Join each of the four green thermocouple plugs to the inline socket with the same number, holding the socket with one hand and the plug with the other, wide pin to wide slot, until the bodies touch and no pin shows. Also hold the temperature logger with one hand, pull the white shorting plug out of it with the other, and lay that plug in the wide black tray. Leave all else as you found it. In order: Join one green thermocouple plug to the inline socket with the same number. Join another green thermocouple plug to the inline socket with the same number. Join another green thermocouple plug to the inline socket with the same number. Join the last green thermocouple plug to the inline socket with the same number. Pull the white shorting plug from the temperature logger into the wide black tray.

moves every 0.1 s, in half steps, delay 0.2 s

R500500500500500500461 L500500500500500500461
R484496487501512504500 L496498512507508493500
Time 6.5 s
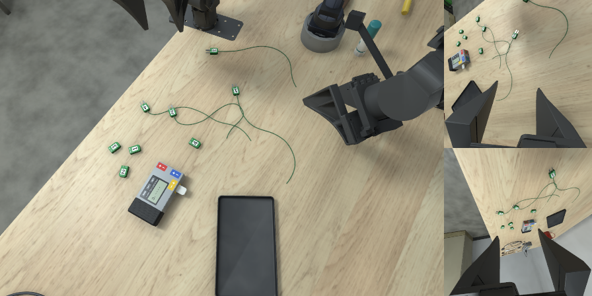C569 R465609356497581442596486475075 L540622322450585517579537549075

R456492467501530509500 L488494532518518483500
R424496435506558515500 L472494555530534465500
R395500400509586520500 L452492574539548451500
R384506369505604525500 L437498585542554447500
R386514348500612529500 L435508588540552448500
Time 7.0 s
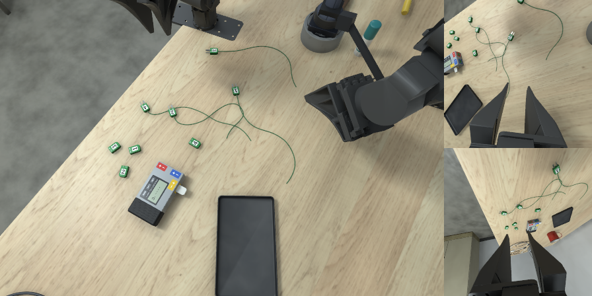C569 R462611354492584447593487465036 L537622324458588524585528545036

R402524342492610534500 L444520582533544456500
R419528342481604540500 L454524568523534470500
R434530344472596544500 L468518546516524481500
R445536346463588545500 L482508527510514490500
R461550362463572542500 L492502513
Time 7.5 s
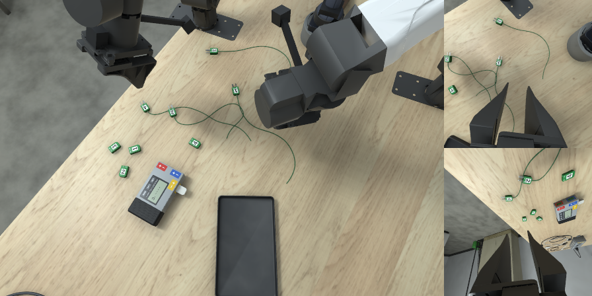C569 R449619330458585468565503424036 L522626336489588546598501522036

R482566389471552532500
R496570423480534524500
R503564452489520515500
R502546472493512512500
R500530486497508507500
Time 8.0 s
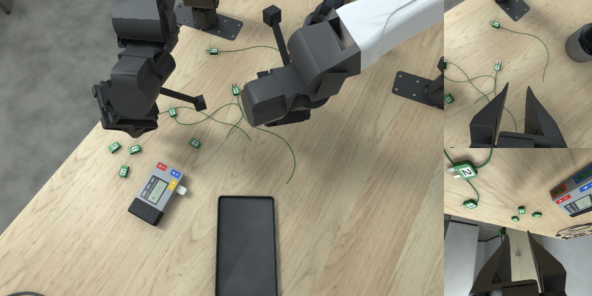C569 R447632312436573478538505408036 L520626337492588548598498519036

hold
hold
R498514501502502503500
hold
hold
R498526494502498499500 L463510503499500503500
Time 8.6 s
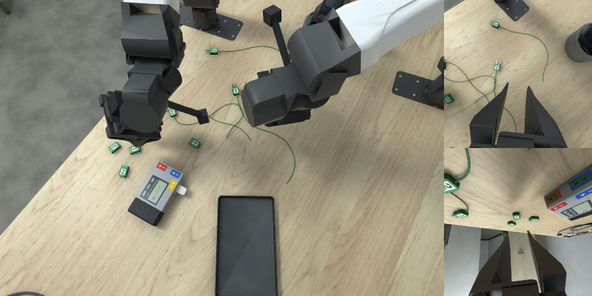C569 R447635309434572478535504406036 L520626337493588548598498518036

R495538486498494494500 L437520504496496505500
R489548483 L435522504
R484558484497496495500 L453522506498498501500
R482564491
R484566494 L482508498
R489564498
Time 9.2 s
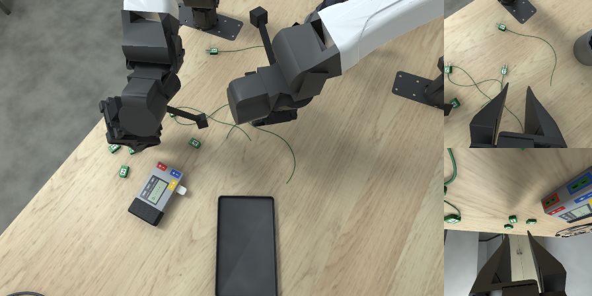C569 R446639307434572476535501407036 L514628338491588547598500519036

R493562500501498497500
R496556505503498498500
R498548508505498497491
R500538510
R501530512505498497466
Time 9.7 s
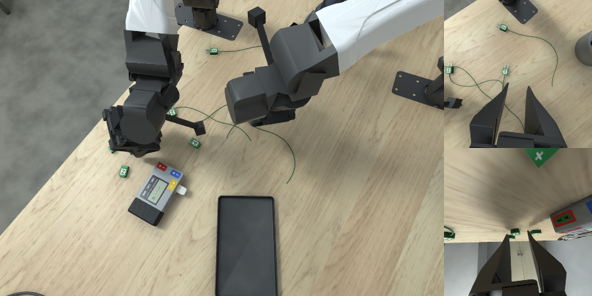C569 R444646307434572476535501406036 L514628338491588547598500519036

hold
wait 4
R503502505501500494500 L485512503497498492500
R506480498494500492500 L478514507497496488500
R518468490483498475500 L449516521497494488500
R532462483469496458500 L427522531494494492500
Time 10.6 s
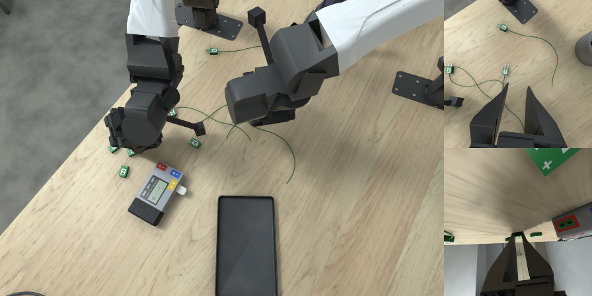C569 R444647307434571476536502407015 L513628338491588547598500519036

R548454474450492435500 L422538531495496496500
R559450469436486418500 L435556522496498501500
R567452474431482409500 L465566512496498498500
R571450476427476407500 L482568502497498495500
R577436481425472411500 L490554500
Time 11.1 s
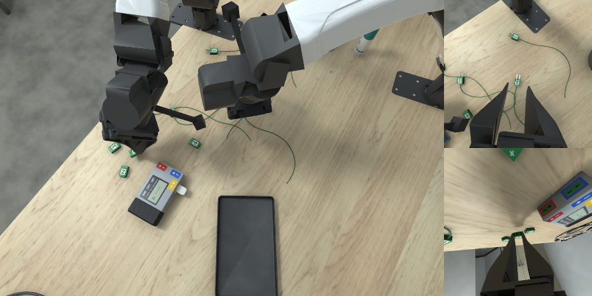C569 R447642306449578464535481408015 L502630343491588546598500519036

R580416489421468416500 L497542499497498495500
R579396502417464421500
R576380518415458425500
R577368542414452431500
R580362564414448435500
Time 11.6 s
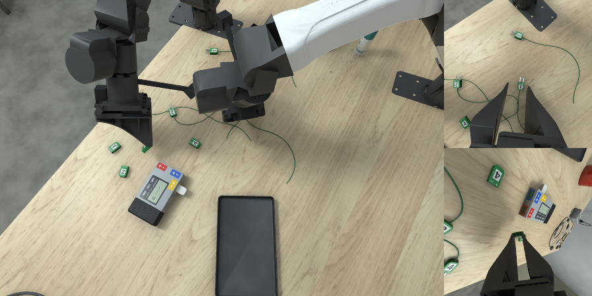C569 R455637307492575434522437426015 L500635343490589545598501520036

R580366581421448445500
R573378588431450455500
R553406578447464468500
R533438562464476479500
R519464542479486487500
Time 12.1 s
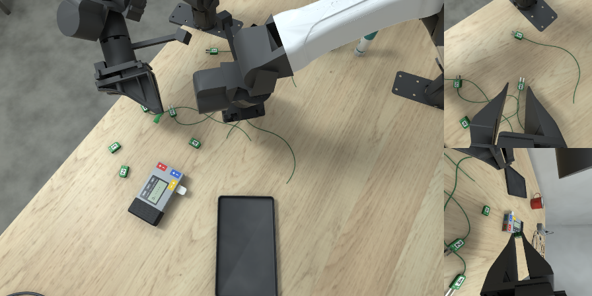C569 R464621318528539412504408461015 L500635343490589545598501520036

R513480525488492493500
R509486516
hold
R507490510494498499500
hold
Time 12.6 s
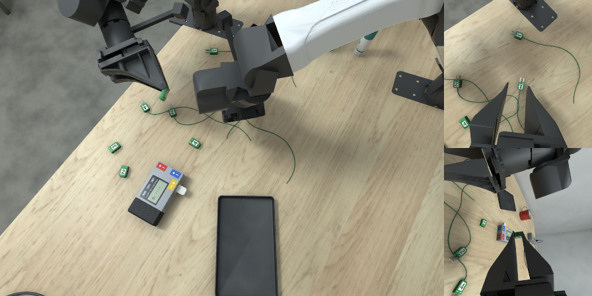C569 R467615325538524411499404473015 L500635343490589545598501520036

hold
R520486494489478483500 L512532504505502489500
R534480482483460468500 L518536505511504488500
R536484478485458467500 L517548500
R526484482 L513558498510504490500
L511564498
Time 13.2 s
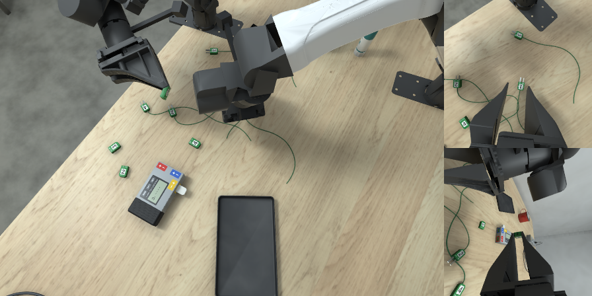C569 R469614324543521412496403475015 L500635343491589545598500520036

R503464493 L509568496
L507570495507502495500
L503570498
L504562499505502497500
L506552501505500497491
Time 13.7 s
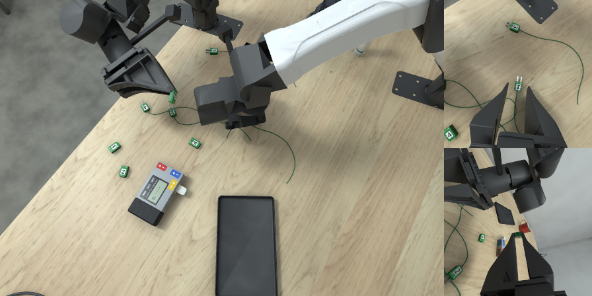C569 R472614323555513417488403477015 L502642342495588548598496519036

L506540501505500497500
L506530501505500497473
hold
L504528499
hold
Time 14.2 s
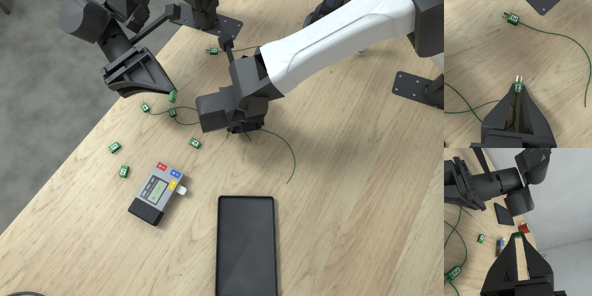C569 R472614323555512418488403477015 L502647343496587549598494518017

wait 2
L500500500504498499500
L492470496505496507500
L459436475506488530500
L420400450508480558500
L385366417509472591500
L364342387507468616500
L369338369504472630500
R503492493 L385350360498478635500
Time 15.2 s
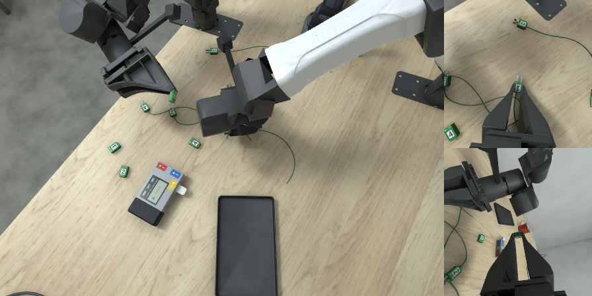C569 R472614323555512418488403477015 L497642339483585550597505524015

R515500483493494505500 L420364361492486634500
R535510474493490507500 L457378370484492632500
R570518474488478508500 L497400383478500627500
R599524481486466507500 L536420400468504624500
R620526488483460507500 L580432429457512624500
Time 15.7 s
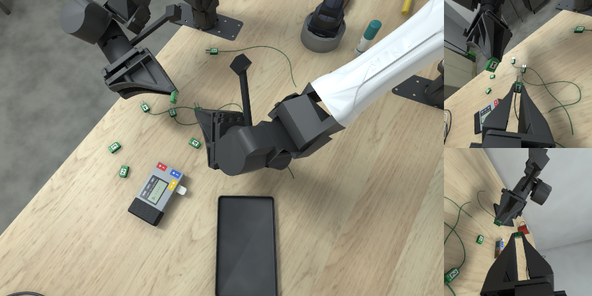C569 R473614322557511419489403479015 L482626314428555542569561539015

R629528494482458505500 L614450458446514619500
R619520489482462505500 L629488490452512593500
R599512478483468504500 L623522513466508564500
R572508468488480503500 L583524523477504540500
R548506460492488503500 L544504521482498527500
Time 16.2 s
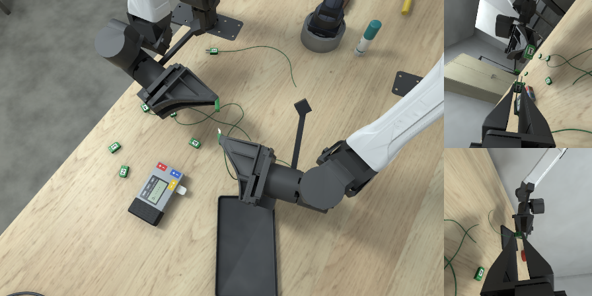C569 R494618320576508436497401484015 L494621298407511534521594526015

R524502461494496502500 L516482516
L504476509489500515500
R504502481498502501500
hold
hold
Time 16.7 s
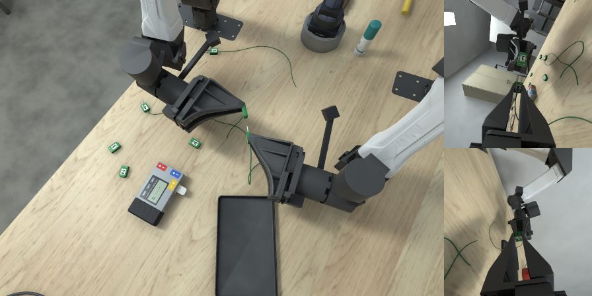C569 R504620317583506445499401487015 L504624300406500534505599516015

hold
R497502478498508501500 L495492506499498503500
R492502471498512504500 L487492506501494502500
R492502471 L485492510501496502500
L486492512
R495500479 L491492511499498503500
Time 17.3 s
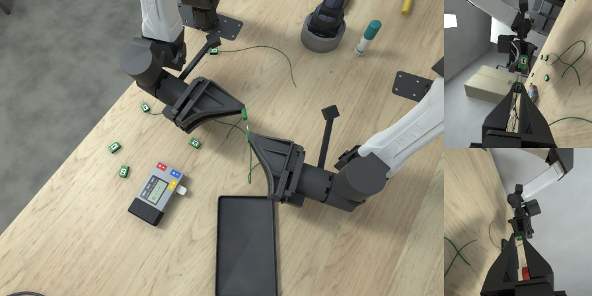C569 R504620316582507443499401487015 L504624300406499533505599515015

R496500483498506501500
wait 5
R498496487
R499494484497506499500
R498494482 L495492503
L493492505
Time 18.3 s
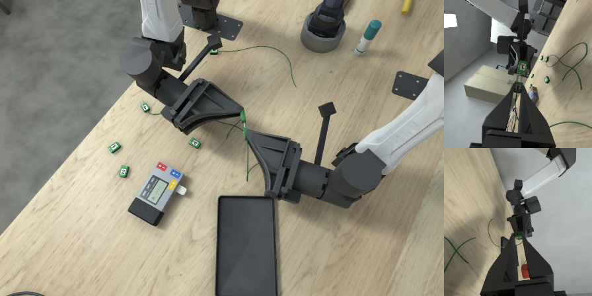C569 R504620315581507441499401487015 L502624301406499533505599515015

hold
R499500484 L492492506
R497500485498504501500
L493492505
R496500481497506502500 L495490511499500503500
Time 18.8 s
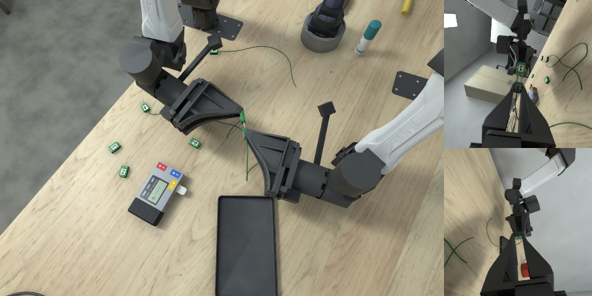C569 R503620314580507440499401487015 L502624302406499533505599515015

R492500474497510502500 L496490519499504503500
R490500464495514503500 L501484533498510504500
R486498454495518503500 L504478548496516505500
R482498445495522506500 L507478560496520505500
R480498439495526506500 L509478569496524505500
R479496437 L508476572495526506500
hold
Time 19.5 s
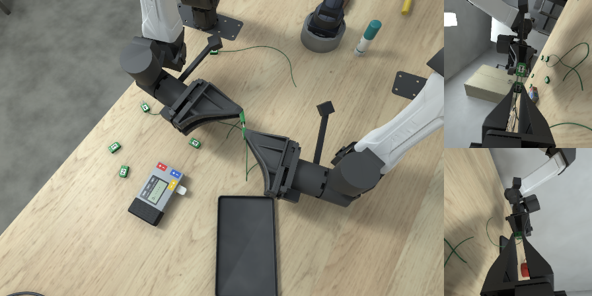C569 R503620313579507440499401487015 L502624302406499533505599515015

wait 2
R473498429493532507500 L518478594495538506500
R465500410494538509500 L526478620495550506500
R455500395493546512500 L535478643492564506500
R444498383496552515500 L542478660490576507500
R439498379496556515500 L547478671488582508500
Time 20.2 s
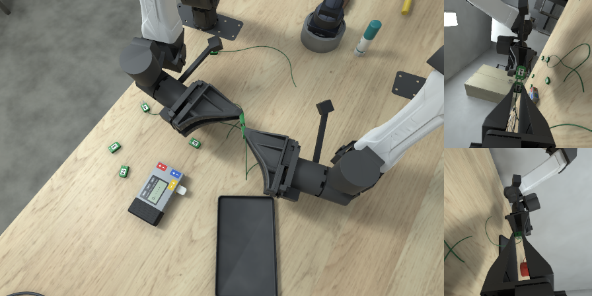C569 R503620312579507439499401488015 L502623303406499534504599515015

R435498377494560516500 L551480674488584508500
R435496377487562513500 L552482675493584507500
R435492377483562511500 L550482676495584506500
R435492380485562513500
R439494386487558513500 L547482664493578507500
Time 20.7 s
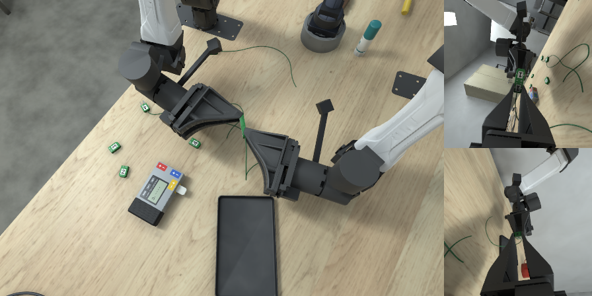C569 R503620311579508440500401487015 L502623304406499535505599515015

R464496423492538510500 L529482609495548506500
R488498465496516505500 L507484546495516503500
R501498497498500501500 L500492500498498501500
R509498523501492497500 L496500469500484500500
R511498526501490497500 L495502465501482502500
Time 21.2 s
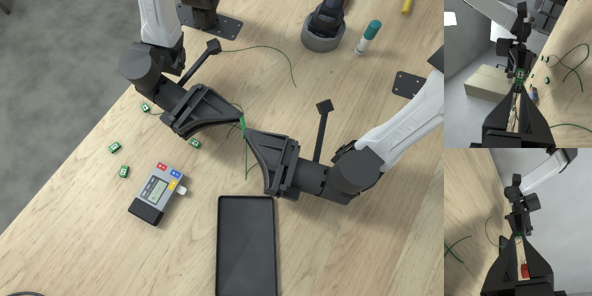C569 R503620311580507440499401487015 L502624304406500534505599515015

R508498519500494500500 L499500477501488502500
R492500481498512504500 L508490533498512504500
R478502447496528508500 L516482584496532505500
R485502464496520505500 L507488560498522504500
R495500489498508501500 L496496519499506503500
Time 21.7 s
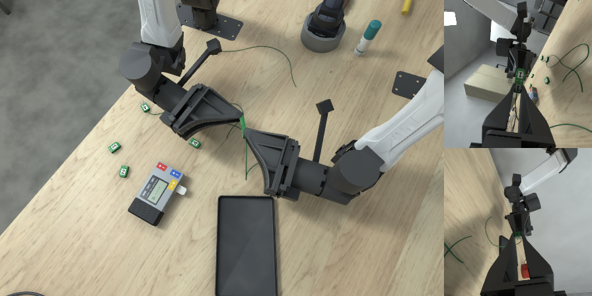C569 R503620312581506441499401487015 L502624302405500532505599515015

R499500496498506501500 L494498509499502503500
L496498508
hold
L497498509499502503500
hold
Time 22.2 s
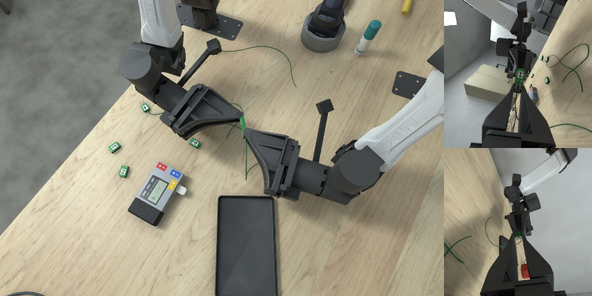C569 R503620312580507441499401487015 L502624302405500532505599515015

L497498509499502503517
hold
hold
R499500498498504501500
L502496506
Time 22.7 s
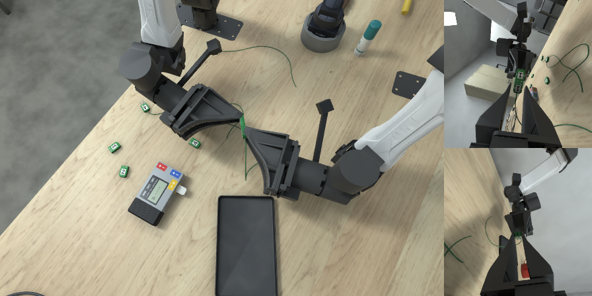C569 R503620312580507440499401487015 L502624303405500532505599515032

L517488500499504503500
R498500494499506503500 L537480494497508507500
R490508464506518508500 L567480481497510507500
R476518427515534514500 L592480468
R450540389532560529500 L605480459496508505500
R422554362545582544500 L602478462
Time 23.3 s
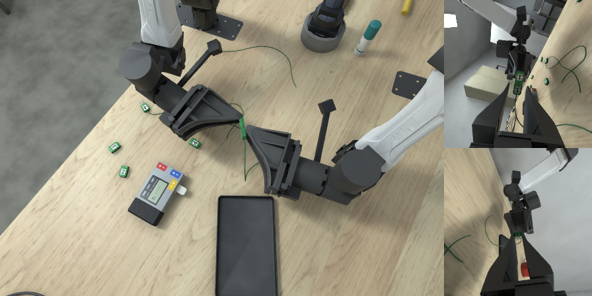C569 R503621311579507439499401487015 L504624302406499534505599515032

R403558372553590560500 L586476473495506506500
R390556403560590570500 L564478483495504506500
R382554445563582578500 L543480495
R378550484566572583500 L526480502
R377544519567564587500 L513478505496504505500
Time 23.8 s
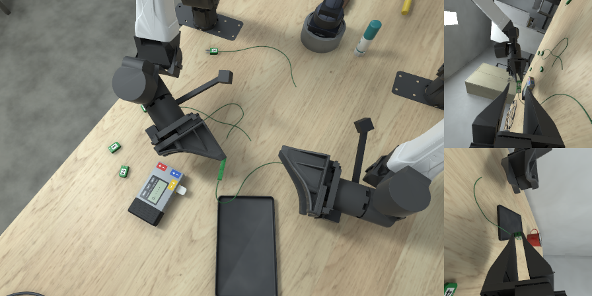C569 R493627292549533419509406467015 L519625292405499532505599516032

R375540544569556591500
R377542565571546590500
R378544576570538588500 L509480506495502503500
R376542587573530588500
R377536594574526590500
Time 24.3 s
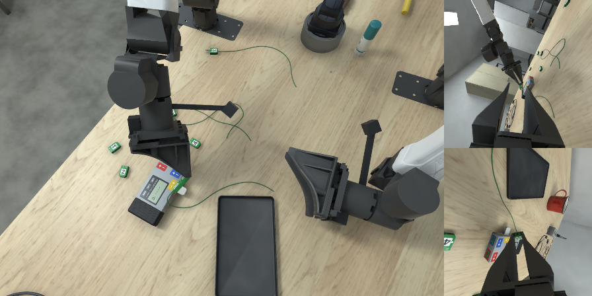C569 R477632288502566425525427436015 L521625292405499532505598517032

R379528585570522592500
R386528574568520592500
R404542558556514578500
R427552542545508562500
R454552532533504541500
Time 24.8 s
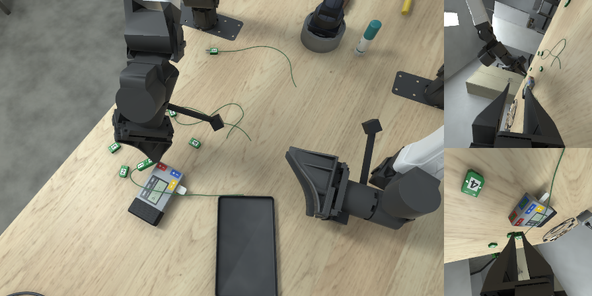C569 R457638299452577457537473411015 L521624292405499532504599516032

R475550524524500527500
R490542517516500516500
R499536513511498509500
R502530513
R501526512508498504513
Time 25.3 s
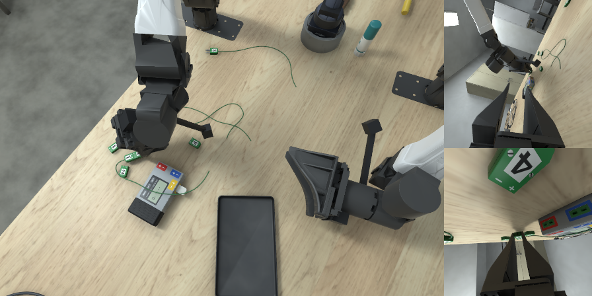C569 R449646305434570474537500407015 L521624292405499532504599516032

hold
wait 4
R507500507506496498500
R511478502504490492500
R515450494509466482500
R518424483512438472508
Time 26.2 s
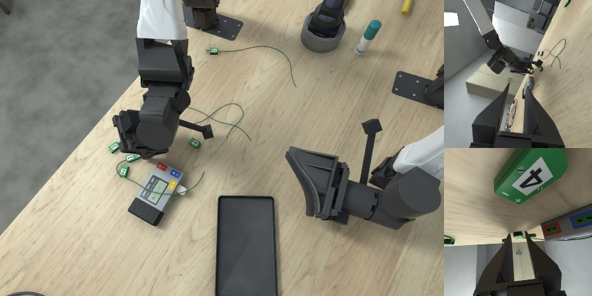C569 R449647306433570475537501407028 L521624292405499532504599516032

R512400458505412472500
R495384433490398478500
R485394432484390487500
R483414444484386494500
R483434454482384502500
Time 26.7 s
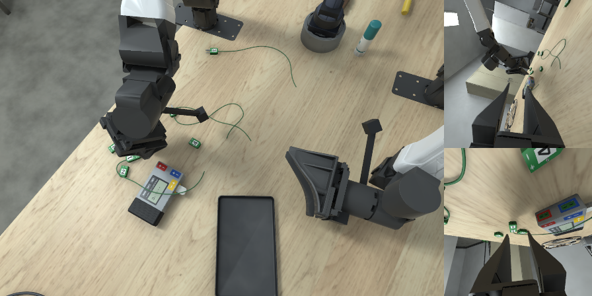C569 R449639303449578464559501419036 L521624292405499532504599516032

R483450461478386507500
R478470461475398513500
R474490465474412515500
R477512474480436514500
R483534490488458508500
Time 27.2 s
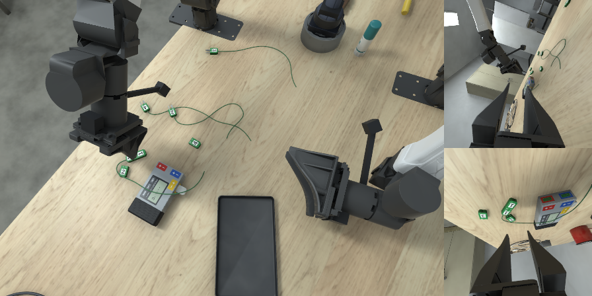C569 R443633299480578441593496463036 L521624292405499532504599516032

R493544500497476502500
hold
R501536504
hold
hold
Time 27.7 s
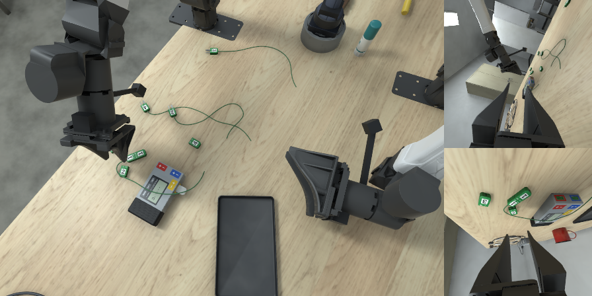C569 R440634297491572431599499486036 L521624292405499532504599516032

hold
R509522503508480504486
R518524502513460513500
R522528500517438525500
R524530496517418535500
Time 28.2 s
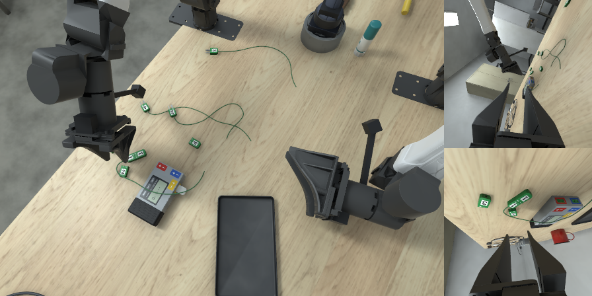C569 R440634296492572431599501489025 L521624292405499532504599516032

R524524489513408540500
R528518484509400542500
R530514480507400542500
R529514475504400541500
R530516470501400540500
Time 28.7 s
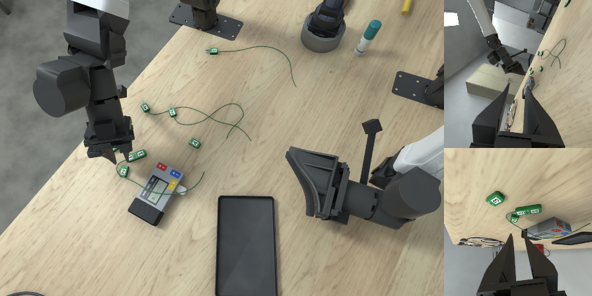C569 R442638296504577436594520529022 L521624292405499532504599516032

R531518460497402538500
R526516443490418536500
R521514432486438529500
R513520438489458522500
R505524448492476517500
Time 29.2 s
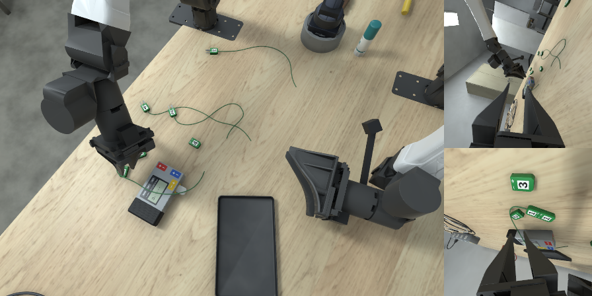C569 R445640291516579441562538568022 L521624292405499532504599516032

R499522460496488512500
R497516468
R496508476
R494502477497498507478
hold
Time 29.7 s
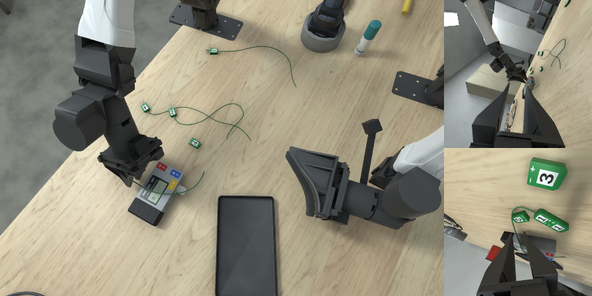C569 R446645287518580443552542575022 L521624292405499532504599516032

hold
hold
hold
hold
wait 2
R486504480500520500500
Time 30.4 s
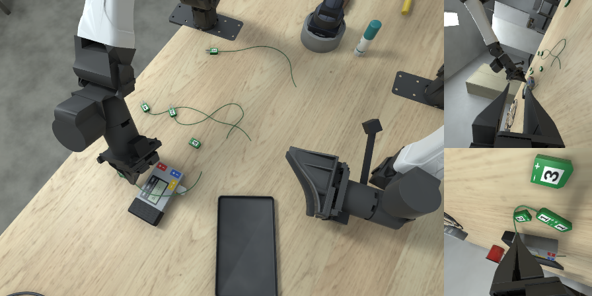C569 R446644287518579442551543574000 L521624292405499532504599516032

R478504479504544492500
R469506483511572485500
R462508487515594480500
R453508491513602477500
R446512496511606473500
R443516498507606468500
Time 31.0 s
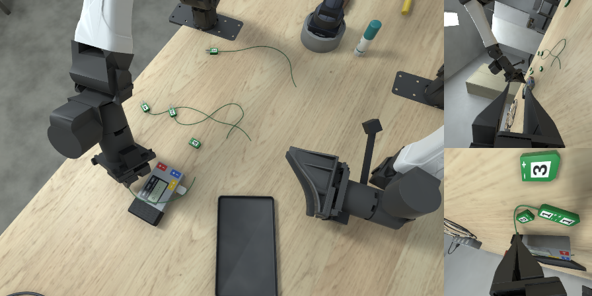C569 R443644284508580441571537560000 L521624292405499532504599516032

R437518497501608466500
R433512487492604467500
R427508485484602470500
R434516496487590475500
R445526508490578478500
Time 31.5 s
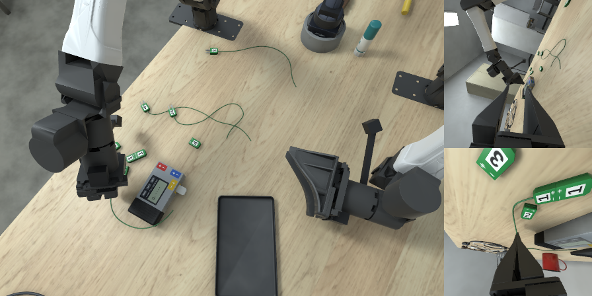C569 R434644282490581442597522512000 L522624292405499532504599516032

R454518514489568481500
R457504515486566483500
R455492516481570486500
R455486519478576486500
R452486526474582484500
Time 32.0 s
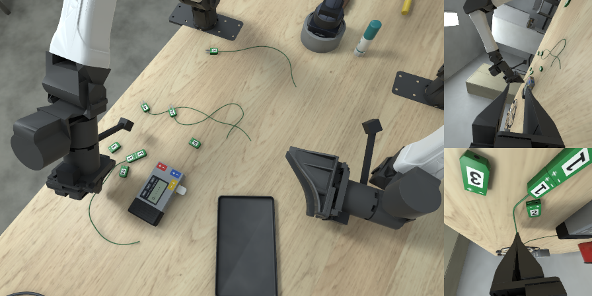C569 R427644283477579443596508473000 L522624292405499532504599516032

R449482525471584486500
R453478523474572491500
R459474521479554497500
R470476516486536500500
R477478513489522502500
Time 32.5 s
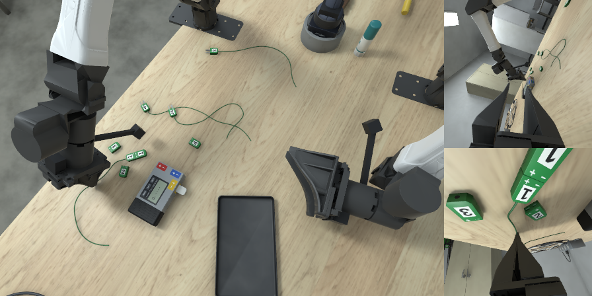C569 R422647287464578449578495438000 L522624292405499532504599516032

hold
hold
R481478511495510506524
R481478511496508505500
hold
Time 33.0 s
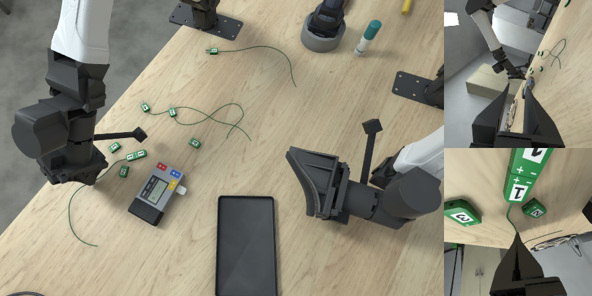C569 R421647288461577449573492432000 L522624292405499532504599516032

hold
R495470511499500503500
R517450508503486498500
R542428512503464498500
R572408521503438501500
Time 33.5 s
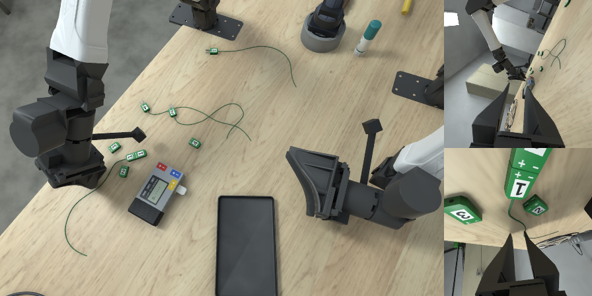C569 R421647288460576449572492431024 L522624292405499532504599516032

R589388514491414511512
R597382504477396523500
R601424506475396524500
R591486508481412522500
R568536511490436514500
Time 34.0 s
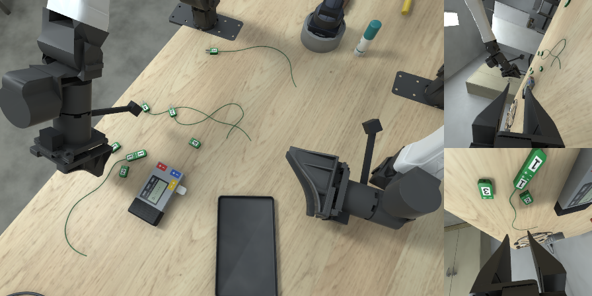C569 R430633292475574438590495458036 L522624292405499532504599516032

R549564515501458504500
R532554512503476501500
R519528499
R513518494498490501500
hold
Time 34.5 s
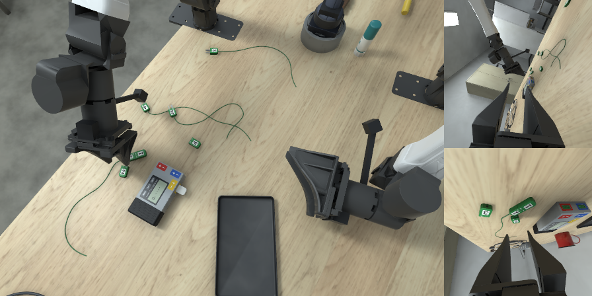C569 R440639296491573433599499486036 L522624292405499532504599516032

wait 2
R501510484498496504500
R490504471496498508500
R485512460494500509500
R481524455493500512500
R486534461497500509500
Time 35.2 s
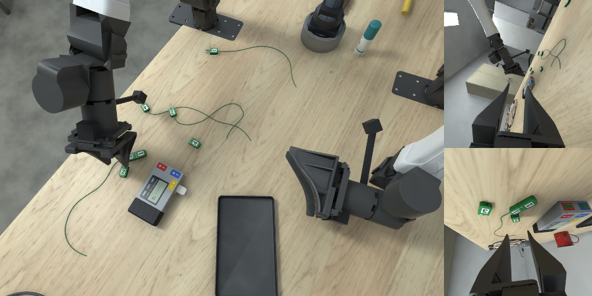C569 R439639295491572431599500487036 L522624292405499532504599516032

R495540475500498507500
R499540484
R502540489501498504500
R503542493
R504544499502498503491
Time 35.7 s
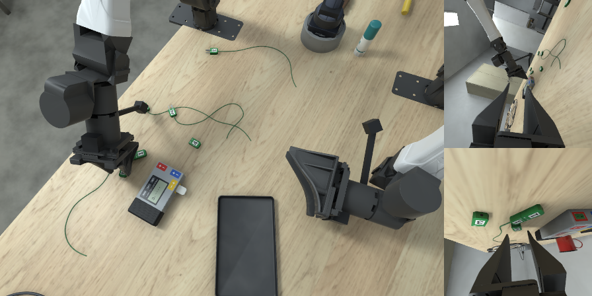C569 R438645292490572432599501487036 L522624292405499532504599516032

R506546505507498503500
R506540508508498502473
R505532507
hold
hold
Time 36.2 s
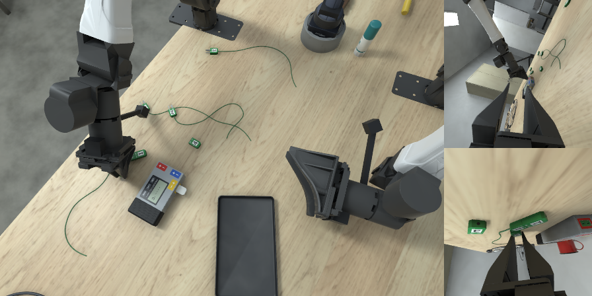C569 R438647291490572431599501487015 L522624292405499532504599516032

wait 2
R508504504504498502500 L481488479506494491504
R515480504503494501500 L457490454519484478500
R539450505503486498500 L435482433540476453500
R571424505504474495500 L420464419559470430500
R604410511504464495500 L430444437569468409500
R628404510499454496500 L450440466570470397500
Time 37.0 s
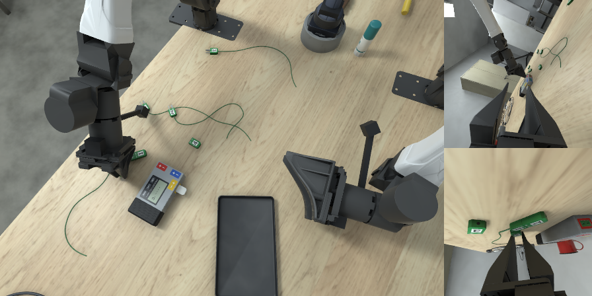C569 R439647291491572431599501488015 L519625289405503530511597523036

R642414509496446498500 L469476490560476401500
R650436511494442499500 L483528504549482408500
R653458511494440499500 L501604516543488407500
R652476513492440498500 L516660523540494402500
R649492516490440500500 L524688527538500404500
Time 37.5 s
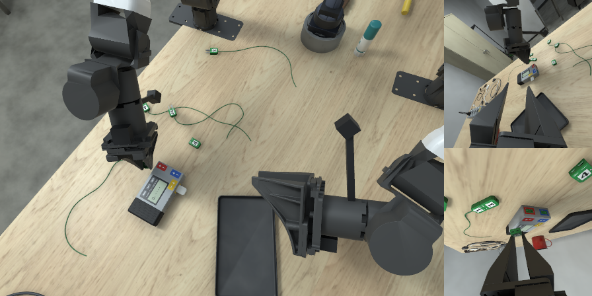C569 R458635292507573432599500510015 L506610278408534521540576551036

R644506520490442500500 L530686533533504410500
R634532522493446497500 L530640533525506430500
R622552523496450498500 L520582525515506451500
R605560523496456498500 L507534514505506472500
R590566521496460498500 L499510503501504487500
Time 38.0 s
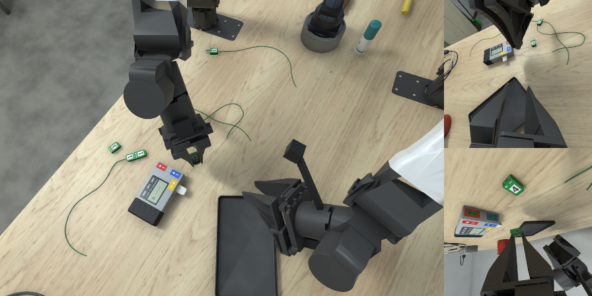C569 R484636295529572437591500542015 L506634280432567530566539564036

R570568520
R548566518501478497500
R530554516502486499500 L502518503
R520540511502490499500
R516530509
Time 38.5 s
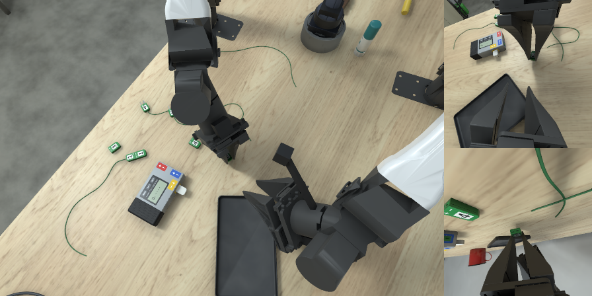C569 R498645300541572444581500559015 L507636281438572532570532564036

R513530513504492499513
hold
hold
hold
hold
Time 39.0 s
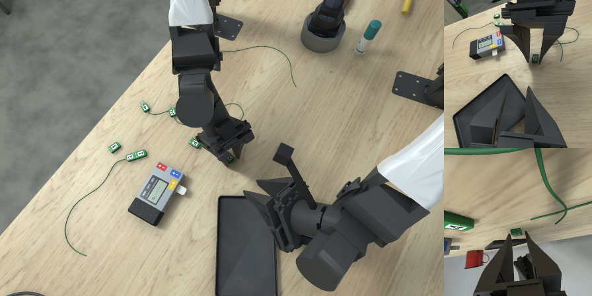C569 R499647299542571443580501560028 L507636282438572533570531564036

hold
R505508511506496501500
R491492511507502507500
R466486535528508517500
R434482567552516527508
R401478597574524541500
R377472621589526548500
R357468642598526554500
R351466658604524557500
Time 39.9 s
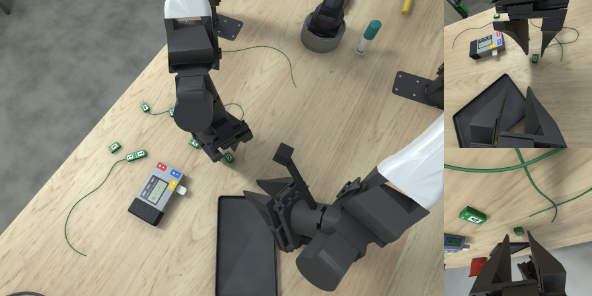C569 R493644303532583454583498555036 L507636282438572533570531564036

R358464668609518556500
R370460664607512553500
R391472635590508543500
R412492599570504532500
R439514559545502520500
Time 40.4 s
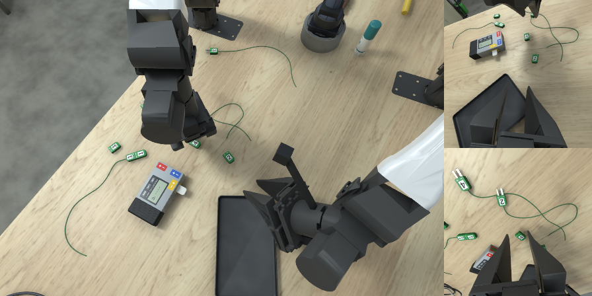C569 R471637322502600497591499541036 L507636282438572533570531564036

R459528525523500513500
R475524505
hold
R486514497
hold
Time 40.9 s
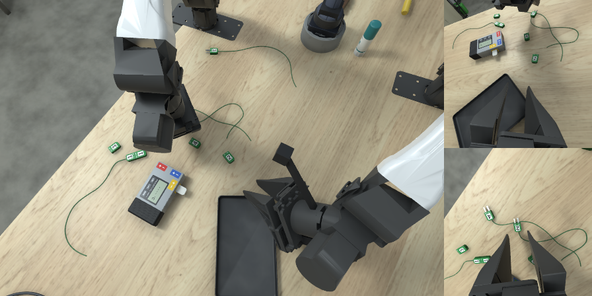C569 R463638331493598519592499539036 L507636282438572533570531564036

hold
R486530497
R485548496501498504500
R485566496
R487576502
R487568506
R487554509505500504491
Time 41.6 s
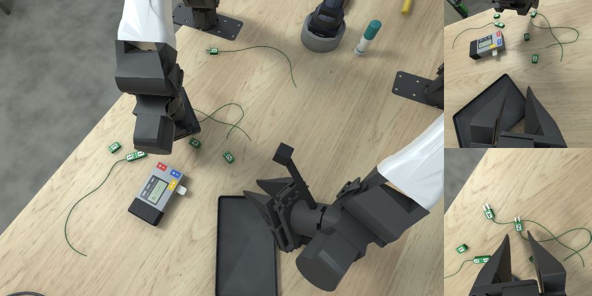C569 R463641330493598517592500539036 L507636282438572533570531564036

R488536508
R487524506505500504464
hold
hold
hold
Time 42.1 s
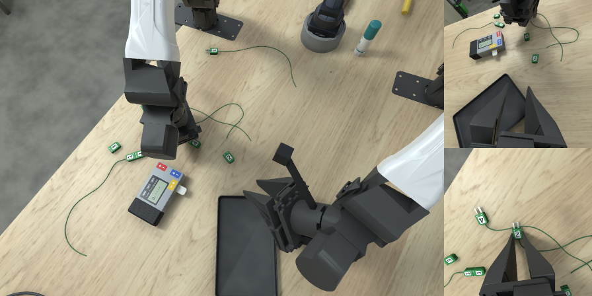C569 R463647330493598519592499539015 L507636282438572533570531564036

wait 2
R491492508505496504500
R495466511502490503500
R502448521504470502500
R509434528503444501500
R514432517493420500500
R522440507486402500500
R522458511488394501500
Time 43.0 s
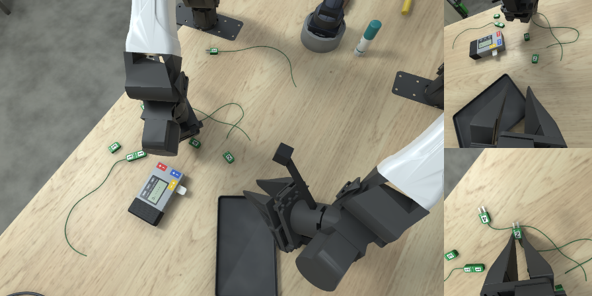C569 R464644332491598518587499548015 L507636282438572533570531564036

R520474515491390501500
R520486515492390503500
R523492513493390505500
R527498508492390506500
R528506502492390506500
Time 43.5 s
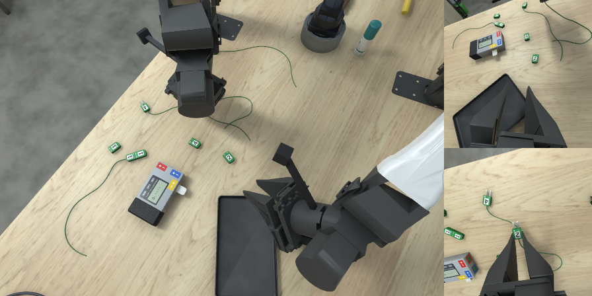C569 R470638337487599507547500588015 L507636282438572533570531564036

R530516501490390507500
R530526499490392510500
R529534497488406508500
R525538497488422508500
R515540497493446507500
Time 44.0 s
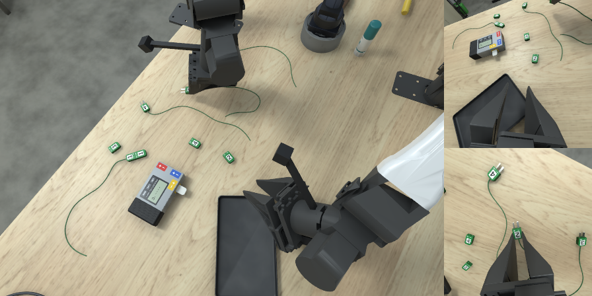C569 R476641342485599497489501599015 L507636282438572533570531564036

R506538498497466507500
R502530499499480506500
R497522499501488504500
R497516502
R498516504502494503513
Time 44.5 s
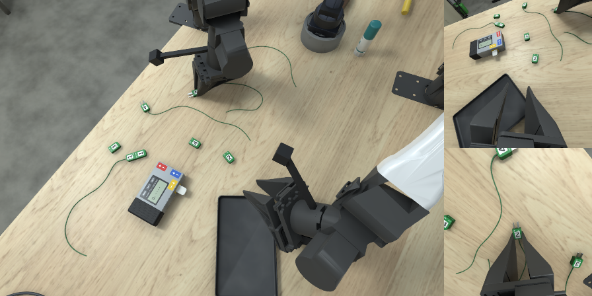C569 R478647344484599494464500593015 L507636282438572533570531564036

hold
hold
hold
hold
hold
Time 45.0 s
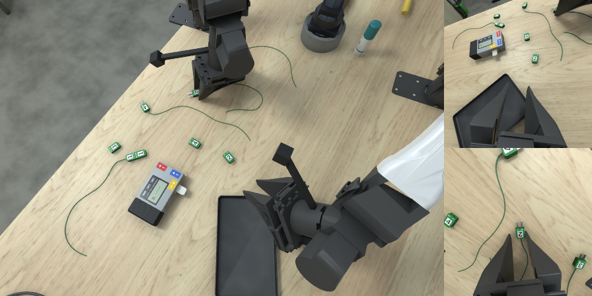C569 R479647343484598492462501593028 L507636282438572533570531564036

hold
hold
hold
hold
R489490512503504505500 L499522513505500479500
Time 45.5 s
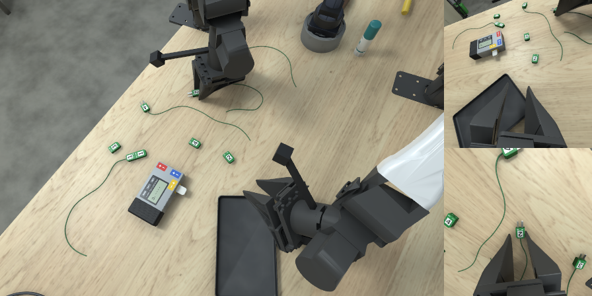C569 R479647343484598492462501593028 L507636282438572533570531564036

R484462516500518507500 L496526527512498465500
R473438528492550513500 L496524551518500444500
R464416539481586518508 L498520574520502430500
R466410538468606520500 L503512593519506422500
R472420541460616520500 L506510598515508422500
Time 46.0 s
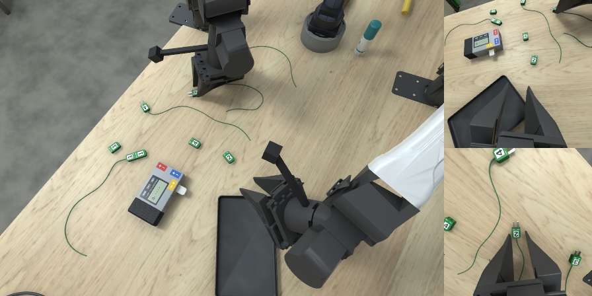C569 R477645345482598495470500595028 L505636284446577535573523564036

R480436545458616519500 L502522588508508434500
R484448545454616517500 L496540573502506450500
R493456539451614517500 L497560548501504466500
R497460531445614516500 L498570526499502477500
R501466526441612516500 L500560507
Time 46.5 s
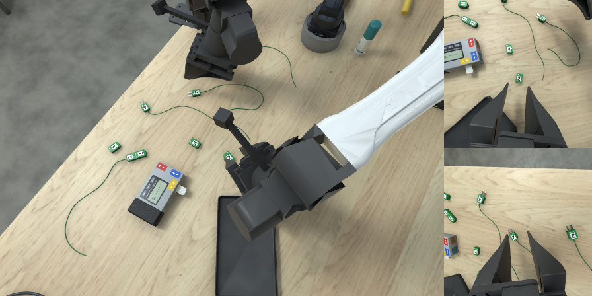C569 R474635352469595491528518594036 L500635299472587540581498559036

R506472523438612516500 L503542498
R507478517438610516500 L501528494498498494500
R510484510435608515500
R511486502431604513500
R514492495429602513500
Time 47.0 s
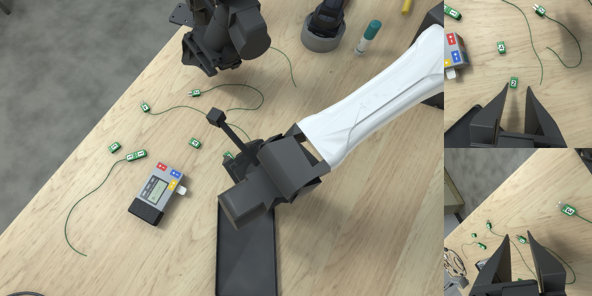C569 R474632357456589488572544554036 L500640302478589541581493558036

R515494490426598512500
R515494483422596510500
R514494474419594509500
R512496468415592507500
R510498464412590507500
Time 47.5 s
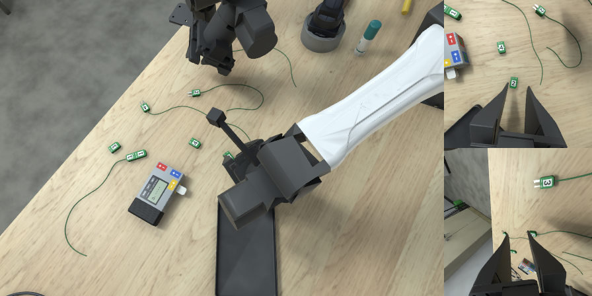C569 R477632357444581484583555491036 L500640302478589541581493558036

R507504461410588506500
R509510453406584501500
R510514444404578498500
R508516444408570497500
R504520449416560497500
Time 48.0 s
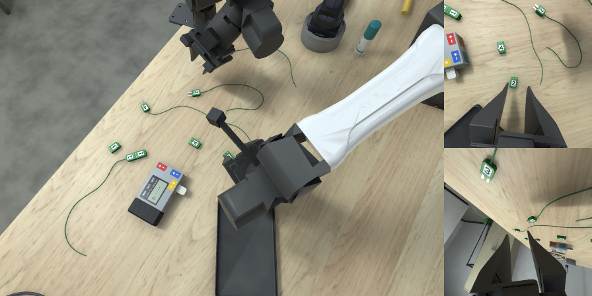C569 R479633352434572478563537432036 L500640302478589541581493558036

R501528463437546500500
R499530477
R500526486475516503500
R500518493
R498512494492502503500
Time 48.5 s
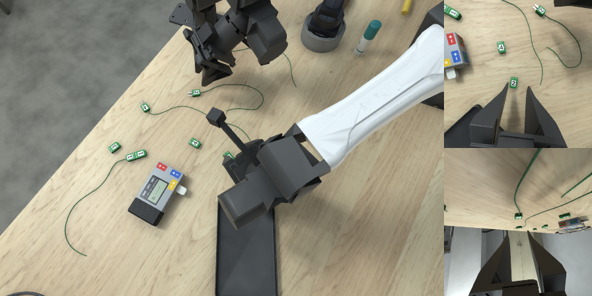C569 R480637346428564473539506408036 L500640302478589541581493558036

hold
hold
hold
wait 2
R499508503502510499500 L488534493503494501500
R502510503504518492500 L478546493506490505500
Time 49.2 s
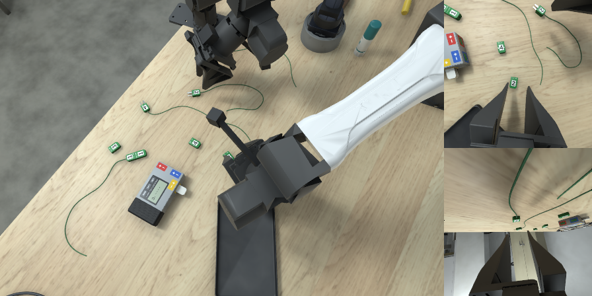C569 R481638345428564472537502407036 L500640302478589541581493558036

R499516498502528492500 L477562491
R497520488499532491500 L485574496507490503500
R498522472492532488500 L497574499508492497500
R501528466488530489500 L504562502507494495491
R500532476492524491500 L504546502507496495500
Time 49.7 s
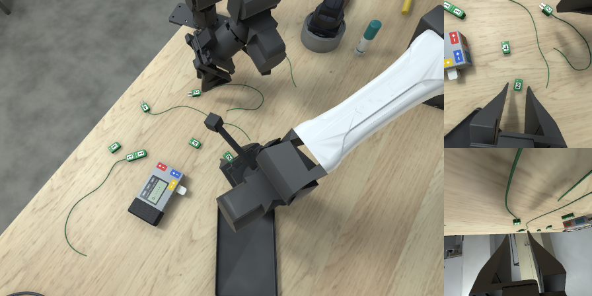C569 R480640345427565479528502404036 L498645301475588540580495560036

R498536487495518493500 L501532502506496498464
R495536496499514496500
R495534503502512496500
R496534508
R495534511503508498491 L503530501
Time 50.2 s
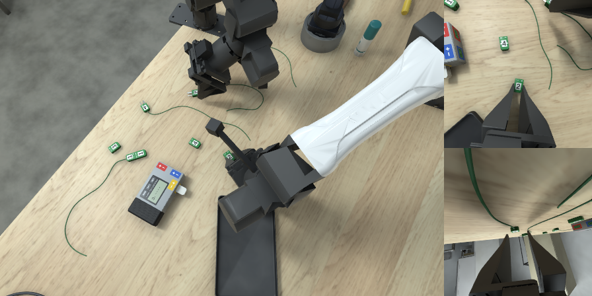C569 R478644343425565486518501402036 L498648301475588541579494561015

R496530512
R496524512503506498464
hold
R497518509
hold
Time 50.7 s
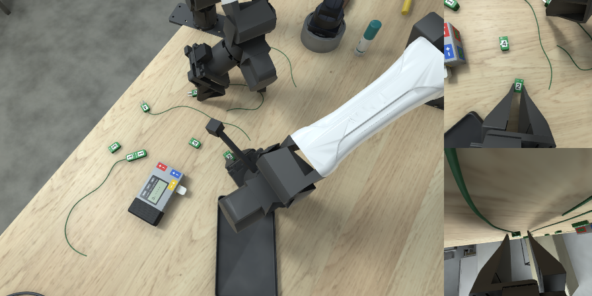C569 R477646344425565488517501401036 L498648301475588541579494561015

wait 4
R497488507506498501500 L502504503504500499500
R497460507512488507500 L499476506503504505500
R509434503519462514500 L495446518501512516500
R523414499528436520500 L490416528499524530500
R539418490529414521500 L481392542493542553500
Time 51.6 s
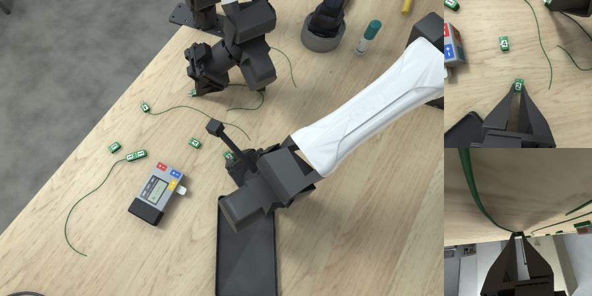C569 R477646345424564489518505402015 L498648301475587542579494561015

R545436491532404526500 L473374552486558575500
R540454499537402533500 L472376565483568589500
R537462501540402538500 L475396573480572594500
R536464500538404542500 L482422576478574592500
R535466498536404546500 L489440576477570591500
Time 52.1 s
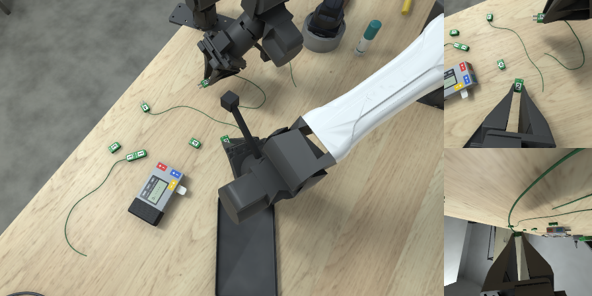C569 R485636345429561465559523422015 L496635307463581545589518541015

R536464492534406550500 L494450572477564583500
R538464488529406553500 L498454572478552573500
R538466481526412552500 L502456567482538556500
R537470477521422549500 L505462560489526537500
R527480472516442538500 L503466544
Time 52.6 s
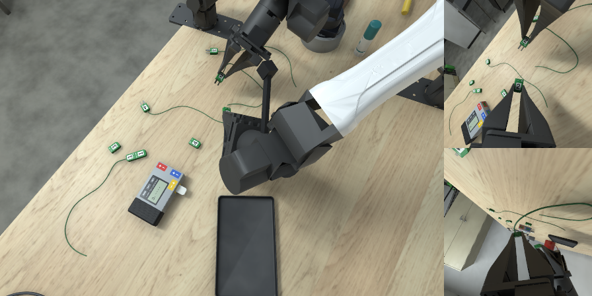C569 R493632345440557443580549465015 L497631319452569553585552510015

R515490473511464526500 L502472528497510517500
R504496478
hold
R497500492
hold
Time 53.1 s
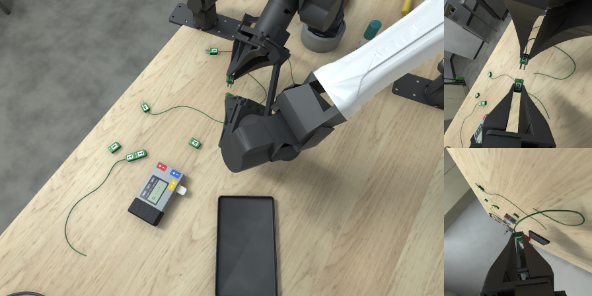C569 R498629342451553431575567498015 L498630326450566556580561500015

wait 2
R493496497493504497500 L500476514498508511500
R496492498490506492500 L499480523497510509500
R496490498489506491500 L499480527498512511500
R495488496 L498480528
L497480524
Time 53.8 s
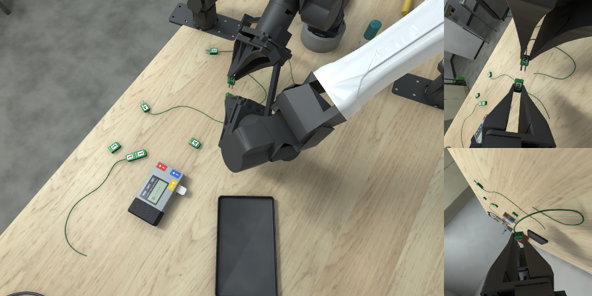C569 R498629341451553431574567499015 L498630326450566556579561499015

R493490497
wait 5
R491492497496502501500 L497480509502502506500
R488490496497500502500 L495478511502500503500
L495478513
L496478515
R488492496496502501500 L496480515
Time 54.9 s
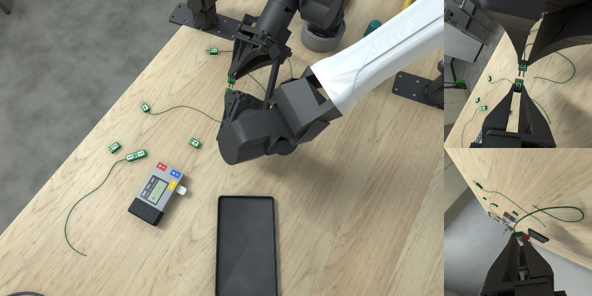C569 R498628341452553430576565497015 L498630329451566557579561496015

L496480515
L496480512502502506500
L496480512
R493490493493502500500 L498478518503504505500
R495488489492502498500 L501476526506504505500
R496486481487504499500 L505472540509508503500
R499486474484504499500 L509468552514510503500
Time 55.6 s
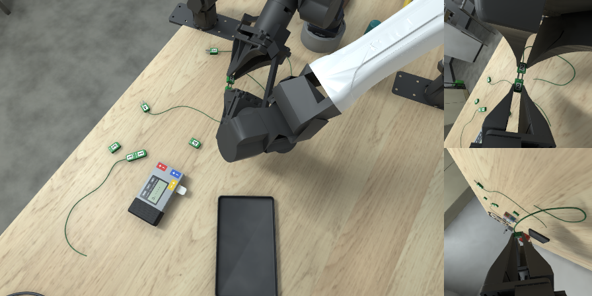C569 R498628341451553431575566498015 L497630330452566557579561497015

R502482467481504496500 L514464563517512500500
R505478461478504496500 L518462572520514501500
L520460571522514500500
hold
R507478464477506494500 L519462570
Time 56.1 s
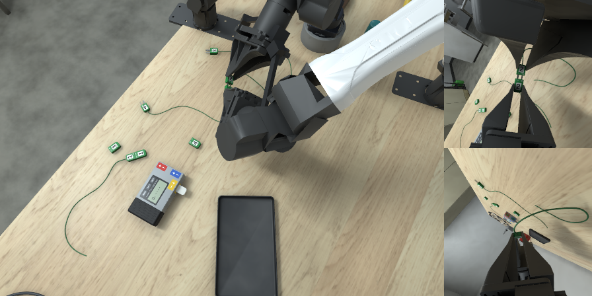C569 R497628340451553431575566497015 L497630331452566558579561497015

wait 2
R512472453470508491500 L529456592527520496500
R517466440466508489500 L539452614533524492500
R519456429461510485500 L549446636539530490500
R524446418455512484500 L559438654543534488500
R527442416452512482500 L562434661546536486500
R527438416450514483500 L563432663549536486500
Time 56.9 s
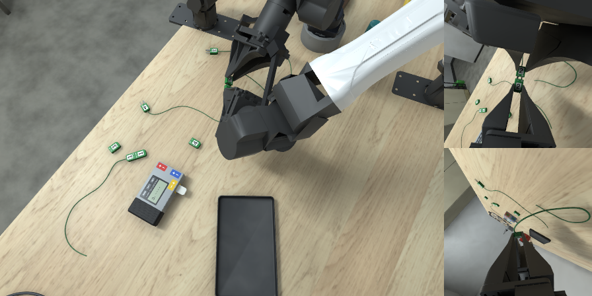C569 R497628340450553431575566497015 L498630332452565558579561497015

R530440416447516483500 L563430663553534485500
R532440415444518482500 L563430663555532484500
R530440416
R527442423450514483500 L555430651550534485500
R519462450466508489500 L531446598533524492500
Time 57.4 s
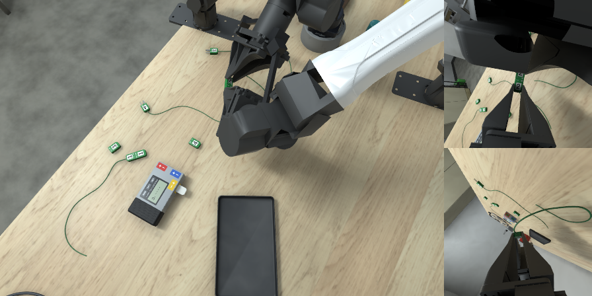C569 R497628339450553432575566497015 L498630333452566558579561496015

R508484480488500496500 L506466537513510498500
R499496503500498500500 L494484495501502502500
R492506517509496503500 L485498464492496503500
R491508523512496504500 L486504461492494503500
R492508517509496503500 L492502474496496501500
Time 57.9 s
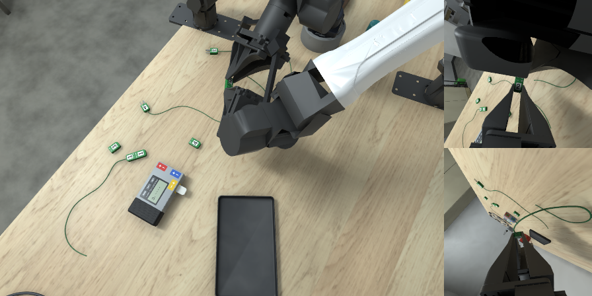C569 R497628339450553432574567497015 L497630331450566556579562497015

R502494492493500497500 L510484529512508497500
R510482469481504494500 L526466574525520495500
R506488481487502495500 L519478552518514495500
R502498499497498499500 L506494515511506498500
R501500502500498500500 L502498506506502498500
R501500504 L502500503
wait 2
L503500508506504498517
hold
L503500508
hold
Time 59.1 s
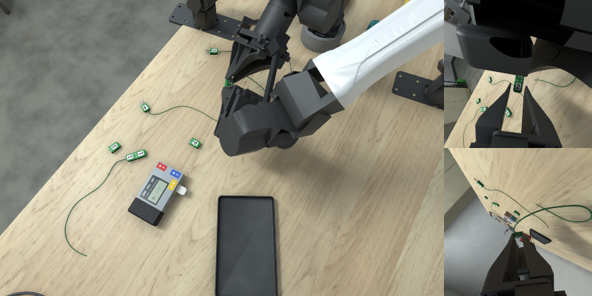C569 R497628339450553431574567497015 L497630331450567556579562497032

L504494502
L516466484504504502500
L527436465502504506500
L527424450500502510500
L519420443497500514500
L512430458497500514500
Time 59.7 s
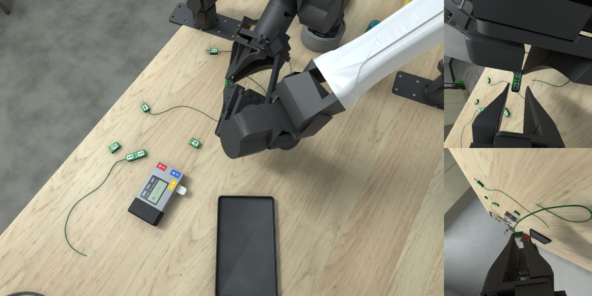C569 R497628339450553431574567497015 L499629329452566557580561497032

L505440479
hold
hold
L501460504500502510500
L499462503
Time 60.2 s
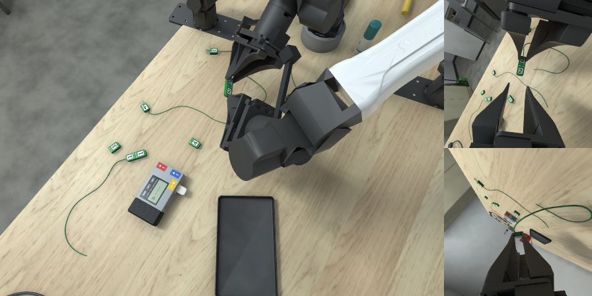C569 R497628339450553431574567497015 L501624322449566555578562497032

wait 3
R500502500502500496500 L503460501498504511500
R510508483508502480500 L521450488495510513500
R516512470518504459500 L543442471488520518504
R496500469534506436500 L559448448467536533500
R473476468543506417500 L563460430443552548500
R462442434524500404500 L554478434431564559500
R459424397498490405500 L537496451428572561500
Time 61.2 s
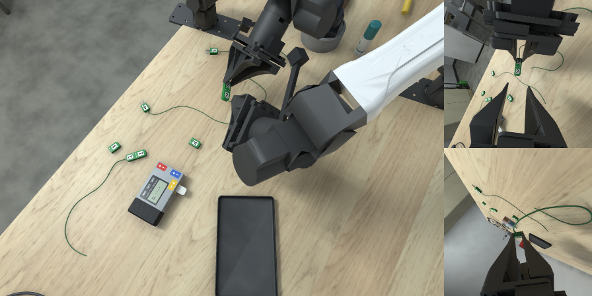C569 R495631338451562439579561498015 L504623319450566556576564491036

R450434370477482421500 L505520458425574561500
R441454346463478438500 L479536459425574561500
R426470335455478456500 L466540458426574558500
R411488331452480470500 L456544460426574555500
R400516340455482480500 L445546462425576554500
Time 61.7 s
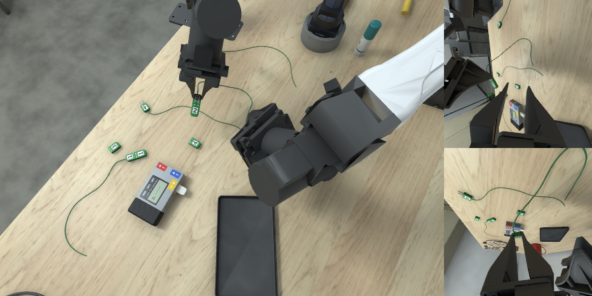C569 R479622324479581445598517489015 L510624311448569551544572447036

R395536356458484488500 L436548464426576551500
R393556375461486495500 L423548465426574551500
R396572394464486498500 L409544466424574552500
R407580418470488501500 L395542470424574552500
R423586444477492501500 L384544475426572551500
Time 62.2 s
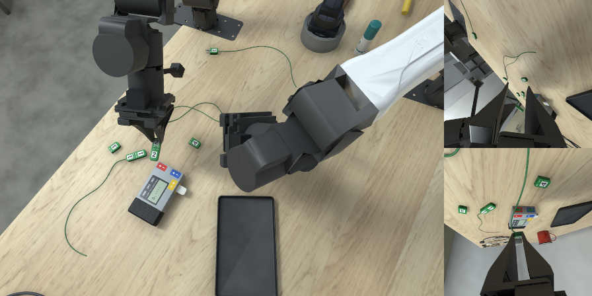C569 R459629302491572432599502488015 L503629307447572546496552415036

R445584470486494500500 L383550488434564545500
R466576489494496499500 L392560499446552537500
R480560499499496498500 L427568506463536523500
R491546504501496497500 L461568507478522510500
R495534506 L483554500487512502500
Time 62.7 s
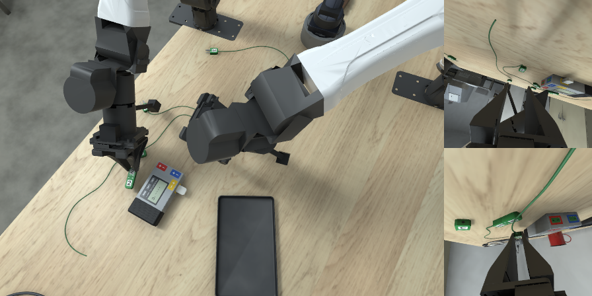C569 R445644294491566425599500488015 L487635306445573541453514413036

R498528508501496497513 L494540495493506500500
hold
R501526509503498498500
hold
hold
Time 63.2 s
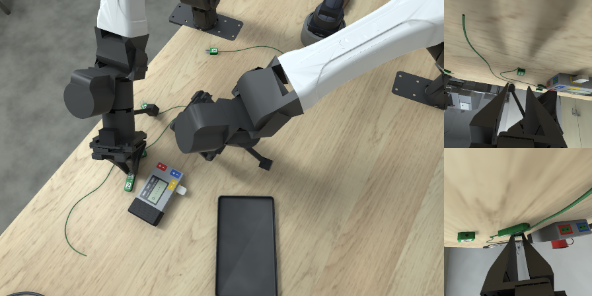C569 R443647293492565425599500489015 L482640308445573541445505417036

hold
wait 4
R502500506503496498500 L488526496497498499500
R503476512507492500500 L476524497496496501500
R511458563531474503500 L467532498497494502500
R520442622556452508508 L464544500
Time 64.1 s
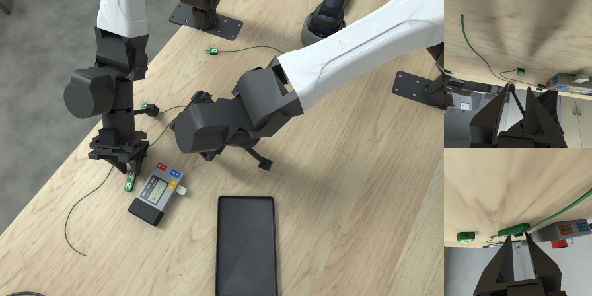C569 R443647293492565425599500489028 L482640308445573541445505417036

R524426670571430512500 L472552505497496499500
R526416693572412514500 L482556510498498497500
R532426692566400511500 L486554507498498497500
R537446681559398505500 L488554503
R541480656551414497500 L492556503
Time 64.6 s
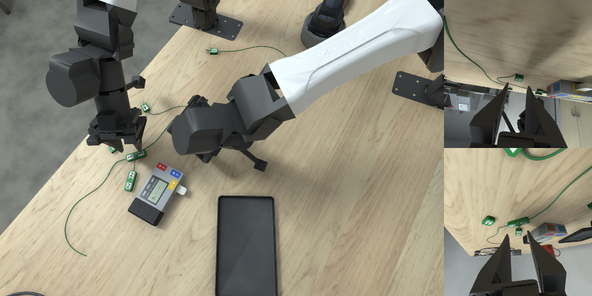C569 R444639307500580441599507510036 L480645309445574540446505416036

R538508619538436491500 L498558501499498496491
R525524572 L505556504500498493500
R512534535 L508550504502498492468
R506534520504488495500
hold
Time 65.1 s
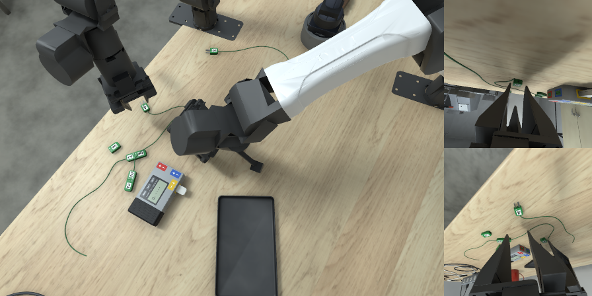C569 R447636330518594470586500551036 L479648309445573540445504416027

R503520508501498494500
hold
hold
R493526505501500502500 L506514501499496496500
R487538506503500505500 L502486499501492497500
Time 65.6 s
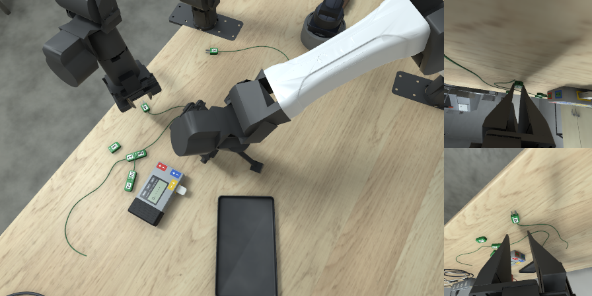C569 R448638333520594473583498555036 L479648309445573540445504416015

R486550507503498508500 L492458491508474504500
R486558507 L481434486518452512500
R487562506 L475422485533428516500
R487558506502500503500 L470416491548410520500
R490550507502500503500 L466416492560404524500
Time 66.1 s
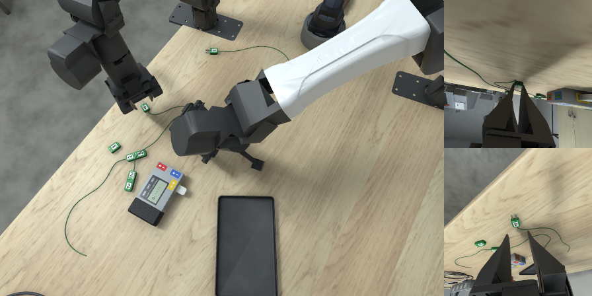C569 R448642333519595473583499555036 L479648309443573539451507413015

R491542508504500502491 L468424493567402527500
R492532510 L471432496573406525500
R493526512506500501472 L474434498579410526500
L471426500584416527500
L470416499586420531500
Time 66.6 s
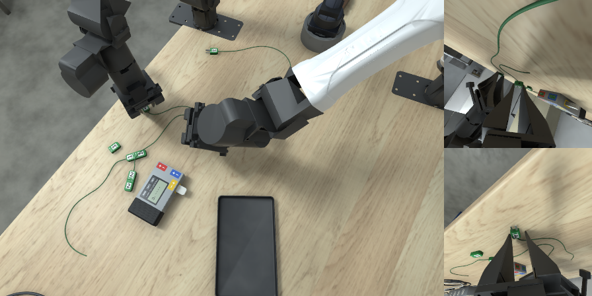C569 R448648334519595474583499555027 L480643311425560528494536407015

L469402494590424536500
L469396490593428536500
L474414486596434534500
L476432483599438532500
L477432477602444532500
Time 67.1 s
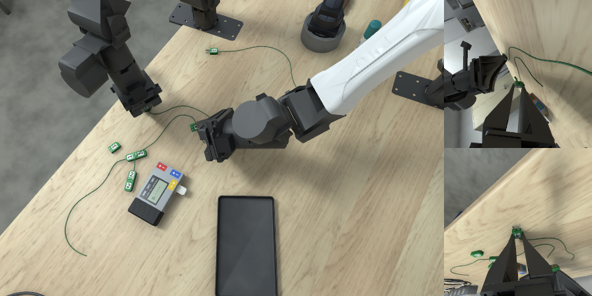C569 R448648334518595474583499556015 L479641315412545517526575439015

L475430471603448534500
L466430465599456534500
L463440460589466531500
L465460463569478523500
L469478468547488516500
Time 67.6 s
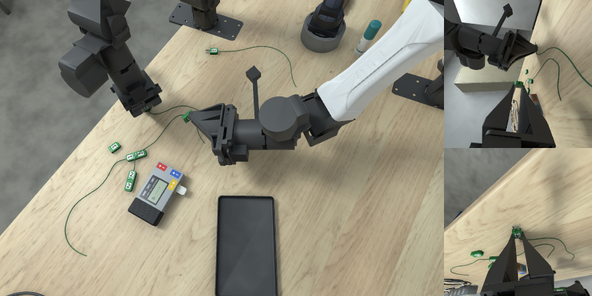C569 R448648334518595474583499556015 L475630313403523508523597495015

L472484473
L478484479514494510500
L487488485
hold
hold
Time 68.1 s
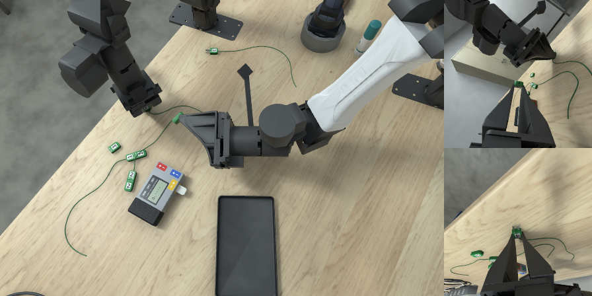C569 R448648334518595474583499555015 L471626310401514505515596524015

hold
R501496504501504497500
R509472492494512492500 L493500493499498506500
R509454467481536484500 L487502513495508506500
R509440443468562474500 L480508538488516508500
R507434422458580463500 L468520570487526506500
R502438407451592456500 L460532593486530505500
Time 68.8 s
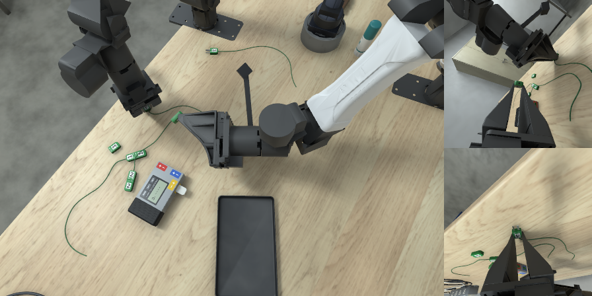C569 R448648334519594473585498553015 L471626310401513505514596525015

R498456402454592447500 L456532581
R501474405458590439500 L461530549
R503480413460584431500 L472522512496510501500
R504478417461580425500 L481514494
R503472423461574418500 L489514495499502498500
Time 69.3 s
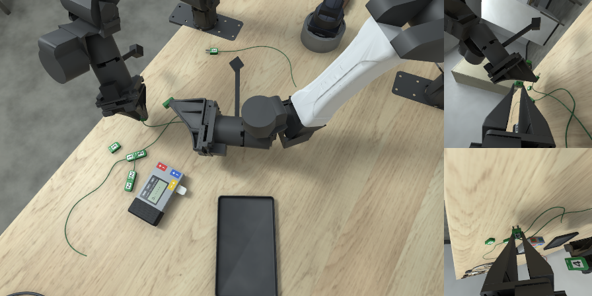C569 R448641322519582446598484512015 L465628321402511516514597519015

R500466425460570413500 L495518496
R498458433460562409500
R499450442458554407500
R502442457459546405500
R505436472459538402500
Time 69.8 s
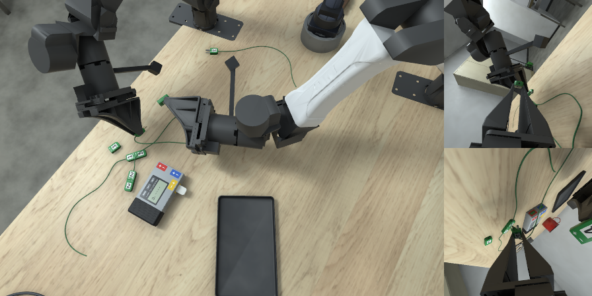C569 R448637311520560423581446478015 L463627321402510517513598518015

R512432492462528398500
R520432511465520396500
R529444531473514400500
R536458546479508410500
R539464546486502434500
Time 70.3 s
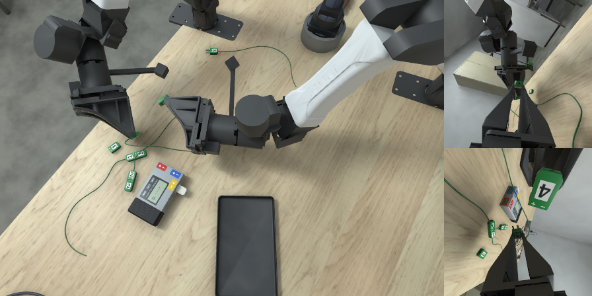C569 R448630308522533408535410476015 L463627321402510517513598518015

R533464538489500459500
R523468526
hold
hold
hold
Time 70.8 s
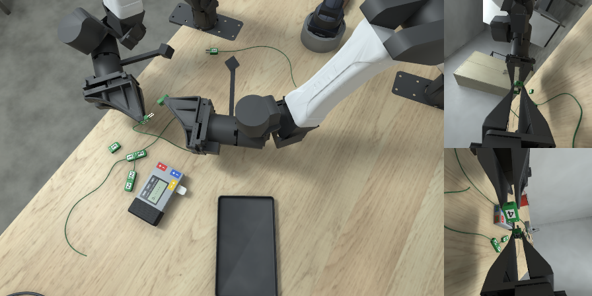C569 R454627314527518405497402481015 L463627321402510517513598518015

hold
R503486508
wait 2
R509494513497494499500 L491518484504494495500
R515500519499490498500 L487516470507486495500
R514500520 L487516470507484495500
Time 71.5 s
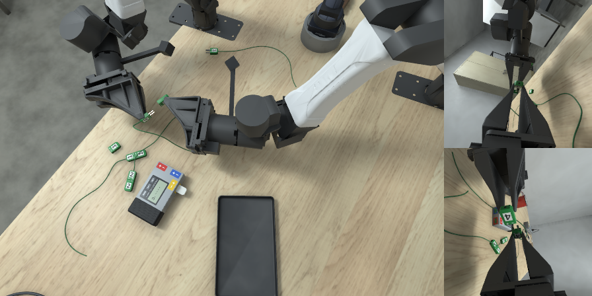C569 R454626315527516405495402482015 L463627321402510517513598518015

hold
R509500516501496497500 L488516479504490495500
hold
R506500513
hold
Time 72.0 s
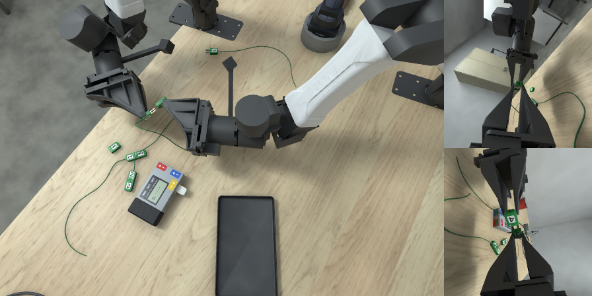C569 R455626315530515406496402483015 L462627319401510513512597519015

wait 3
R506498513503498493500 L493516486502494496500
R507496514504496488500 L491516484
L491516484502492496500
R509496513
R514496510503494491500 L491516484
R519496506503492493500 L491516484
R521498505
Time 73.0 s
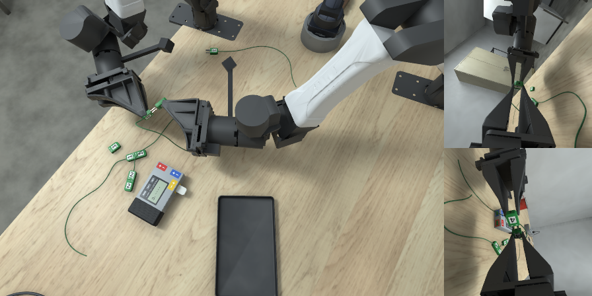C569 R455626316530516406494402482015 L462627319401510512512597519015

R519496506501492494500 L493516483502494496500
R521494510501490494500 L491518477502490496500
R529494514500488493500 L490520468501486494500
R539492522500482490500 L486524454503482493500
R552490530499478488500 L483528439503476493500
R564490536500472486500 L481530426502470492500
R574488541499468484500 L480532414502466492500
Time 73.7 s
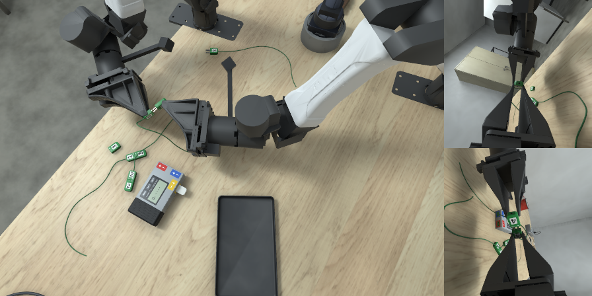C569 R456626316532516407493402481015 L462627318401510511512597519015

R572488541499468484500 L482528410502464492500
R569486537499468484500
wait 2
R582484548496460481500 L481532391499458491500
R598482561495452479500 L478540369498448489500
R617478575493442476500 L481548341497438485500
R632470587491432472500 L484552317498428482500
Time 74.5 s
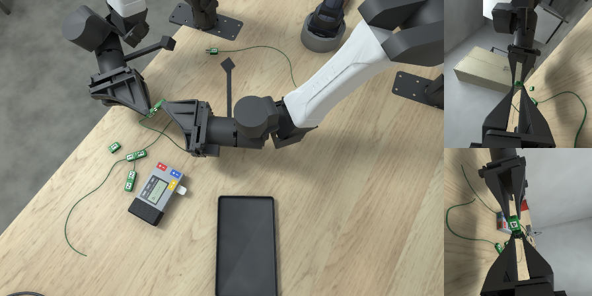C569 R457626317533516407492402480015 L461628318401510511512597520015

R639466589489426469500 L487552303498422482500
R643462591487422467500 L490552294496418481500
R640460591490422464500 L490552294494418485500
R640462591493422458500 L491554295493418486500
L492556297
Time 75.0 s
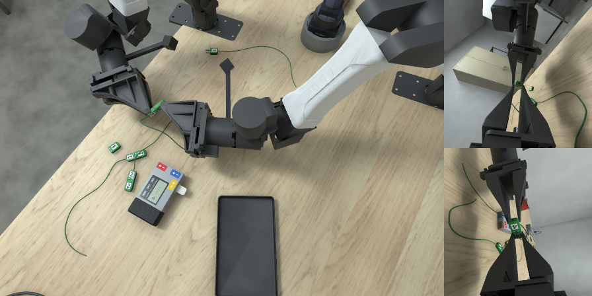C569 R458627318533517407493402480015 L461629317401511510513597520015

R631466585494426463500 L492554311494424485500
R589478553496452476500 L490538379498452489500
R541488518499482488500 L490520454499482496500
R503496498501500497500 L498506504500502500500
R477502484504512502500 L504492538499516503500
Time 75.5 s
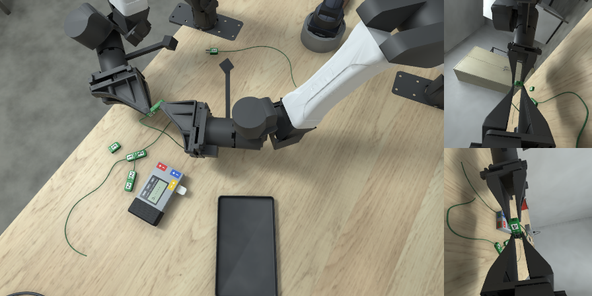C569 R458626318532516407493402481015 L461629317401511510512597520015

R473504482504514502500 L508490543499518503500
R481502486503510501500 L504496531499512503500
R526496509502488492500 L495514467498488497500
R565490531500468483500 L486530415497466492500
R545496520501478487500 L491522441498476494500
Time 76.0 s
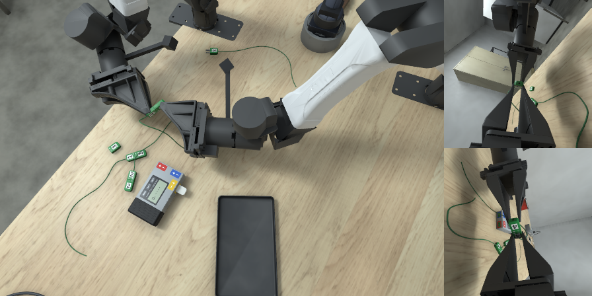C569 R457626317530516406494402481015 L461628320401510513512597520015

R515502504503492493500 L498508487499494498500
R506504501502496496500 L501506497500498500500
hold
hold
R507504500502496496517 L499506496
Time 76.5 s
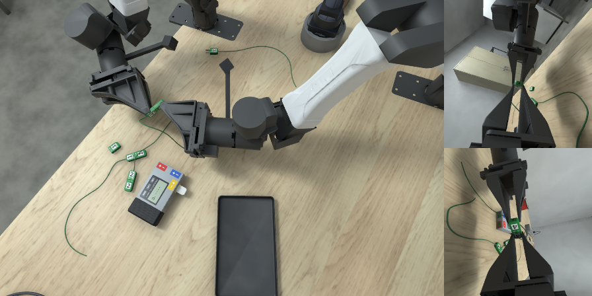C569 R457626318531516406494402481015 L461628318401510512512597520015

L499506496
hold
hold
R507502503 L499506496496498498500
R498492511497494499500 L499508498477506494500
R487484521495492503504 L501512502454516490500
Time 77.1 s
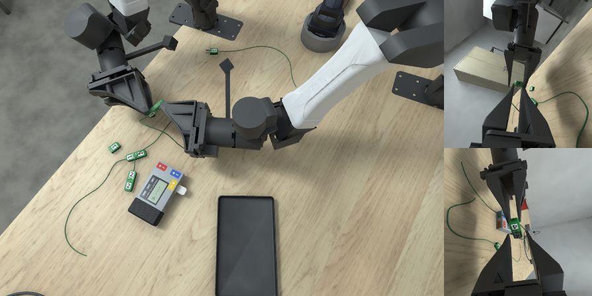C569 R457626317531516406494402481032 L461628319401510512512597520015

R473482528493496505500 L513530501426526480500
R463484528493502505500 L524534500405534475500
R475490510495508503500 L543536492394540473500
R495498489499508503500 L561540487391546472500
R520504476501504502500 L570528486392556477500
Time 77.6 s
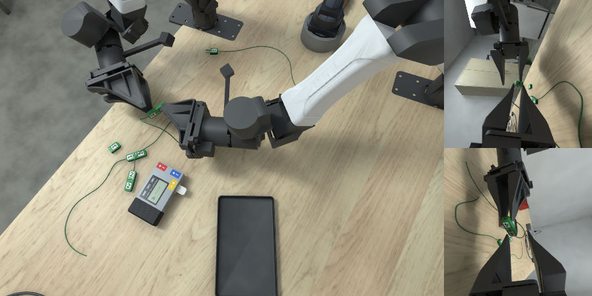C569 R454627321530516406492402481036 L462633320404521516519598490015

R530510472504500499500 L574512488394564480500
R529510478503500498500 L574494488398572485500
R518512488503500498500 L574486488403578489500
R508512494 L570500486416580490500
L569522484426580488500
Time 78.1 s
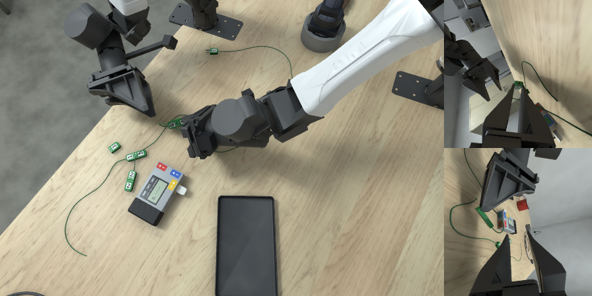C569 R457627318531516406493402481036 L472642318415547523522571433015

L567530481432586486500
L566528479433592487500
L551524479437600492500
L536530482442602496500
L514544485450590498500
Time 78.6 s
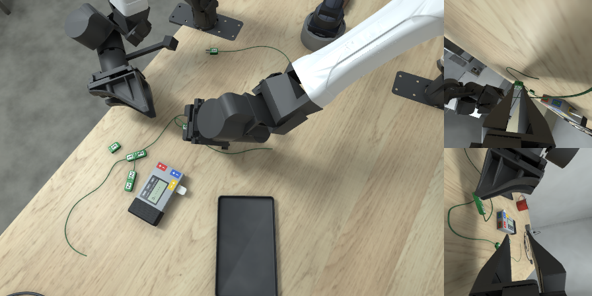C569 R457627318531516406494402481036 L480642314430563532489534407015

L495552489461574503500
L488558493473552504500
L491560497485534503500
L497554502
L501542504499512498500
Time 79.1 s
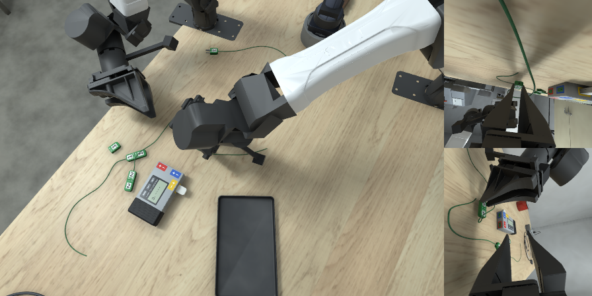C569 R457627318531516406494402481036 L478646310442572539450506414015

L502534506
L503534505502506496513
hold
hold
hold
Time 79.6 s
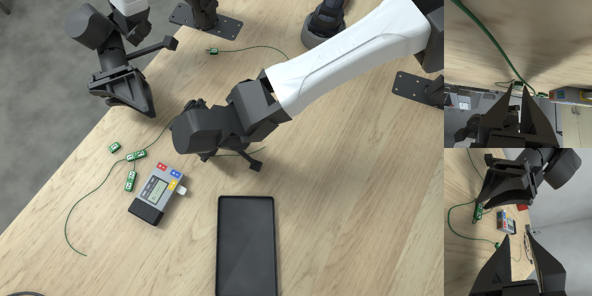C569 R457627318531516406494402481036 L478648310443572540445504416028

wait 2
L502504506502502499500
L502474503
L509436506503500498500
L516400506503498498500
L512380507501498502500
L502374503498498508500
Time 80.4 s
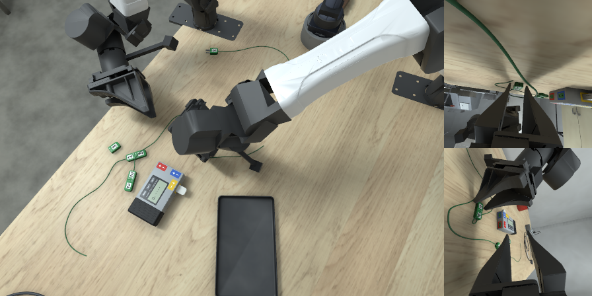C569 R457627318531516406494402481036 L478648310444572540445504417028

L497386502
L493408500496498512500
L497436502
hold
hold
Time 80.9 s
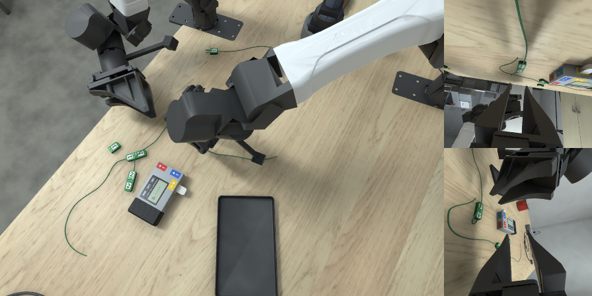C569 R457627318531516406494402481036 L478636310443572540445503416028

hold
R512496543500494493500
R515482579498488489500
R506474593494492492500
R498464582493496497500
R501470550493496500500
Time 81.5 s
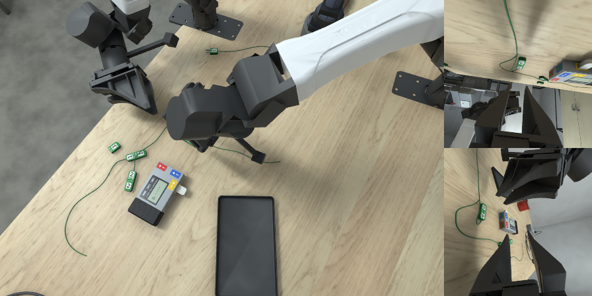C569 R457627322531516406491402480036 L478635310443571540445503416028

R508486529497496499500
hold
R511500512
hold
hold
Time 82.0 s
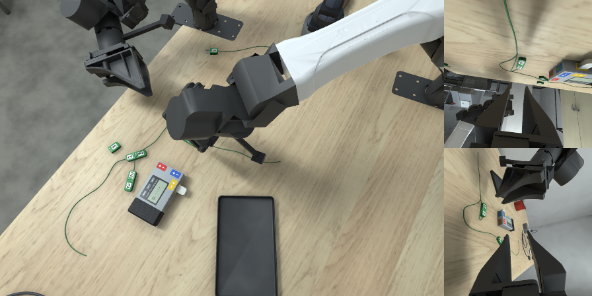C569 R455623329530514406492402483036 L478635310443571540445503416028

R516516484511500509500 L503468491487502506508
R530536462525498519500 L513476479473504506500
R572558453544484533500 L540480470457508501500
R609568462559468544500 L571484469445512494500
R635564495566452557500 L592484471439516489500
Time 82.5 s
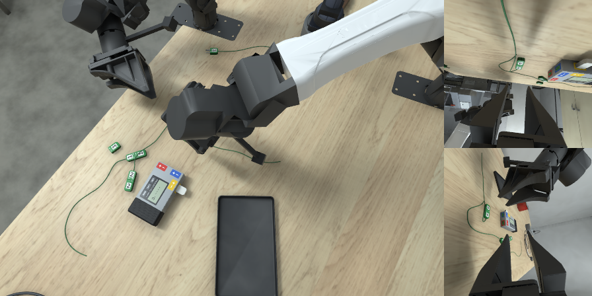C569 R458625327532518407495402479036 L479635309443573538445500417036

R649556536568440565500 L604480475438520487500
R645542580564430572500 L614482475438522484500
R629528610558424577500 L621486475440524483500
R603516633550420577500 L626492475442524479500
R578510646543418577500 L624494473444526478500
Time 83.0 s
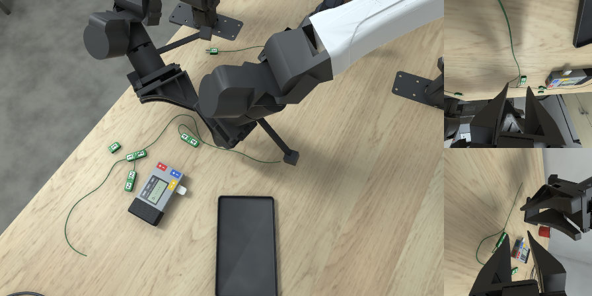C569 R485630324548554430536416460036 L497637307453586520437484424036

R548504656538416576500 L620496476449526479500
R525500660532414575500 L612496479455524480500
R501492654527412571500 L594494489464520483500
R485488644523410569500 L570494496475516488500
R468484631520406569500 L543492499
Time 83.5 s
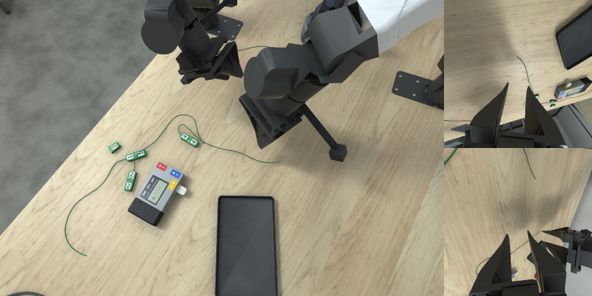C569 R501630345546583467581446478036 L520639305468595502425476438036

R456484617518406565500 L523490501492508498500
R445484601519404562500
R438484583520406561500
R435482564519404560500
R432482546518402558500
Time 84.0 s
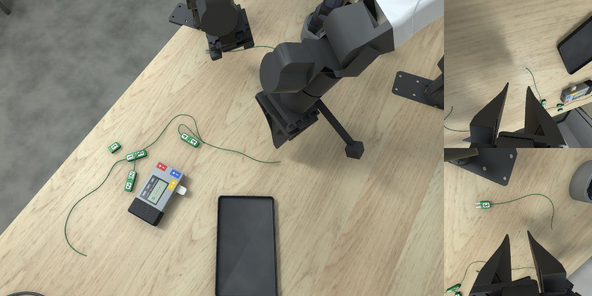C569 R500629364527596494595475519036 L526639305472596498421476443036

R432486532518402555500
R436490520517400554500
R441494506519400552500
R449502493519400552500
R463516474513400551500
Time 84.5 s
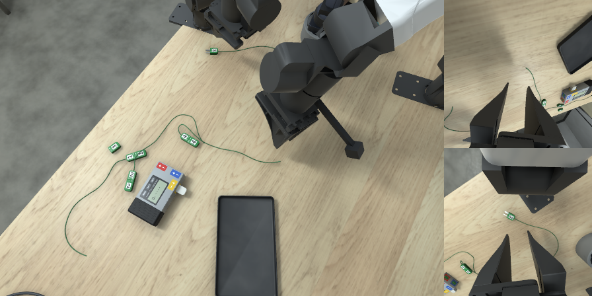C569 R492628374493599511571498570036 L526639305472596498421476444036

R476532461508400548500
R484548470509408542500
R493558483509420535500
R499556506507446522500
R500546522507470510500
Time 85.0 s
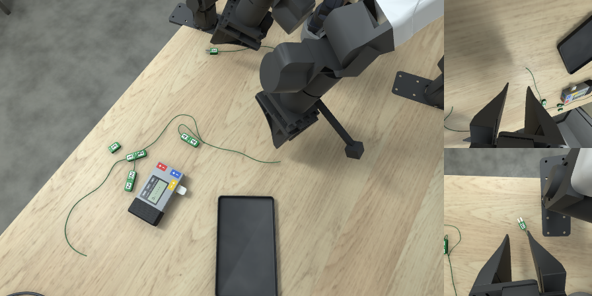C569 R488632372462592507522502598036 L526639305472596498421476444036

R497530521502486503500
R497518514501494502500
hold
hold
hold
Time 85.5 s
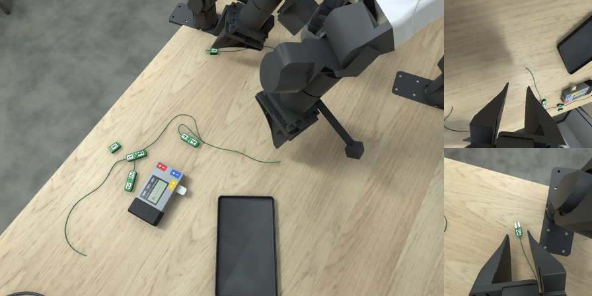C569 R487638375454589503504498600036 L526639305472596498421476444036

L535468522497496495500
L559448544498492489500
L562438555499494491500
L553440553498496494500
L539460532498496497500
hold
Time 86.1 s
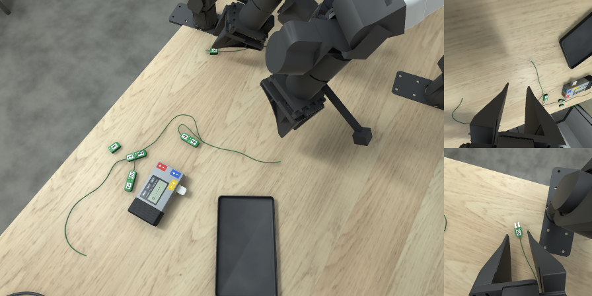C569 R488638375454589503504498600036 L529633310472596498421476444036

L524496503
L520498501
hold
hold
R511510498505498497493 L525496495499504503500
R520516491509496496500 L535494488501508509500
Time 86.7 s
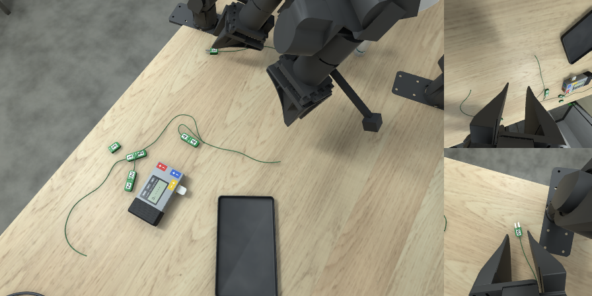C569 R488638375454589503504498600036 L531630313472596497421476443036

R523526487514496500500 L548494482502506511500
R521536485518494505500 L545490481502504511500
R517540489518496505500 L526490485501502509500
R507540495516498506500 L510494493500502507500
R499540503512500504500
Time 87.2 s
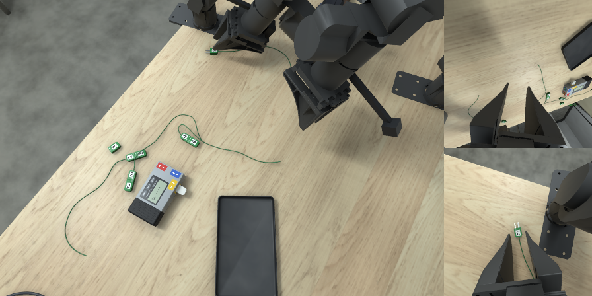C569 R488640375449586508502492600029 L539630310472596498422476443036

R496540505511500502500
R496536508 L497498502502502506500
R492532510508502502500
L497496502
R497518507507502500471
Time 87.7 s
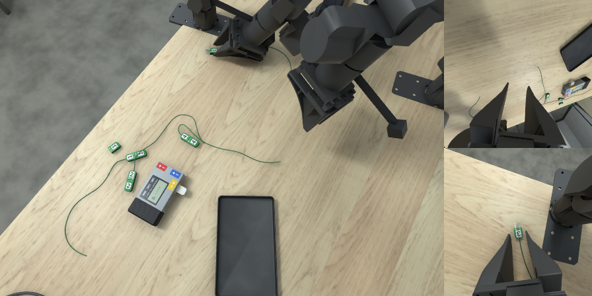C569 R487645375445583512501486599029 L540630310472596498422475443036

hold
hold
R497516509
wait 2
R502486492500494500500 L505504482493500500500
R510462469497482499500 L516512460484500494500
R539456432498460494500 L535522427475500485500
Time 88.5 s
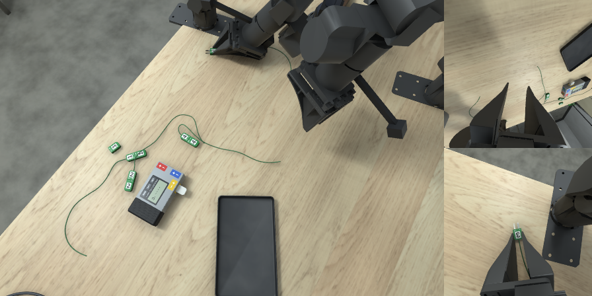C569 R487646375445582512501486599015 L540630310472596498422475443036

R574458391498436487500 L556532398467500477500
R605466363499416484500 L577536382464500469500
R624476352500402486500 L586538378464502464500
R634486355500398493500 L591534389467504462500
R641498360499398498500 L587528404472504463500
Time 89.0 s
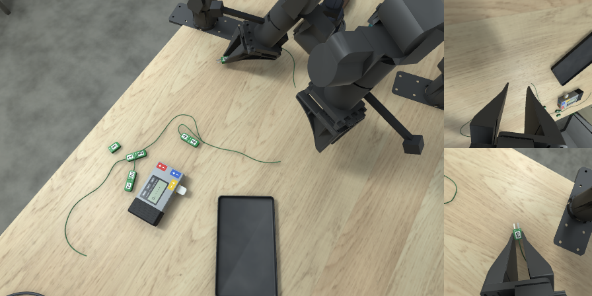C569 R497641362450587499477488597015 L547633298480597486421475444036

R653502362494398502500 L573522426480504470500
R662504365491400504500 L556520447487502477500
R668508370487402506500 L539518468
R668512380484406509500 L523516484496502491500
R650522400484422509500
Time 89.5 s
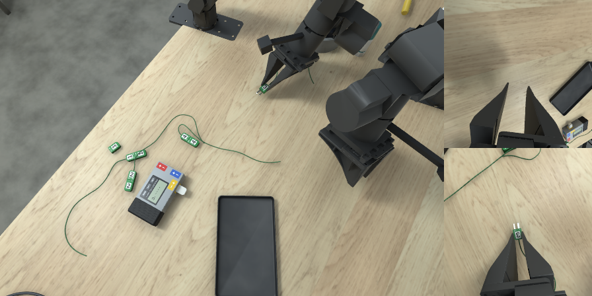C569 R520640341460588474431489571015 L560636284496597474418482445036

R621532425486440507500 L507512493
R578538454491460508500 L505512494498500497500
R535540481497476509500
R511532495500486510500
R503532501501490509500
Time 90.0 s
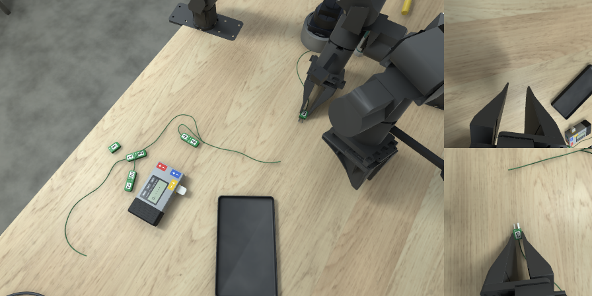C569 R540645328470585457410489542015 L561637283497597474418483446036

hold
R502532503502494506513
hold
hold
hold
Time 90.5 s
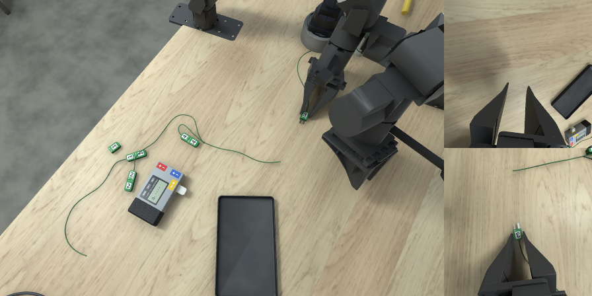C569 R540645328467583456409486540027 L561637283497597474418483446036

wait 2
R503504501502502496500
R496478498500510490500
R476464493493526478500
R453454488486544466508
R423444483477566453500
R395444477470584445500
R384460480468594442500
R385474481467596440500
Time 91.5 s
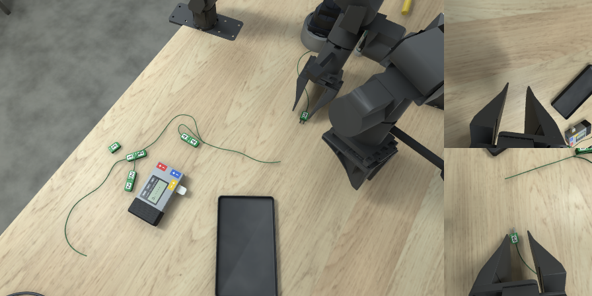C569 R535641326469584456414495551036 L561637283497597474418483446036

R392486484467596440500
R399490487464596440500
R406494487461596439500
R411498491458594439500
R415502493457594440500
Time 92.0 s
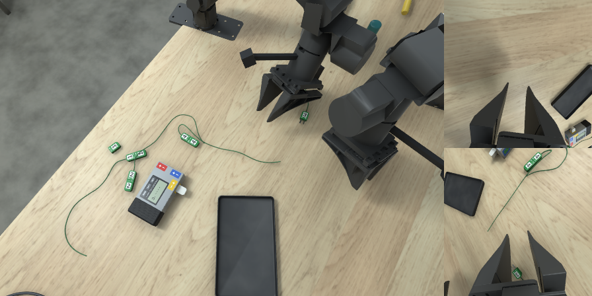C569 R513636321469585457455526585036 L561637283497597474418483446036

R418504493457594440500
R419504492455594441500
R423506490453594442500 L506510498497502495500
R426506488452592443500 L503506515495516486500
R429506485450592445500 L495500539493532478500
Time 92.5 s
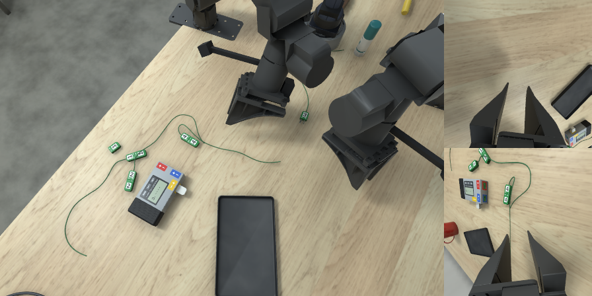C569 R495636320468584456514550585036 L561637283497597474418483446036

R433502483448590446500 L477492569485556471500
R433498480446590445500 L461486595482576466500
R432496479444588446500 L456482610476586465500
R428494476442588447500 L458478611474590465500
R426494473441588449500 L465476611470590467500
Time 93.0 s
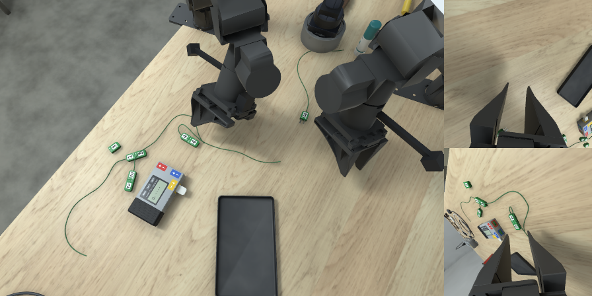C569 R479637319465581453566557549036 L556636291497595470408486464036

R424494470439588450500 L469480611468588471500
R420490468436586452500 L467496607470580477500
R415488468434586453500 L464514600473568485500
R408494468433586456500 L475532573479550487500
R403502467435586458500 L490548546485532489500
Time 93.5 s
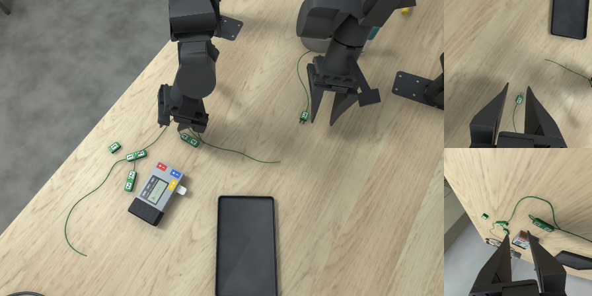C569 R462638316458576450590543491036 L545633314490591460402498520036

R401502468437580461500 L499544520489518491500
R403506472441570467500 L503530505493510493500
R421520484456554474500
R443534495473538482500
R470538501
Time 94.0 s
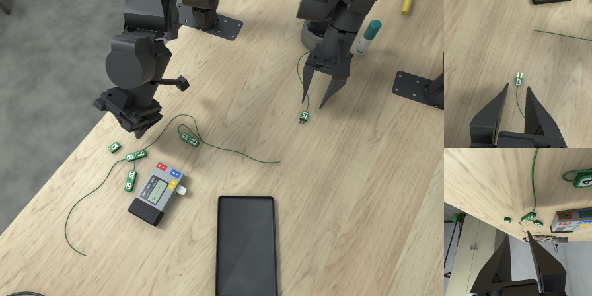C569 R442636312447568449577513437036 L543638325487589456409507540036

R488534503495510489500
hold
hold
R503520501
hold
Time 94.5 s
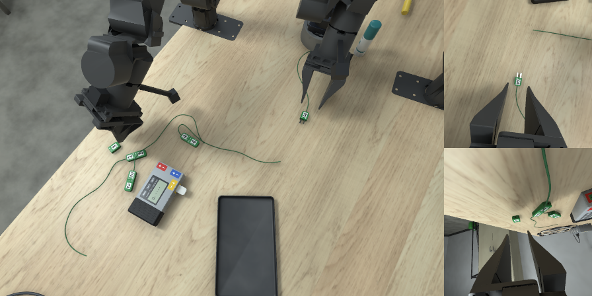C569 R435638312443566451566502425036 L542638325487589456409507541036

hold
R495512486496500498500 L494522495497502499500
R490508475492498498500 L488534493499502503500
R482514471493498500500 L487546492
R479524473 L490554492
R483534485497498499500 L492552491
R489540495502498499500 L494548492500502500500
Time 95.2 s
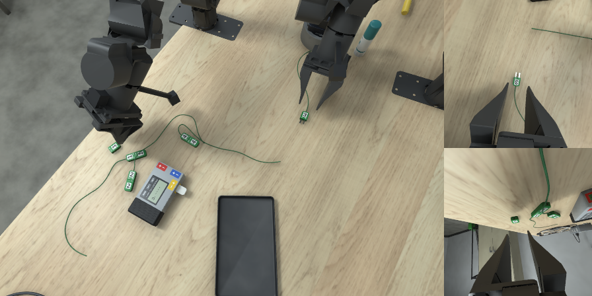C569 R434639311443565450566501425036 L541641325486589457409506541036

R491542497 L500540493
R492548496499498498500 L505532494499502498491
R492552503501498497500 L507526495
R496554508505498497491 L505520497499500496472
R497544509505498497500 L505516497
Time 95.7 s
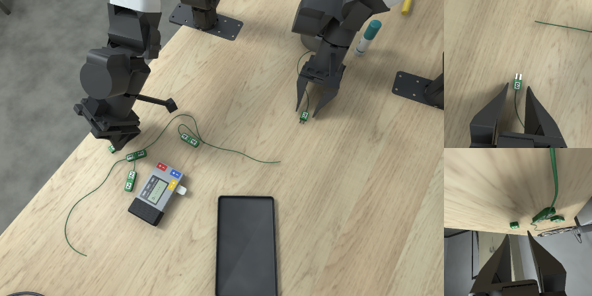C569 R432643309442565450566501425036 L541647324486589457409506541028

R500530507503498498473
hold
hold
hold
hold
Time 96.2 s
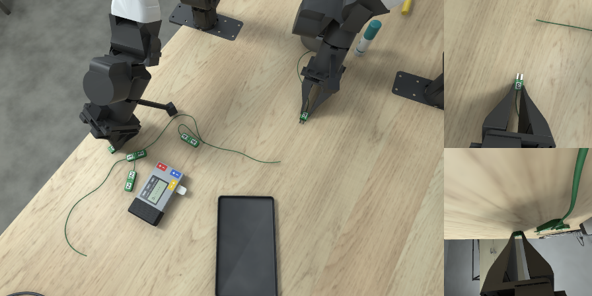C569 R431647309442565451565501424015 L541648324486589457409506541015

hold
L507492500506492498500
L513472501513478501500
L519470499528450505500
L519470499541422511500
L512474499547404519500
L507480500550396524500
L506488505549394522500
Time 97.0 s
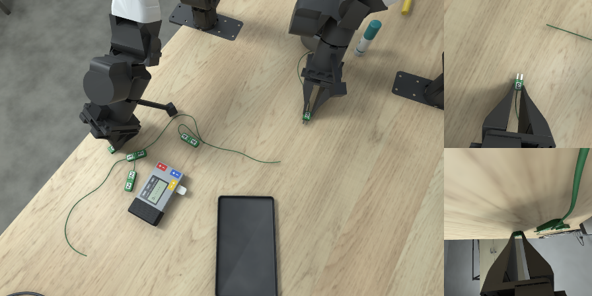C569 R431647309442565451565501424015 L542645323492592463403501524015

L505496511550394519500
L500500514549392515500
L497504517550392512500
L494506519550392509500
L492504520551392507500
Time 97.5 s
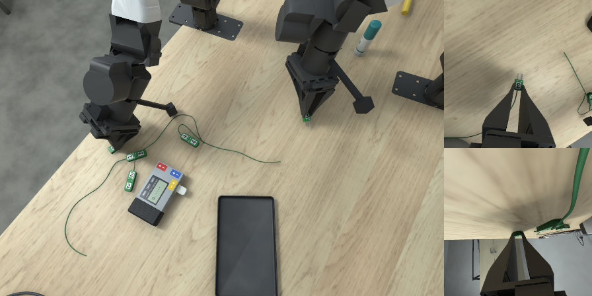C569 R431647309442565451565501424015 L541642321492598483407487465015

L487500523551394504500
L481496525552394501500
L475494524553394500500
R503522508 L470492523554394497500
R503504508506498498500 L466490521555394496500
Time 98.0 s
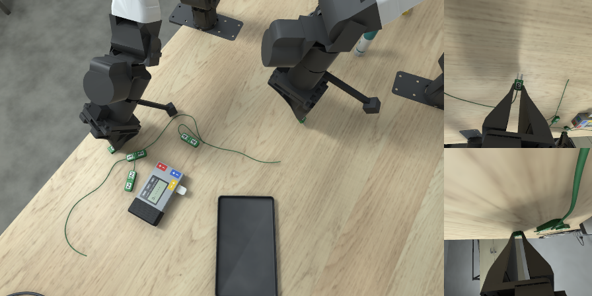C569 R431647309442565451565501424015 L538641321489599504444497417015

R506480505507496503500 L460488520556394493500
R529456507517486510500 L454484517558396492500
R557432509524474517500 L447480512560396493500
R592422507530460526500 L435476504562398494500
R618420502529448531500 L427474492564398498500
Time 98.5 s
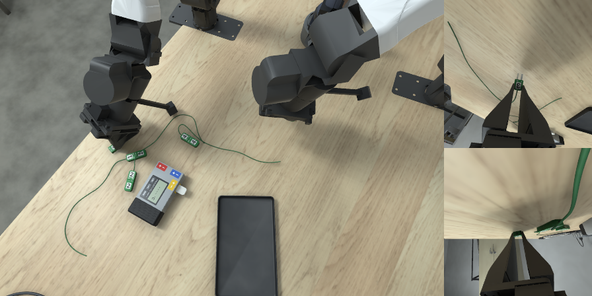C569 R433647310443566451567503426015 L531640321481596522499522403015

R625434506528442534500 L421470484564400498500
R623454517532440536500 L418468476565402496500
R623460527533438541500 L415464468567404495500
R626462535532434546500 L418462462570406493500
R628462546529432550500 L421460452574408491500
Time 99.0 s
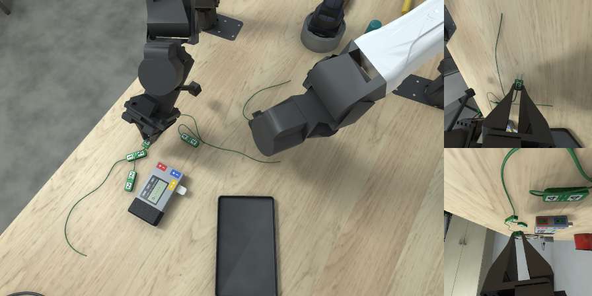C569 R457636308451565442586522454015 L522636318467587537550550429015

R628462553527428554500 L426458442578410490500
R626466557524428556500 L428456430580414489500
R622466555521428559500 L432458425578418490500
R615468537516436552500 L445468434569430491500
R604472521509446542500 L457478447558444492500
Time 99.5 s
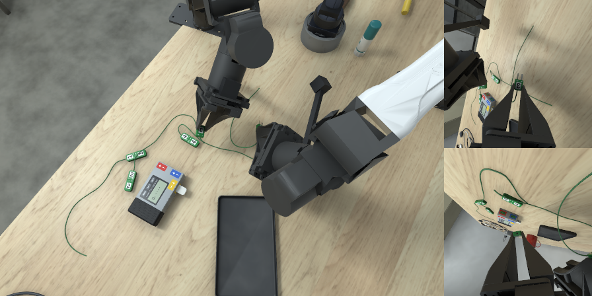C569 R485630312466562430588547498015 L512631308450573546577562486015

R579476499503462525500 L468474471539462497500
R559478479498476511500 L477468491523478501500
R535482474495488503500 L484472501512490504500
L491476504506496505500
hold
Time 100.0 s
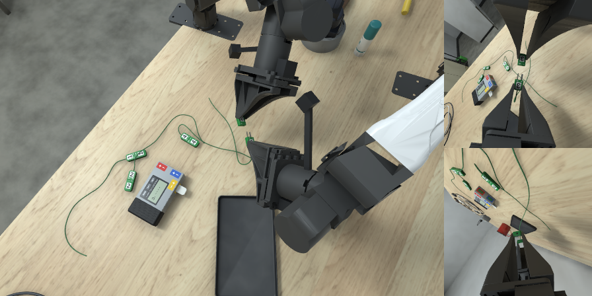C569 R503627315478560423576560525015 L507627300440564548579557523015

R513490487
L494482502
R513492487496498501500
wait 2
R507494485494506495500 L493498505494496495500
R501496484492512488500 L492512506488494486500
R500496486492514488500 L490514510487494485500
L490512514
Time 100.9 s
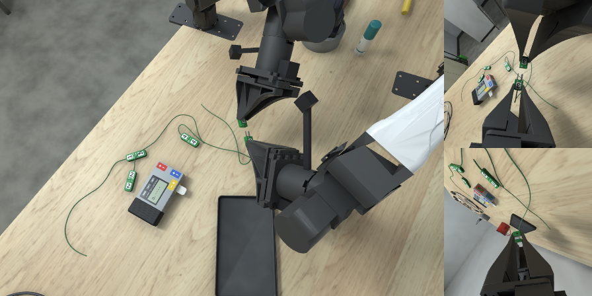C569 R504627315478560423575561526015 L507626301440563549579556525015

R501494484 L491504511492498491500
L495498506493498497500
hold
hold
hold
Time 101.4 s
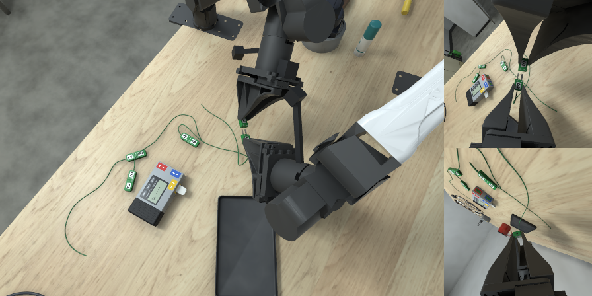C569 R504627315477560424578558522015 L506629303444568546582552524015

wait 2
R497494485495506496500 L497494502
R496494483494508495500 L495494503494500499500
R494494485 L495494506
L493494507
R499494484495506496500 L491492508497500499500
R500494486 L493492507
hold
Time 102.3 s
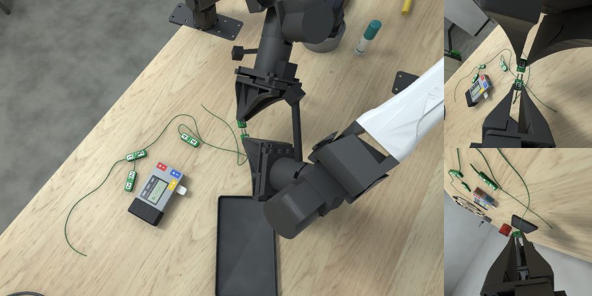C569 R503627315477560424579557521015 L506629304444569546583551523015

R500492486 L495492503
R504490481492504496500 L495490511498500501500
R507486476490504492500 L496486519501502502500
R512478465486504490500 L497480531506504501500
R520472455481504486500 L500474546508508502500
R526464446476504483500 L501470558511510502500
R530458438474502479500 L502466567517512503500
R532456437 L502466567
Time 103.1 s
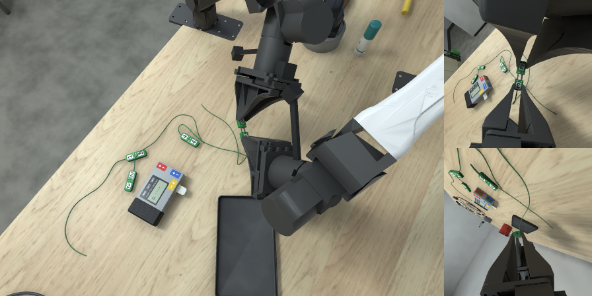C569 R503627314476560424579557521015 L505629305445569547583551524015

R530454438472502480500
R531454440
hold
R533452439471502479500 L502462567517512503500
R543444425466500475500 L506456590524516503500
R553432408460498469500 L509446615534522503500
R563416394451496463500 L510436639541528503500
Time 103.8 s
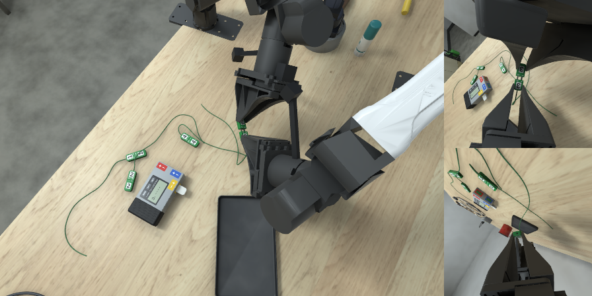C569 R503628314476560424579557520015 L505630305445569547583550524015

R572398383445492458500 L511424657548534503500
R576386378440492454500 L511418665551536504500
R579380375436492452500 L509414666554536504500
R581380374433496451500 L511414665557532505500
R582380376433498451500 L513414663558528504500
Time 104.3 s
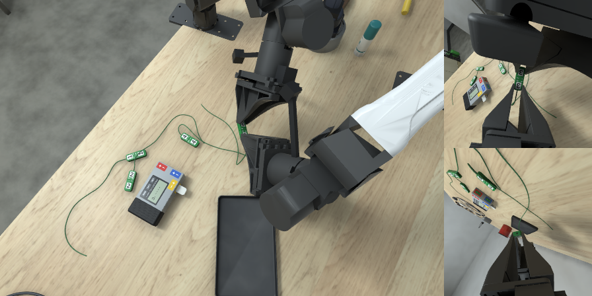C569 R503628313476561424580557521015 L506630307446569548584550523015

R579378375 L511414662558530504500
R575386383438496455500 L511418650552528505500
R548424421458498471500 L505440596532520505500
R520470465483500490500 L500466536509506503500
R499494498498500501500 L497486495497498502500
R484510523511500509500 L495502465488492501500
R482514527512502511500 L497506461487492499500
R487508521509502506500 L499502474490496500500
R509482482490502492500 L504478527506506501500
R528458449475500481500 L507458570519516504500
R518470466484500487500 L505470550513512501500
R503490491495500496500 L503486512503504501500
R499494496497500499500 L502490503500502500500
R499496498 L504492502
hold
hold
L503492505502502499517
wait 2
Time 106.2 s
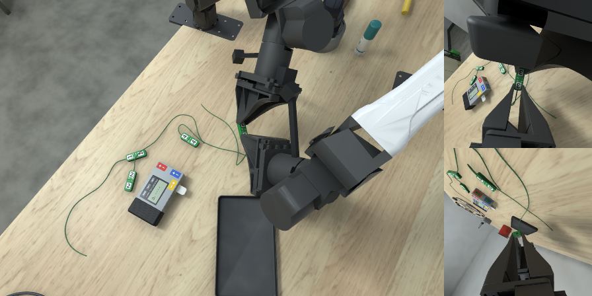C569 R503629313476561424579558521015 L505631306444569546583551524015

hold
R493496497499508491500 L504480499499502503500
R481496501501520480500 L510460490500502507500
R455486526501542470500 L528440481501504509500
R422464573503566466500 L552418469503506508500
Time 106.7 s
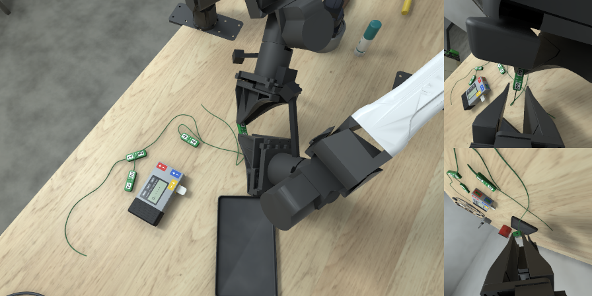C569 R503629313476561425579557521015 L505631306445569547583550524032

R410434598499580457500 L568400454504504509500
R417404598487584441500 L572388446501502512500
R410408581480584439500 L564392452499500513500
R394438568479578444500 L549408462496500515500
R380480541483572454500 L530428477
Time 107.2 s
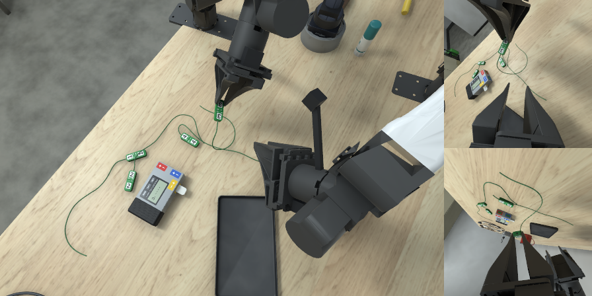C569 R490622323465566434592539490015 L514624298444568547583550526032

R374512504483564458500 L515446487496502512500
R372538469481554465500
R368550438476542473500 L502462499
R368558413470534481500
R368566396469524487500
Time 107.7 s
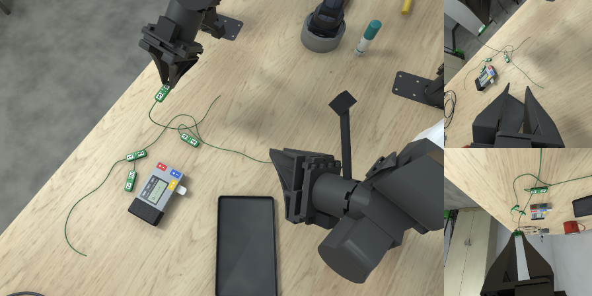C569 R464617328452568445582513444015 L518617293442567546581553526032

R373576396469518494500
R378588399472514498500
R398596415476510500500 L499464498
R423600437484506501500
R449592457491502501500
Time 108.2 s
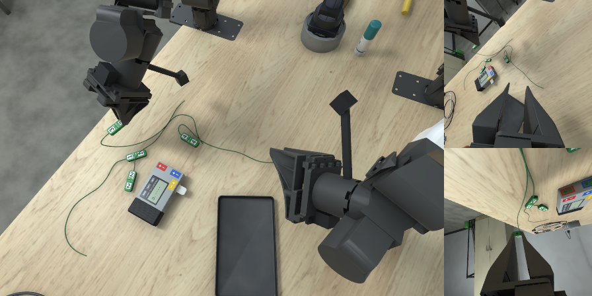C569 R440631315444565449569501427015 L518617293442567546581553526032

R473582478497500499500
R486566490501498497500
R494552502502498496500
R497540507503498498500
R498530508503498498500
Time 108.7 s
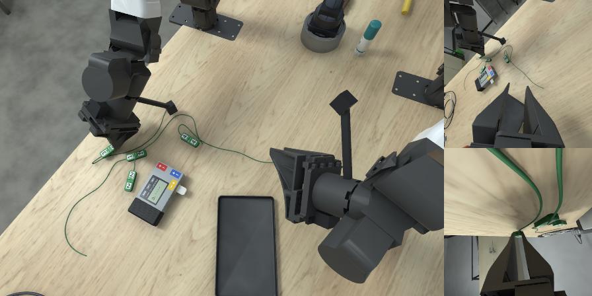C569 R432646309443565450566500425015 L518617293442567546581553526032

R501526509505498497513
hold
hold
hold
hold
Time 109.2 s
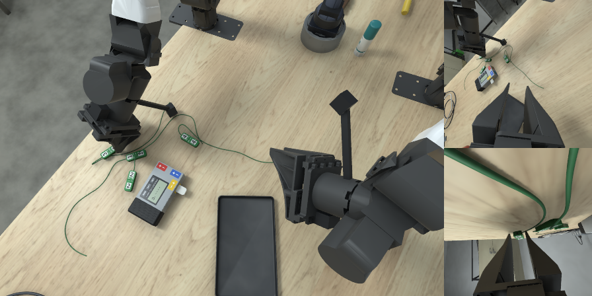C569 R432647309443565449566500425028 L518617293442567546581553526032

hold
R503504505505496497500 L490496490483510511500
R507486500 L482524481469520514500
R514482493516492491500 L473540478450538527500
R525478483526486485540 L464554476433554536500
R538464460534480479540 L456562479423566543500
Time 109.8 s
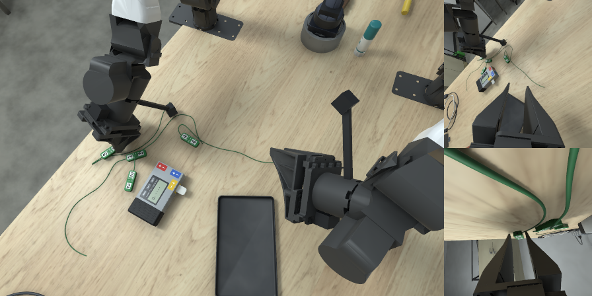C569 R432647309443565450566500425028 L518617293442567546580556521032

R549456440541474472540 L453562481420572545500
R566462430548468467520 L451556475418574546500
R579472431554464463500 L449552467416574548500
R589484442558462460500 L448548463415574546500
R597494451559462459500 L444548461415574546500
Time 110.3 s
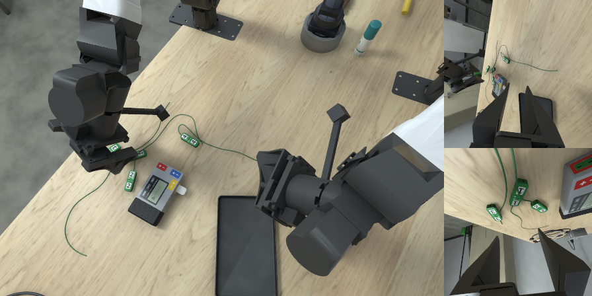C569 R433636297451573452571502430075 L513624292441570541567570477032

R604510460558462460500 L440546461416574543500
R608524470553464464500 L433544459416572543500
R598546474542468469500 L427540458416572543500
R585564476532472476500 L425538457416572543500
R561574487 L416534456415572542500
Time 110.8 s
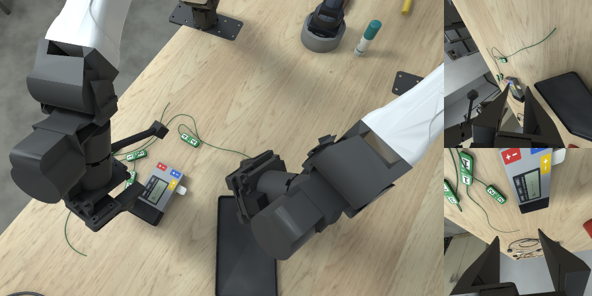C569 R446628276474588460585501447075 L504630289439571535526560424032

R539574497 L412532456415570542500
R525558505514492493500 L405532461418564539500
R516538506511494495500 L407534467427558535500
L417538477443544527500
L429540485460530520500
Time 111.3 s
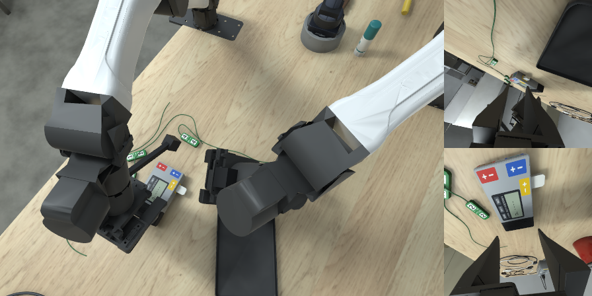C569 R454636273483593468589500454075 L492633285435570529483524404032

L452534489
L469526490485510506500
hold
L482510488492502503500
hold
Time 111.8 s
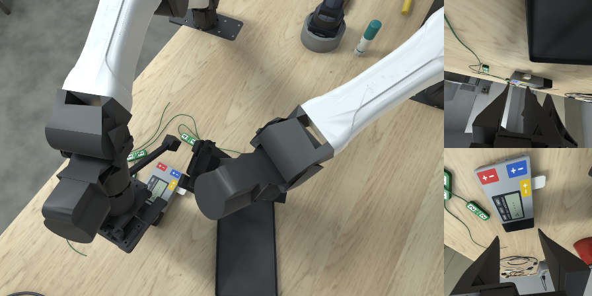C569 R454637273483593468589500454075 L484638285434570528466505406032

hold
L490514492
hold
R514524503
R513534494502492496500
R511548485501490497500
R512562482501488497500
R512578482
R513588487505490497500
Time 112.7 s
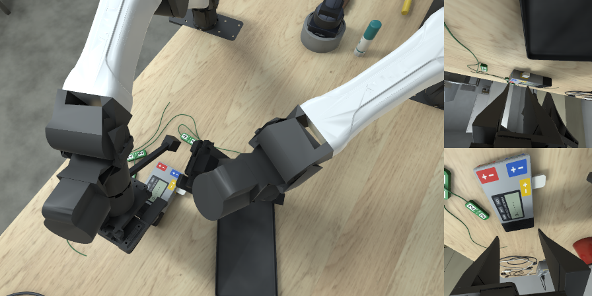C569 R454637272483593467589500455075 L483637284433569527466504406032

R512588492
R509578496507492495500
R509566499507494495496
R507552500
R508544502507496495460
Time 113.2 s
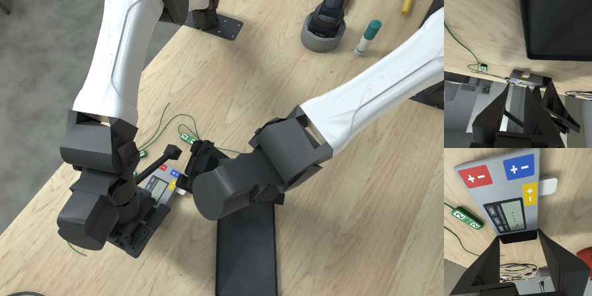C569 R453645271484593468590501457075 L483637284433569527466504406032

R508540504507496495460
R508540504507496495490
R508540504507496495490
R508540504507496495490
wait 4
R511532502504496495500
R512522499502494496500
R515508497498492497500
R518496495496490498500
R524486493492486498500
R532478490490480500500
R543476492490472500500
R550476495492468498500
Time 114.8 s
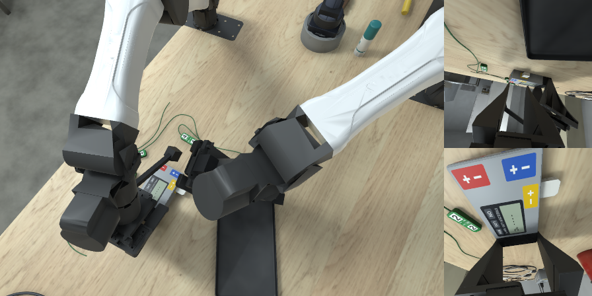C569 R453646271484593467591501458064 L483637284433569527466504406032

R548478499492470498500
R543478502493476497500
hold
R523480499494488499500
hold
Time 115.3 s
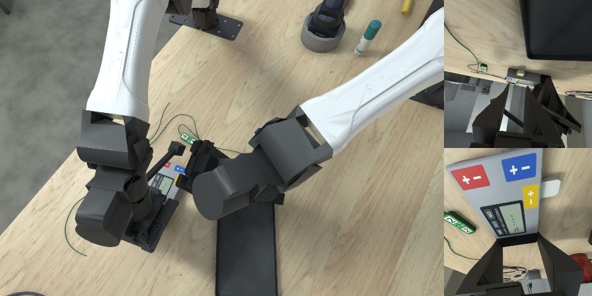C569 R459646272488593465595500469064 L483637284433569527466504406032

hold
L478526493496496501500
L467536494497494499500
L459550497497492499500
L452558501
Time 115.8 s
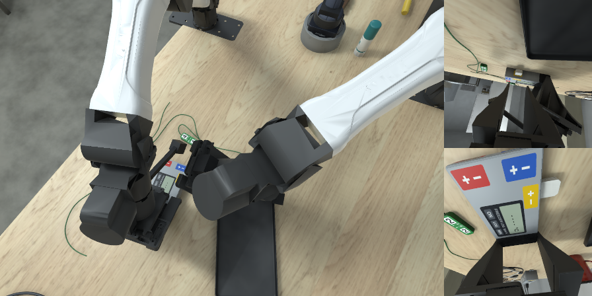C569 R459646272489593464596500471064 L483638284433569527466504406032

L454560507
L454552507497496499500
L457542505
L462530502497498502495
hold
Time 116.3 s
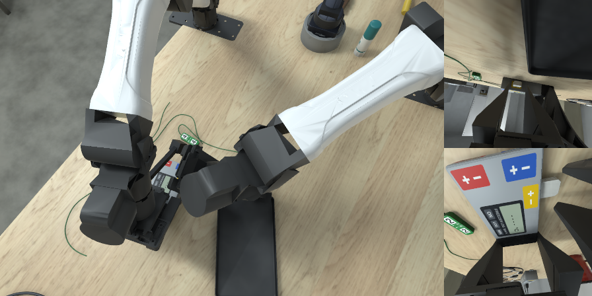C569 R459646272489593464596500471064 L477646286434570527467505406032

L479516495497498502473
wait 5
R499522527513496501500 L508492490499496498500
R484560555528500502500 L528476488501494494500
R467578576539498507500 L548470484504492488500
R452588593547498512500 L562468484508490483500
R455588597550496512500 L575466482509486477500
R453588595 L586464480511486473500
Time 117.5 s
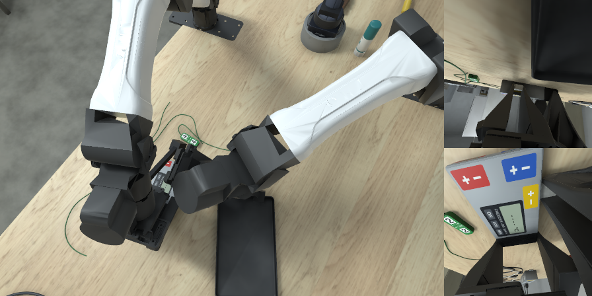C569 R458646272488593465596501471064 L476647286434570526468505406015

R463588591546496510500 L584464481
R472586587543498507500 L580464482510486476500
R476586585
hold
hold
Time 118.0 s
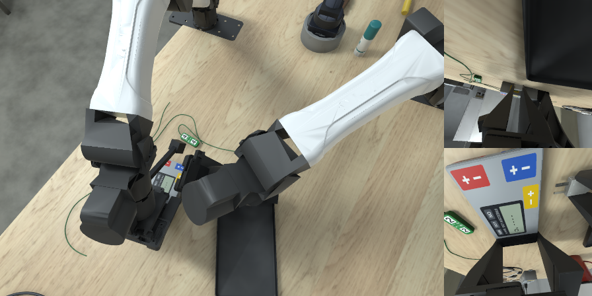C569 R458647273488593466596502471064 L484646283439574526473511405015

hold
R488546542521500503500 L516458501501500502500
R499510506502500499511 L517440493501504509500
R500502500500500500500 L524422464497502517500
R499498503 L532408430490498524500
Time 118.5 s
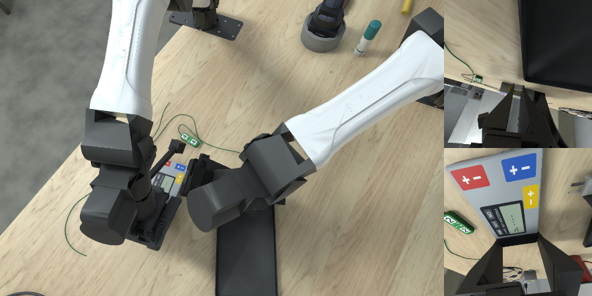C569 R458647272488593465596502471064 L486646283440576527474513404015

R499480503 L548414392486492529500
R498458508 L559434367483488531500
R502424521501502502500 L562470361483488531500
R507390532502502503500 L561508373482490527500
R507366534 L551540415491494516500
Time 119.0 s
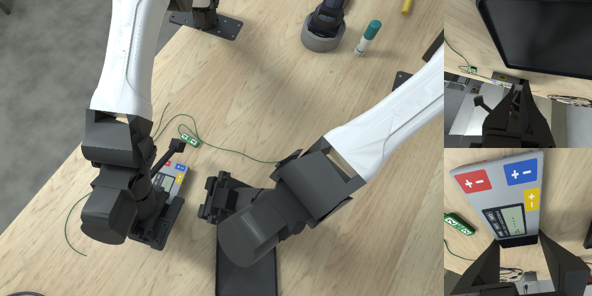C569 R459646273489593466596501472075 L494638269433571521478508403015

R504350534495504506500 L538558460499498506500
R501354523489504505500 L518550488502500503500
R502376513487504506500 L501546502
R501410509489502505500 L500546507502504503500
R502442506 L502542506503504501500
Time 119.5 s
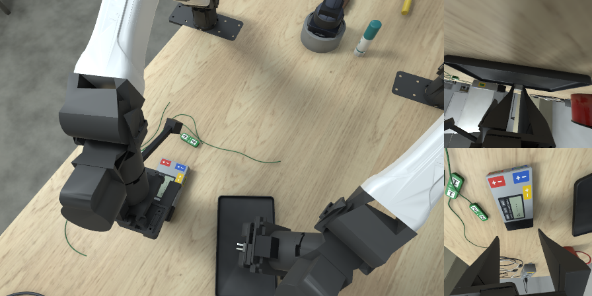C569 R460631277488594467596502472075 L505646255430570514485505401015

R502460506495502503500 L502536506
L500532507503504501515
R501462502493502505500
hold
hold
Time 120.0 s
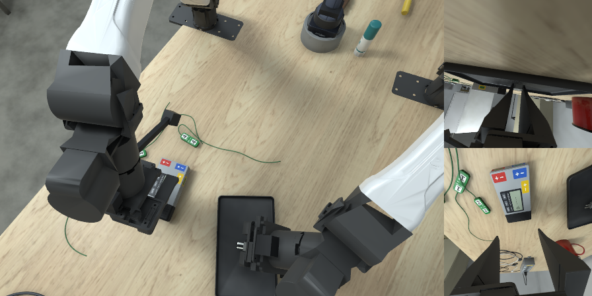C569 R460627277488593465596501471075 L505648255429569514485505401028

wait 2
R484468501491496501500 L503508508
R465474505489492498500 L505484507503502501500
R429476524489490498500 L508450509
R401476543 L515414511
R392474552490498500500 L535390520504504499500
R410472545489500502500 L553368524504504499500
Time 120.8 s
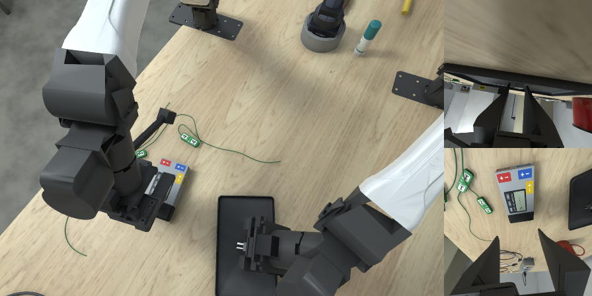C569 R456627279490593465596501473075 L505648256429569515485506401030

R449470525489498502500 L560352517501504504500
R486472507 L561352507497502509500
R501474497490494500500 L547372497493502512500
R504474495490496500500 L527398494492502513500
L512428497
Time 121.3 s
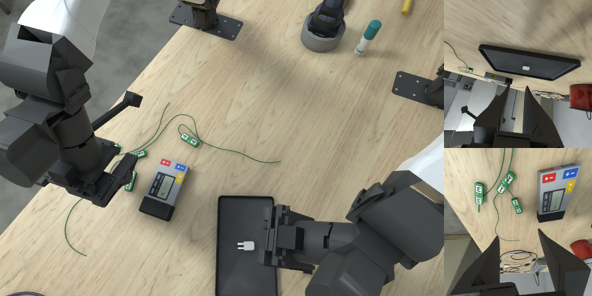C569 R442628287488593466596502470075 L514632258430570516486508401030

L502448499
L497456499496502508500
hold
hold
hold
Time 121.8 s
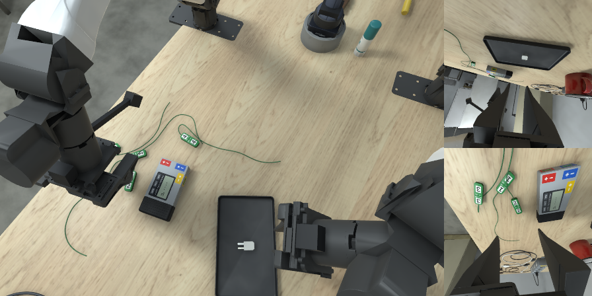C569 R442628287488593466596502471075 L516625257429569515486506401030

hold
hold
hold
hold
hold
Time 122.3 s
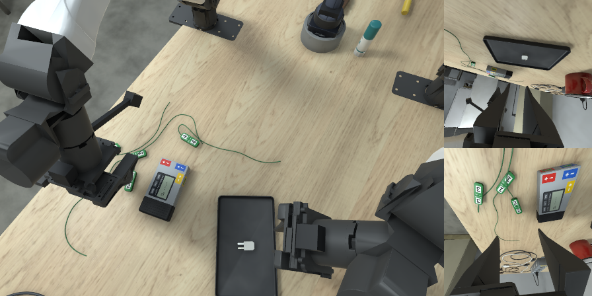C569 R442628287488593466596502471075 L516625257429569515486506401030

hold
hold
hold
hold
hold
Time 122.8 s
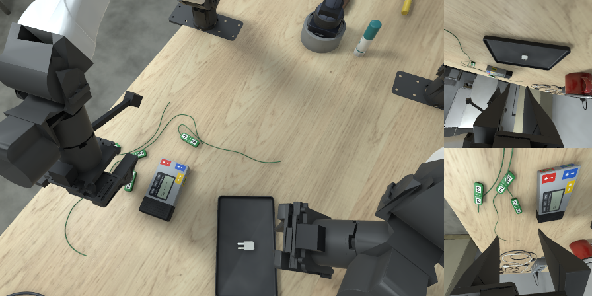C569 R442628287488593466596502471075 L516625257429569515486506401030

hold
hold
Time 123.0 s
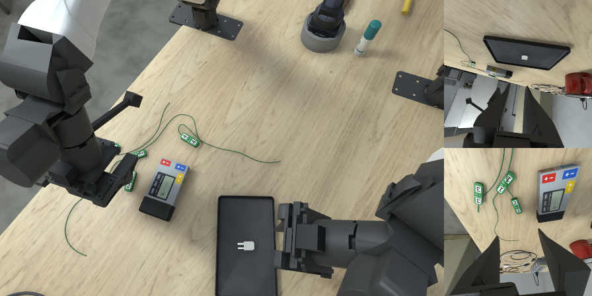C569 R442628287488593466596502471075 L516625257429569515486506401030

hold
hold
hold
hold
hold
hold
hold
hold
hold
hold
hold
hold
R505474494
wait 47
L498466501
hold
hold
hold
hold
hold
hold
hold
hold
hold
hold
hold
hold
hold
hold
hold
hold
hold
hold
hold
hold
hold
hold
hold
hold
hold
hold
hold
hold
hold
hold
hold
hold
hold
hold
hold
hold
hold
hold
hold
hold
hold
hold
hold
hold
hold
L498468501496502505500
hold
hold
hold
hold
hold
hold
hold
hold
hold
hold
hold
hold
hold
hold
hold
hold
hold
hold
hold
hold
hold
hold
hold
hold
hold
hold
hold
hold
hold
hold
hold
hold
hold
hold
hold
hold
hold
hold
hold
hold
done
